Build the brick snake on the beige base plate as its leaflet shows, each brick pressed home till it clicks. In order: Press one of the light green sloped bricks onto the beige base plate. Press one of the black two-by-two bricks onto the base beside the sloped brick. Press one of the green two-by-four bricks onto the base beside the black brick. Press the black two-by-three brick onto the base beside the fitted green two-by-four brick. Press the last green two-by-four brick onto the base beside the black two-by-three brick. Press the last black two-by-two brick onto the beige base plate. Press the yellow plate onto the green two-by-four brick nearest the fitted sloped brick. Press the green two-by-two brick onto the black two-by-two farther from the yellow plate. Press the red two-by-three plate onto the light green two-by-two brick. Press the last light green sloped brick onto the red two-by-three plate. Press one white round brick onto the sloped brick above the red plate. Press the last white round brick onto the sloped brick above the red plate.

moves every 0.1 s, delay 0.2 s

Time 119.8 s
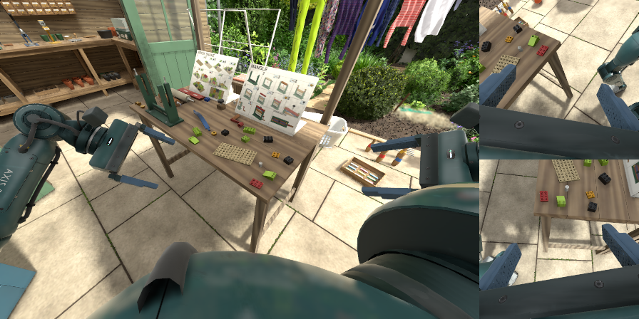C544 R570565310449568552548472583110e606591241 L452570320581558509482539410110e387577253 E481544

hold
R500497500 L500497500
R500490500e500491500 L500490500e500491500
R500482500e500482500 L500482500e500482500
R500476500e501477501 L500476500e500477500
R500475500e503476502 L500475500e500477501
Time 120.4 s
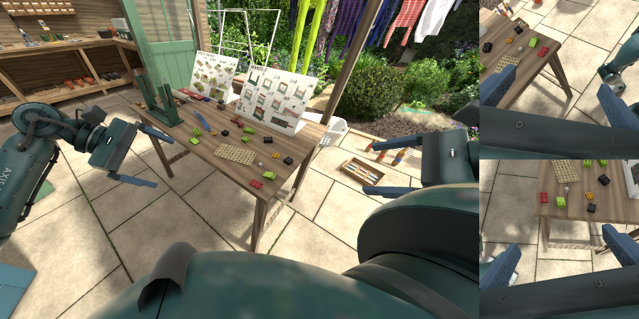C545 R570565310449568552548472583110e606590242 L452569320581558509482539410110e387577253 E481544

R500476500e502477501 L500476500e500477501
R500481500e499480499 L500480500e500479499
R500488500e495486495 L500488500e500484497
L500496500
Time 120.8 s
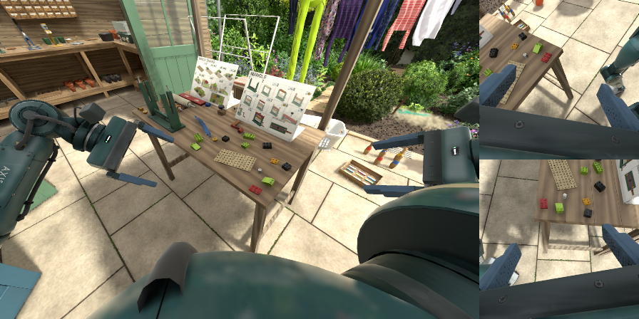C544 R570564310449568552548472583110e607590242 L452569320581558509482539410110e387576253 E481544

hold
R500500500
hold
hold
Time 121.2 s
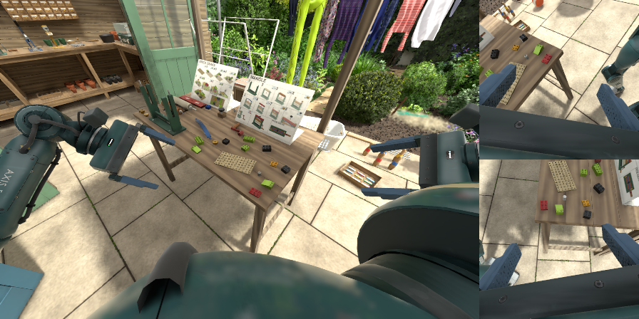C545 R570566310449568552548472583110e606591241 L452570320581558509482539410110e387577253 E481544

B501501499
B503503494
B506507486
B510511477
B514516469
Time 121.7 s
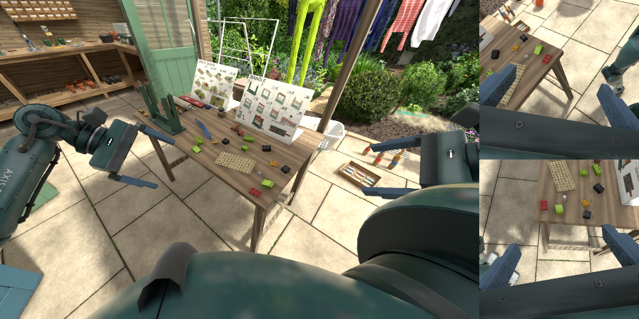C544 R569565310449568552548472583110e605591241 L451570320581558509482539410110e387577254 E481544

B518520462
B521523455
B524525448
B527528442
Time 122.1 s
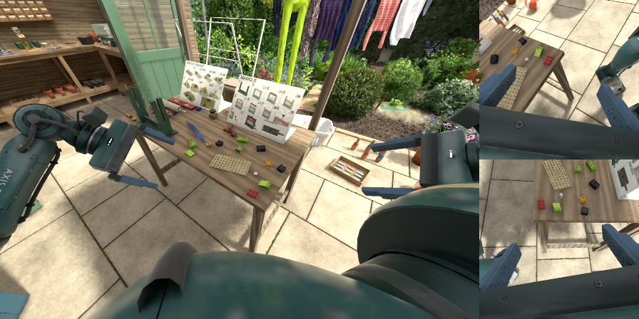C544 R570565310449568552548472583110e604591240 L452570320581558509482539410110e386577256 E481544

B530531437
B532533432
B534534429
B535536426
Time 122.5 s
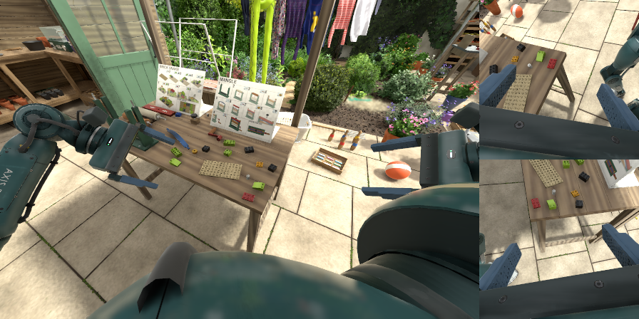C544 R570565310449568553548472583110e604591240 L452570320581558509482539410110e386577257 E481544

B536537424
B537537423
B538537423
B537537423
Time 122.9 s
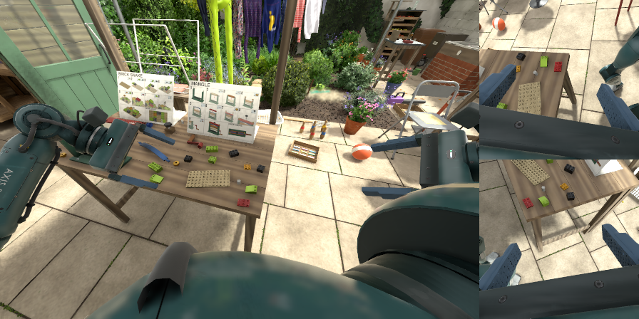C544 R570565310449568553548472583110e604591239 L452570320581558509482539410110e386577257 E481544

B536536425
B534535428
B533533431
B531532435
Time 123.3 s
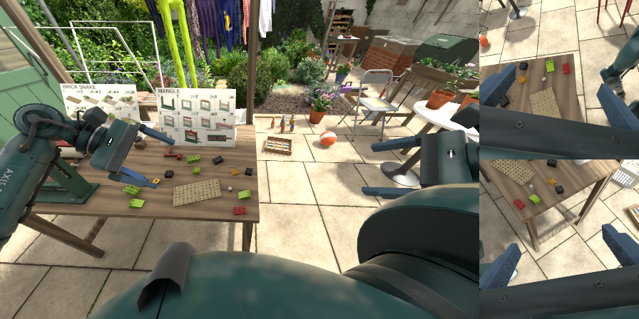C544 R570565310449568553548472583110e604591240 L452570320581558509482539410110e386577257 E481544

B528530440
B525527445
B522523451
B519520458
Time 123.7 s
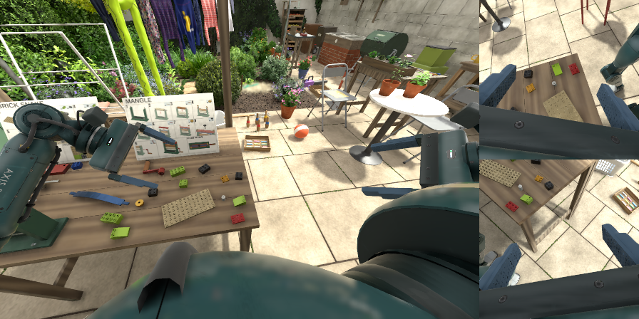C545 R570565310449568553548472583110e605591240 L452570320581558509482539410110e386577256 E481544

B516517466
B512514474
B509510482
B505505490
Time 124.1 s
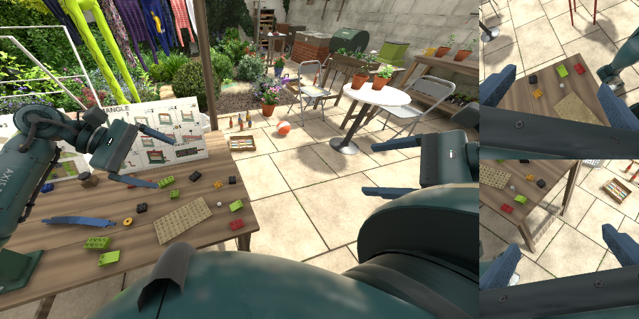C545 R570565310449568553548472583110e605591241 L452570320581558509482539410110e387577254 E481544

hold
hold
hold
hold
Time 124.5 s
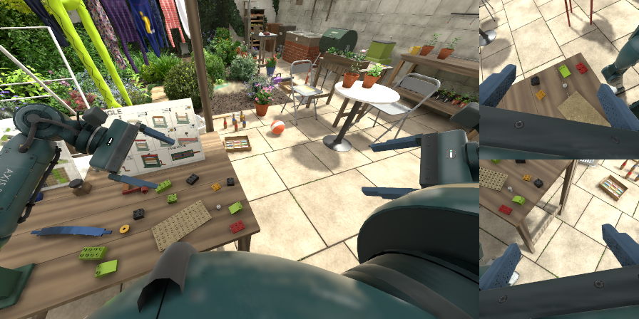C545 R570565310449568552548472583110e606591241 L452570320581558509482539410110e387577253 E481544

hold
hold
E501500
E516501
E544502
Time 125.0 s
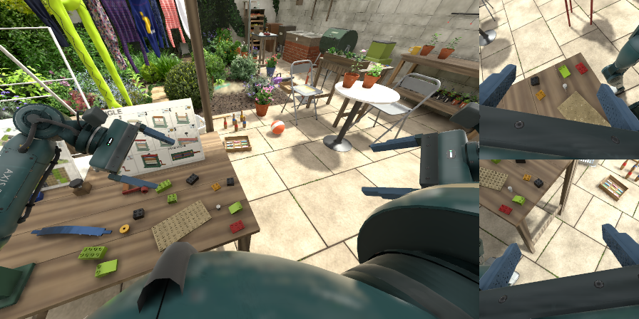C544 R570565310449568552548472583110e606591241 L452570320581558509482539410110e387577253 E481544

E579503
E608504
E624505
E622505
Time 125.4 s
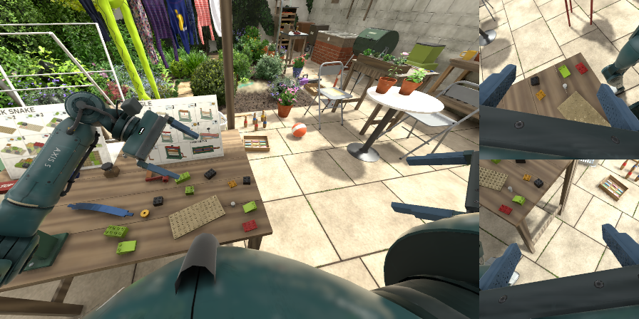C545 R588565289464568564567472568110e606590213 L476570329581558488460539417110e397577280 E496545

E602504
E568503
hold
hold
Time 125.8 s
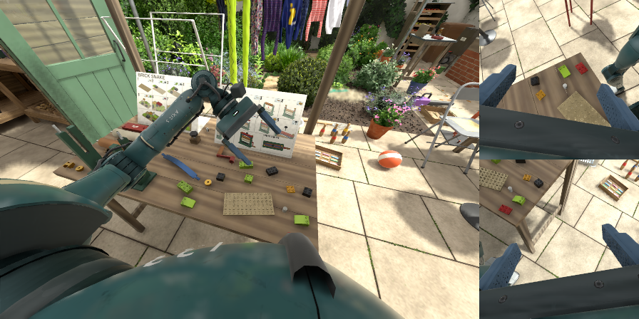C546 R606565244496568573591472532110e588590168 L523569328567558454427539444110e430576320 E522546

hold
hold
hold
hold
L507510496501496503460
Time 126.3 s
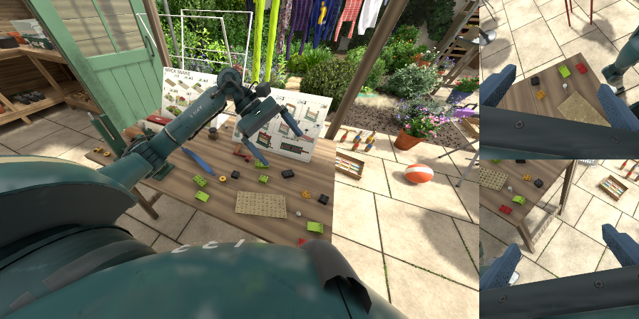C546 R606565238499568573592472527110e585590163 L527569327565558450424539447110e435576323 E525546

L514522491503491507460
L521535486504486511460
L526542484504483514460
L528546482503481515463
L528546481503481516500
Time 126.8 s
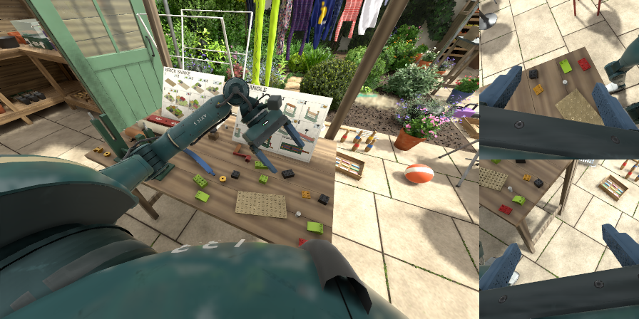C546 R606565238499568573592472527110e585590163 L534580323564567462429533438086e437579322 E525546

L527545481502481516500
L526544481500481516500e534513492
L526545480498481516500
L526545480498481515500
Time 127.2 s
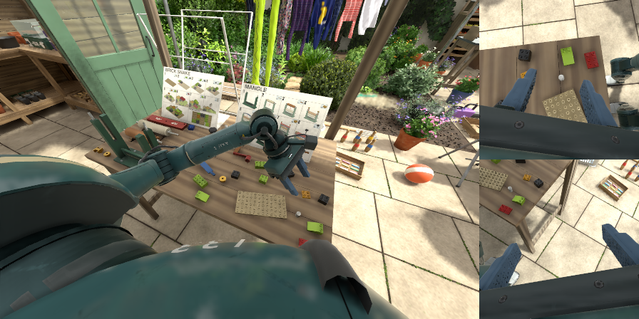C546 R606565238499568573592472527110e585590163 L546599315554582481442520421054e448583320 E525546

L523542482497482514500
L520538484496485512500
L515532489497489509500
L510525493498492506500
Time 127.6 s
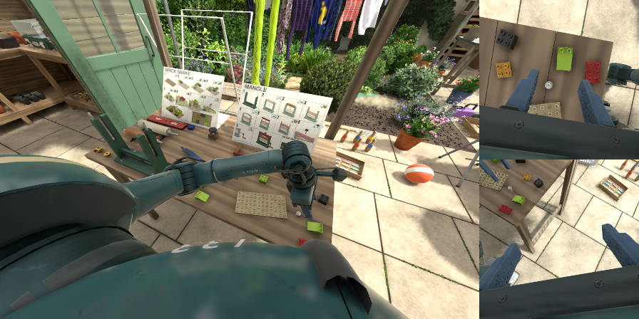C546 R606565238499568573592472527110e585590163 L556618307539591489462505408054e464588314 E525546

L505514497
L502504499500499501500
L500500501
L500500501500500500500
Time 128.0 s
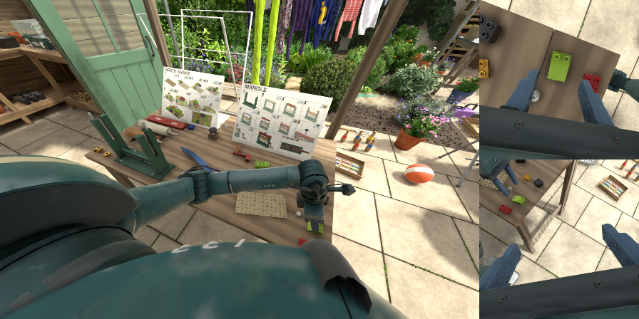C546 R606565238499568573592472527110e585590163 L560626304533594490471500404054e468589312 E525546

L500502500
L503511499
L507522498500501500500
L509525497
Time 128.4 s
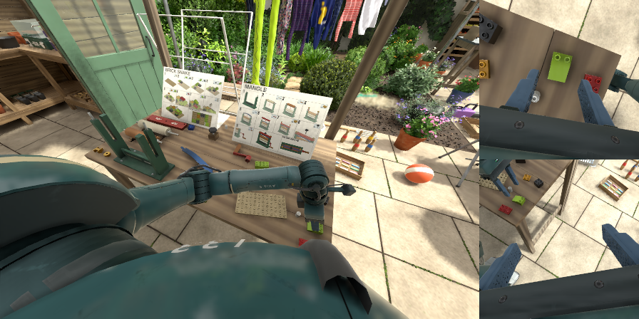C546 R606565238499568573592472527110e585590163 L560627304533594490471500404054e468589311 E525546

L508522497500501500500
L506516498
L503511498
L502505498
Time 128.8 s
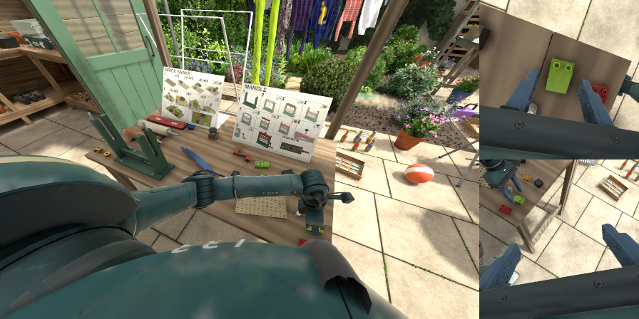C546 R606565238499568573592472527110e585590163 L564637303532594490469500405054e471591308 E525546

L501502499
Le500503497
hold
hold
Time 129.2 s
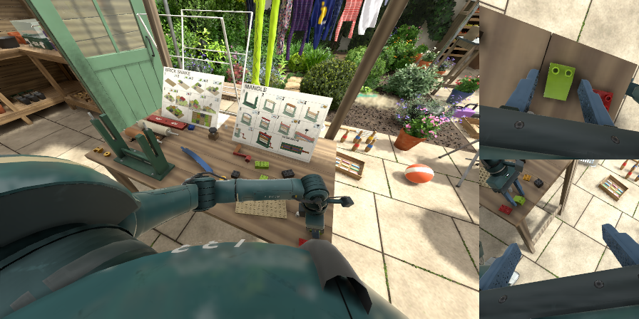C546 R606565238499568573592472527110e585590163 L564639303532594490469500405054e471592307 E525546

R500500500500500500460 L500500501500500500460
R500500500500500500460 L500500501500500500460
R500500500500500500460 L500500500500500500460
R500500500500500500460 L500500500500500500460
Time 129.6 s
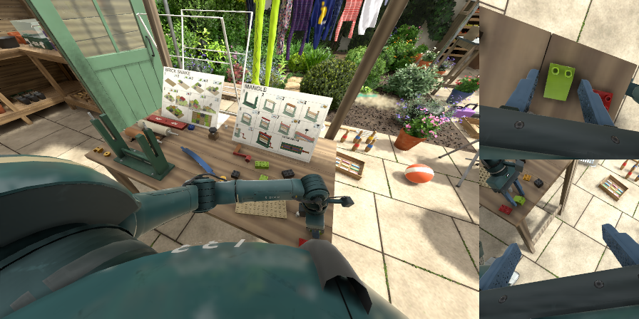C546 R606565238499568573592472527104e585590163 L564639303532594490469500405047e471592307 E525546

R500500500500500500464 L500500500500500500466
hold
hold
hold
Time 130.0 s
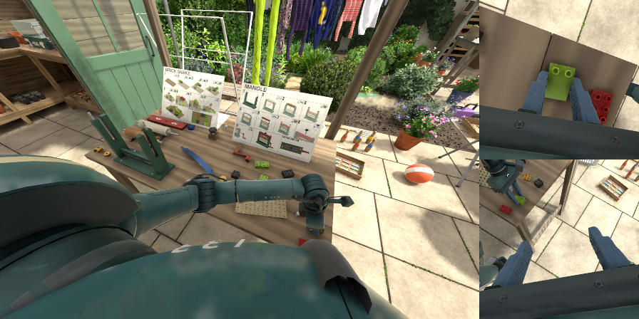C546 R606565238499568573592472527068e585590163 L564638303533594490469500405030e471592307 E525546

R502501500 L500498500
R512505500499502500500e497492489 L500487500
R525511501498504501500e498487486 L497475501500499500500
R539517501497506501500e503489491 L485467504500498500500
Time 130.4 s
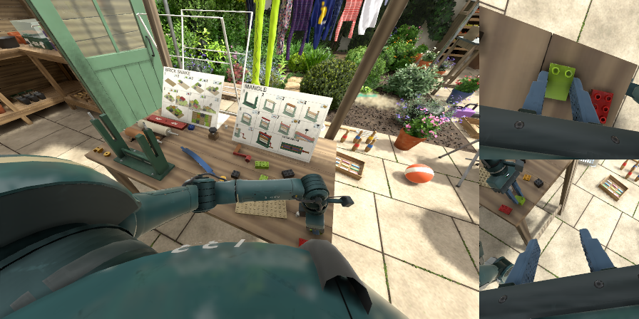C546 R607565238500568573592472527054e584589162 L564638303532594490469500405030e471591308 E525546

R549521502496508501500 L471467509500497500500
R553523502495509501500 L457478514500496500500
R554524502495509501500 L448491515499496500500
R554523502496508501500 L444500515499496501500
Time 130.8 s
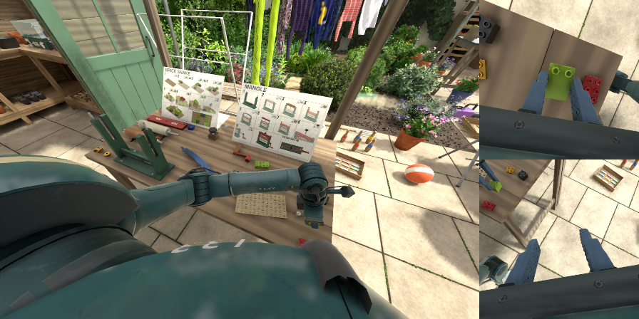C546 R624572239505572570595475519054e588585160 L556625306533594491473501404030e462590313 E525546

R555523502496509501500 L444501516500497501500
R556523501496509501500 L443501517500497501500e443497497
R552523503496509501500 L443501516500496500500
R539524513496509502500 L444501516500496500500
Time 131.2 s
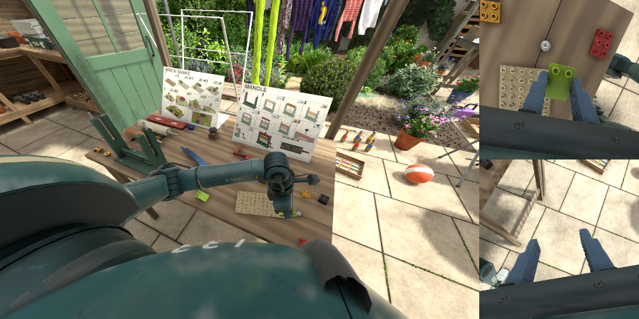C546 R647582240511576564597478509054e596580162 L533624312533594493478501403030e438589314 E525546

R523526524496509502500 L445502516500496500500
R497522533496509502500 L451507515
R474517537496509502500 L460514511500497501500
R462513539496509502500 L475521507
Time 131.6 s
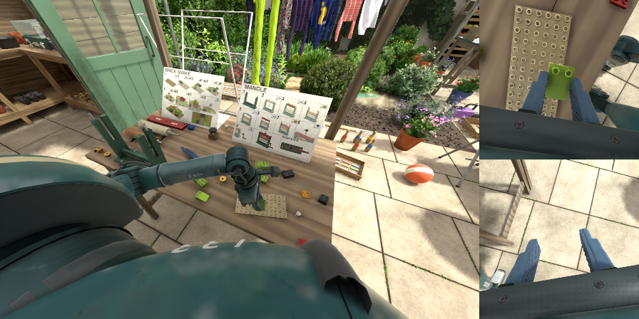C546 R660593247516580558598482499054e602577166 L510625319534594495484501401030e415584310 E525546

R461513539497509502500 L489523503
R461513539497509502500 L497516501500499500500
R461514539497508503500
R460513539497508504500e522493526
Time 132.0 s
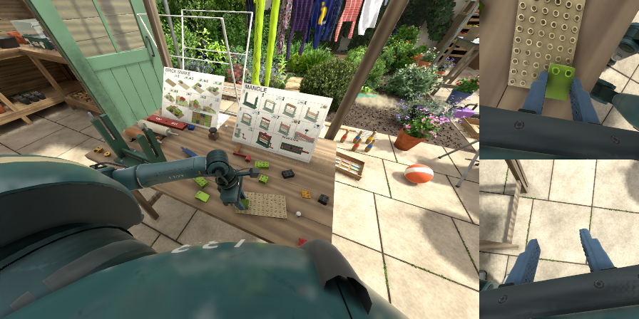C546 R645599263520583551598484487054e607575170 L501633321533594495486500401030e409583306 E525546

R461514539497509504500e521498534
R462514538497509504500e515509541
R460514538498509504500e506522548
R459515538498508504500e496532553
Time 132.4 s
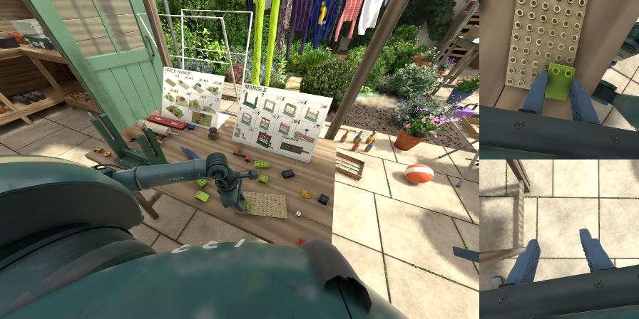C546 R628605279522587544596488476054e615575184 L501633321534594496487500401030e409583306 E525546

R459515538497508504500e488534556
R459514538497508504500e482531557
R459514539498508504500e484521555
R459514539498508504500e491507551
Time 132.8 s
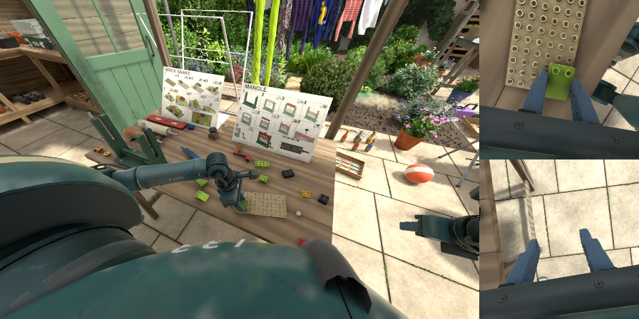C546 R611610295523590538593492464054e611588207 L501633321534594496487500401030e409583306 E525546

R460513539498508504500e495497550
R460513538498508504500e495492549
R461514537498508504500e493490548
R465514535499507504500e492488543
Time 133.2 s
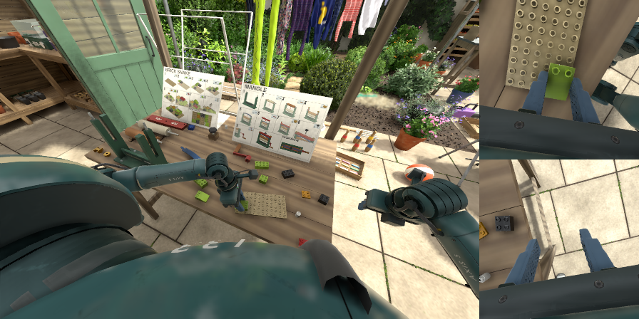C546 R594616311522592533589496454054e607588229 L501633321534594496487500401030e409583306 E525546

R470516531499507504500e489491536
R481518523500505503500e488498523
R492519514500503502500
R498512507
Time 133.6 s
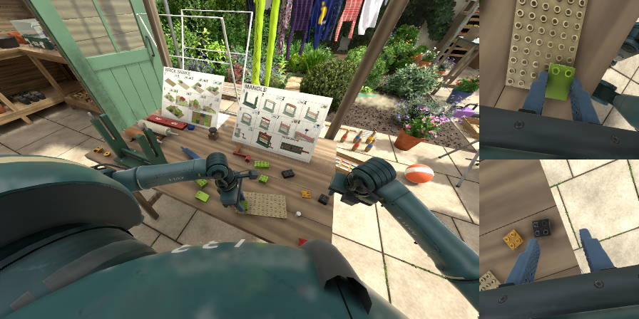C546 R580622325520594528583499445054e602585244 L501633321534594496487500401030e409583306 E525546

hold
R500500500 L500500500
hold
hold
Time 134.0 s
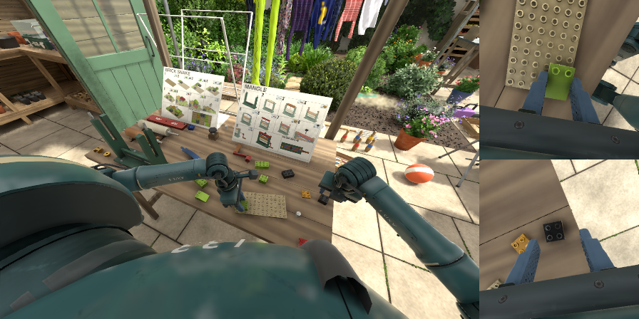C546 R579626328520594528582500443054e601586245 L501633321534594496487500401030e409583306 E525546

hold
L500504498499499500500
L500508497
L500508497
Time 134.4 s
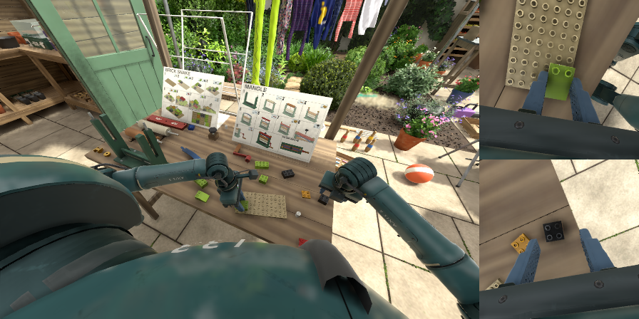C546 R579626327519594528583500444054e601586245 L501634321534594496487500401030e409583306 E525546

L500505499
L500505500
L500508500
L500515499
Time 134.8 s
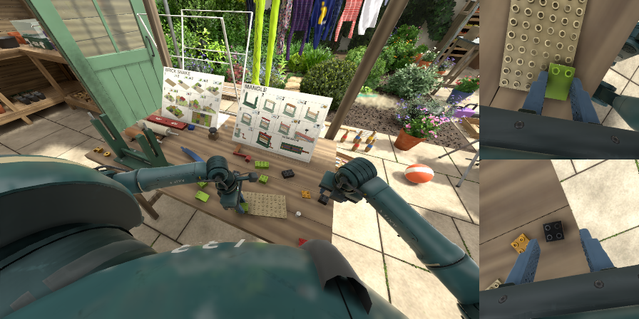C546 R579626327519594528583500444054e601586245 L501636321534594495487499401030e409584306 E525546

L500522499
L499520499
L499519499
L499511499
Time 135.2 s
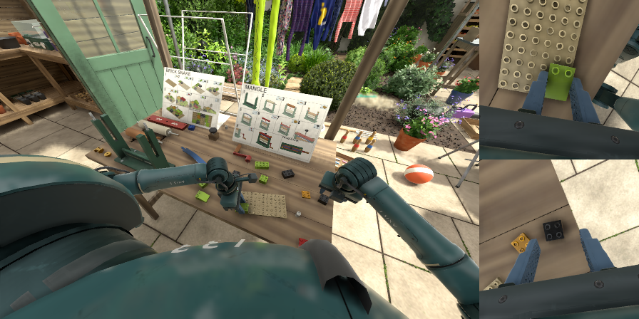C546 R580626328520594529583500444054e601586246 L501638321536593496488500401030e409584306 E525546

L499504499
L499502499
hold
hold
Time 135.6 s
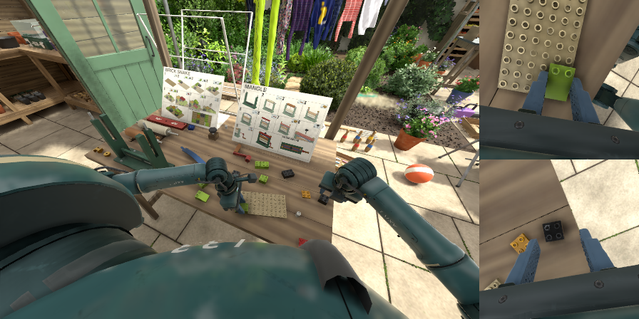C546 R579626327519594528583500444054e601586245 L501637321535593496488500401030e408584305 E525546

hold
L499501499499500502524
hold
L500501500500500501500
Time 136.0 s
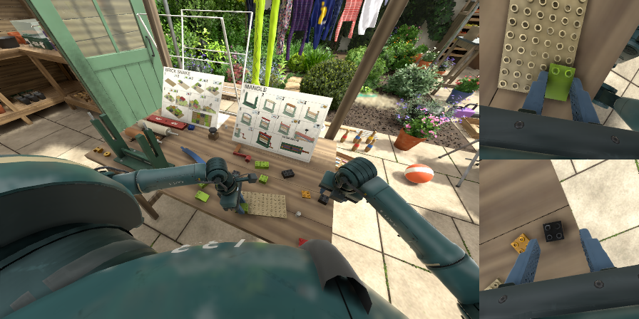C546 R579626327519594528583500444054e601586245 L501637320535594495488500401035e408584305 E525546

hold
L500498500
L500489501
L500479503500497500500
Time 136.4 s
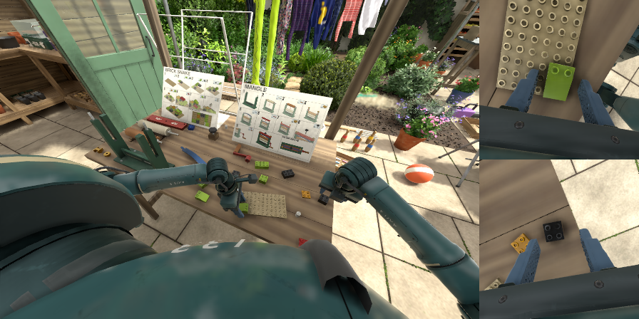C546 R579626327519594528583500444054e601586245 L501637320534594495488499401054e409584305 E525546

L498476511500487500500
L496479520500477500500
L494485527500472500500
L493490530500471501500
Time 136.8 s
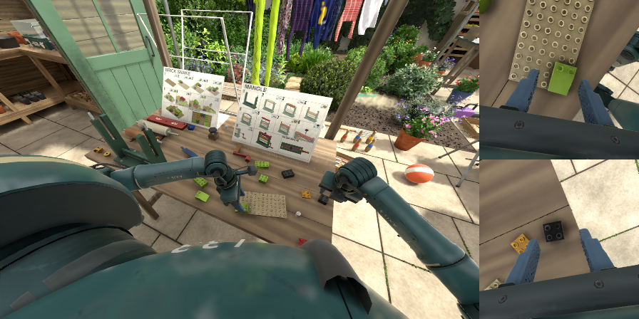C546 R579626327519594528583500444054e601586245 L500629325534594501505499400054e408582307 E525546

L493493531500471501500
L493493532501471501500
L492494532501471500500
L492494531500471500500
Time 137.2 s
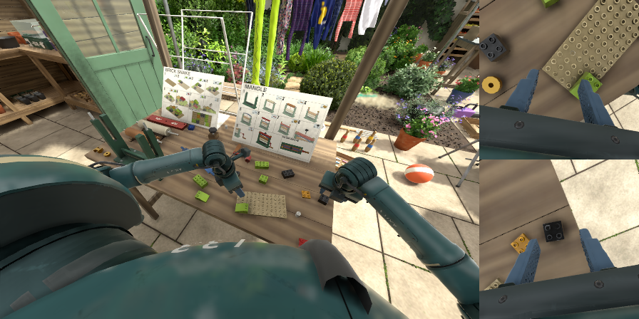C546 R579626327519594528583500444054e601586245 L497625337530594515546500411054e409582307 E525546

L492495531500471501500
L493496531500471501500
L493500528500473500500
L494503525500476500500
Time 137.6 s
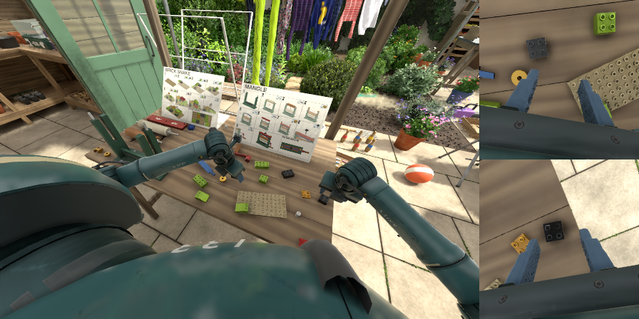C546 R579626327519594528583500444054e601586245 L494623350520595525578500438054e414584309 E525546

L497508518500482501500
L500511511501488501500
L500508504
L500503501
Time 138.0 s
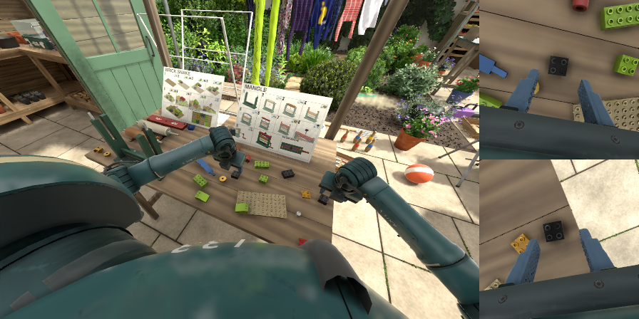C546 R579626327519594528583500444054e601586245 L492626359512595530592500461054e418586310 E525546

L500501500500500500500
hold
L500502500
L501511503
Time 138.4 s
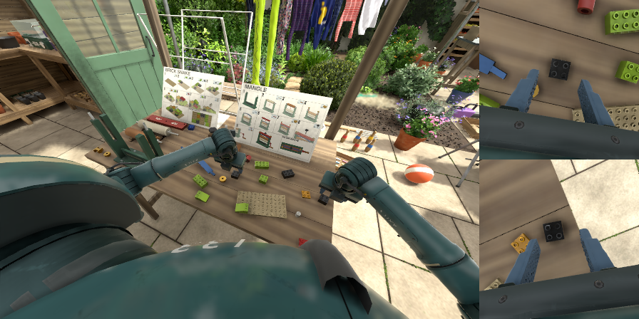C546 R579626327519594528583500444054e601586245 L492627359512595530593501462054e419586310 E525546

L502521506
L503525507
L503521507500499499500
L503516504
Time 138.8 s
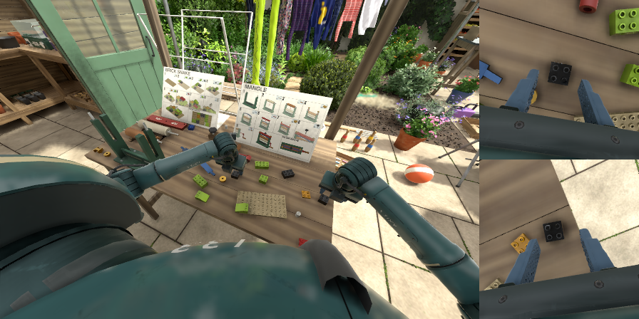C546 R579626327519594528583500444054e601586245 L493633361512595530593501462054e420588309 E525546

L502511503
L501506502
L500502501
hold
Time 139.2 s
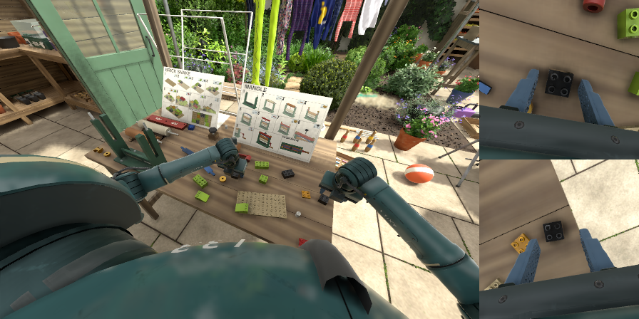C546 R579626327519594528583500444054e601586245 L494639362512595530593500463054e422589308 E525546

hold
L500500500500500500460
L500500500500500500460
L500500500500500500460
L500500500500500500460
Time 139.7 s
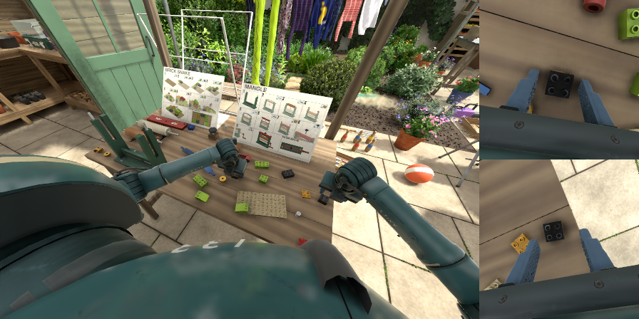C546 R579626327519594528583500444054e601586245 L494639362512595530593500463048e422589308 E525546

L500500500500500500465
hold
L501493500500502500500
L501482500500507500500
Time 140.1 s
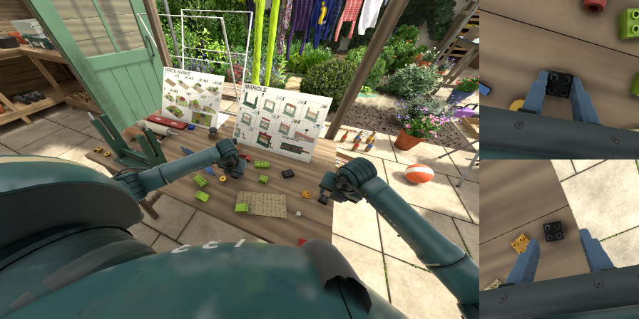C546 R579626327519594528583500444054e601586245 L494639362512595530593500463030e422589308 E525546

L504471494500515500500
L509466483499524500500
L515471471499531500500
L520485461500533500500
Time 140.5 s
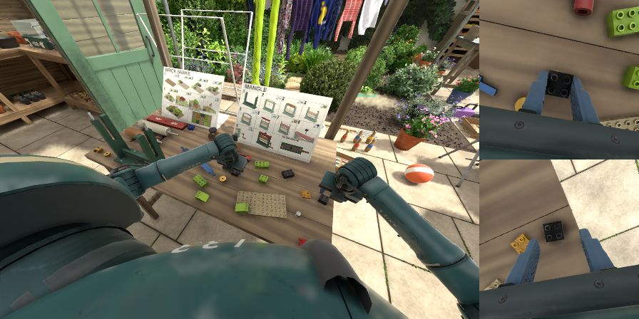C546 R579626327519594528583500444054e601586245 L495630361517594528586500449030e419585311 E525546

L523495454500533500500
L524499451499533500500
L524500451499533500500
L523501452500533500500
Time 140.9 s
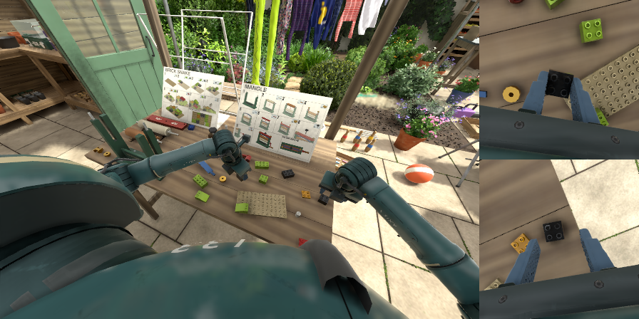C546 R579626327519594528583500444054e601586245 L503624344527595518554500416030e418584311 E525546

L520506455500531500500e510508498
L515514462499529500500
L508521473499524500500
L502523487499517499500
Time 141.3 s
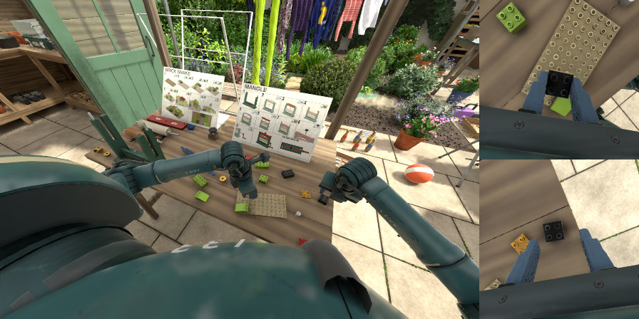C546 R579626327519594528583500444054e601586245 L512626324532595504510500401030e421587311 E525546

L499518496500510499500
L498509500
hold
hold
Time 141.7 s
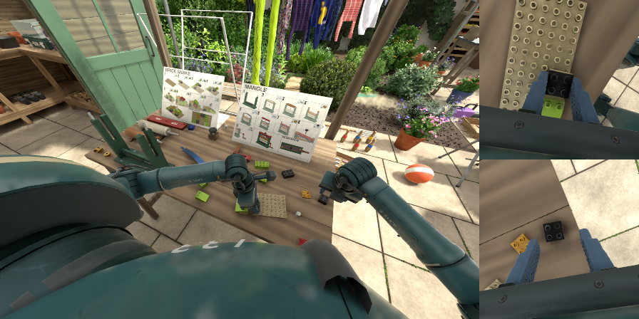C546 R579626327519594528583500444054e601586245 L513634319533594496488500401030e421588310 E525546

hold
L496502500
L492504500499499501500
L493504500
L497504500
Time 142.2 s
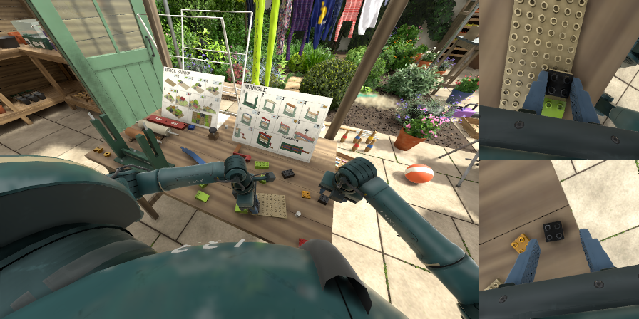C546 R579626327519594528583500444054e601586245 L512635319533594496488500401030e419587309 E525546

L500506500
L500507500
L500510500
L500514500
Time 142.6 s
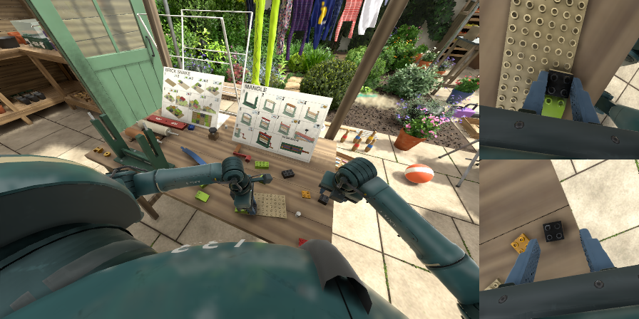C546 R579626327519594528583500444054e601586245 L511636319532595496489499401030e419587309 E525546

L500513500
L499512499
L499507499
L499502499
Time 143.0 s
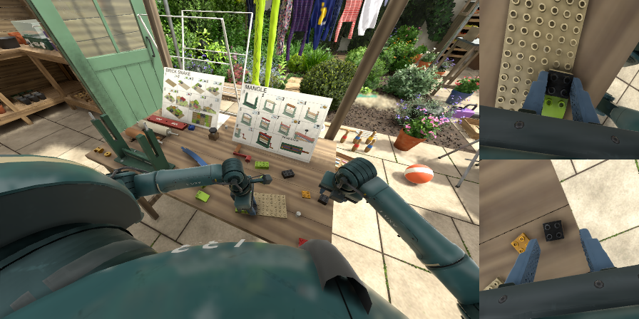C546 R579626328519594528583500444054e601586245 L511637320533594496489500401030e419588309 E525546

L499501499
hold
hold
hold
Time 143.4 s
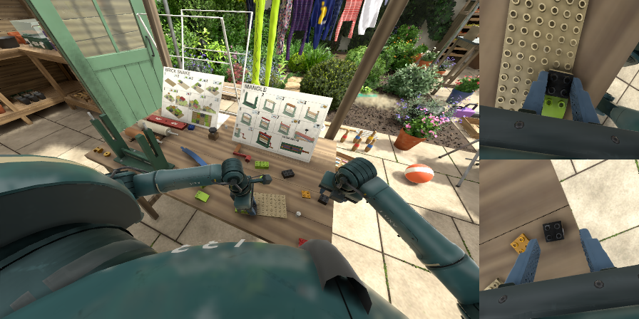C546 R579626327519594528583500444054e601586245 L511637319533594496489500401030e419588308 E525546

L500501500500501501524
hold
L500500500
hold
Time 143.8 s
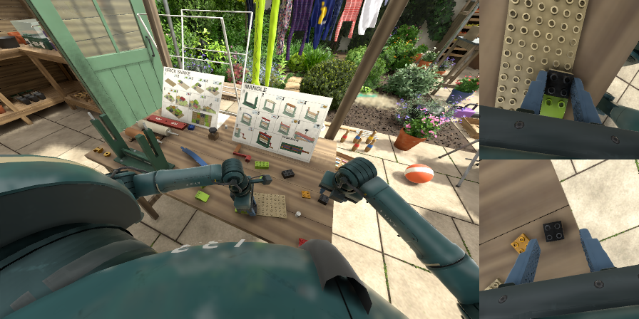C546 R579626327519594528583500444054e601586245 L511638319532595496488500401042e419588308 E525546

hold
hold
L500498500
L500489501500499499500
L498479502500496499500
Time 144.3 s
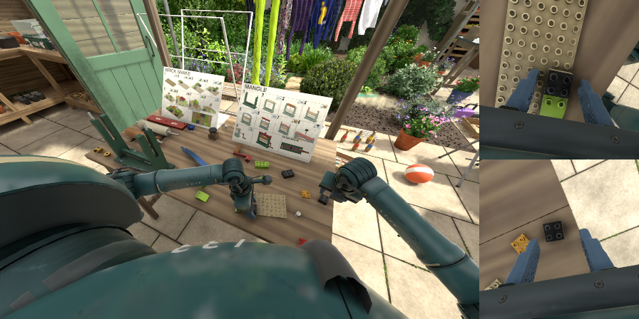C546 R579626327519594528583500444054e601586245 L511637319532595496488500401054e419588309 E525546

L493477506500486500500
L487481510500475501500
L482488513500470501500
L480492515500469500500
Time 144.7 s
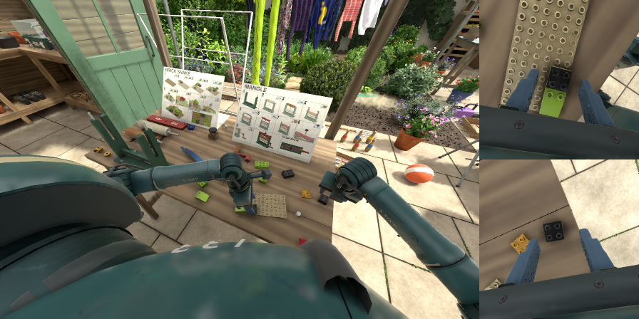C546 R579626327519594528583500444054e601586245 L509630321533595500502500400054e416586309 E525546

L478495516500469500500
L477496515500469500500
L477497515500469500500
L476497515500469501500
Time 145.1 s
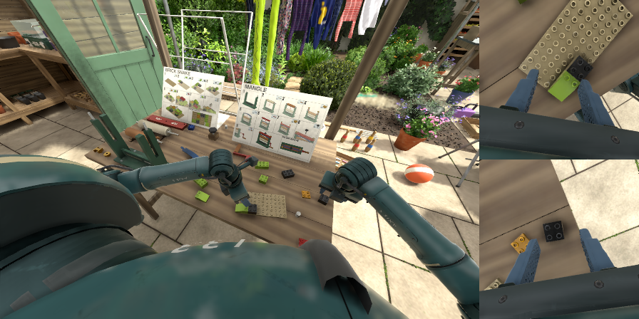C546 R579626327519594528583500444054e601586245 L500626327529595514545499411054e410585306 E525546

L477497515500469501500
L477497515500469500500
L476497514500469500500
L476497514500469501500
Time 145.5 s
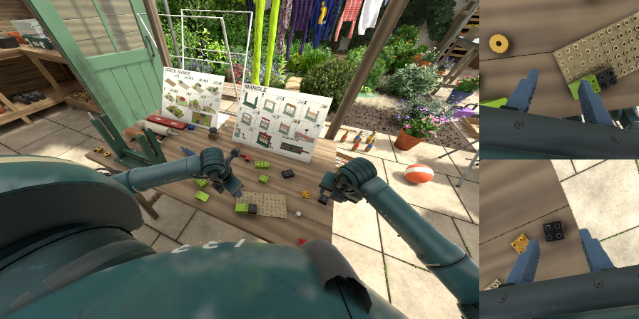C546 R579626327519594528583500444054e601586245 L490625333519595525580500439054e407584303 E525546

L476497514500469501500
L476497514500469500500
L476497513500469500500e498499499
L476497513500469501500e497493505
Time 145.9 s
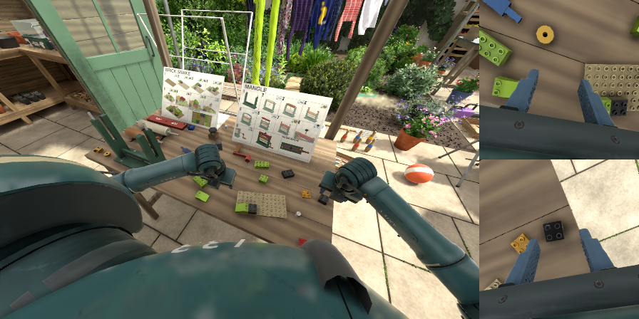C546 R579626327519594528583500444054e601586245 L480624339507595531598500480054e405585301 E525546

L476497513500469501500e495485511
L476497512500469500500e493482512
L476498512500469500500e495487508
L477499512500470500500e496488507
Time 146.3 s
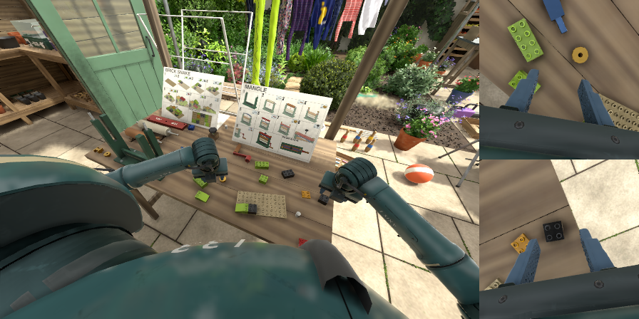C546 R579626327519594528583500444054e601586245 L470622344492595530597500525054e404580304 E525546

L478502511500472500500e497489506
L482505509500475500500e497490506
L487509507500481500500e500496503
L492511505500487500500e502501501
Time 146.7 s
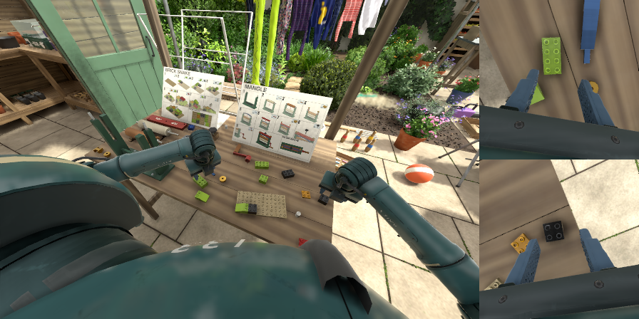C546 R579626327519594528583500444054e601586245 L461623349481595524578500562054e402576307 E525546

L496509501500494500500
L499504500
R500500500
hold
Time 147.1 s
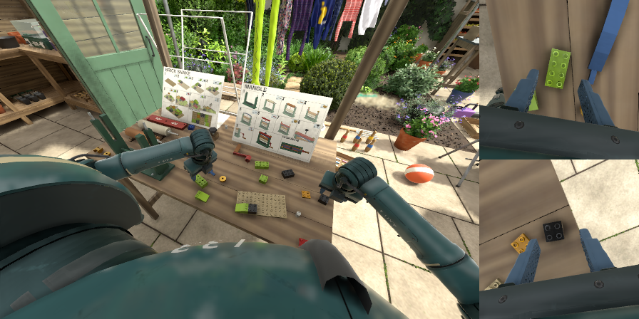C546 R579626327519594528583500444054e601586245 L458626351477595520567500574054e402576307 E525546

L500502500
L498511502
L495522503
L494525504
L495523503
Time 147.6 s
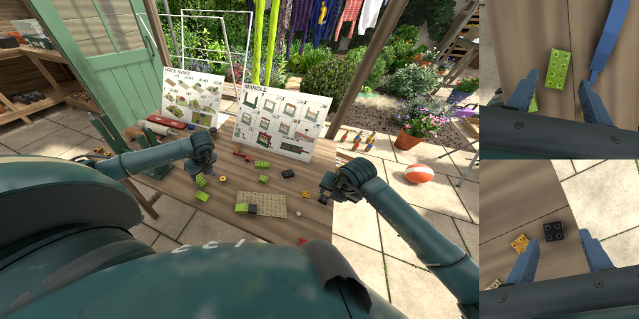C546 R579626327519594528583500444054e601586245 L457629351477595521567500574054e402577306 E525546

L496517503
L497512501
hold
L500502500
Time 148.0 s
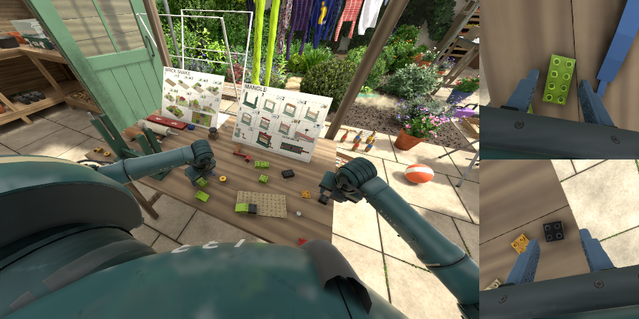C546 R579626327519594528583500444054e601586245 L455638353477595521567500574054e402578305 E525546

hold
hold
L500499500500500500460
L500499500500500500460
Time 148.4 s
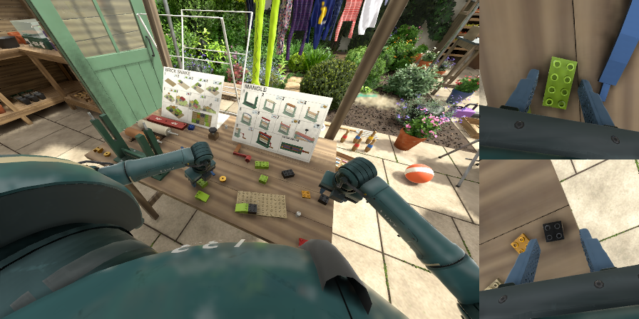C546 R579626327519594528583500444054e601586245 L455639353477595521567500574054e402578304 E525546

L500499500500500500460
L500500500500500500460
L500500500500500500465
hold
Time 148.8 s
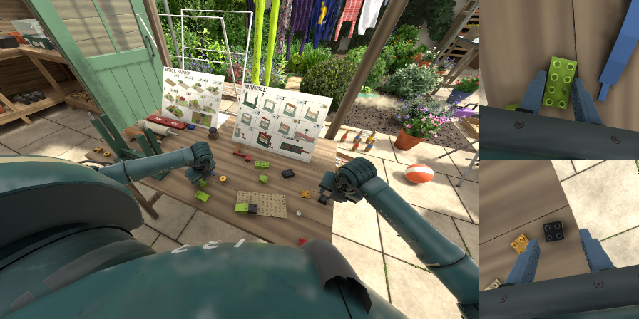C546 R579626327519594528583500444054e601586245 L455639353477595521567500574031e402578304 E525546

L500498500
L502488500500503500500
L506477499500507500500
L522476494500514500500
L541482489499521500500
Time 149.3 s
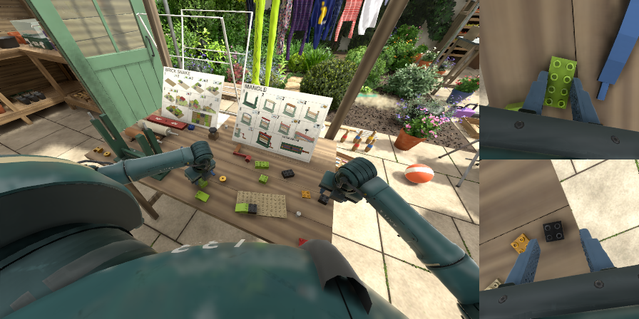C546 R579626327519594528583500444054e601586245 L456635353478595521569500572030e402577305 E525546

L553490485499524500500
L555495484500524500500
L555499484500524500500
L556499484500523500500e533504517
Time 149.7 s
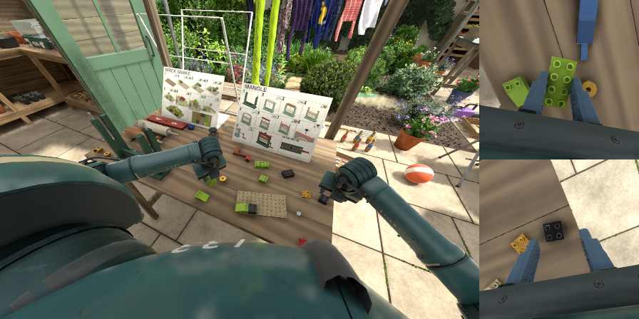C546 R579626327519594528583500444054e601586245 L473629348485595526587500549030e411581310 E525546

L556499483500523499500e535500517
L554499483500523499500
L550502483499522499500
L543506485500520500500
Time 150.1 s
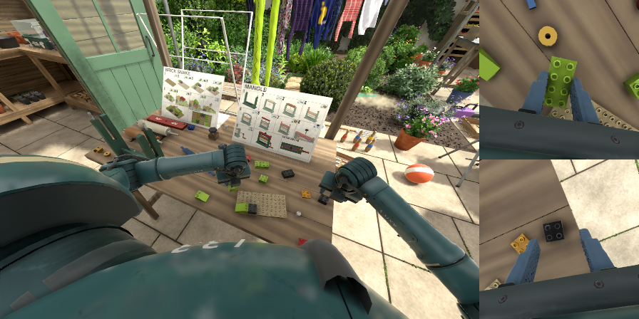C546 R579626327519594528583500444054e601586245 L496628341495595530599500517030e426583316 E525546

L529513488500515500500
L515517490500510500500
L505512494
hold
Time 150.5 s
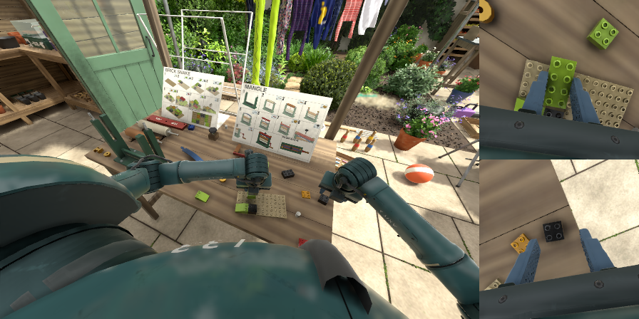C546 R579627327519594528583500444054e601586245 L511632335502595530600501491030e435586316 E525546

L500500500500500499500
hold
hold
L499502495
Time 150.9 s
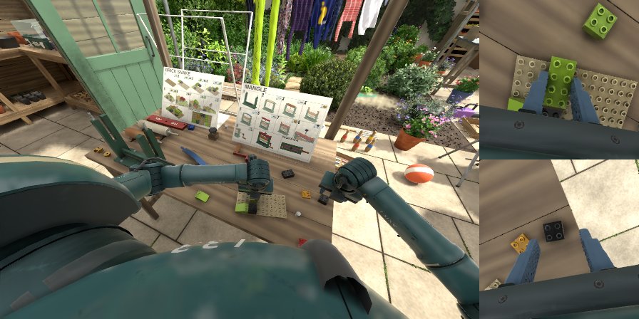C546 R579627327519594528583500444054e601586245 L512634334504595531599500489030e435586316 E525546

L498504491
L499505493
L499505498
L500506500
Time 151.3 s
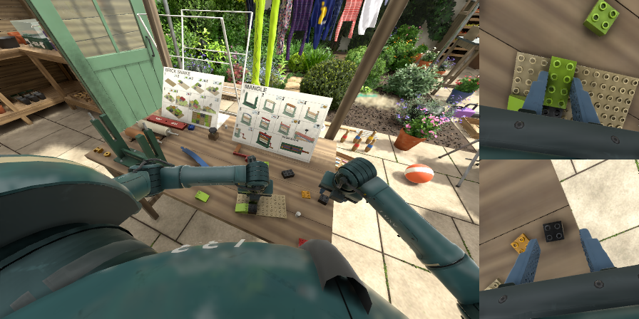C546 R579627327519594528583500444054e601586245 L512635332504595530599500489030e434587315 E525546

L500507500
L500512500
L500518500
L500519500499501500500
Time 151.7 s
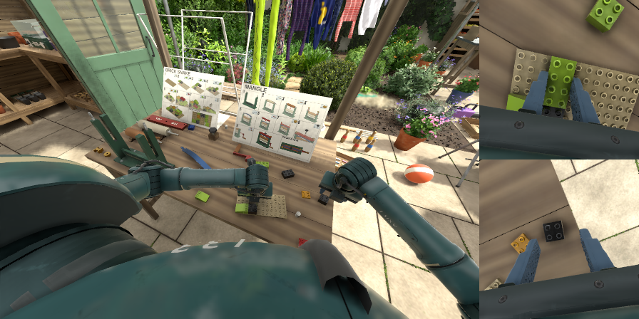C546 R579626328519594528583500444054e601586245 L512636332504595531599500489030e434588315 E525546

L500515500
L500509500
L500503500
L500501500
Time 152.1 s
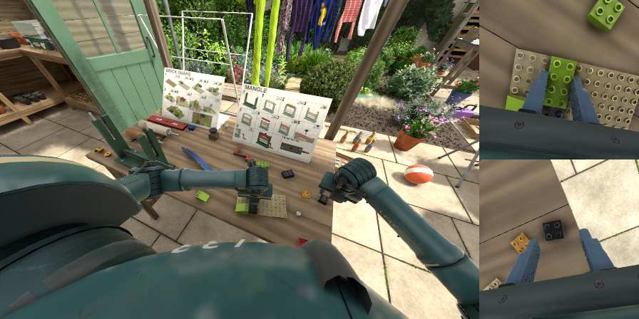C546 R579627328519594528583500444054e601586245 L512637332504595532599500489030e435588315 E525546

hold
hold
hold
L500501500499500500524
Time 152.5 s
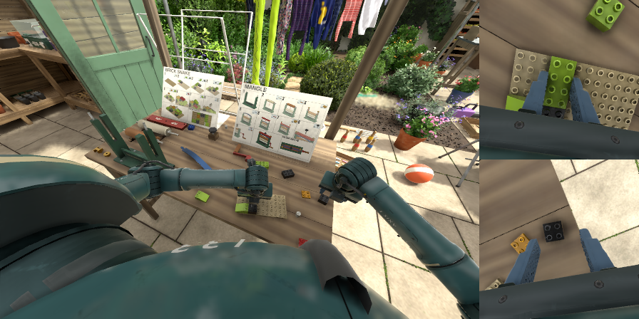C546 R579626327519594528583500444054e601586245 L512637332504595531599500488030e434588315 E525546

hold
L500501500
hold
hold
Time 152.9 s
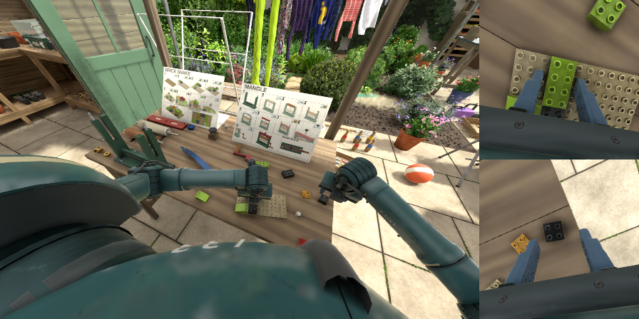C546 R579626327519594528583500444054e601586245 L512637332504595530599500488052e434588315 E525546

hold
L500498500
L500488501
L503478503500503500500
L514475512501513500500
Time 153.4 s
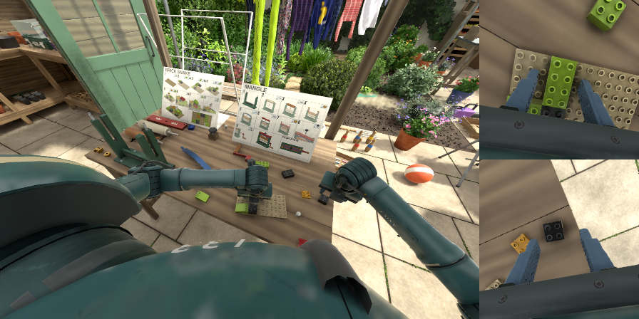C546 R579626327519594528583500444054e601586245 L512637332504595530599500488054e434587315 E525546

L525478520502524500500
L532484527502530499500
L535490528501531499500
L536493529501531499500
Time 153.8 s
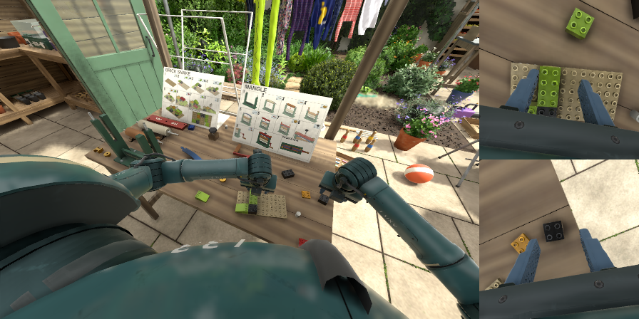C546 R579626327519594528583500444054e601586245 L518627338511595530594500466054e438581320 E525546

L536494528502530499500
L536494529502530498500
L535495528502530498500
L532498526501528498500
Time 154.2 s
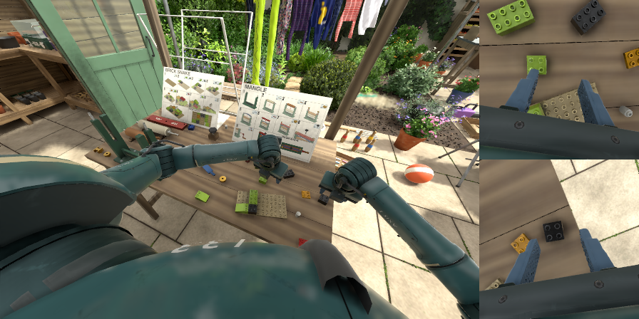C546 R579626327519594528583500444054e601586245 L533624350524594524570500429054e447575325 E525546

L529502521501525499500
L522508515501519499500
L514512508501513499500
L506510503
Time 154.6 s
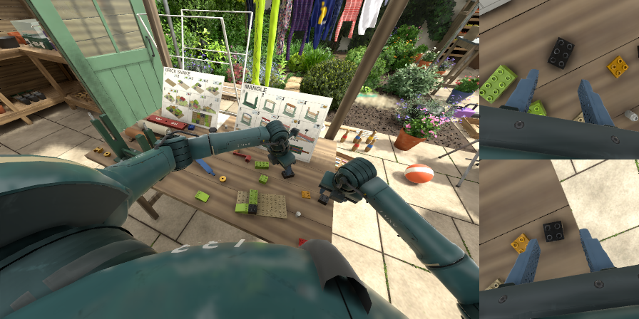C546 R579626327519594528583500444054e601586245 L547624360534593514538500408054e458571326 E525546

hold
hold
L500500500
L501502501500501500500
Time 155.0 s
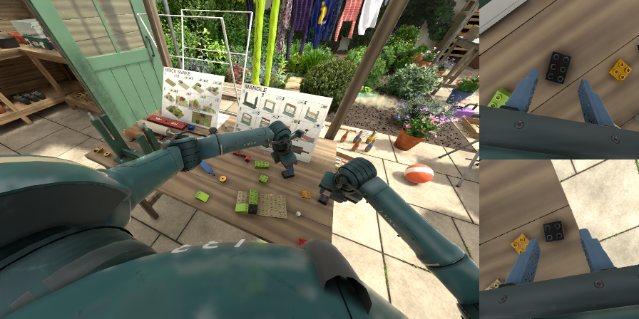C546 R579626327519594528583500444054e601586245 L549627361536593512531500405054e460572326 E525546

L504511502500502500500
L508521503500503500500
L509524503500504500500
L508521503500504500500
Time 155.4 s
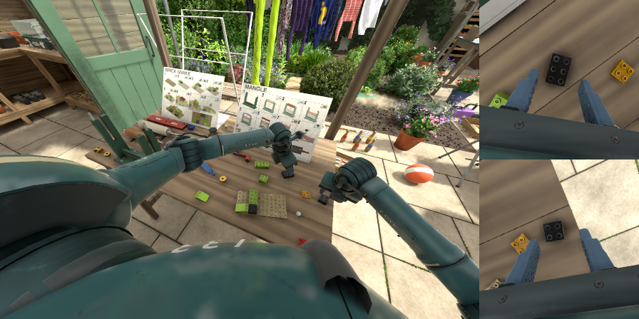C546 R579626327519594528583500444054e601586245 L551631362536593511529500404054e463573325 E525546

L505516502500503500500
L504511501
L502505501500501500500
L501502500
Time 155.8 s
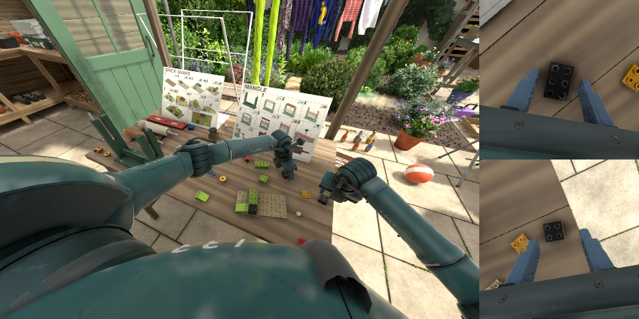C546 R579626327519594528583500444054e601586245 L553638363536593509525500403054e468574322 E525546

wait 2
L500500500500500500460
L500500501500500500460
L500500501500500500460
hold
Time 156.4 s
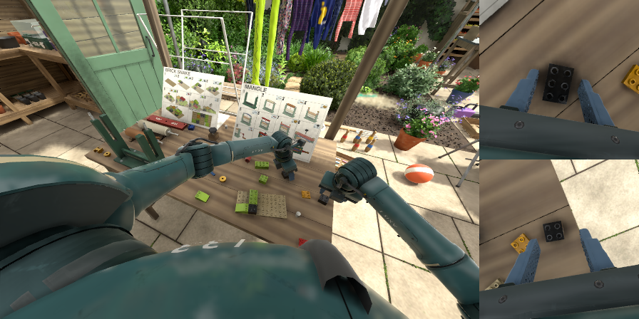C546 R579626327519594528583500444054e601586245 L554639363536593509524500403054e469575322 E525546

hold
L500500500500500500460
L500500500500500500460
L500500500500500500465
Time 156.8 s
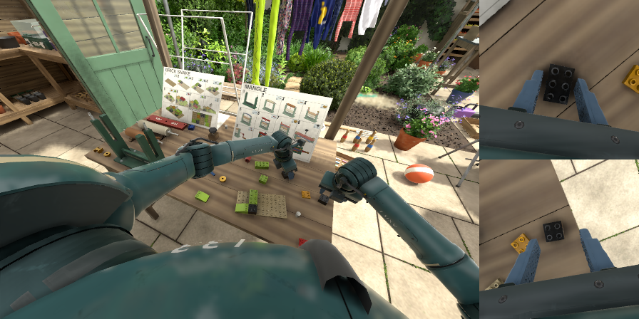C546 R579626327519594528583500444054e601586245 L554639363536593509524500403034e469574322 E525546

hold
hold
L500498499
L500489499500501500500
L497479497500503500500
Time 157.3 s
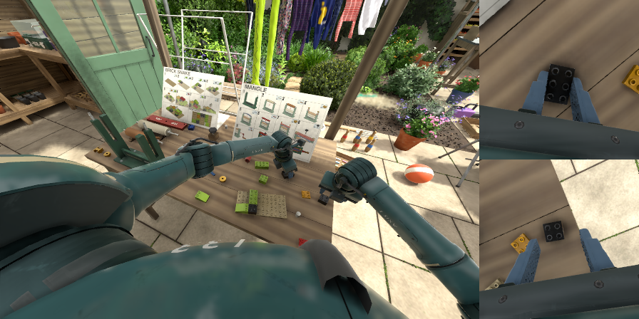C546 R579627327519594528583500444054e601586245 L554638363536593509524500403030e469574322 E525546

L487476487500506500500
L476480475499510500500
L469489467499511500500
L467495463499512500500
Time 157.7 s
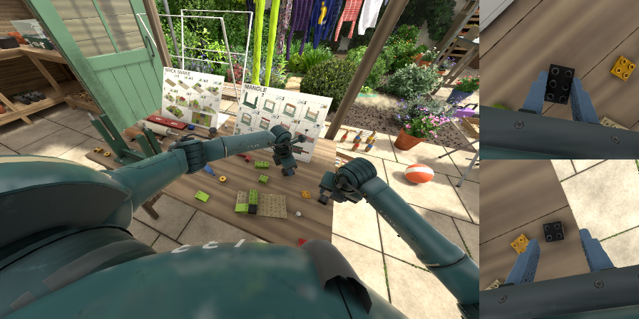C546 R579627327519594528583500444054e601586245 L549630358537593506516500401030e459573325 E525546

L465499462499512500500
L465500463499512500500
L468504466499511500500
L472508471499509501500
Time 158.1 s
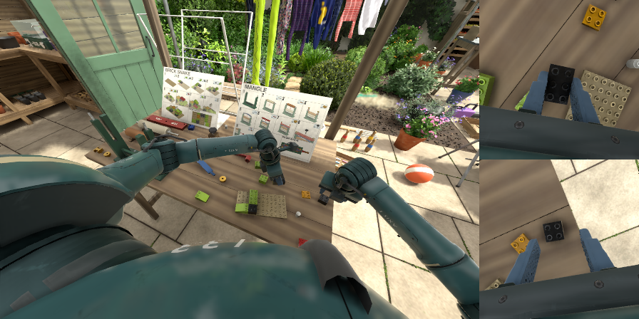C546 R579627327519594528583500444054e601586245 L535628343538593500499500400030e441574325 E525546

L479513481499507501500
L487516491499505500500
L494512497
hold
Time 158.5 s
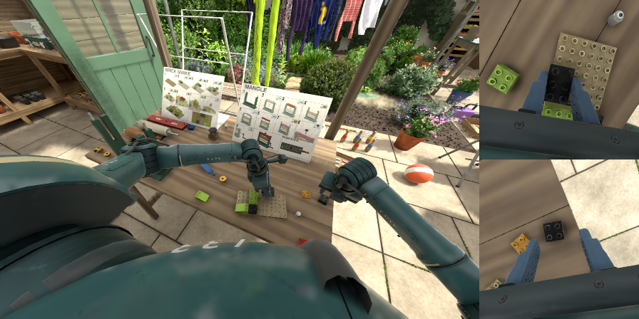C546 R579626327519594528583500444054e601586245 L526633334537593495488499401030e431576323 E525546

hold
hold
L496502500501500500500
L493504501
L493505500501500500500
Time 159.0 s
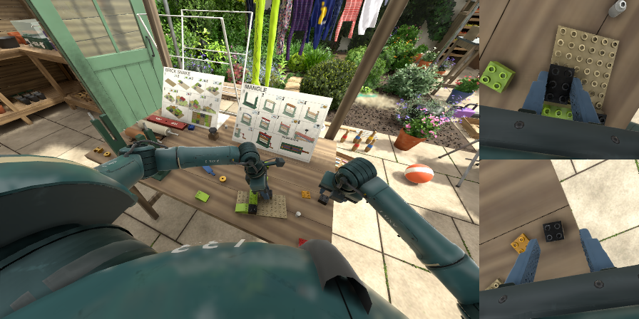C546 R579627327519594528583500444054e601586245 L525634334537593495488499401030e430576322 E525546

L497505500
L500506500
L501507500
L500512500
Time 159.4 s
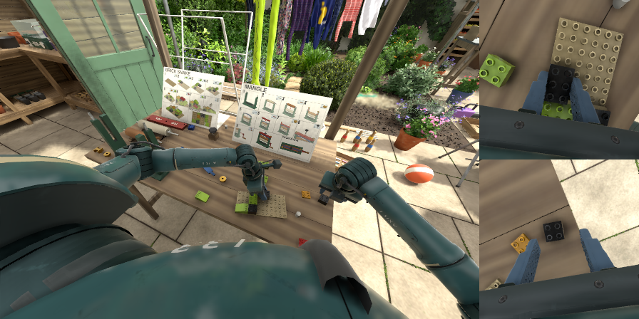C546 R579626327519594528583500444054e601586245 L523636334537593496488500401030e429577322 E525546

L500518500
L500517500500500500500
L499515499
L499509499
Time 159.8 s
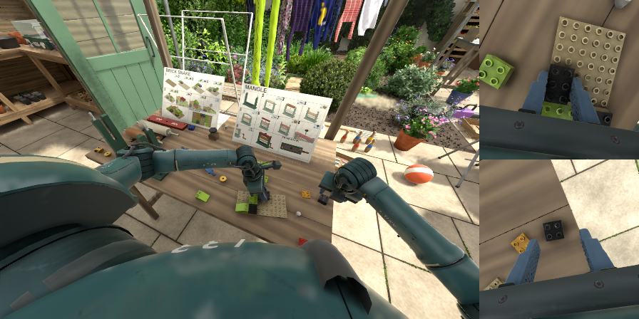C546 R580626328520594529583500444054e601586245 L523637335538592496488500401030e430577322 E525546

L499503499
L499501499
hold
hold
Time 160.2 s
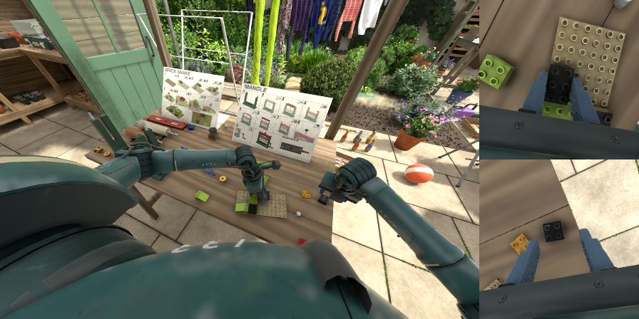C546 R579627327519594528583500444054e601586245 L523637334538592496488500401030e429577321 E525546

L500501500
L500501500500500501540
L500501500500500501540
L500501500500500501540
L500500500500500501540
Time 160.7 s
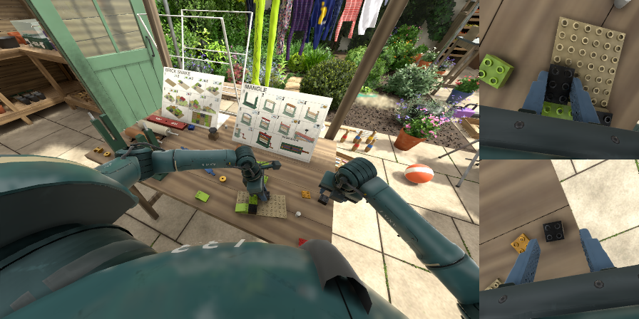C546 R579626327519594528583500444054e601586245 L523637334538592496488500401036e429577321 E525546

L500499500500500500536
hold
hold
hold
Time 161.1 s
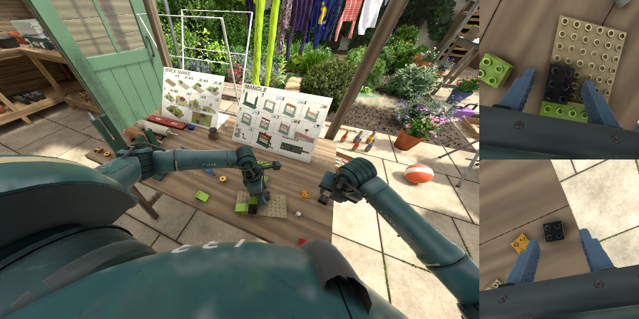C546 R579626327519594528583500444054e601586245 L523637334538593496488500401072e429577321 E525546

L500499500
L500489501
L501479503500497500500
L502477510500486500500
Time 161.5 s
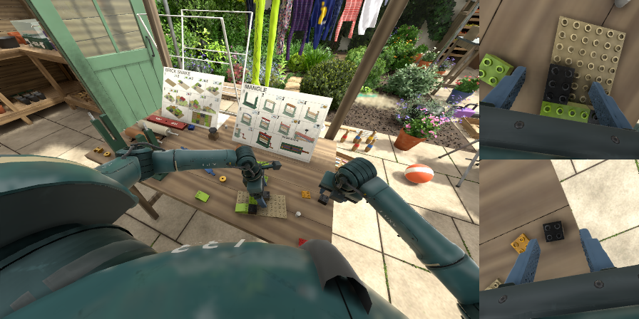C546 R579626327519594528583500444054e601586245 L523637334538593496488500401086e429576321 E525546

L502481517500476501500
L502486523500470501500
L503489526500469500500
L502493527500469500500
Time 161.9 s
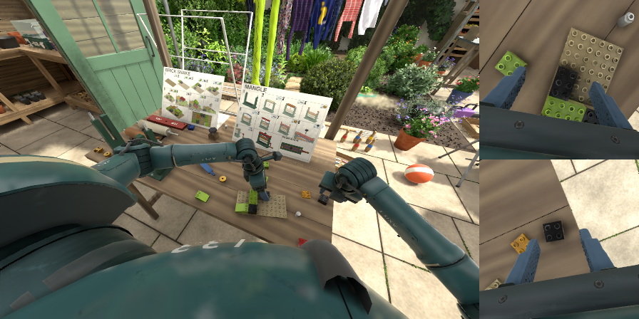C546 R579626327519594528583500444054e601586245 L523628339537593504511500401086e429575323 E525546

L502494527500469500500
L502495527500469501500
L502495527500469501500
L501495527500469500500
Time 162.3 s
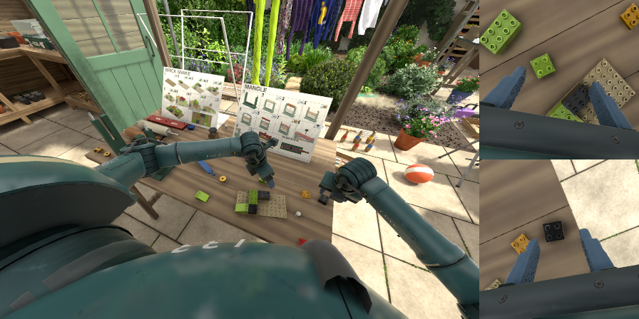C546 R579626327519594528583500444054e601586245 L524625350531593520554500416086e435576323 E525546

L501496527500469500500
L501496527500469500500
L501497525500470500500
L500501523500472500500
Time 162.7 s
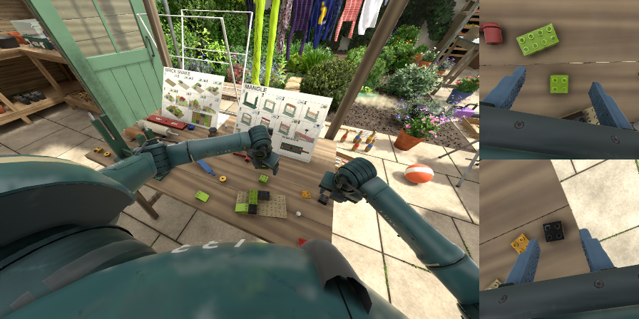C546 R579626327519594528583500444054e601586245 L525623361519593530585500447086e443576324 E525546

L500504520500475500500
L500508515500481500500
L500510510501487501500
L500508504
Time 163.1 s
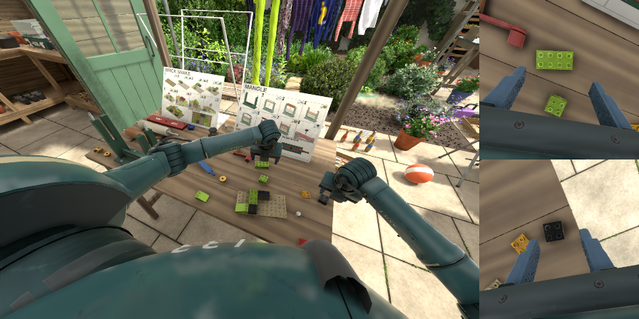C546 R579626327519594528583500444054e601586245 L525624371506594535599500484086e452576324 E525546

L500503501500498500500
hold
hold
L500512504
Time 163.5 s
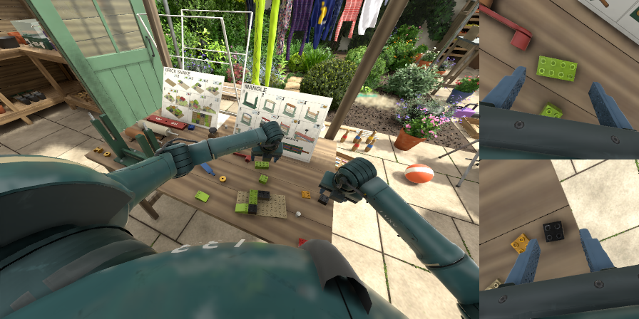C546 R579626327519594528583500444054e601586245 L525626373503593535600500492086e454577324 E525546

L499523508500499500500
L498526509
L499521508
L499516506
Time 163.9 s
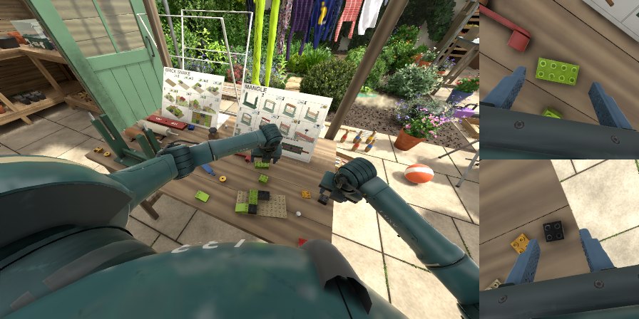C546 R579627327519594528583500444054e601586245 L525632375502594535600500493086e456578323 E525546

L499511503
L499506502501499500500
hold
L501500500500500500500
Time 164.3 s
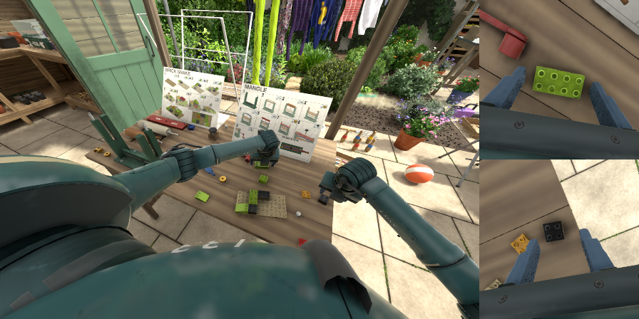C546 R579627327519594528583500444054e601586245 L524638377502594535600500493086e457579322 E525546

hold
hold
L500500500500500500460
L500500500500500500460
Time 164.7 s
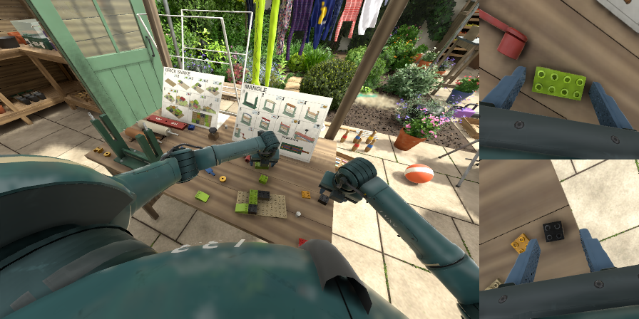C546 R579627327519594528583500444054e601586245 L525639377502593536600500494086e457579322 E525546

L500500500500500500460
L500500500500500500460
L500500500500500500460
L500500500500500500490
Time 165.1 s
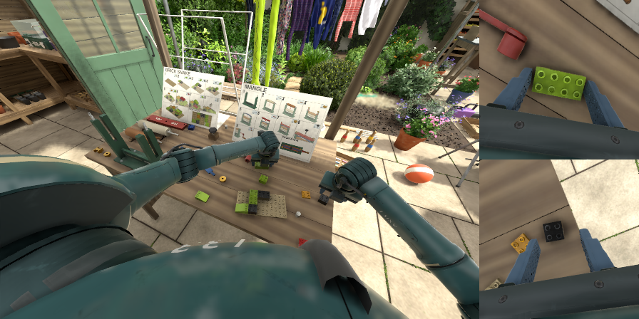C546 R579627327519594528583500444054e601586245 L525639377502593536600500494063e457579322 E525546

L500498500500500500490
L500490500500504500490
L501482499500509500500
L503479491500518500500
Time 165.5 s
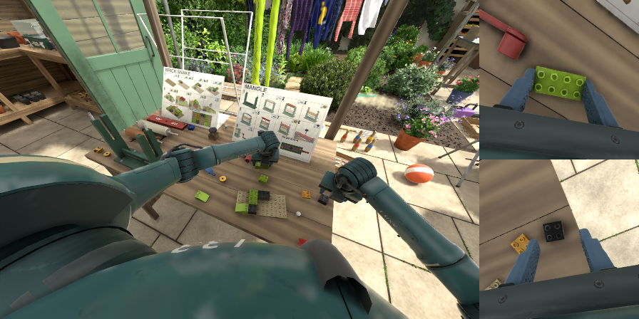C546 R579627327519594528583500444054e601586245 L525637377503593536600500492062e457579322 E525546

L506481481500525500500
L508486472500529500500
L509493467499530500500
L509498466499530500500
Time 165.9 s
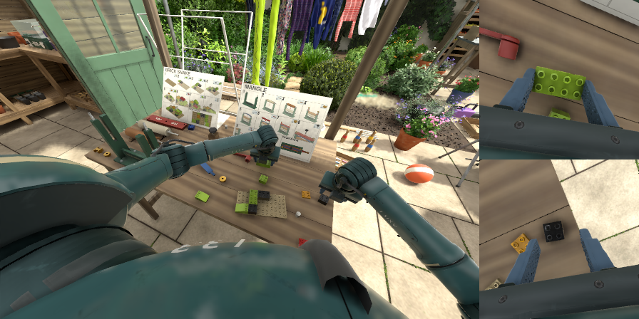C546 R579626327519594528583500444054e601586245 L527629370514593534592500461062e449577324 E525546

L509499466499530500500
L509500465500531500500
L509499465500530500500
L508499465500530500500
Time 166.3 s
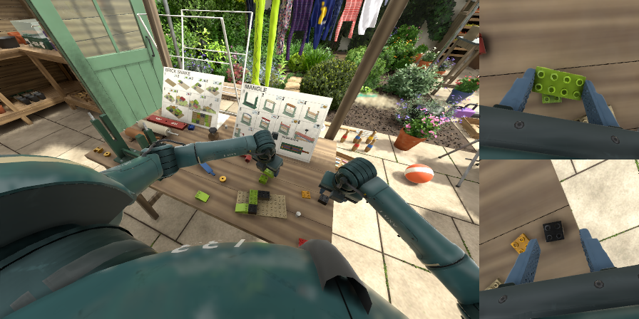C546 R579627327519594528583500444054e601586245 L531629355527593524566500425062e443577324 E525546

L508499465499530500500
L508500464499530500500
L507501465500529500500
L505504468500528500500
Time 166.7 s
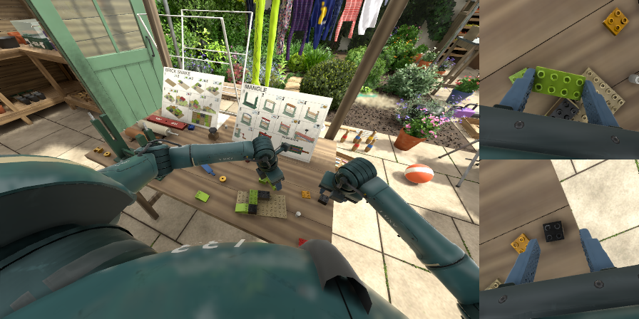C546 R579627327519594528583500444054e601586245 L534628340534593510528500404062e440577324 E525546

L503508473500525500500
L500512483499518500500
L497514492499512500500
L497510498500506500500
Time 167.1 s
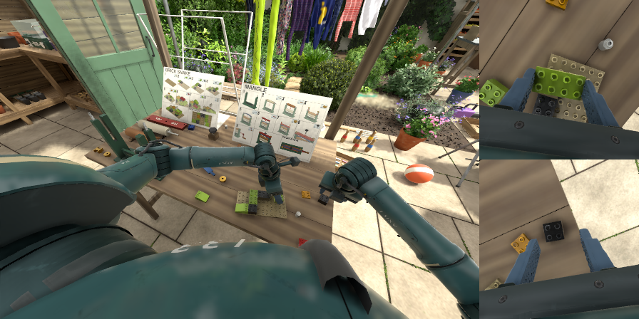C546 R579626327519594528583500444054e601586245 L535631329536593498493501400062e440577324 E525546

hold
hold
hold
L496503500
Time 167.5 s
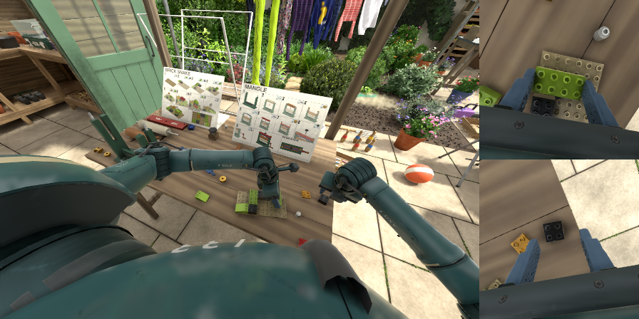C546 R579626327519594528583500444054e601586245 L534634329536593496488501401062e440578323 E525546

L492505500
L493506500
L497505500
L499506500
L500507500
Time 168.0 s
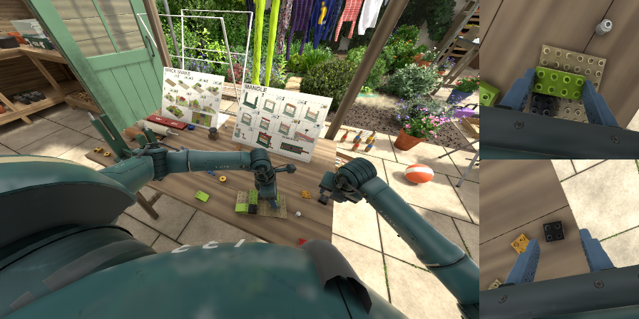C546 R579626327519594528583500444054e601586245 L532636329536593496488500401062e438578322 E525546

L500513500
L500519500500500500500
L499520500
L499516500
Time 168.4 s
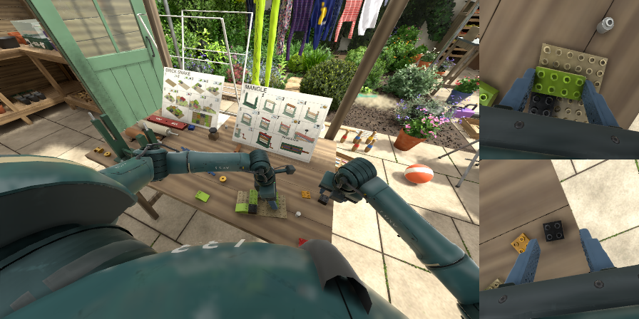C546 R580626328520594528583500444054e601586245 L533637329537593497488501401062e438579323 E525546

L499510500
L499503500
L499502500
hold
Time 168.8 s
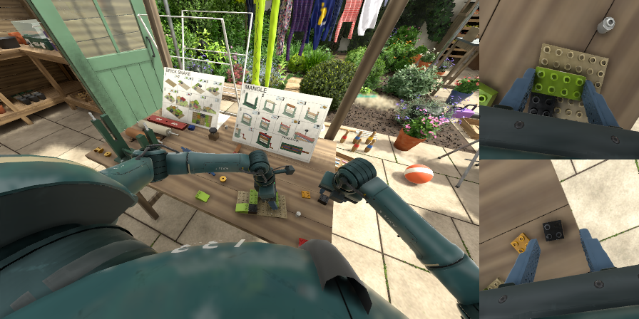C546 R579627327519594528583500444054e601586245 L532637329537593497488501401062e437579322 E525546

hold
hold
R500500500500500500492 L499502500500500501511
hold
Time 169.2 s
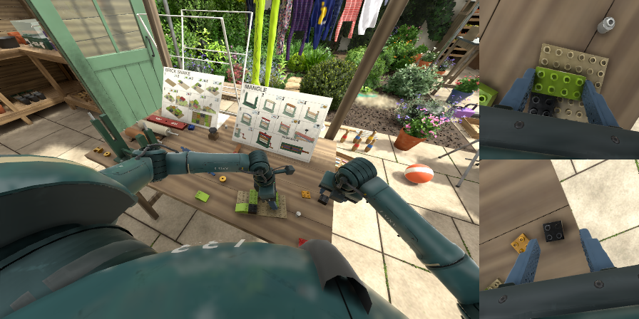C546 R579626327519594528583500444054e601586245 L532637329537593496488501401062e437579322 E525546

hold
hold
R500503501 L500498500
R498512504500502500500 L500489500
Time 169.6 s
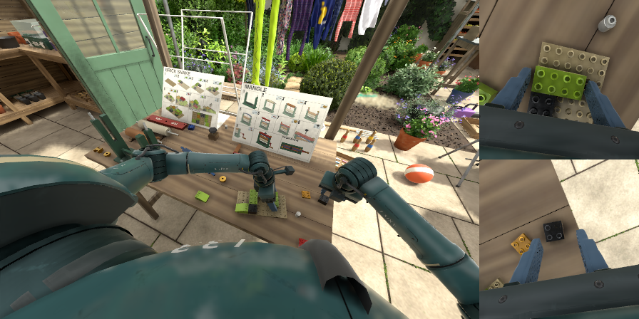C546 R579626327519594528583500444046e601586245 L532638329537593496488501401073e437579322 E525546

R496522507 L502479503
R498524507500502500500 L509473514
R502522506 L516473526
R502517506 L521479535
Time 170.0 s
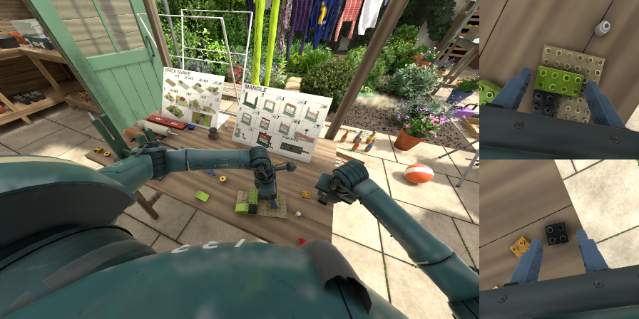C546 R579633330520594528581500442046e598588246 L533630331536593497488501401073e439576324 E525546

R501512505 L523486538
R501506502 L522489536499500499500
L520491532
L516493526
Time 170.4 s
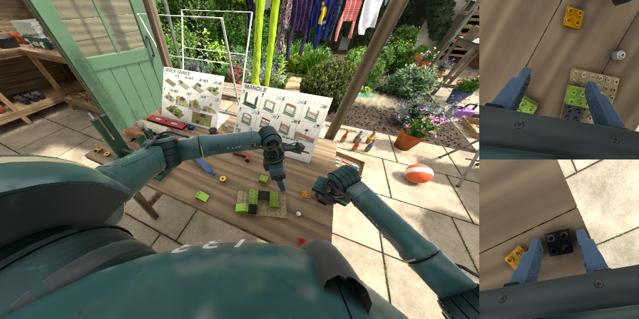C546 R579639332520594528581500441046e597589247 L542623346537593496488500401073e450571327 E525546

L512494520
L506497511
L502499504
hold
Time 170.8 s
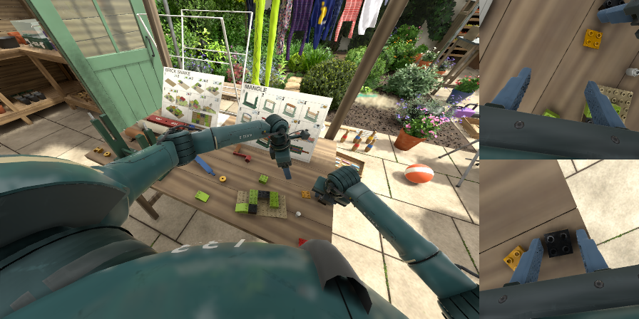C546 R579639331520594528581500441046e597589246 L548621354537593495488500401073e457568328 E525546

hold
R500500501500500500460 L500500500500501500500
R500500501500500500460
R500500500500500500460
R500500500500500500464
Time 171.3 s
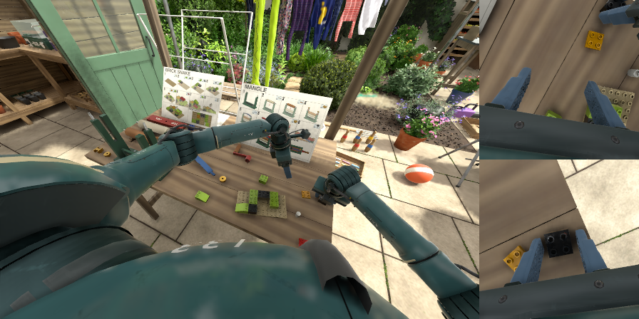C546 R579639332520594528581500441036e597589247 L548621354537593495487500401073e458568328 E525546

hold
hold
R499494500
R499481500500498500500
R492470498500494500500
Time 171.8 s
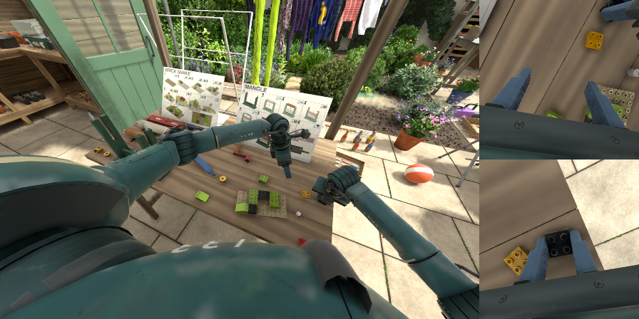C546 R579638332520594528581500441030e597588247 L548621354537593495487500401073e458568328 E525546

R480465494500490500500
R465472489500488500500
R453485485499488500500e498499505
R447497482499487500500e495499507
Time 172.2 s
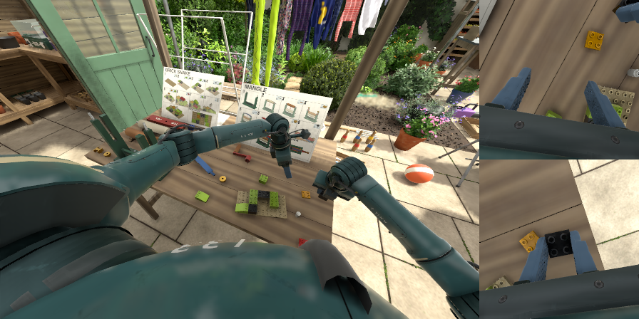C546 R571625329517594531588500452030e599586248 L548621354537593495487500401073e458568328 E525546

R446500482500487500500e493500508
R446500482500487500500e492498511
R445501482500487501500e488499514
R450505484499488501500
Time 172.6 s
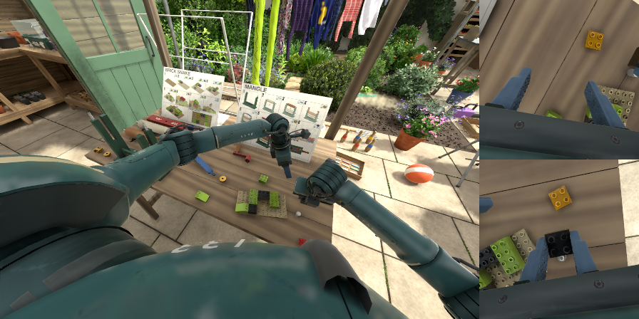C546 R549624321511594533595500469030e596586251 L548621354537593495487500401073e458568328 E525546

R456513487499489500500
R469519492500491500500
R485523498500493500500
R496520501
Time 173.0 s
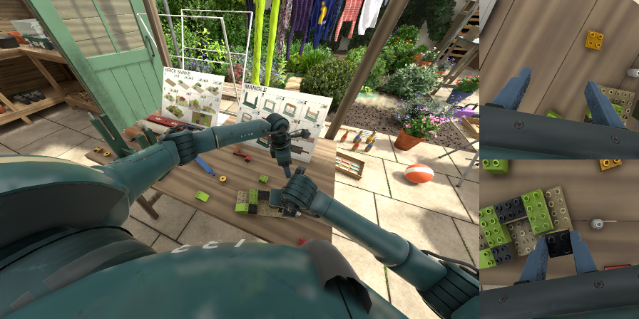C546 R531629315506594534599500484030e590588255 L548621354537593495487500401073e458568328 E525546

hold
R500502501
R500500500
hold
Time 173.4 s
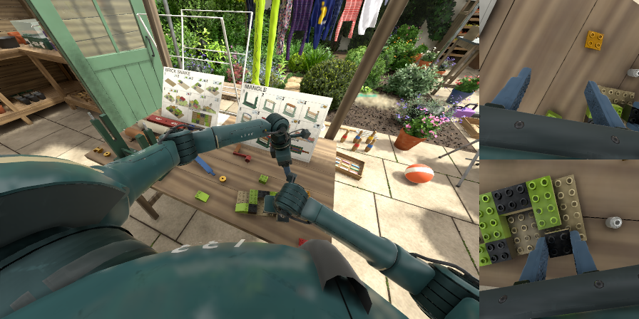C546 R530634316505594534599500487030e589589254 L548621354537593495487500401073e458568328 E525546

R498501502500499501500
R494504506501499501500
R493505507501499501500
R495505503
R500505501
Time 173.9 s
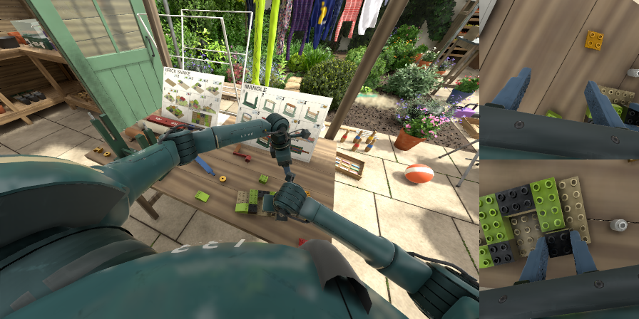C546 R528635317503594534599501488030e587590255 L548621354537593495487500401073e458568328 E525546

R501506500
R501509500
R501515500
R501518500
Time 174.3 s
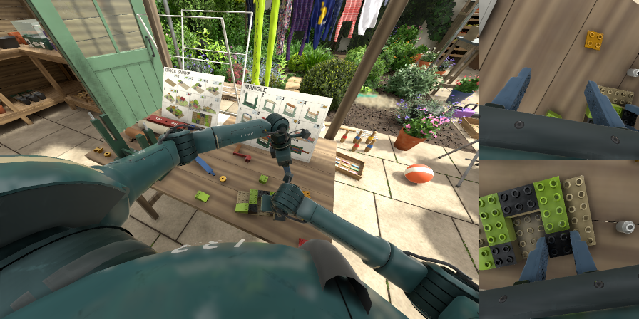C546 R528636318503594535599501489030e587590255 L548621355537593495487500401073e458568328 E525546

hold
R501514499
R501509499
R501506499
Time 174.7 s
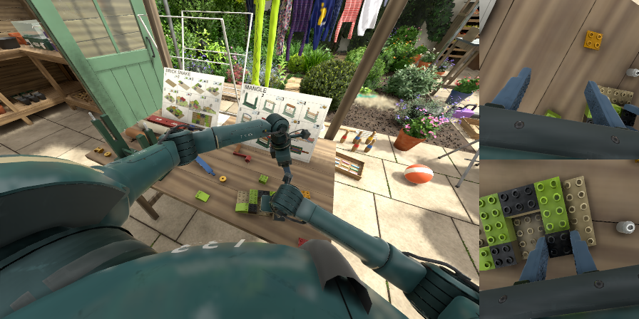C546 R528636318503593536599501489030e587590255 L548621355537593495487500401073e458569328 E525546

hold
hold
R501501500
R501497500
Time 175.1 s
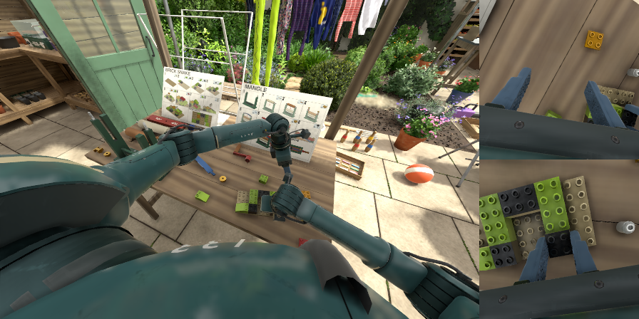C546 R528636318503593536599501489030e587590255 L548621355537593495487500401073e458568328 E525546

hold
L500500500
hold
hold
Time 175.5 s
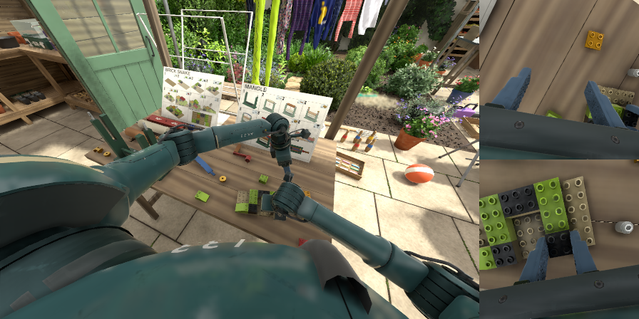C546 R528635318503594534599501489030e587590255 L548621354537593495487500401073e458568328 E525546

R500501500
R500503500
R501505499
R500507500
R500510500
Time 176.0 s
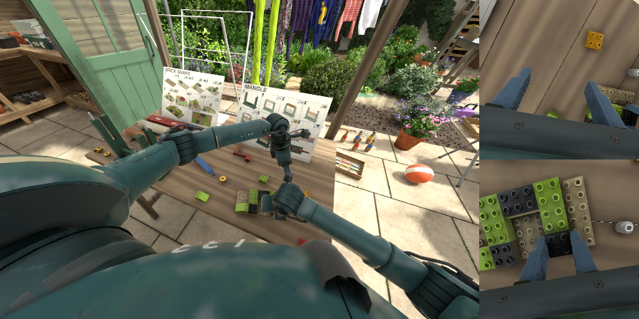C546 R528636318503594535599501489030e587590254 L548621354537593495487500401073e458568328 E525546

R501515499
R501514499
R501512499
R501507499
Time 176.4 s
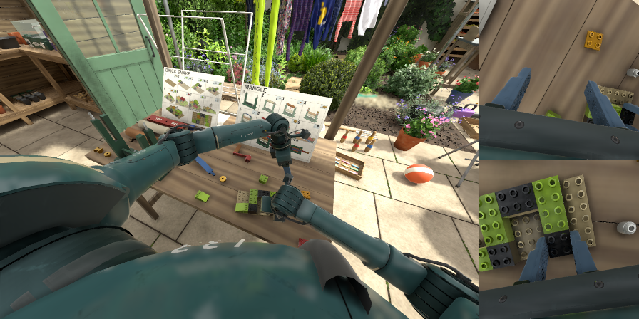C546 R528637318503593536599501489030e587590254 L548621355537593495487500401073e458569328 E525546

R501502499
R501501499
hold
hold
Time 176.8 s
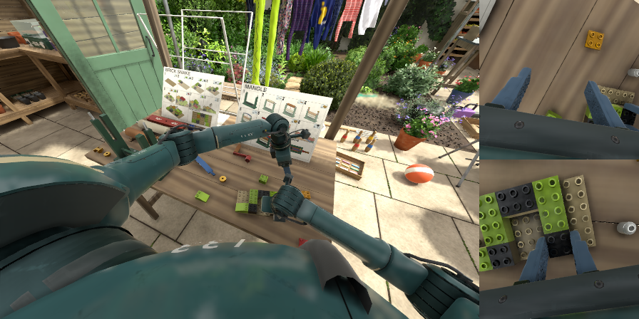C546 R528637318503593535599501489030e587590254 L548621354537593495487500401073e458568328 E525546

hold
R500501499499500500511 L500500500500500500481
hold
hold
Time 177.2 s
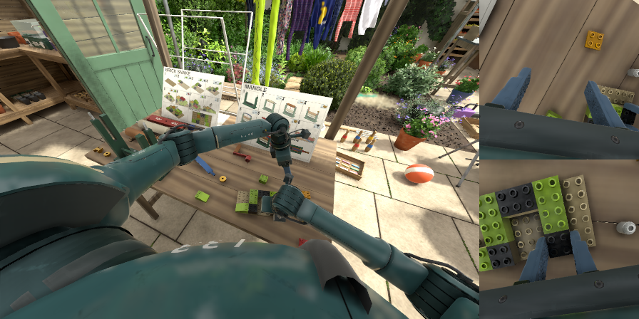C546 R528637317503594535599501489035e587590254 L548621354537593495487500401071e458568328 E525546

hold
R500498501
R500488501
R504477501500501500500
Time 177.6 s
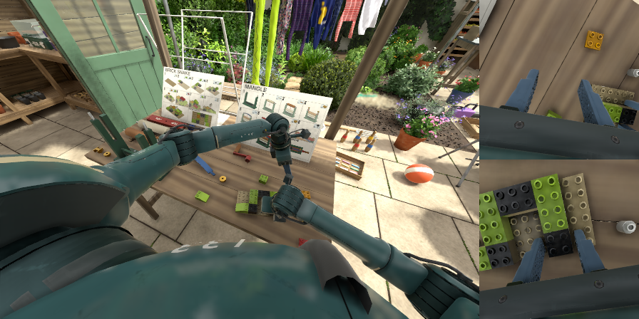C546 R528637317503594534599501489041e587590254 L548621354537593495487500401054e458568328 E525546

R518471504501505500500
R535472506501508500500
R546476508501510500500
R551482508501511499500
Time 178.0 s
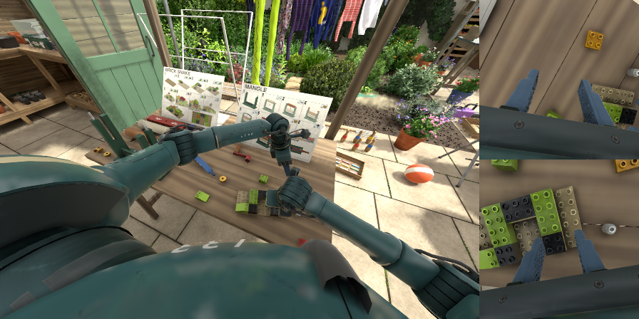C546 R535626319505593535598501483041e592586254 L548621354537593495487500401054e458568328 E525546

R552485508502511499500
R552485508502510499500
R552485508502510499500
R552485508501511499500 L501501499
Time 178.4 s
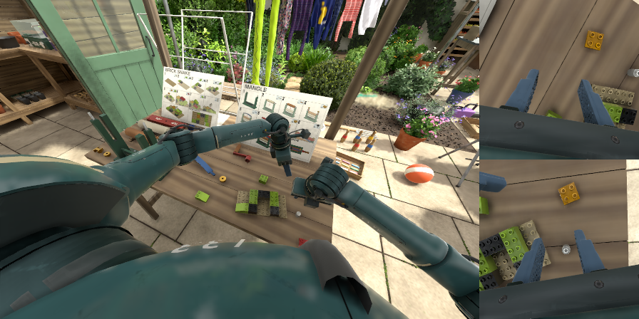C546 R557619322511593536595501468041e602581249 L548621354537593495487500401054e458568328 E525546

R551485508501511499500 L506502493
R552485508501511499500 L512504485
R552485507502510499500 L518505477
R552485507502510499500 L523506472
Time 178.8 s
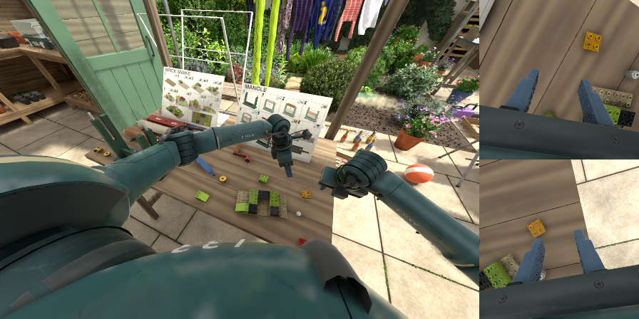C546 R578613326518592535589500454041e609576245 L550621352537593495487500401054e459569327 E525546

R548486507501510499500 L523508472
R541489506501509499500 L521509475
R533491505501506499500 L516511483
R525493503501504499500 L511512490
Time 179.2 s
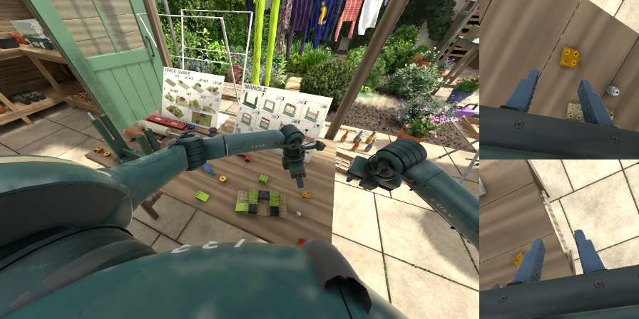C546 R598608329524591534581500442041e614571242 L559625340537593495487500401054e465571325 E525546

R514496502 L505508496
R505498501 L502503499
R500499500500500500500
hold
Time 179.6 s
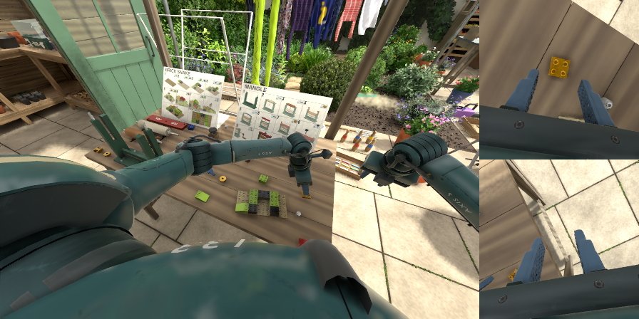C546 R605606330526591534579500439041e615569242 L562628338537593495487500401054e468573323 E525546

R500500500 L501501500
L504511499
L508521499
L509525499
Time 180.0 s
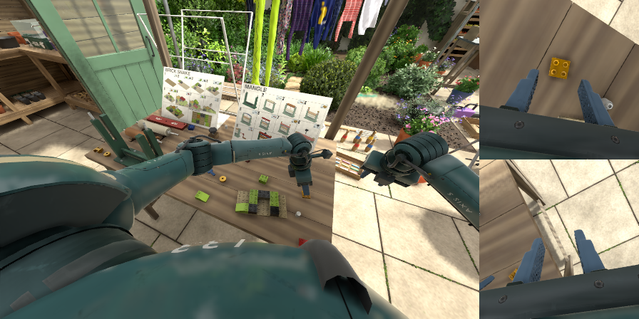C546 R605606330526591533579500439041e615569242 L563630338537593495487500401054e469573323 E525546

L509521499
L506516498
L505511499
L503506499
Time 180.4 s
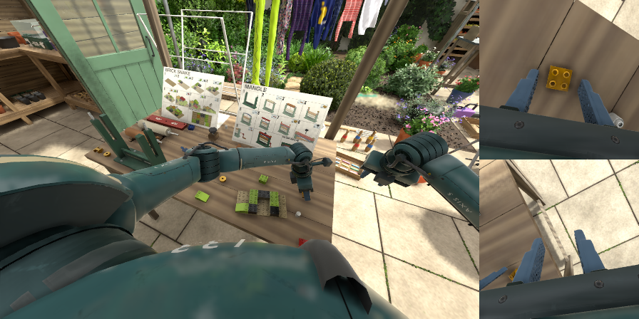C546 R605606330526591533579500439041e615569242 L566638337537593495487500401054e474576319 E525546

hold
hold
hold
L500500500500501500460
L500500500500501500460
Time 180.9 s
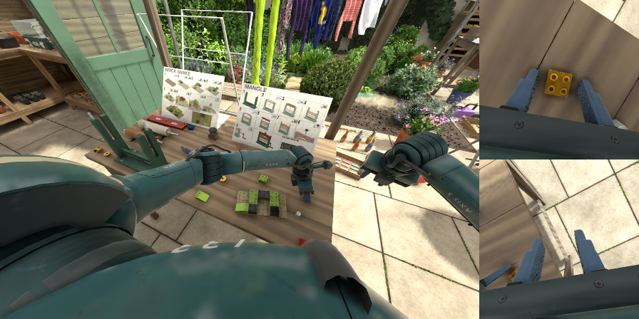C546 R605606330526591533579500439041e615569242 L567640337537593495487500401054e475576319 E525546

L500500500500500500460
L500500500500500500461
hold
hold
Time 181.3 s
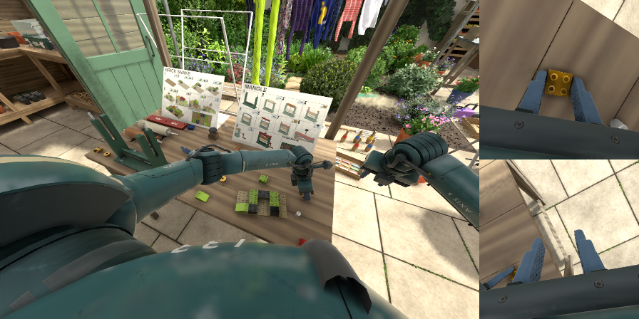C546 R605606330526591533579500439041e615569242 L567640337537593495486500401031e475576319 E525546

L500494500500497500500
L500485501500494500500
L493478501501487500500
L482476500500479500500
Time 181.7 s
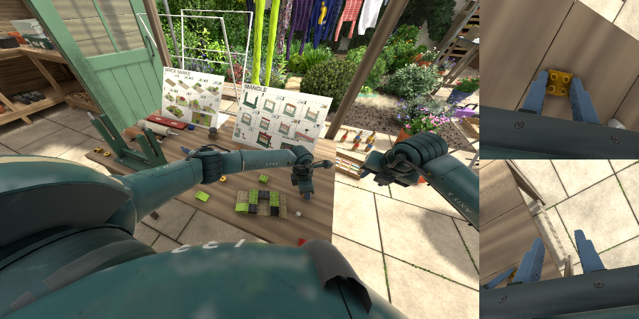C546 R605606330526591533579500439041e615569242 L567637337537593496490500400030e474576319 E525546

L471480498500473500500
L464487497500471500500e463508505
L461493496500470500500
L460495496499470500500
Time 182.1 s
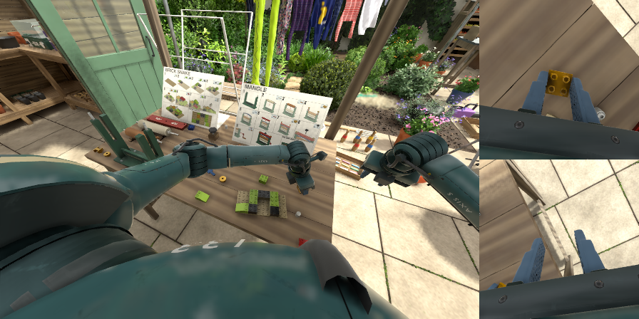C546 R605606330526591533579500439041e615569242 L556629336536593510525501403030e461576323 E525546

L460495497499470500500
L459496496500470500500
L459496496500470500500
L459495496500470500500
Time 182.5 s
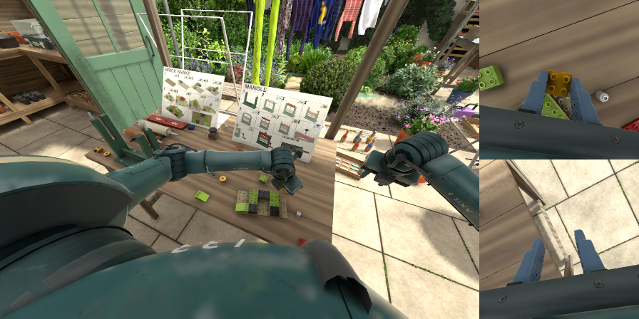C546 R605606330526591533579500439041e615569242 L539627335529593524563500423030e448580322 E525546

L458495496500470501500
L459496495500471501500
L461499495499472500500
L464502495499474500500
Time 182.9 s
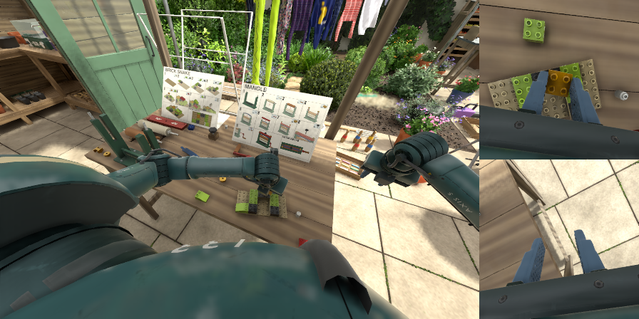C546 R605606330526591533579500439041e615569242 L522625333517593534590500456030e438583320 E525546

L472508496500478501500e487499498
L483513498500485501500e494497501
L493513500500491500500e498499500
L498508500
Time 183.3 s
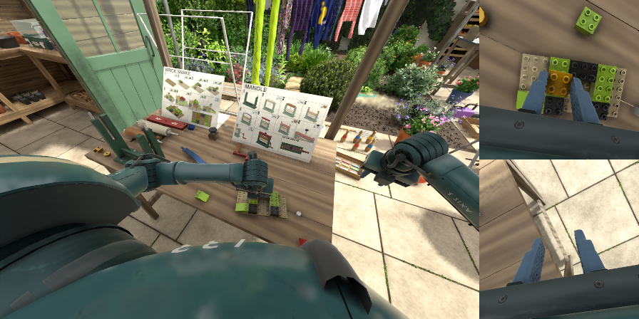C546 R605606330526591534579500439041e615569242 L510628331505593537599500486030e432583318 E525546

hold
hold
hold
L505504502500501500500
L508508503
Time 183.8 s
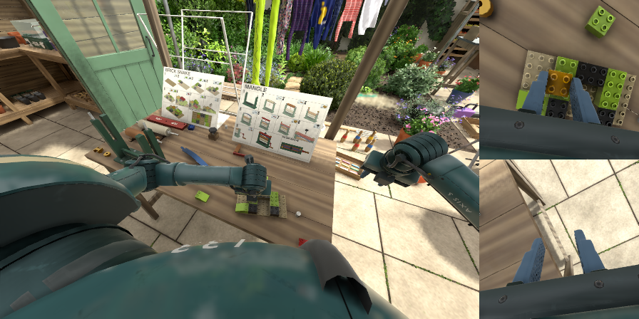C546 R605606330526591533579500439041e615569242 L510630331504593537599500489030e432584317 E525546

L506509503500501500500
L502506501500501500500
L500506500
L500507500
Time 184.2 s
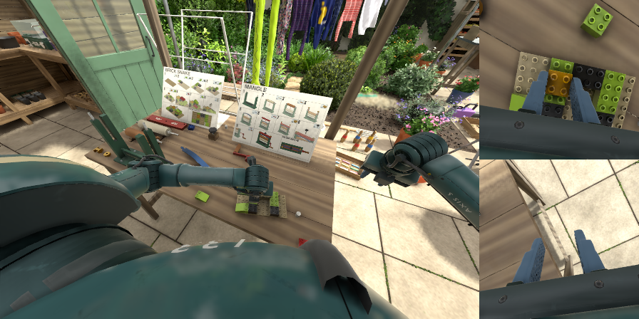C546 R605606330526591533579500439041e615569242 L512633332505593537599500487030e434584317 E525546

L500510499
L500515499
L500513499
hold
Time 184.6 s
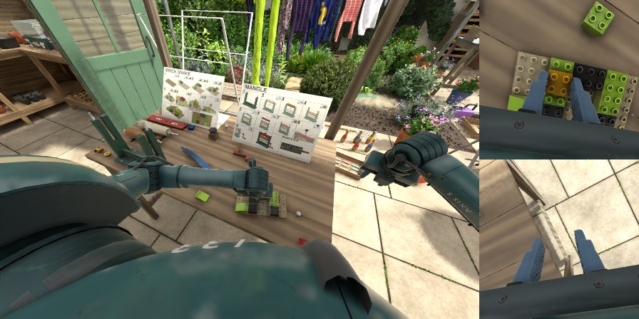C546 R605606330526591534579500439041e615570242 L512634333505592538599500487030e434585317 E525546

L500507499
L500503499
L500501499
hold
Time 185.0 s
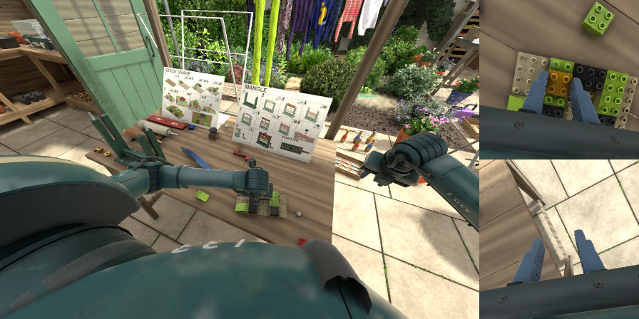C546 R605606330526591533579500439041e615570242 L512634333505592538599500487030e434585317 E525546

hold
hold
L500501500499500500523
hold
hold
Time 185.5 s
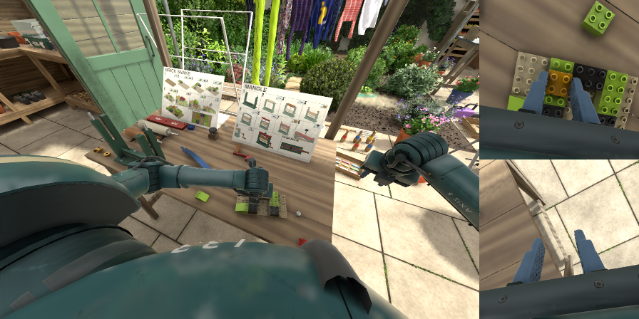C546 R605606330526591534579500439041e615569242 L512634332505593538599500487030e434585317 E525546

hold
hold
L500500500
L500498500
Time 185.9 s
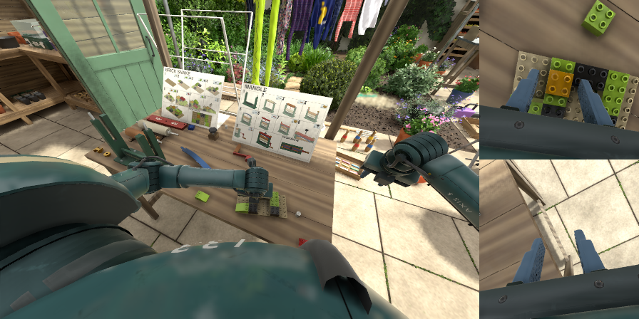C546 R605606330526591533579500439041e615569242 L512634332505593537599500487053e434585317 E525546

L500489500
L502478504500502500500
L510475518499510501500
L518479532498517501500
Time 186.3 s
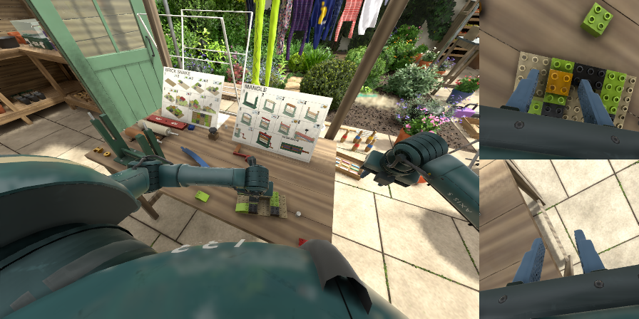C546 R605606330526591533579500439041e615569242 L512630333505593537599500486053e434584318 E525546

L521488538498519501500
L520496536499518500500
L515505528499514500500
L510509519499509500500
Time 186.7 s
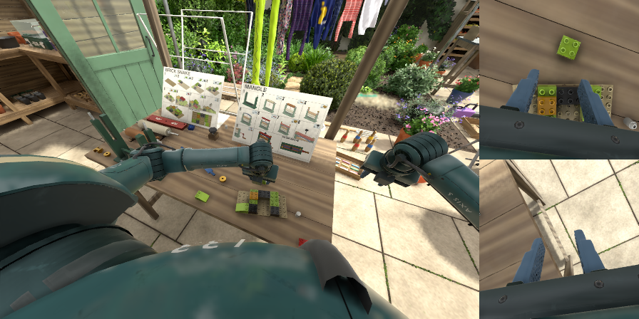C546 R605606330526591533579500439041e615569242 L520624347513594532593500462053e438577323 E525546

L505508509500504500500
hold
hold
L499500500500500500500
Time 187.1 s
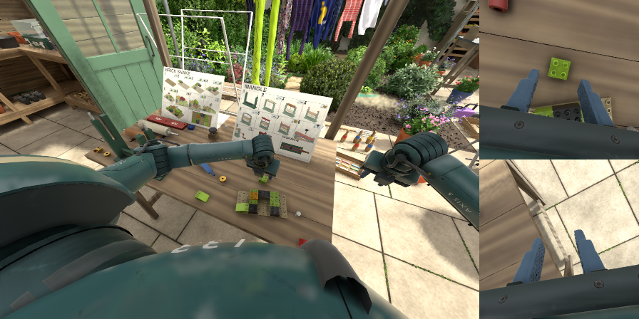C546 R605606330526591533579500439041e615569242 L523627352515594531589500455053e440576324 E525546

hold
L500502501
L502512503
L504522506
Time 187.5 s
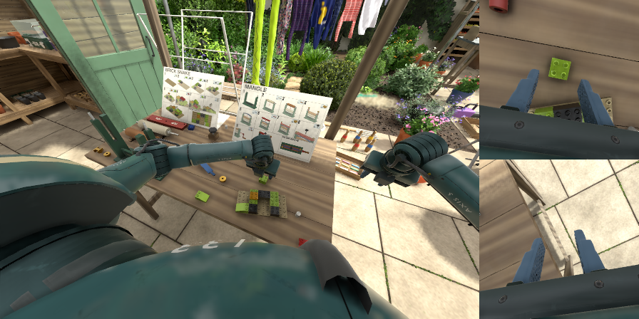C546 R605606330526591533579500439041e615569242 L522627352515594531589500455053e440576324 E525546

L504524507
L503520506
L502516504
L502511503
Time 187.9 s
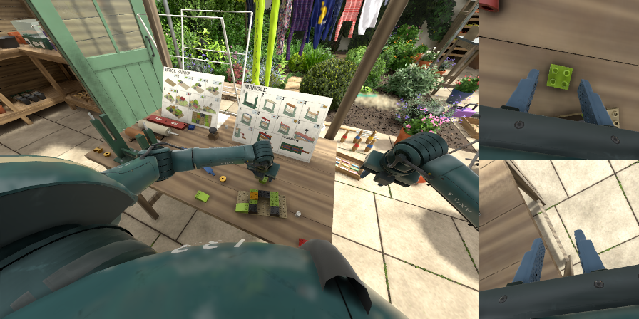C546 R605606330526591533579500439041e615569242 L524636355515594530589500455053e442579322 E525546

L501506502
hold
hold
hold
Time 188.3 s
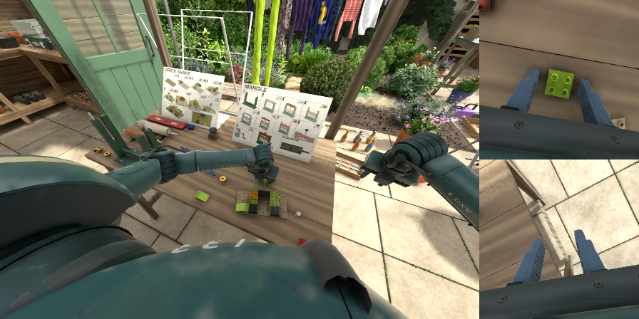C546 R605606330526591533579500439041e615569242 L524639356515594531589500455053e443580322 E525546

L500500500500500500460
L500500500500500500460
L500500500500500500460
L500500500500500500460
L500500500500500500465
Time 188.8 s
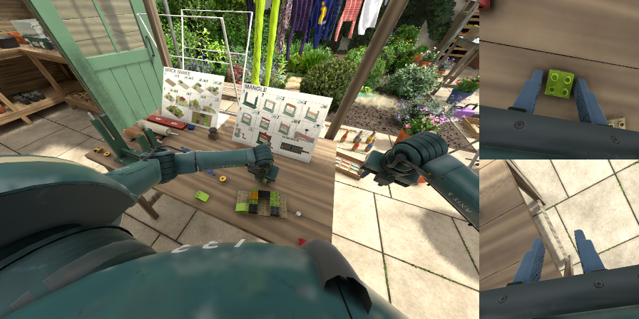C546 R605606330526591533579500439041e615569242 L524639356515594531589500455035e443580322 E525546

hold
L501495500500503500500
L501485499500507500500
L502478493500513500500
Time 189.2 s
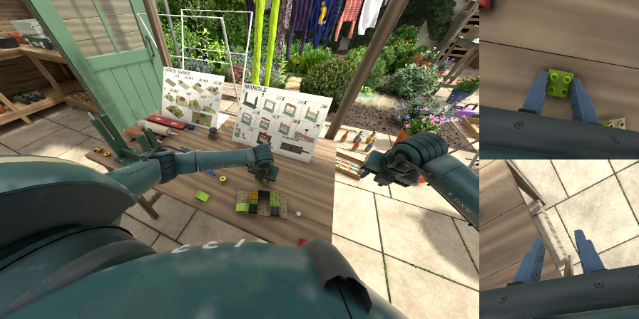C546 R605606330526591533579500439041e615569242 L525638356516594530588500453030e443580322 E525546

L504476483500522500500
L506480473499529500500
L506486466499531500500
L506491462499531500500
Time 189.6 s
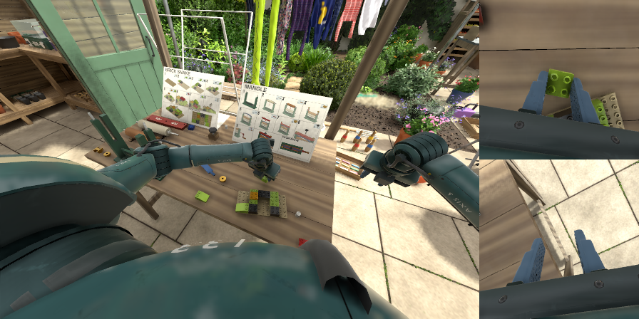C546 R605606330526591533579500439041e615569242 L526629349524594525571500430030e438576324 E525546

L506493461500530500500
L506494461500530500500
L506495461499531500500
L506497463499530500500
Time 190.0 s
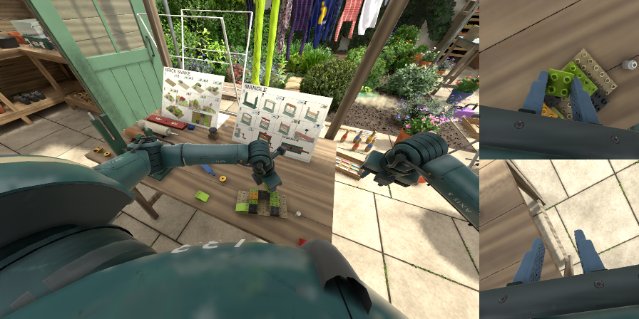C546 R605606330526591533579500439041e615569242 L528626333532594512534501406030e436574325 E525546

L505501466499527500500
L504507474500522500500
L502513484500516500500
L500513493500509500500
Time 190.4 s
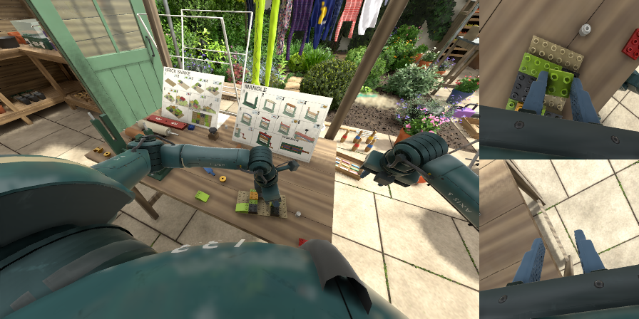C546 R605606330526591533579500439041e615569242 L531626319534594499496500400030e437574325 E525546

hold
hold
hold
L501503500500501500500
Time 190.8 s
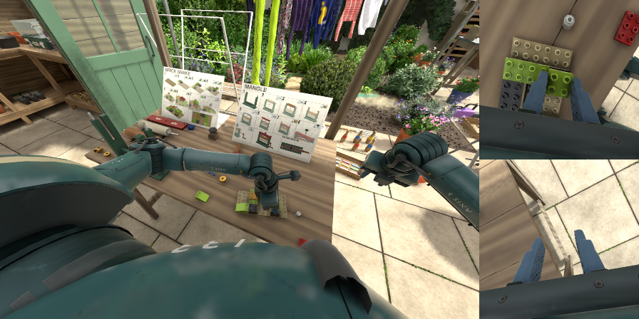C546 R605606330526591533579500439041e615569242 L531629317534594496488500401030e437575324 E525546

L501506499
L501506498
L500505499
L500506500
L499508500
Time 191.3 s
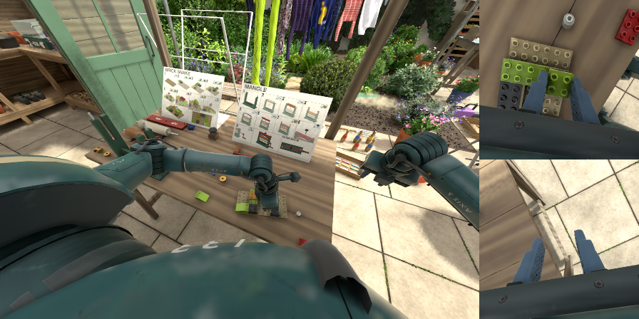C546 R605606330526591533579500439041e615569242 L531631317534594495487500401030e437576324 E525546

L499513500
L499518500
L499519500
L499518500
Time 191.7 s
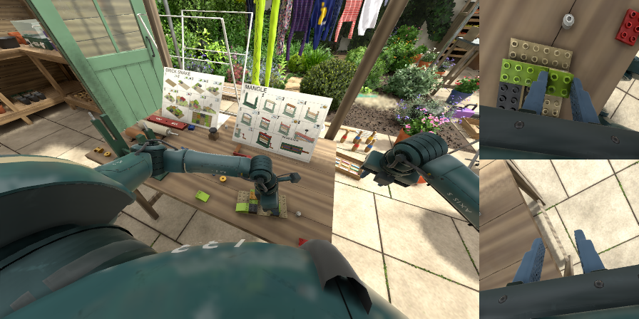C546 R605606331526591534579500439041e615570242 L531632317535594497487501401030e437576324 E525546

L500509500499500501500
L500504500
L500503500
hold
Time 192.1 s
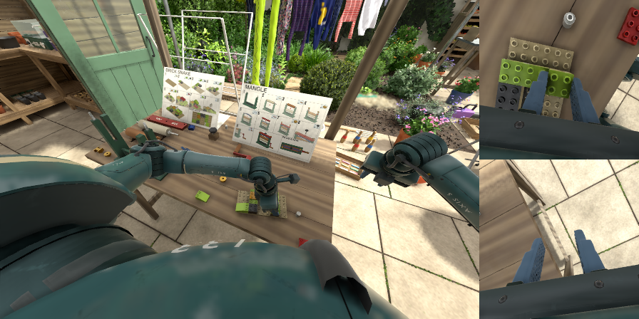C546 R605606330526591534579500439041e615570242 L531633317535594496487501401030e437576324 E525546

hold
hold
L500504499
L500505499
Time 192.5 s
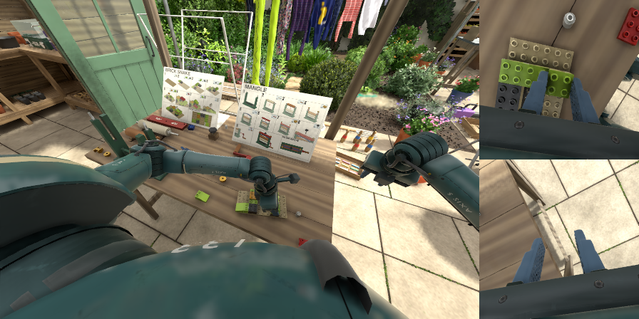C546 R605605330526591534579500439041e615569242 L531633317535594496487501401030e437576324 E525546

hold
hold
L500505499499500501510
L500505499499500501509
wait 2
L500496500
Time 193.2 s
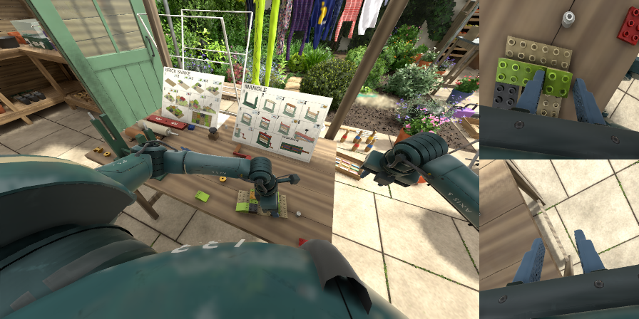C546 R605606330526591533579500439041e615569242 L531633317534594495487500401039e437576324 E525546

L500486500e500491505
L506477492500502500500
L514477477500505500500
L523483464500507501500
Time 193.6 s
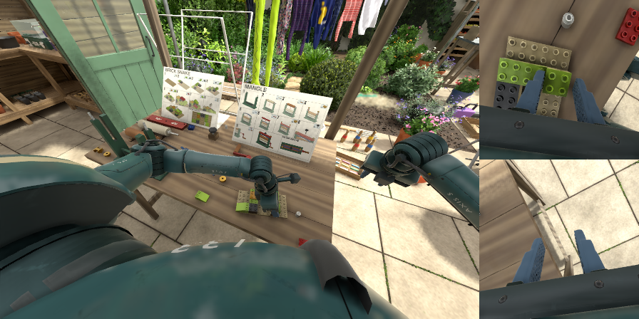C546 R605606330526591533579500439041e615569242 L531630317534594495486500401039e438574325 E525546

L526491459501507501500
L526497459501507501500
L524501463500506501500
L520507471500505501500
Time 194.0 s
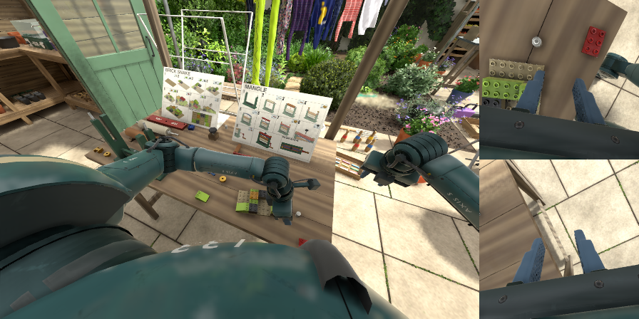C546 R605606330526591533579500439041e615569242 L540624302532594493477500403039e452576325 E525546

L515513482500503500500
L508512492500502500500
L503507497
hold
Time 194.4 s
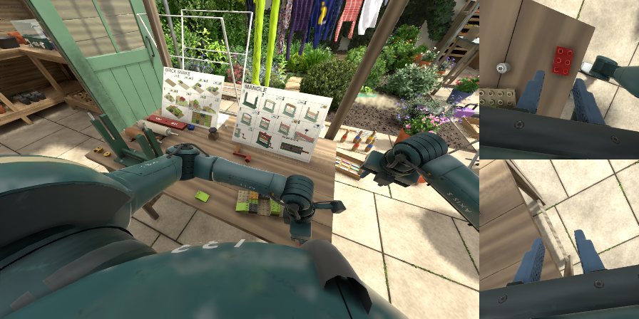C546 R605606330526591533579500439041e615569242 L548627291531595491471500404039e460578322 E525546

hold
hold
L504511499500500500515
L507523498
L508526496
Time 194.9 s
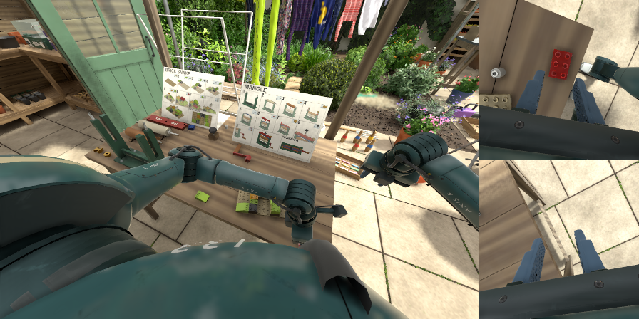C546 R605606330526591533579500439041e615569242 L548628291531595491470500404039e461579321 E525546

L506522497
L505517498500500499500
L504512498
hold
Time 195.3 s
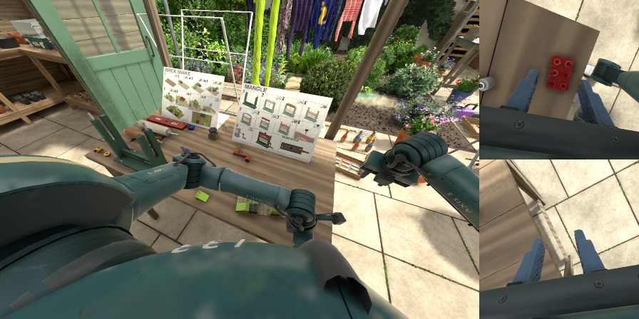C546 R605606330526591533579500439041e615569242 L551638290530595491471500404054e463583318 E525546

L501502499
L500500500
hold
L500500500499500500460
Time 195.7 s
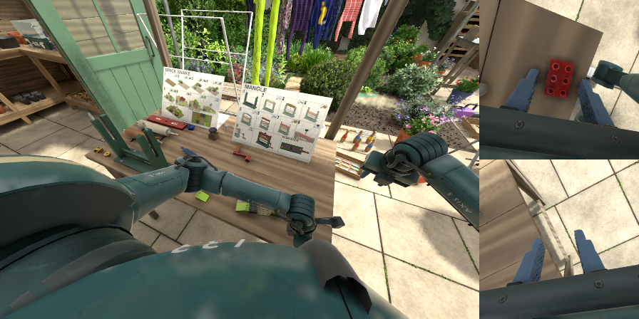C546 R605606330526591533579500439041e615569242 L552641289531595491470500404054e464584317 E525546

L500500500499500500460
L500500501500500500460
L500500500500500500460
L500500500500500500465
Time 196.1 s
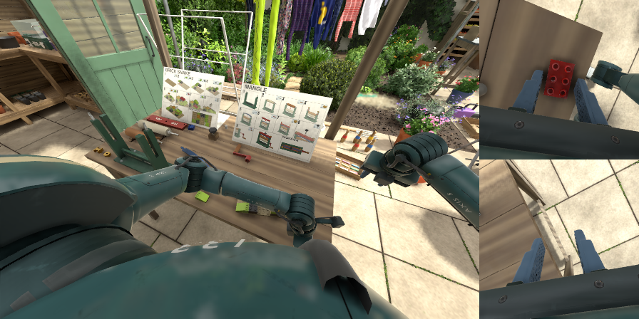C546 R605606330526591533579500439041e615569242 L552641289531594490470500405034e463584318 E525546

hold
L500498500
L499487501500499500500
L497475505500498500500
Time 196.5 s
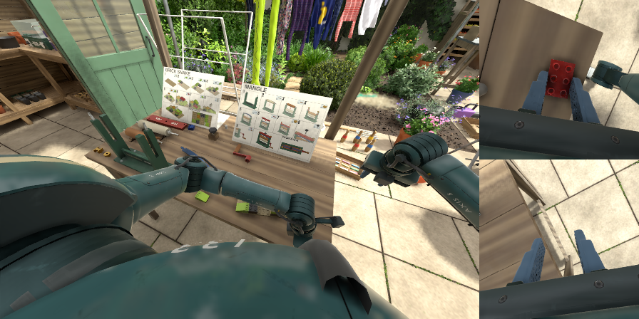C546 R605606330526591533579500439041e615569242 L552640289531594490470500405030e463584318 E525546

L487470518500496500500
L477471532500494500500
L469477541500493500500
L468481543500493501500
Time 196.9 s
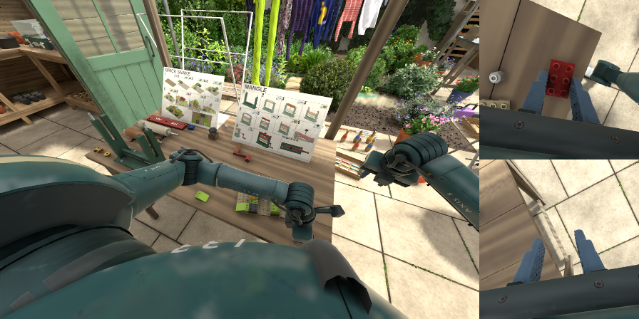C546 R605606330526591534579500439041e615569242 L547629296532594492476500403030e457579322 E525546

L469487541500494501500
L473492537500495500500
L480504526500496500500
L489513515
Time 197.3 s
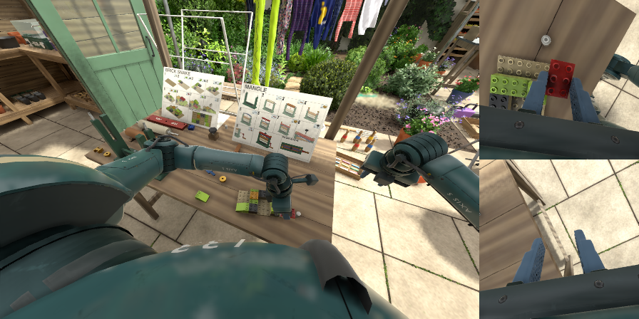C546 R605606330526591534579500439041e615569242 L534623313532594495484500401030e442573326 E525546

L496512505
L499505502
hold
hold
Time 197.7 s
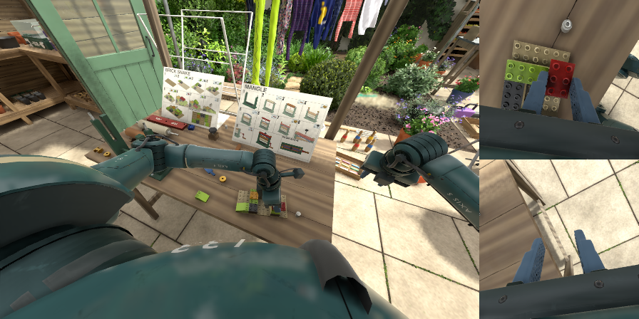C546 R605606330526591533579500439041e615569242 L531627317532595495486500401030e439573325 E525546

L501501500500499500500
L501502500
L501503500
L501504500
L500506500
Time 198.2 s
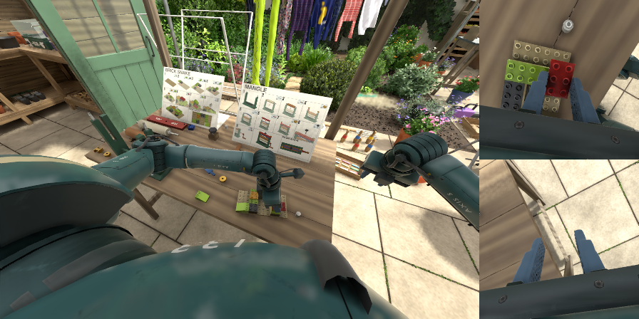C546 R605606330526591533579500439041e615569242 L532627317532595496487500401030e439574325 E525546

L500507500
L499510500
L499515500
L499514500500500501500
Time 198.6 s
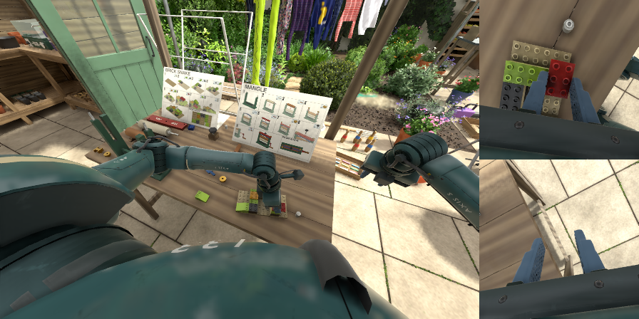C546 R605606330526591534579500439041e615570242 L532629318533594496487500401030e439574325 E525546

L499512500
L499507500
L499502500
L499501500
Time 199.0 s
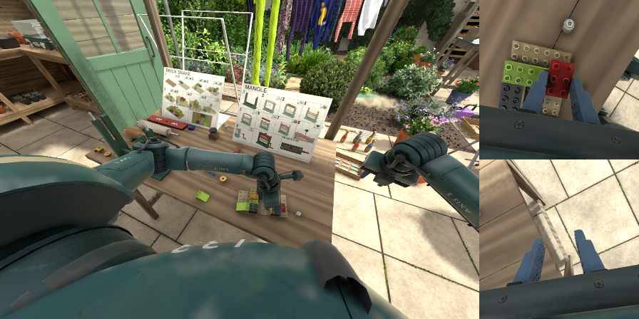C546 R605606330526591534579500439041e615570242 L532630318533594496487500401030e439575325 E525546

hold
hold
hold
L499501500500500501539
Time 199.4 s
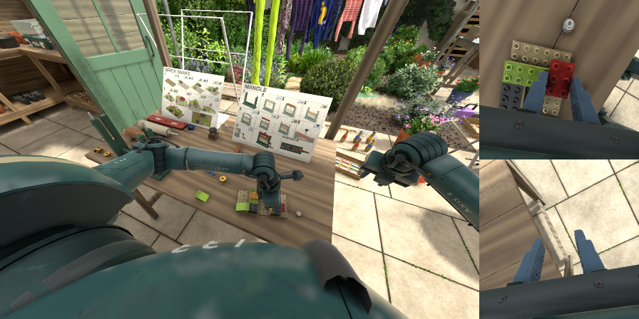C546 R605606330526591533579500439041e615569242 L532629317533594496487500401030e439575325 E525546

hold
hold
hold
hold
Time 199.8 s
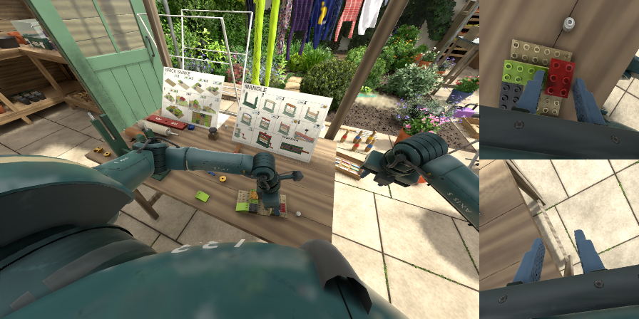C546 R605606330526591533579500439041e615569242 L532630317532595496487500401048e439575325 E525546

hold
L501498500
L501488500
L500476501
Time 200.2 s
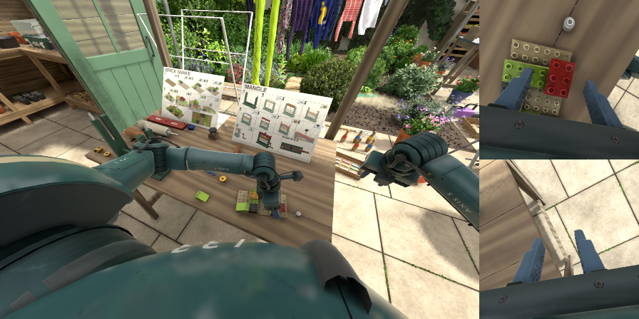C546 R605606330526591533579500439041e615569242 L532630317532595496487500401069e439574325 E525546

L496463507
L493455513
L491451518
L490452519
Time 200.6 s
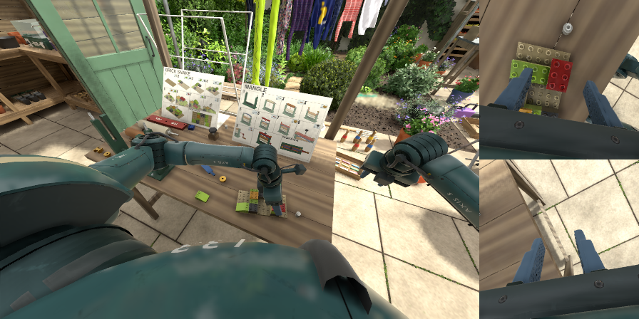C546 R605606330526591533579500439041e615569242 L531618319532595496487500401069e438568328 E525546

L489453520
L488454521
L489453522
L489453522
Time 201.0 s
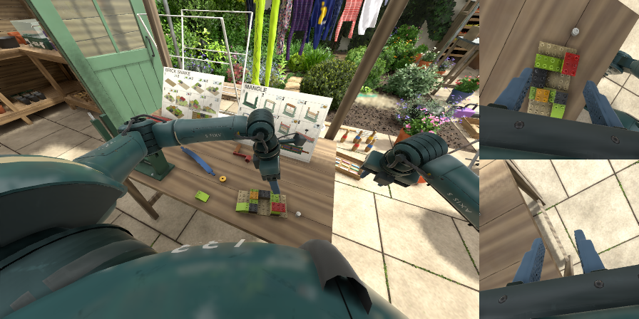C546 R605606330526591533579500439041e615569242 L526598327532595496487500401069e434558331 E525546

L489453521
L488454521
L489457519
L491462517
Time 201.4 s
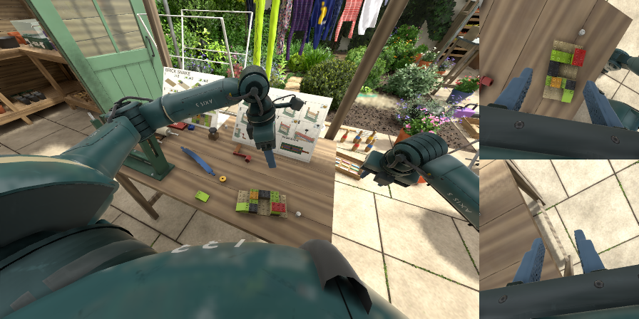C546 R605606330526591533579500439041e615569242 L522578336532595496486500401069e432549333 E525546

L493469514
L495477511
L497488506
L499496502
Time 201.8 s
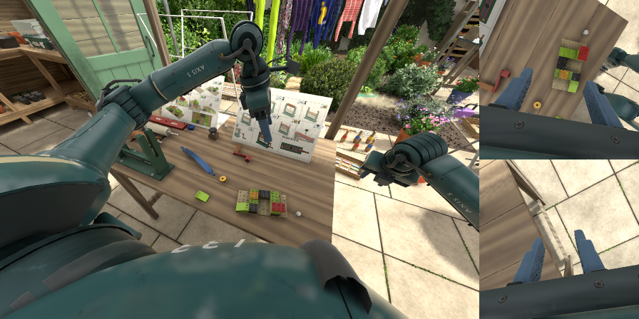C546 R605606330526591533579500439041e615569242 L518563343532595496487500401069e433542334 E525546

hold
hold
B500500501
B500504510
B500511526
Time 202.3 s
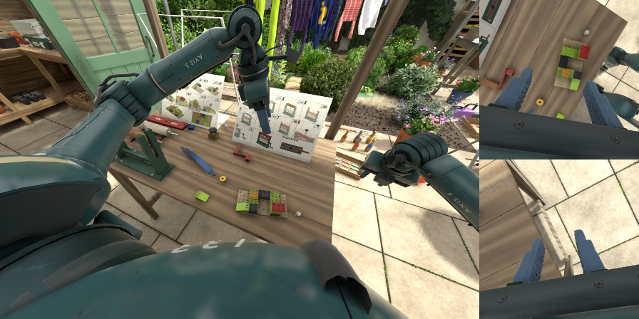C546 R605606330526591533579500439041e615569242 L517561343532595496486500401069e433542334 E525546

B500519544
B500525558
B500529565
B499529565
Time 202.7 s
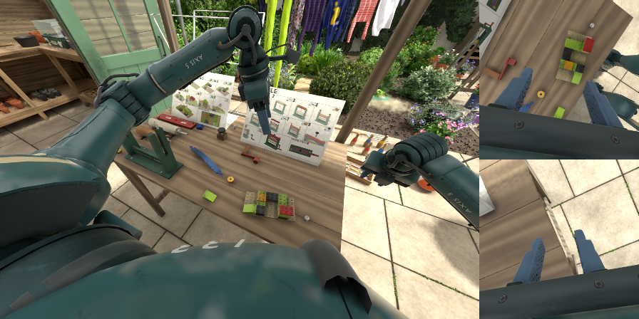C546 R605606330526591534579500439041e613570245 L517561343532595496487500401069e429542333 E525546

B499526559
B500520548
B500513531
B501506514
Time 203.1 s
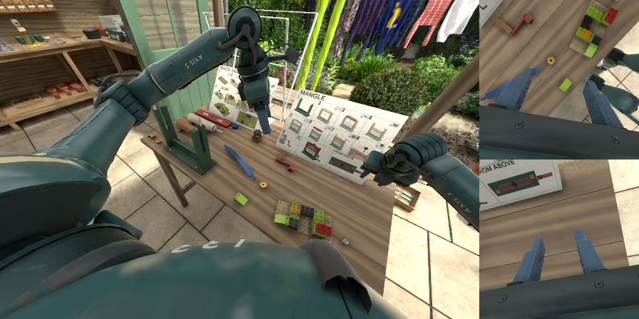C546 R605606330526591533579500439041e614569244 L517561343532595496487500401069e431542333 E525546

B506504511
B516508521
B527516539
B537523553
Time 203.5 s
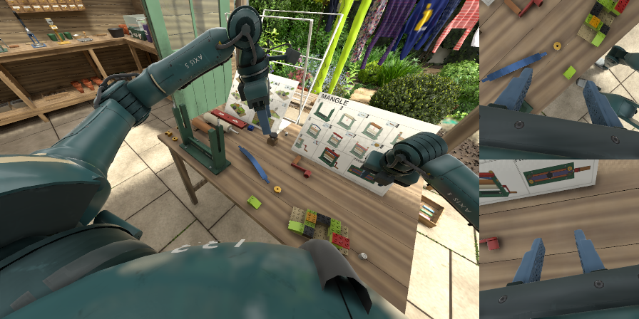C546 R605606331526591534579500439041e614570245 L517561344532595496486501401069e431542335 E525546

B544528564
B548532571
B550533574
B549532573
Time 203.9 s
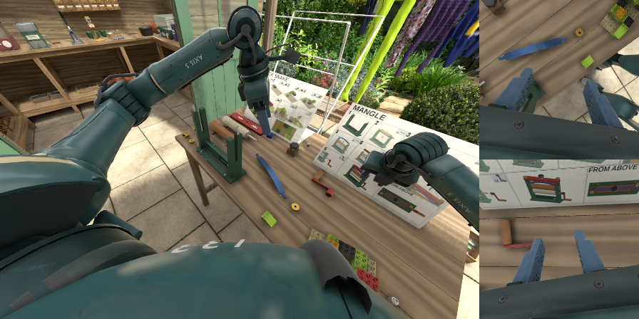C546 R605606330526591534579500439041e614570248 L517561344532595496487501401069e429542335 E525546

B546530569
B540526559
B532521547
B522514533
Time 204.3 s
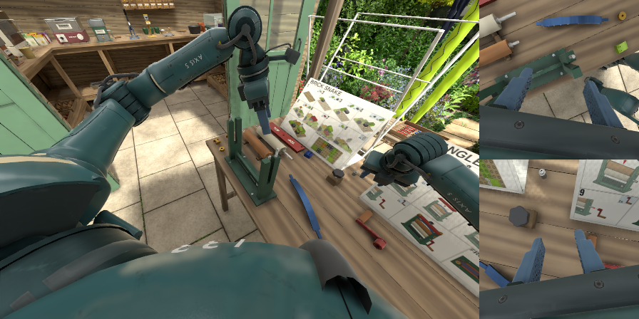C546 R605606330526591533579500439041e614569246 L517561343532595496487500401069e430542334 E525546

B511507518
hold
hold
hold
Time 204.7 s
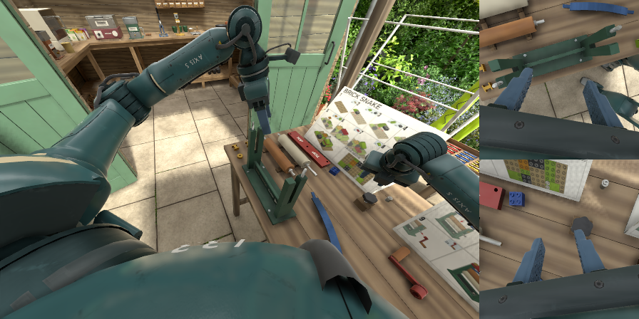C546 R605606330526591533579500439041e615569241 L517561343532595496486500401069e433542333 E525546

hold
hold
hold
R502501500500501500489
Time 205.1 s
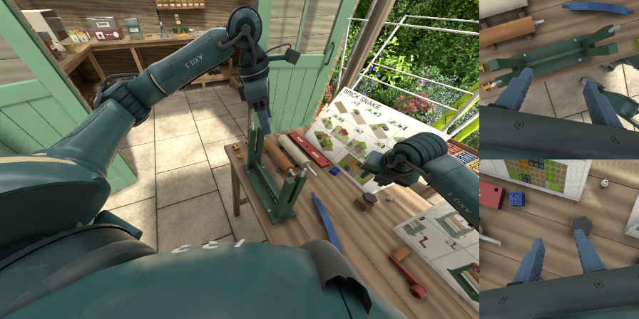C546 R605606330526591533579500439041e615569242 L517561343532595496487500401069e433542334 E525546

R510505499500505500500
R521511498500509500500
R534517497500514500500
R542521496500518500500
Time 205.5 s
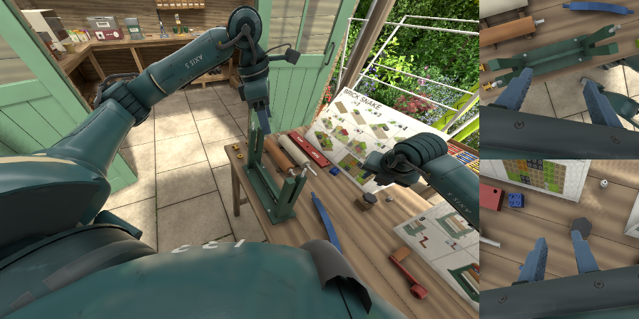C546 R608607330527591532576500435030e615570241 L517561343532595496487500401069e433542334 E525546

R545523495500520500500
R544523496500521500500
R540523496500519499500
R535522497500517499500
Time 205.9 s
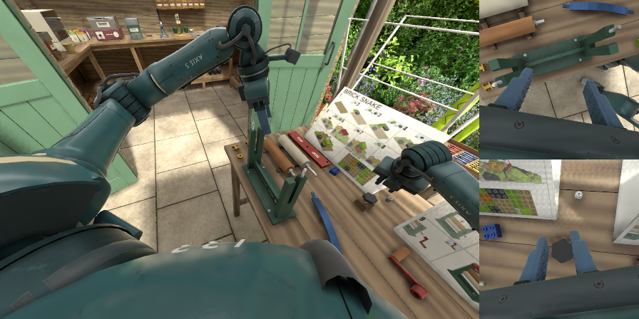C546 R625616329534591524557500418030e614571241 L517561343532595496487500401069e433542334 E525546

R524520499500512500500
R515517501501508500500
R507511501
R503504500500501499500
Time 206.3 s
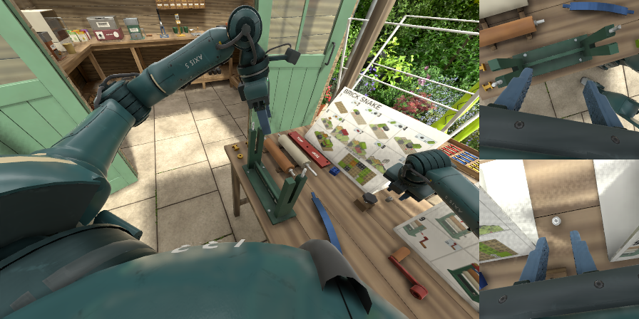C546 R638625328539591516538500407030e611572245 L517561343532595496487500401069e433542334 E525546

hold
hold
hold
R504511504
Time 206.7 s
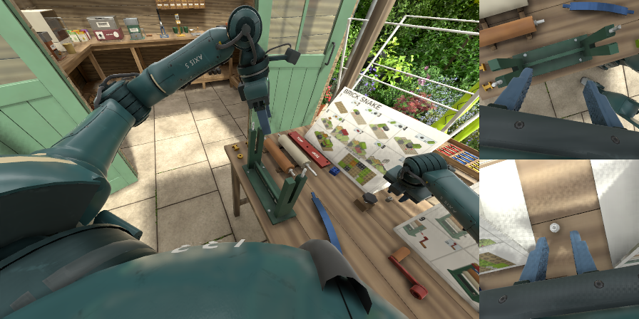C546 R639627329540591515536500407030e611573245 L517561343532595496487500401069e433542334 E525546

R508521508
R509525507
R508521505
R506516503
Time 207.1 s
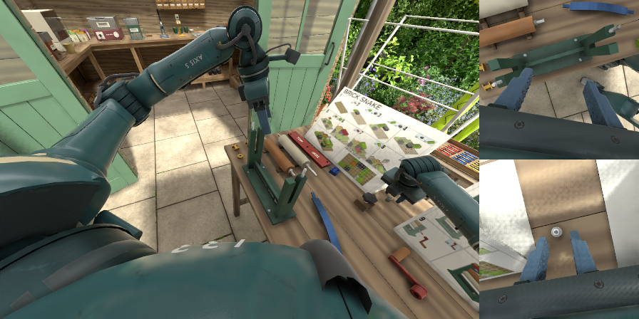C546 R642634331540591515536500407030e608574249 L517561343532595496487500401069e433542333 E525546

R504511504
hold
R501502501
hold
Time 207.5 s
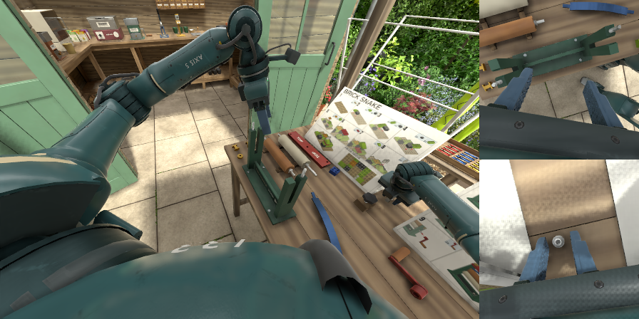C546 R644639332540591515536500407030e605574252 L517561343532595496487500401069e433542334 E525546

hold
R499500500500500500470
hold
hold
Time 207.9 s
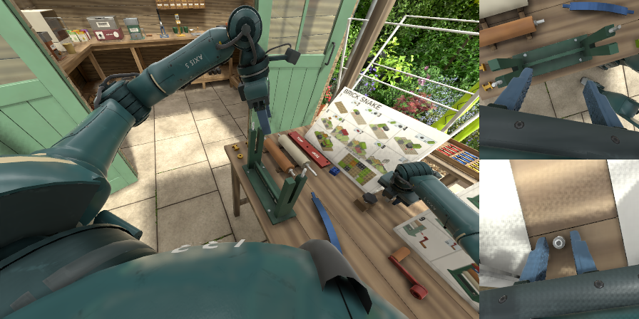C546 R644639333540591515536500407029e605574252 L517561343532595496487500401069e433542334 E525546

hold
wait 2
R501498500 L499500499
R500488500500498501500 L491499493500496500500
R500475501500496501500 L482498485500492500500
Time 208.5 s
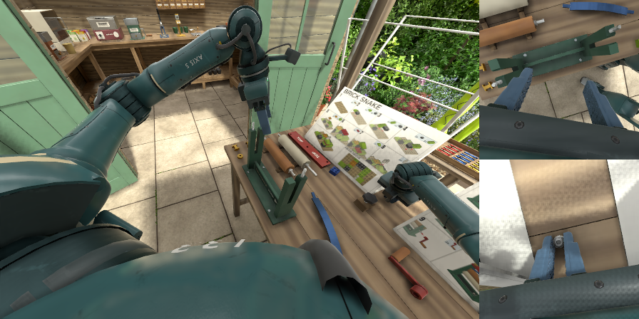C546 R644639332540591515536500407014e606574252 L517561343532595496487500401069e433542334 E525546

R499461502500492501500 L471496476500488500500
R499452502500488501500 L465497470500485500500
R498448501499487501500 L461504472500483500500
R496448501499486501500 L461514479499483501500
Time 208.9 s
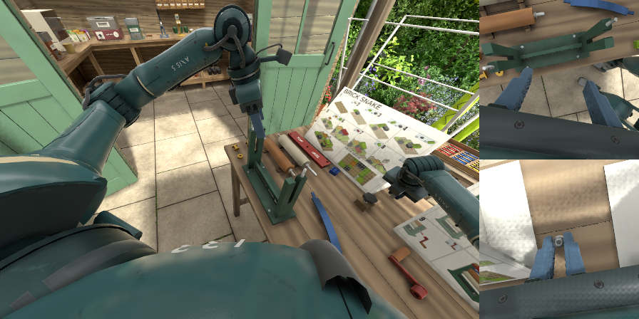C546 R644627333537591519544500410014e611570248 L508560336532595500500501400069e421542330 E525546

R487449501499486502500 L467528493499483501500
R478454499499486502500 L476540506500483500500
R468460498499486501500 L481547514500483500500
R460466497499486501500 L482547516499483501500
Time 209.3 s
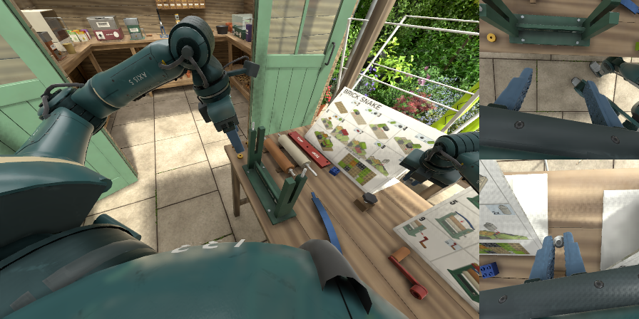C546 R640605333531592524561500421014e617563244 L494568330531595508524501403069e406545322 E525546

R455471497499487501500 L483546517499484501500
R454475497499487502500 L484547518500483500500
R450482496499486502500 L484547518501483500500
R448489495499486501500 L483546517500483500500
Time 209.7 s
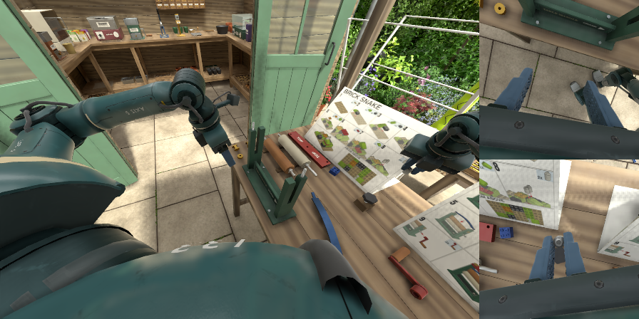C546 R623591331526592529575500434014e618560243 L487588337528595514547500412069e398550315 E525546

R446498495498486501500 L483547516500483500500
R449508496498486501500 L484546516500484501500
R460524497498486501500 L485544515500485501500
R473538498499487501500 L487538513500486500500e501507498
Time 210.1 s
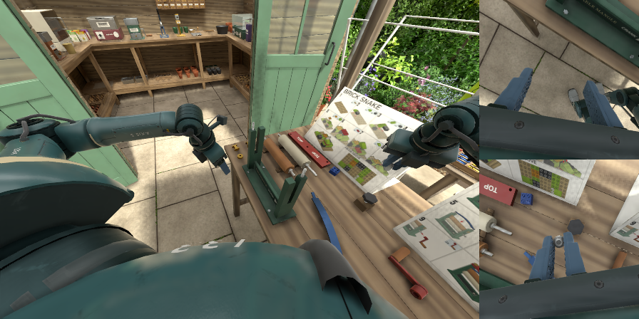C546 R602588328518593532587500451014e617562245 L480608344523595521567500426069e395554312 E525546

R486545499499488501500 L491531509501490500500
R495543499499489501500 L495523506501494500500
R500535500500491500500 L497514502500497500500
R501527500500494500500 L499505501
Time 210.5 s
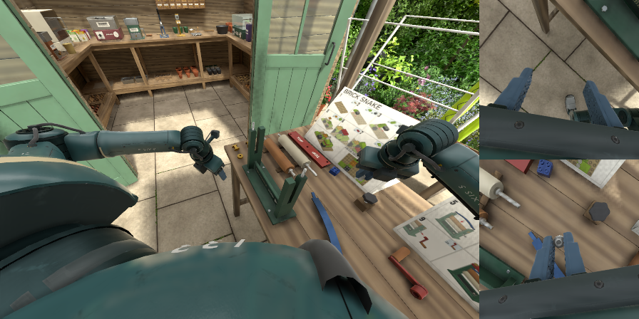C546 R592603327511594533595500468014e615569242 L475623349519595525579500439069e395557311 E525546

R500514500 L500500500
hold
hold
hold
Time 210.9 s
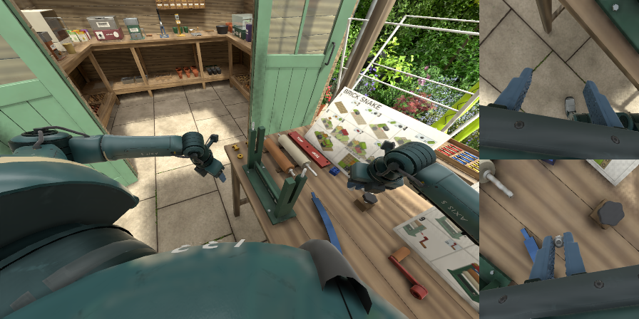C546 R592612327508594533597500475014e615571240 L475625349518595525580500440069e395557311 E525546

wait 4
B497499498
B490495493
B480490486
R501499498 B470485479
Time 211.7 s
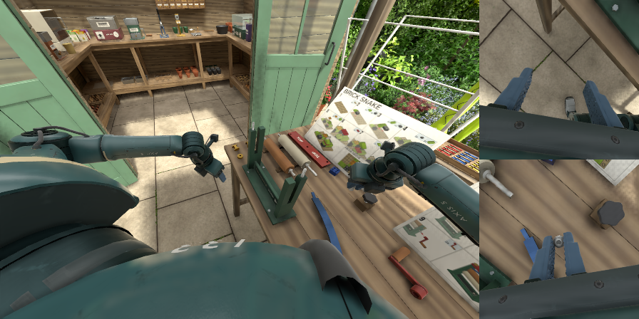C546 R592612327508594533597500475014e615571238 L475625349518595525580500440069e396557310 E525546

B460481472
B452478467
B445475462
B440473459
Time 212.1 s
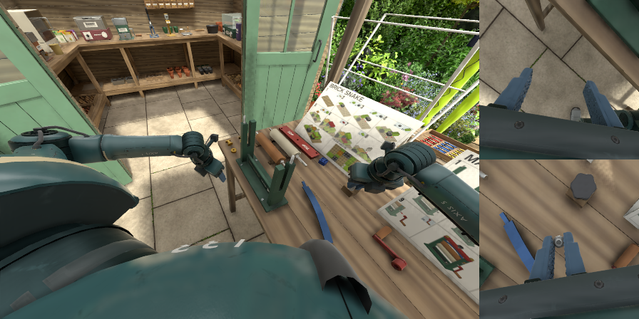C546 R592612327508594533597500475014e615571235 L475625349518595525580500440069e397557309 E525546

B438472458
B437471457
B439472458
B442474459
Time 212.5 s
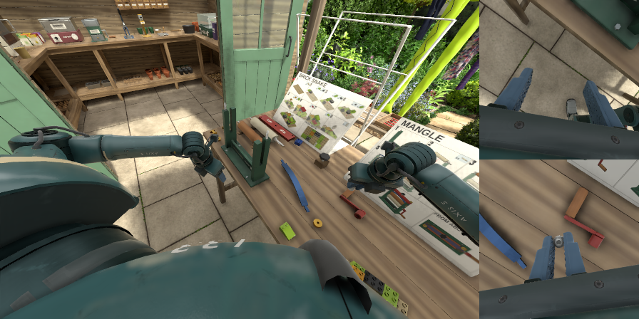C546 R592612327508594533597500475014e615571234 L475625349518595525580500440069e397557309 E525546

B447476463
B455479468
B463482474
B472487480
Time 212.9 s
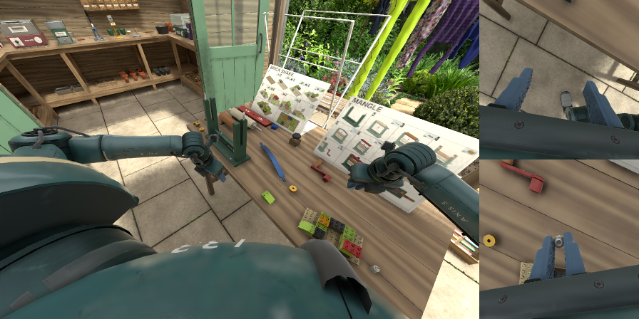C546 R592612328508594534597500475014e615571237 L475625349518595525580500440069e396557310 E525546

B482492487
B492496493
B501494490
B507487479
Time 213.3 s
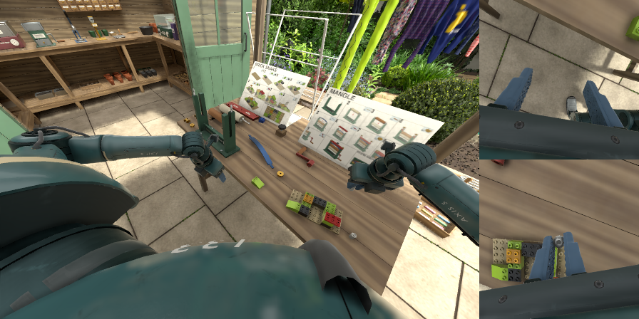C546 R592612328508594534597500475014e615571240 L475625349518595525580500440069e396557311 E525546

B511478464
B512473454
B512472452
B511476459
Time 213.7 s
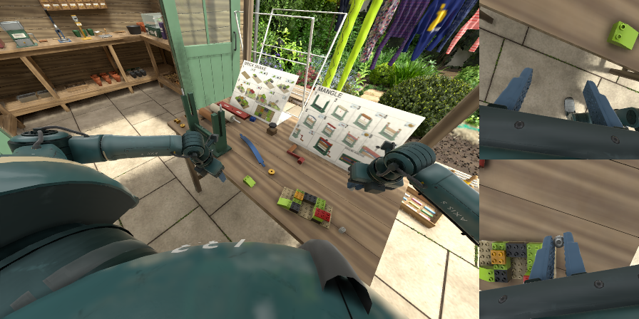C546 R592612327509594533597500475014e617571238 L475625349519595525580500440069e399557313 E525546

B508483472
B503492487
hold
hold
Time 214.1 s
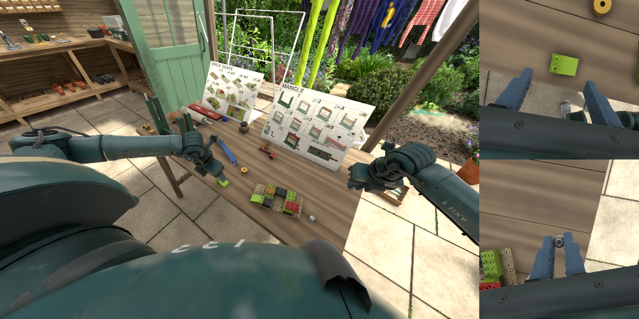C546 R592612327508594533597501475014e615571239 L475625349518595525580500440069e395557311 E525546

hold
hold
hold
hold
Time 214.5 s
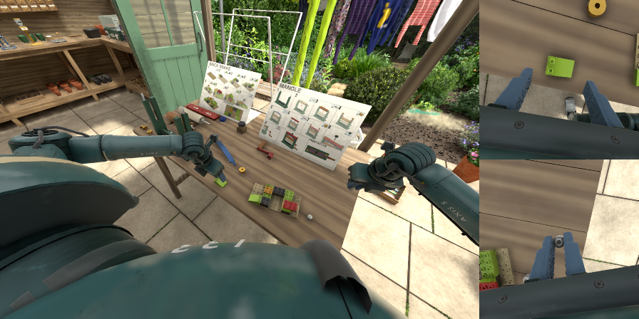C546 R592612327508594533597500475014e615571240 L475625349518595525580500440069e395557311 E525546

L501509502
L503518504500499500500
L505526505
L505527505500498500500
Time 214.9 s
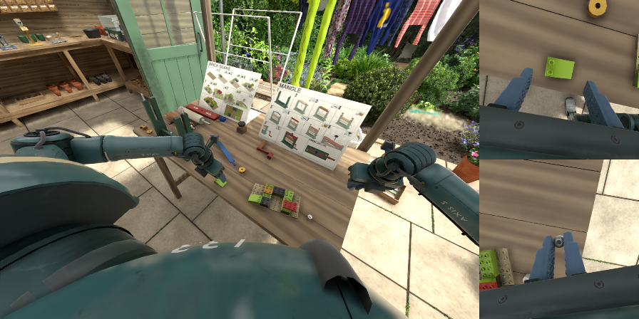C546 R592612327508594533597500475014e615571240 L475628350518595525580500441069e396559311 E525546

L504524505
L504518504
L503512502
L501508501500499500500
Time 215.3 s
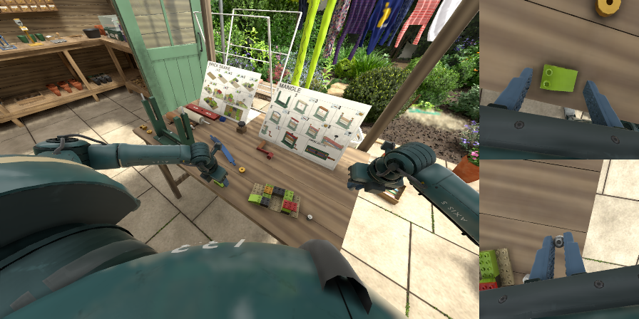C546 R592612327508594533597500475014e615571240 L478638352518595525582500442069e400564312 E525546

L501504500
hold
hold
hold
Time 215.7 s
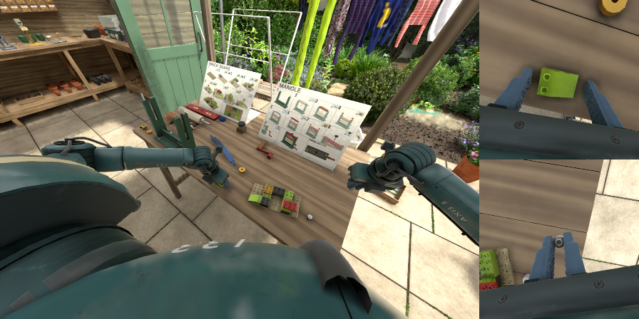C546 R592612327508594533597500475014e615571240 L478641352518595525582500443069e401566312 E525546

L500500500500500500460
L500500501500500500460
L500500501500500500460
L500499500500500500460
L500499500500500500460
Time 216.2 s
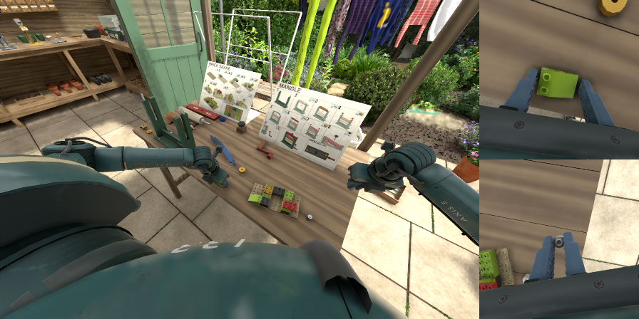C546 R592612327508594533597500475014e615571240 L478641352518595525582500443047e401566312 E525546

L500500500500500500490
L500494500500500500490
L501483499500499500490
L510475496500498500500
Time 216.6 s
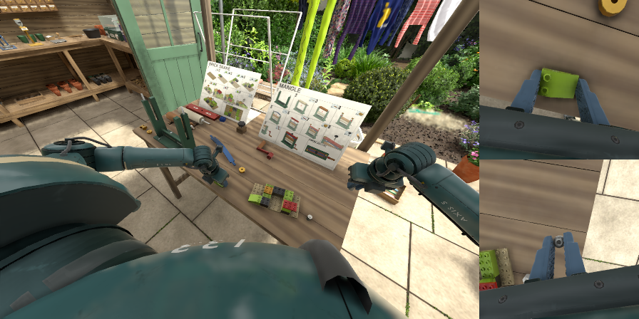C546 R592612327508594533597500475014e615571240 L478640352518595525582500443046e401565312 E525546

L524474488500497500500
L537479481500496500500
L544485478500495500500e532513516
L546490478500495500500
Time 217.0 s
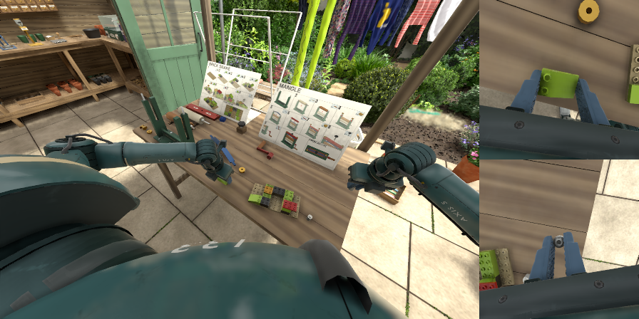C546 R592612327508594533597500475014e615571240 L487630348517595526584500446046e405566315 E525546

L546491478500496500500
L546492477500496500500
L546491477500496500500
L546492477500495500500
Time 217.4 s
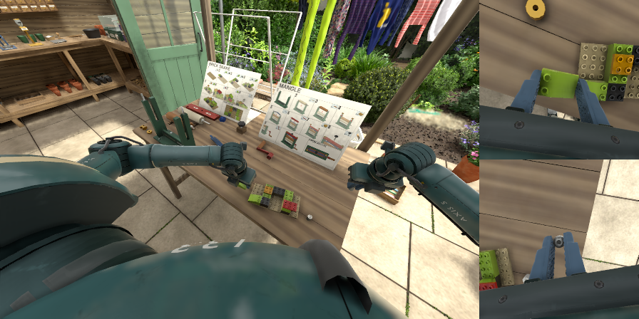C546 R592612327509594533597500475014e615571240 L506626338515595527588500452046e422573321 E525546

L546492477500495499500
L545492477500496499500
L545491477500496500500
L544493478500496500500
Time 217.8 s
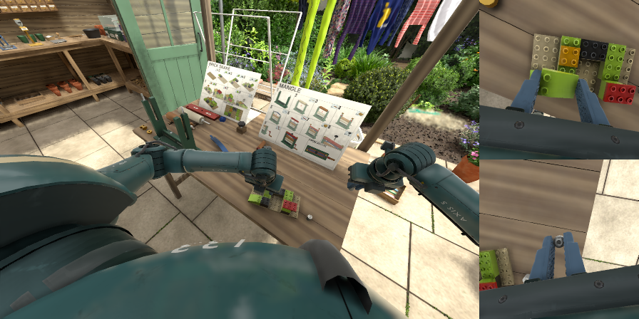C546 R592612327509594533597500475014e615571240 L525622329513595528591500458046e443578323 E525546

L540497480500496500500e546499496
L531504484500497499500e534493499
L518512491500498499500e519495500
L508514496e508500498
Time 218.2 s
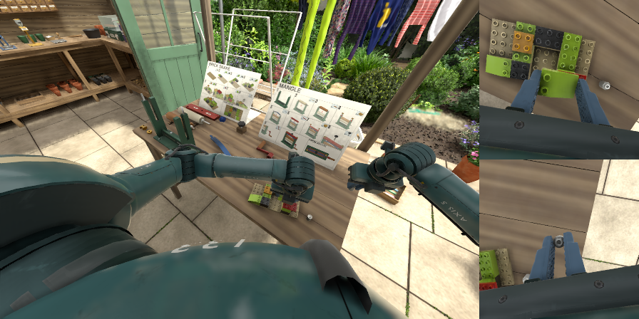C546 R592612327508594533597500475014e615571240 L541621321511595529593500463046e462578322 E525546

hold
L501502499500500500500
L500500500
hold
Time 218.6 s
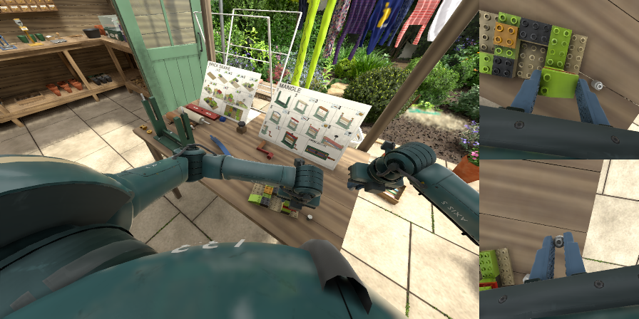C546 R592612327508594533597500475014e615571240 L543625320511595529593500464046e464578322 E525546

L500502500
L500505500
L499508500
L499508500
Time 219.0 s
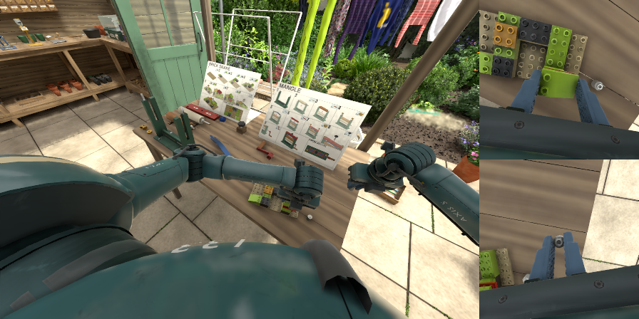C546 R592612327508594533597500475014e615571240 L544626320511595529593500464046e464578321 E525546

L500511500
L500517500
L500521500
hold
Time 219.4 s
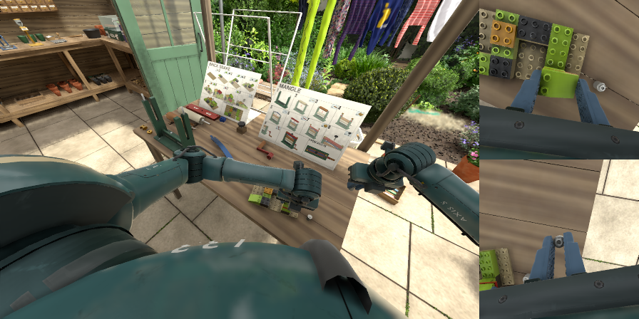C546 R592612328509594533597500475014e615571240 L544628320511595530593500464046e464579321 E525546

L500514500
L500506500
L500501500
hold
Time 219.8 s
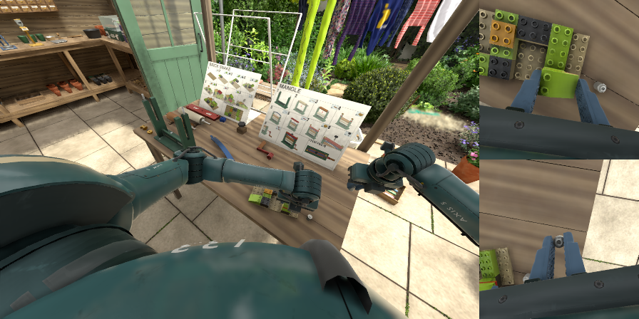C546 R592612327509594533597500475014e615571240 L544628320512595530593500464046e464579321 E525546

hold
hold
hold
L500501499500500501511
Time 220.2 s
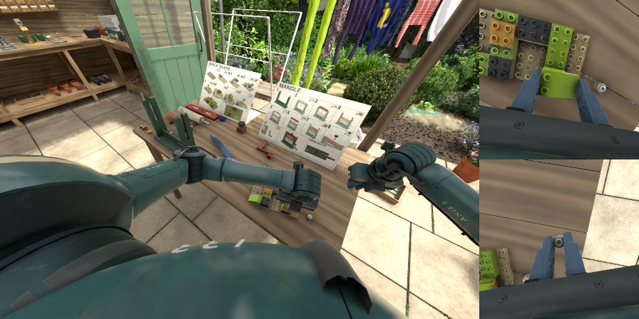C546 R592612327508594533597500475014e615571240 L543628320512595529593500464046e464579321 E525546

hold
L500500500
hold
R493500499500498500500 L500493501
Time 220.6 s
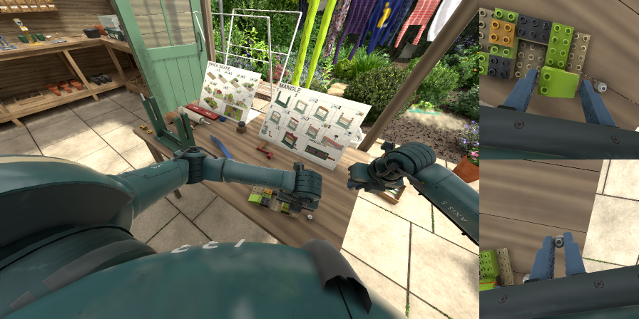C546 R592612327508594533597500475014e615571240 L543628319511595529593501464057e464579321 E525546

R482500499501493500500 L499482502
R467500498501488500500 L495476513500502500500
R454500497502484499500 L488481531500506499500
R446500497502481499500 L483489546501508499500
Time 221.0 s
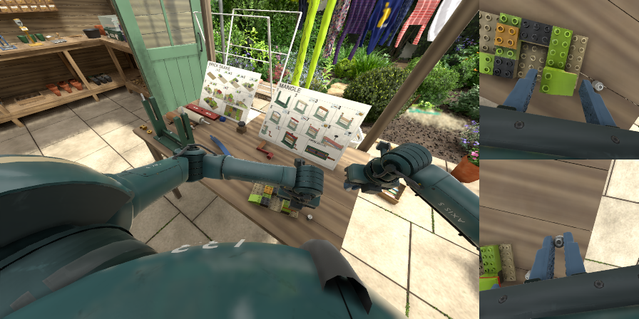C546 R585612327505594535599500483014e614572241 L543622322511595529593501463057e463576323 E525546

R445500497502480500500 L481498551501509500500
R445500496502480501500 L481502552501509500500
R444501495503480501500 L480503553501509499500
R447502496503481501500 L481503550501509499500
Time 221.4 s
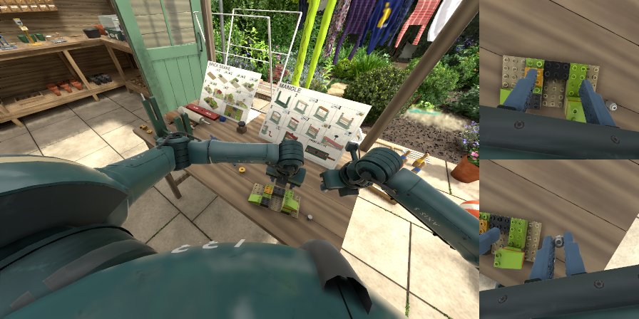C546 R562612325496592538599500512014e610575245 L535620342515595528588500452057e451571327 E525546

R452505496502483501500 L483503546501508499500
R464510497501486500500 L486502538501507500500
R478516498501490500500 L488502530501505500500
R490515499501494501500 L492501519
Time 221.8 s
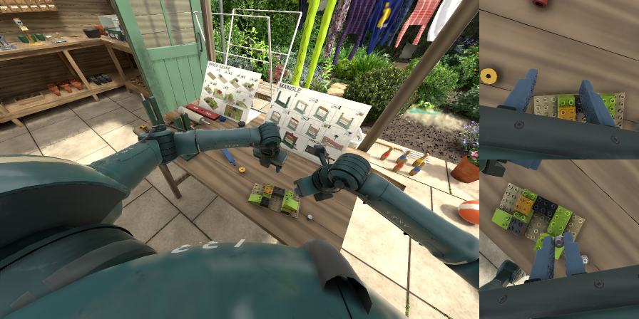C546 R543614323486591539593500535014e604578250 L528621361520594527581500442057e444567329 E525546

R498508500 L496501509
L500500502500500500500
hold
hold
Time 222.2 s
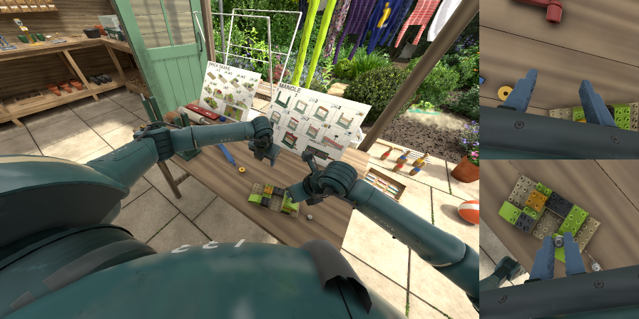C546 R540618323483590539591500540014e603579250 L526621366521594527580500440057e443567329 E525546

hold
hold
L500500500
R500501500
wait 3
R495503498500499500500
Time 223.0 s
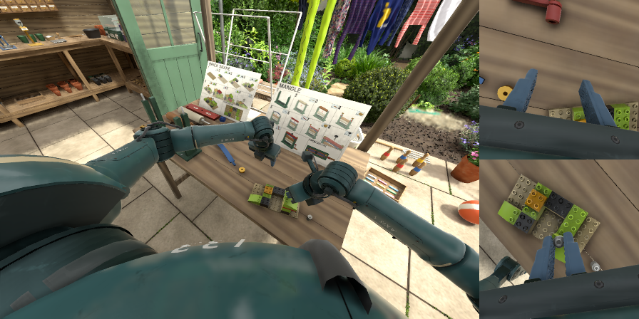C546 R540618323483590539592500540014e603579250 L526621366520594527580500440057e443567329 E525546

R491506497500498500500
R492507498
R497505500
R500506500
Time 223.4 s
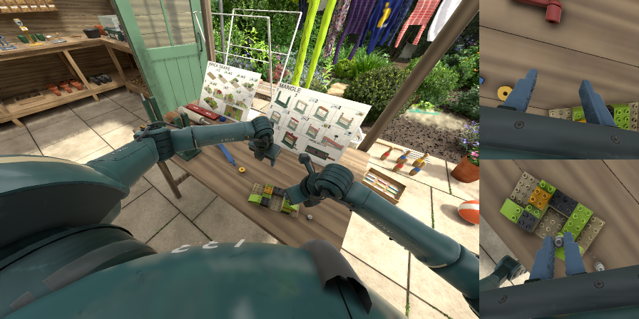C546 R538620322482590539591500542014e602580250 L526621366520594527580500440057e443567329 E525546

R500508500
R500510500
hold
R500511500
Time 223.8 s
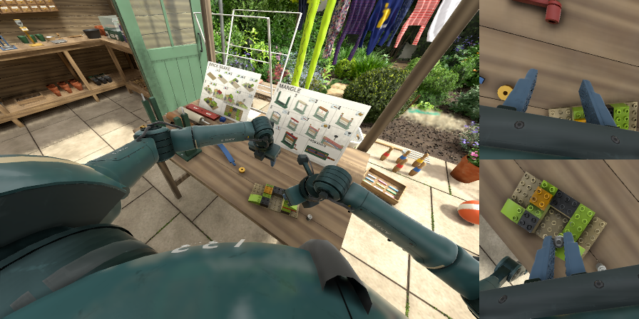C546 R538620322482590540591500542014e602581250 L526621366521594527580500440057e443567329 E525546

hold
R500509500
R500508500
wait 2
R500503500
R500499500
R500498500
hold
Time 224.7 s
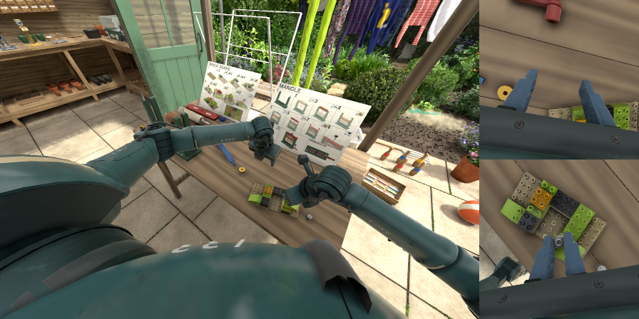C546 R538620322482590539591500542014e602581250 L526621366520594527580500440057e443567329 E525546

R500499500
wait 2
R500502500
R500503500501500500500
R500505499
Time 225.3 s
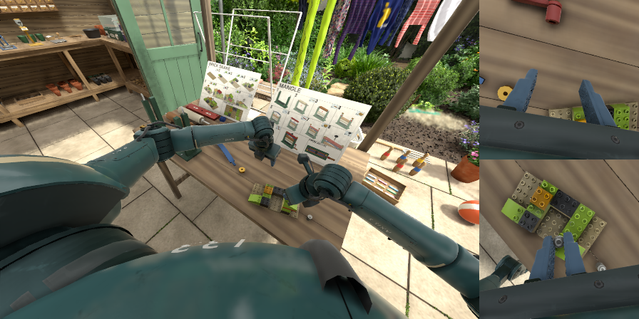C546 R537619322482590539591500542014e602580250 L526621366520594527580500440057e443567329 E525546

R501507499
R501508499
R501509499
hold
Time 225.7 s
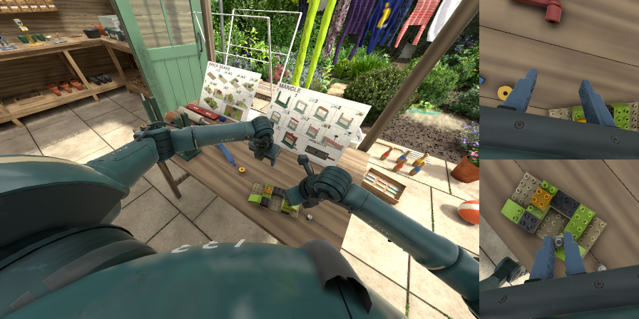C546 R537620322482590540591499542014e602581250 L526621366521594527580500440057e443567329 E525546

hold
R501508499
R501507499
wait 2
R501502500498500500500
R501499500
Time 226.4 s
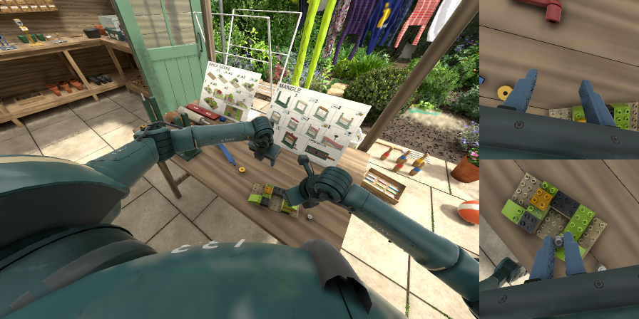C546 R537620322482590541591499542014e603581249 L526621366520594527580500440057e443567329 E525546

R501498500
hold
hold
hold
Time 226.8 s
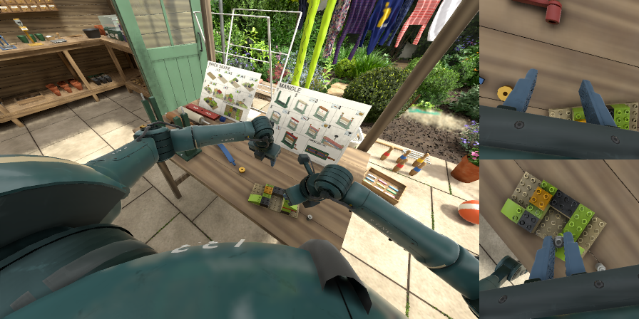C546 R538619322482590539591500542014e602580250 L526621366520594527580500440057e443567329 E525546

R500502500
R500504499
R500506499
R500507499
R500508499
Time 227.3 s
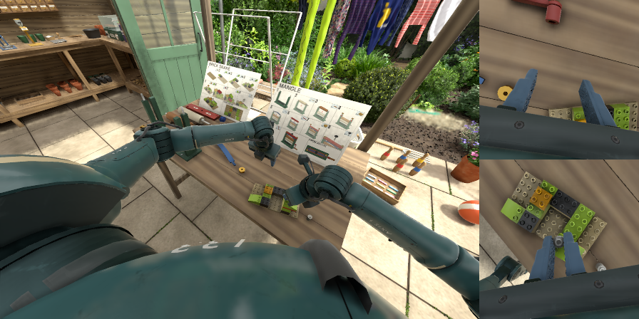C546 R538620322482590540591500542014e602581249 L526621366520594527580500440057e443567329 E525546

R500509499
hold
hold
R500507500
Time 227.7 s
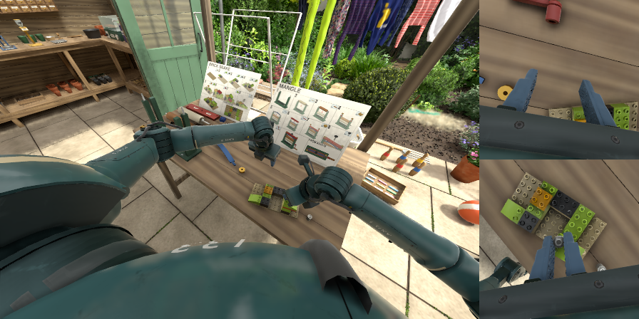C546 R538620322482590540591500542014e603581249 L526621366520594527580500440057e443567329 E525546

R500503499
R500502499
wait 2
R500498499
R500495499499501500500
R500494500
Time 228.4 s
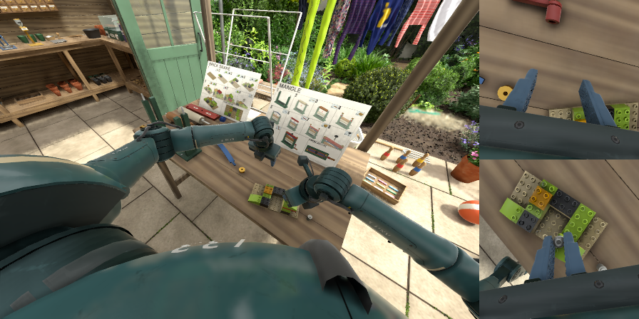C546 R538621322482590539591500542014e602581249 L526621366520594527580500440057e443567329 E525546

hold
hold
hold
R500500499
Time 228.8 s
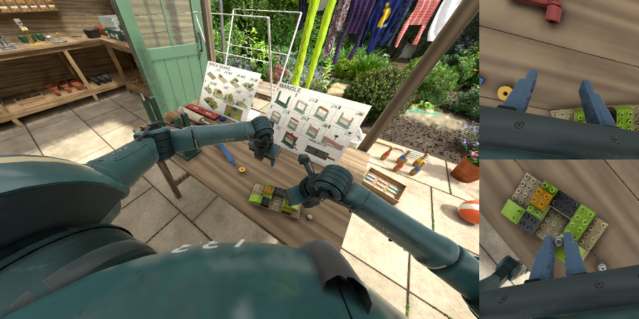C546 R538619322482590539591500541014e602581250 L526621366520594527580500440057e443567329 E525546

R501500497
R501501497500501499500
R501503499
R500505500
R500507500
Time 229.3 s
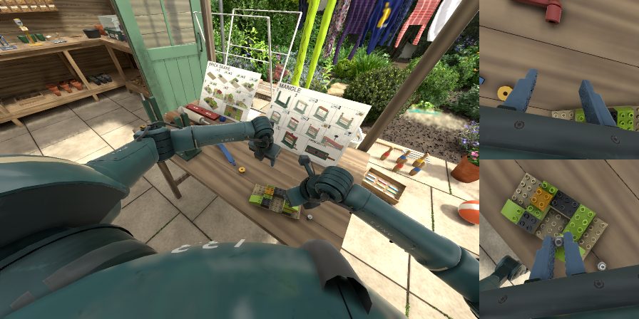C546 R538620321483590539591499541014e602581249 L526621366520594527580500440057e443567329 E525546

R500507500
R500508499
R500509499
R500508499
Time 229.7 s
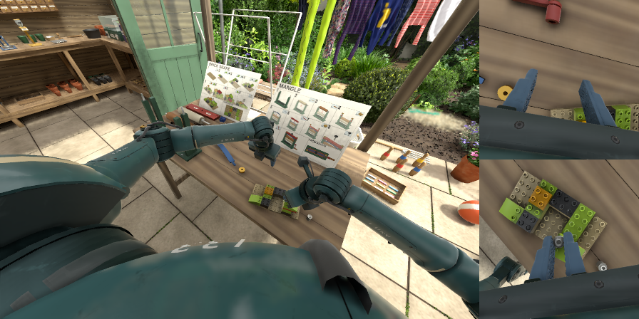C546 R538621321483590540591499541014e602581249 L526621366520594527580500440057e443567329 E525546

R500506500498500500500
R500503500
R500502500
hold
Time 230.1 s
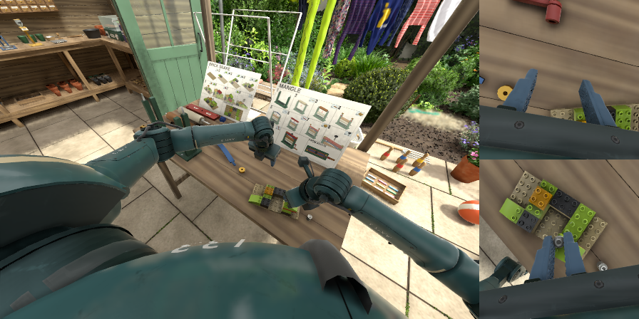C546 R538621321483590540591500541014e602581249 L526621366520594527580500440057e443567329 E525546

hold
R500498499
R500495499
R500494500500500501500
R500497500
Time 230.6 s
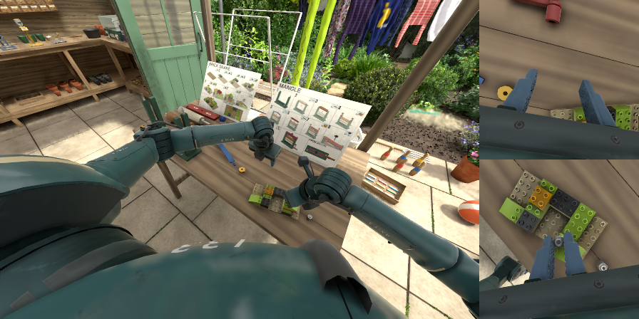C546 R538620321483591539591500541014e602581249 L526621366520594527580500440057e443567329 E525546

hold
hold
R501500499500500499500
R501500498
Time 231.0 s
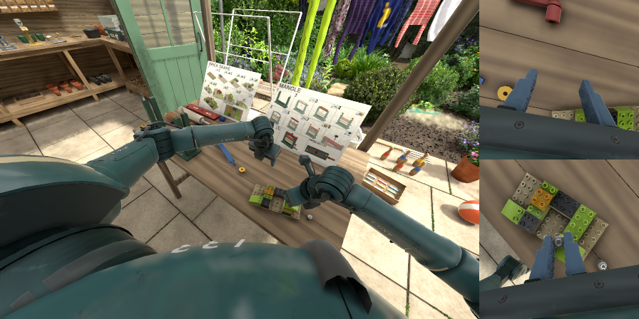C546 R538619321482590539591501541014e603581249 L526621366520594527580500440057e443567329 E525546

R501501498
R500503499
R500505499
R500507500
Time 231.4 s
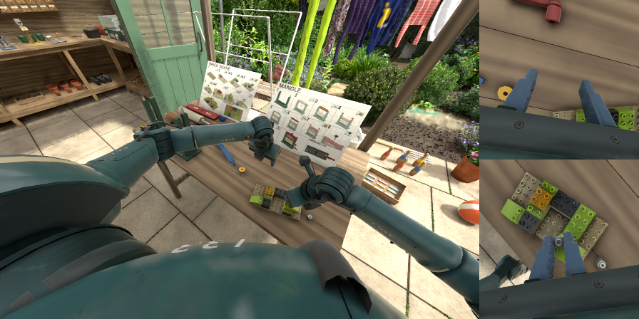C546 R538620320483590539591500541014e603581249 L526621366520594527580500440057e443567329 E525546

R500509500
R500512499
R500513499
R501512499
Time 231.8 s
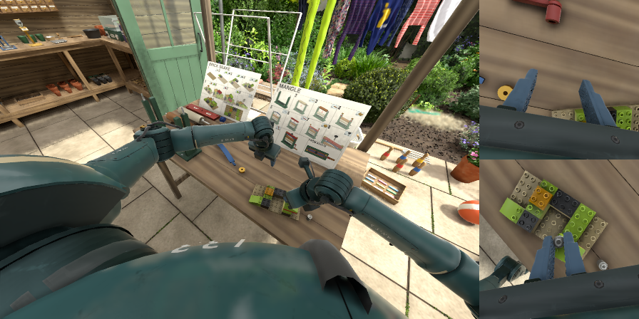C546 R538621321482590540591500541014e603582248 L526621366521594527580500440057e443567330 E525546

R501508499
R501503499
R500502499
hold
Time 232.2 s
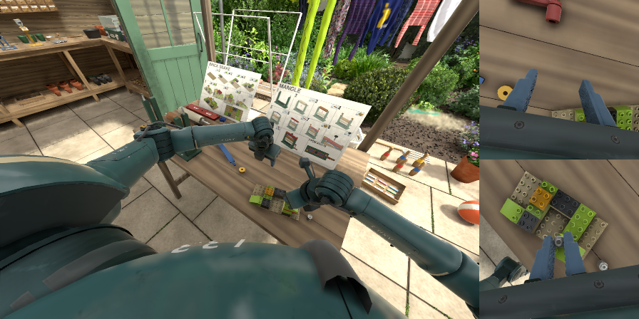C546 R538621320482590540591500541014e603582248 L526621366520594527580500440057e443567329 E525546

hold
hold
R501498499
R501495499
R500494500
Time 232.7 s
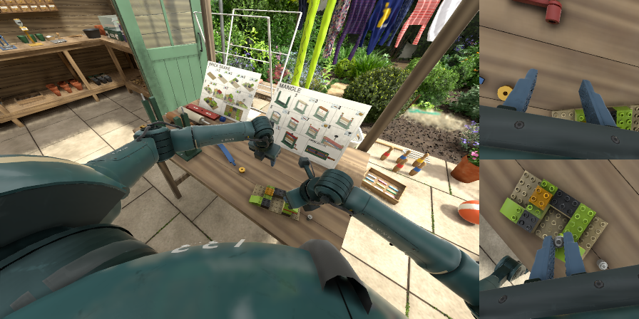C546 R538621320482590539591500541014e603581248 L526621366520594527580500440057e443567329 E525546

R499497500501500501500
hold
hold
hold
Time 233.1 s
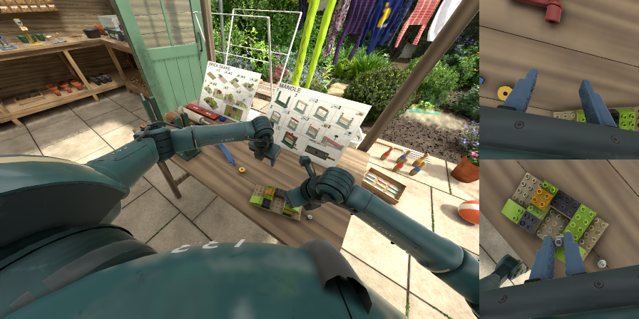C546 R538619320482590539591500541014e603581248 L526621366520594527580500440057e443567329 E525546

R501500499499501499500
R501500498
R501501498
R501502499
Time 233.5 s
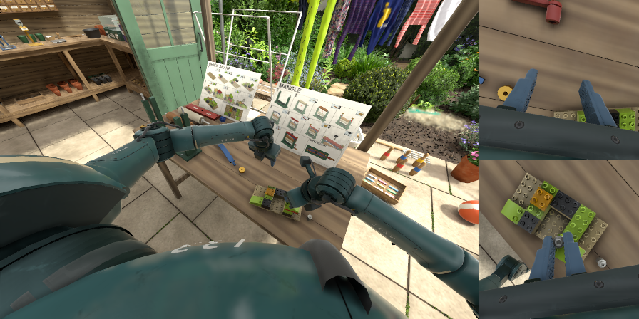C546 R538619320483591539592500540014e603581248 L526621366520594527580500440057e443567329 E525546

R500505500
R500507500
R500511500
R500515499
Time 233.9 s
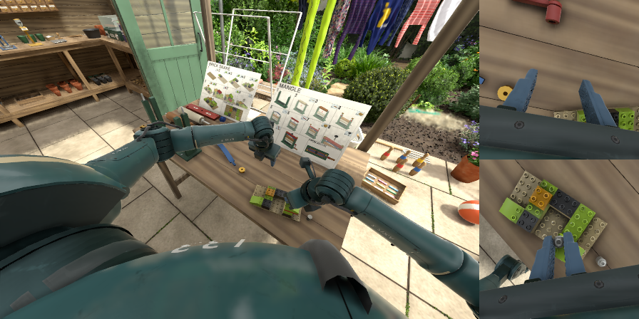C546 R538621319483590539592500540014e603581248 L526621366520594527580500440057e443567329 E525546

R501516499
R501515499
R501509499
R501503499
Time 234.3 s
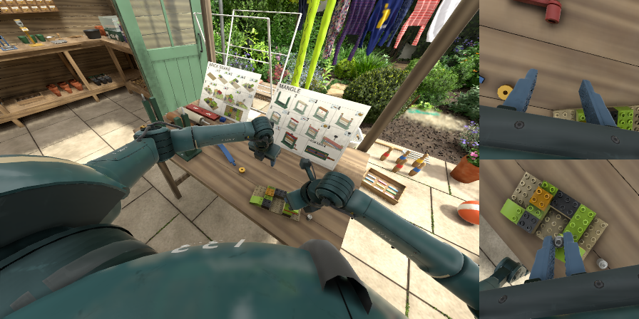C546 R538621320482589541592500540014e604582247 L526621366521594528580500440057e443567330 E525546

R500502499
hold
hold
hold
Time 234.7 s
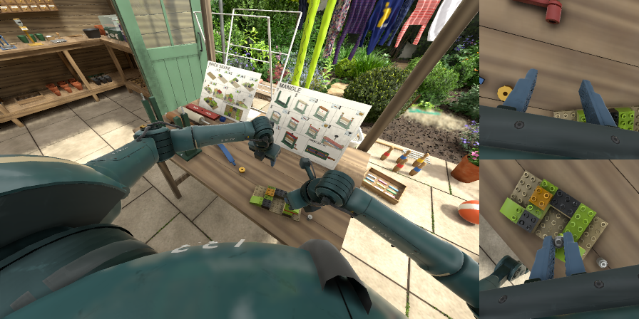C546 R538621319483590540592500540014e603582248 L526621366520594527580500440057e443567329 E525546

R500502500499500500516
hold
hold
hold
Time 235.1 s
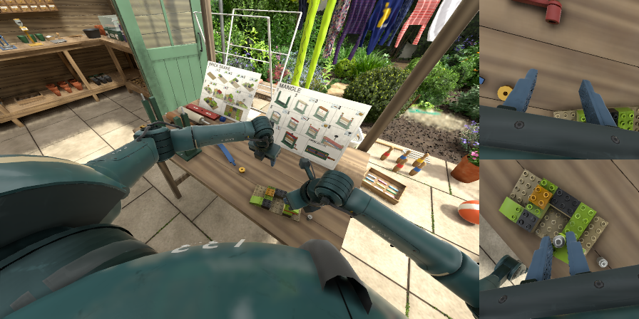C546 R538621319483591539592500540029e603582248 L526621366520594527580500440057e443567329 E525546

R501498500
R501490500
R503481498500501500500
R514482490499510500500
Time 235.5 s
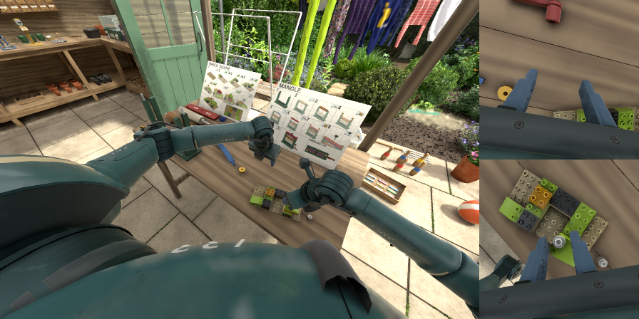C546 R539620319483591539592500540030e603581248 L526621366520594527580500440057e443567329 E525546

R527490481498519499500
R535501476498524499500
R536511475498524499500
R532520479498523499500
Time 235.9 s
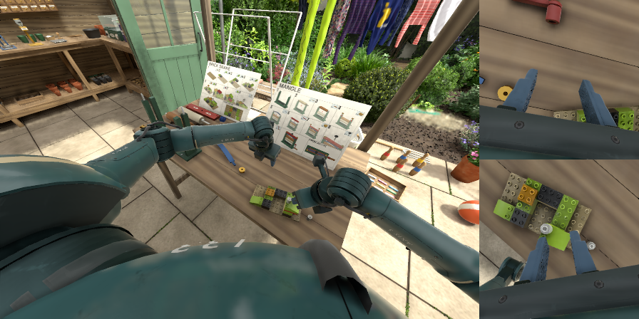C546 R548615313492591540598500519030e608580242 L526621366521594527580500440057e443567329 E525546

R524524486498520500500
R514524494498515500500
R506521499499510500500
R501513501
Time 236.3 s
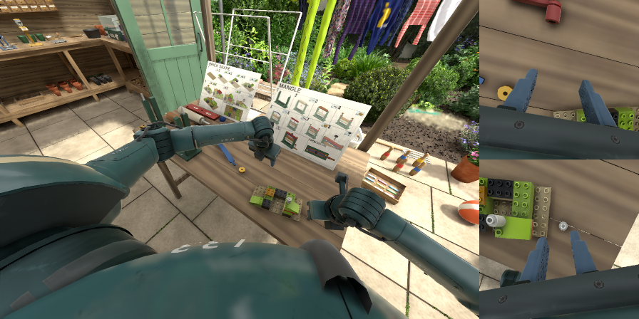C546 R559624307504593538599500489030e610583234 L526621366520594527580500440057e443567329 E525546

hold
hold
hold
R500511504
R501521509
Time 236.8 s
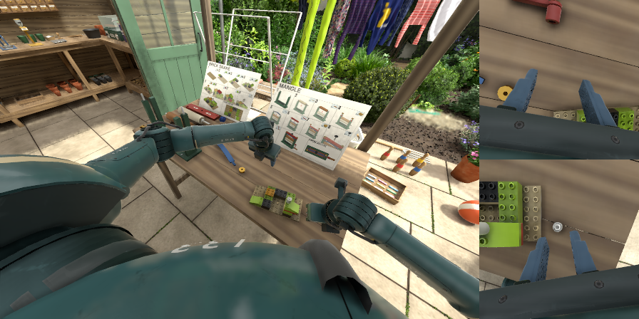C546 R559627307505593537599500486030e609585233 L526621366520594527580500440057e443567329 E525546

R502524510
R502520508
R501515507
R500510506
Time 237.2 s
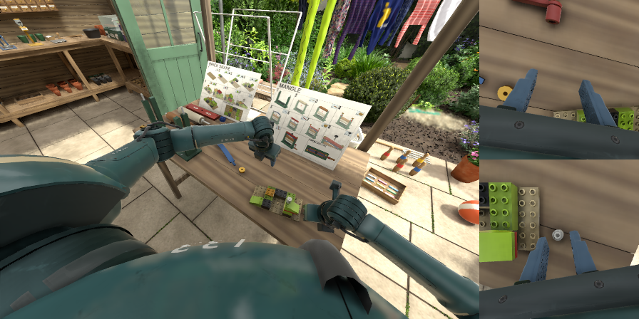C546 R559636311505593537599500486030e606587234 L526621366520594527580500440057e443567329 E525546

R500505503
hold
hold
R500500500500501500470
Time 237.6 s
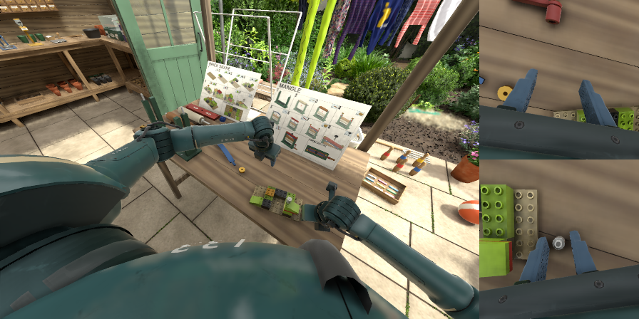C546 R559639312505593537599500486030e605588234 L526621366520594527580500440057e443567329 E525546

hold
hold
hold
hold
hold
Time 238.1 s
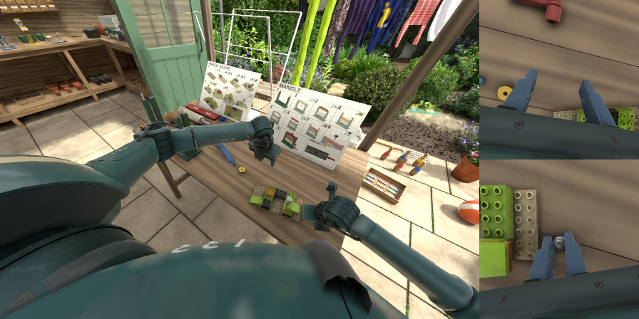C546 R559639312505593537599500485014e605588234 L526621366520594527580500440057e443567329 E525546

R499498500
R499488500
R500476500500502500500
R501463500500505500500
R499453501500506500500
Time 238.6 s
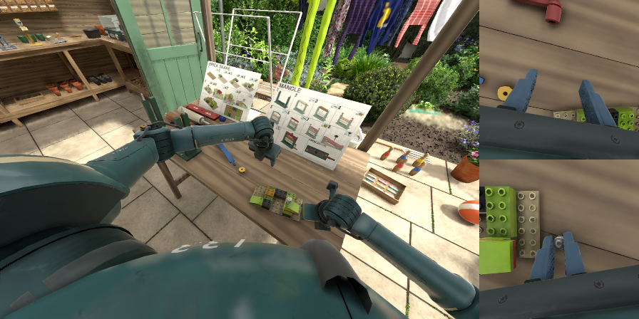C546 R559634312506593537599500484014e606587235 L526621366520594527580500440057e443567329 E525546

R492451501500507500500
R482455501500507500500e493489528
R468469501500507500500e489486536
R457484501500507500500e484483541
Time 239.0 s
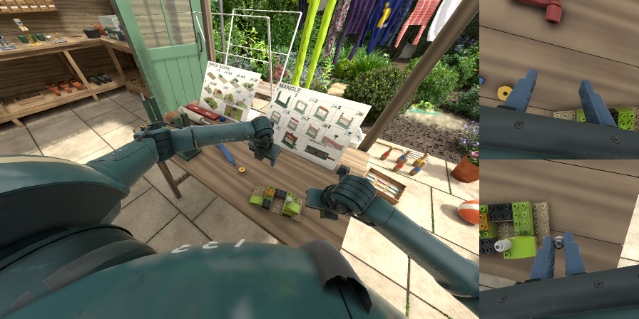C546 R556615312509593537597500475014e605583243 L526621366520594527580500440057e443567329 E525546

R456500501500507500500e481485538
R462509502500506500500e481487531
R477517503500505501500e488491519
R491519503500503501500e495498506
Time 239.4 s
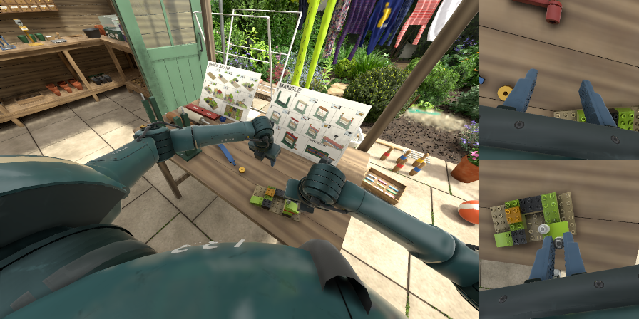C546 R539613312513593536594500465014e598576259 L526621366520594527580500440057e443567329 E525546

R499514502
hold
R500501500
hold
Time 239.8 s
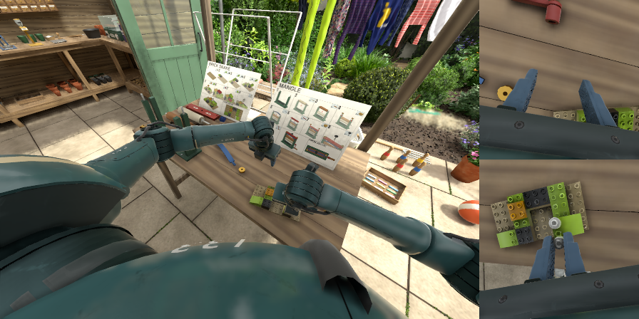C546 R537618313513593535593501463014e596576260 L526621366520594527580500440057e443567329 E525546

R500500500
hold
R501501503
R502503507
R503504508
R502504505
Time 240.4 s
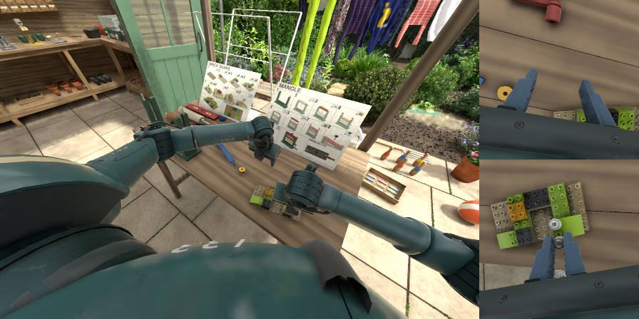C546 R537619315513593535593501463014e596576260 L526621366520594527580500440057e443567329 E525546

R500505501
R500507499
R500506500
R500506500
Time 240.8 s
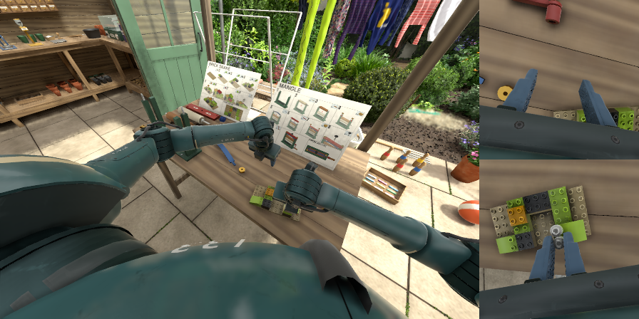C546 R538620316513593535593501463014e596576260 L526621366520594527580500440057e443567329 E525546

R500505500499501500500
L500500500
R501502499
R501501499
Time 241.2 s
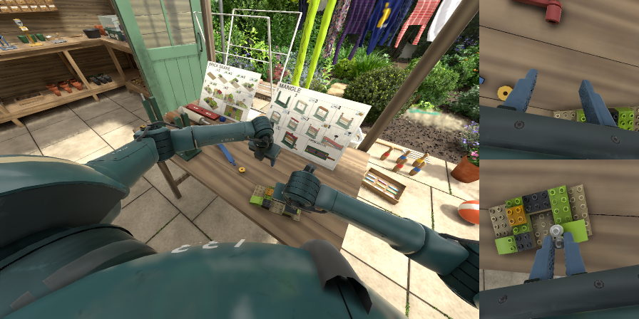C546 R538621316513593535593501462014e596577260 L526621366520594527580500440057e443567329 E525546

R500500500
R500500500
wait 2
R501504500
R501507500
R501508499
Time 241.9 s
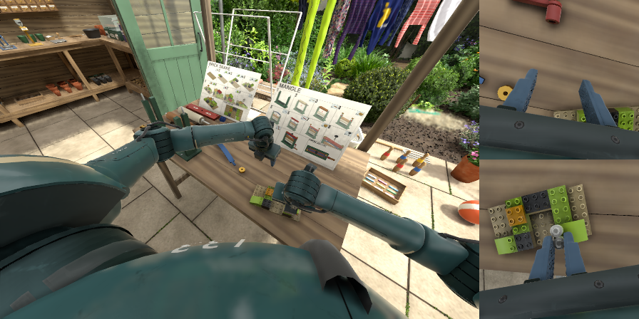C546 R537621316513593535593501462014e596577260 L526621366520594527580500440057e443567329 E525546

hold
R500505499
R500503499
R500502500
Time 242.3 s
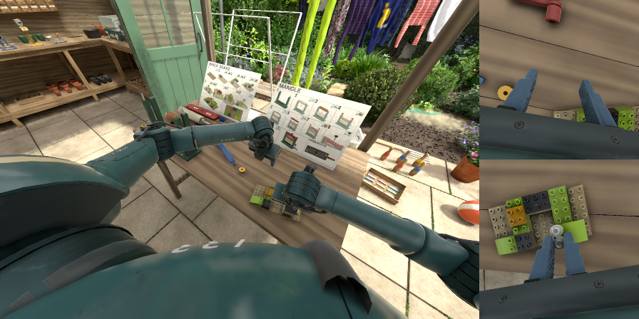C546 R538621316513593535593501462014e596577260 L526621366520594527580500440057e443567329 E525546

hold
hold
R500502499500500500540
R500502499500500500540
R500502500499500500540
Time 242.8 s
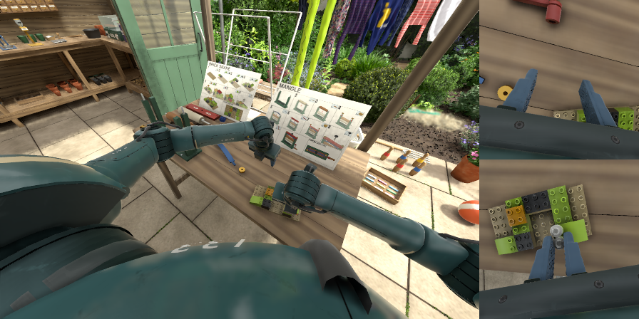C546 R538621316513593535593501462014e596577260 L526621366520594527580500440057e443567329 E525546

R501500501500500500532
hold
hold
hold
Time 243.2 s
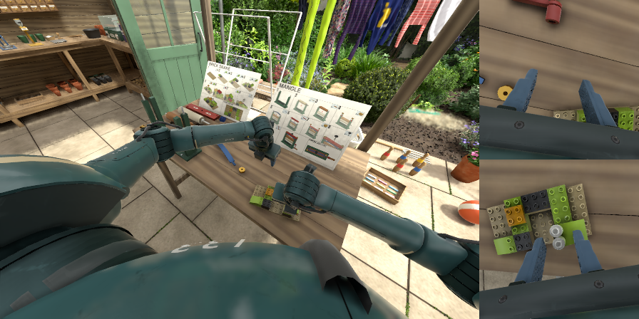C546 R538622316514593535593501462046e596577260 L526621366520594527580500440057e443567329 E525546

hold
R499494500
R499484499
R500475493
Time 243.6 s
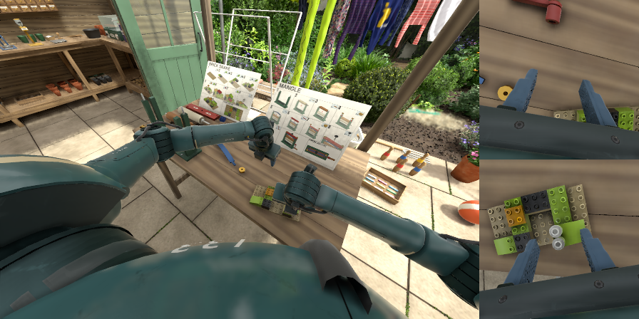C546 R538621316513593535593501462056e596577260 L526621366520594527580500440057e443567329 E525546

R502470482e513479504
R504471473e518472503
R505477468e519474499
R504484470e515480497
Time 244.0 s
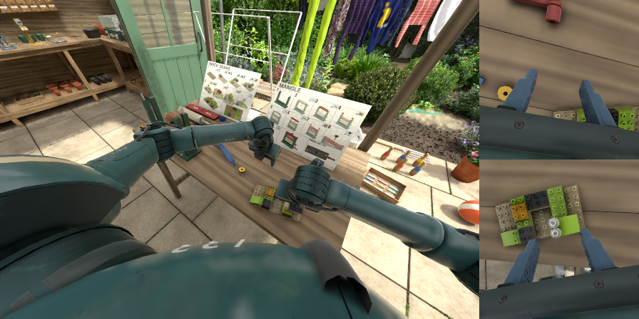C546 R539609309514593535593501462056e600569261 L526621366520594527580500440057e443567329 E525546

R503489476e512482498
R502493484e508485500
R501497492
hold
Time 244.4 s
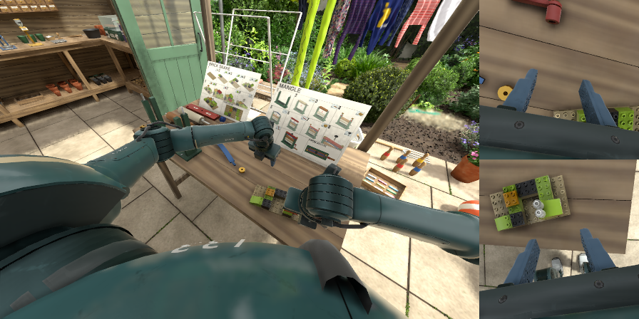C546 R540604299514593535593501462056e605562261 L526621366520594527580500440057e443567329 E525546

hold
hold
hold
hold
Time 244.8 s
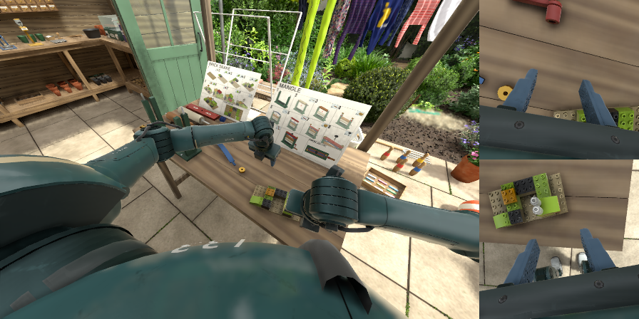C546 R540604298514593535593500462056e605561261 L526621366520594527580500440057e443567329 E525546

hold
hold
hold
hold
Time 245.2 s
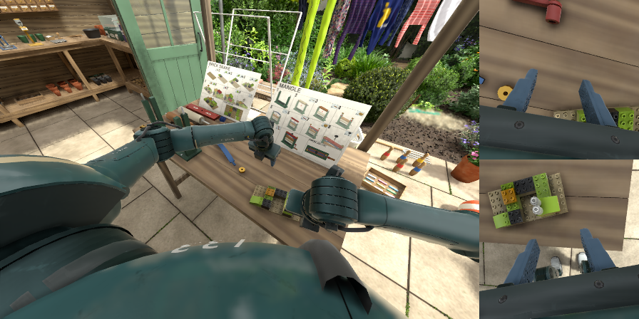C546 R540604298514593535593500462056e605561261 L526621366520594527580500440057e443567329 E525546

hold
hold
hold
hold
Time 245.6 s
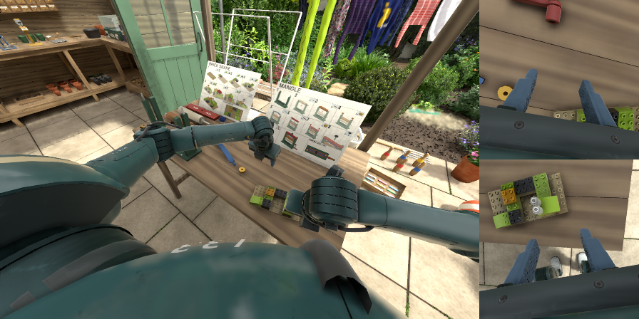C546 R540604298514593535593500462056e605561261 L526621366520594527580500440057e443567329 E525546

done
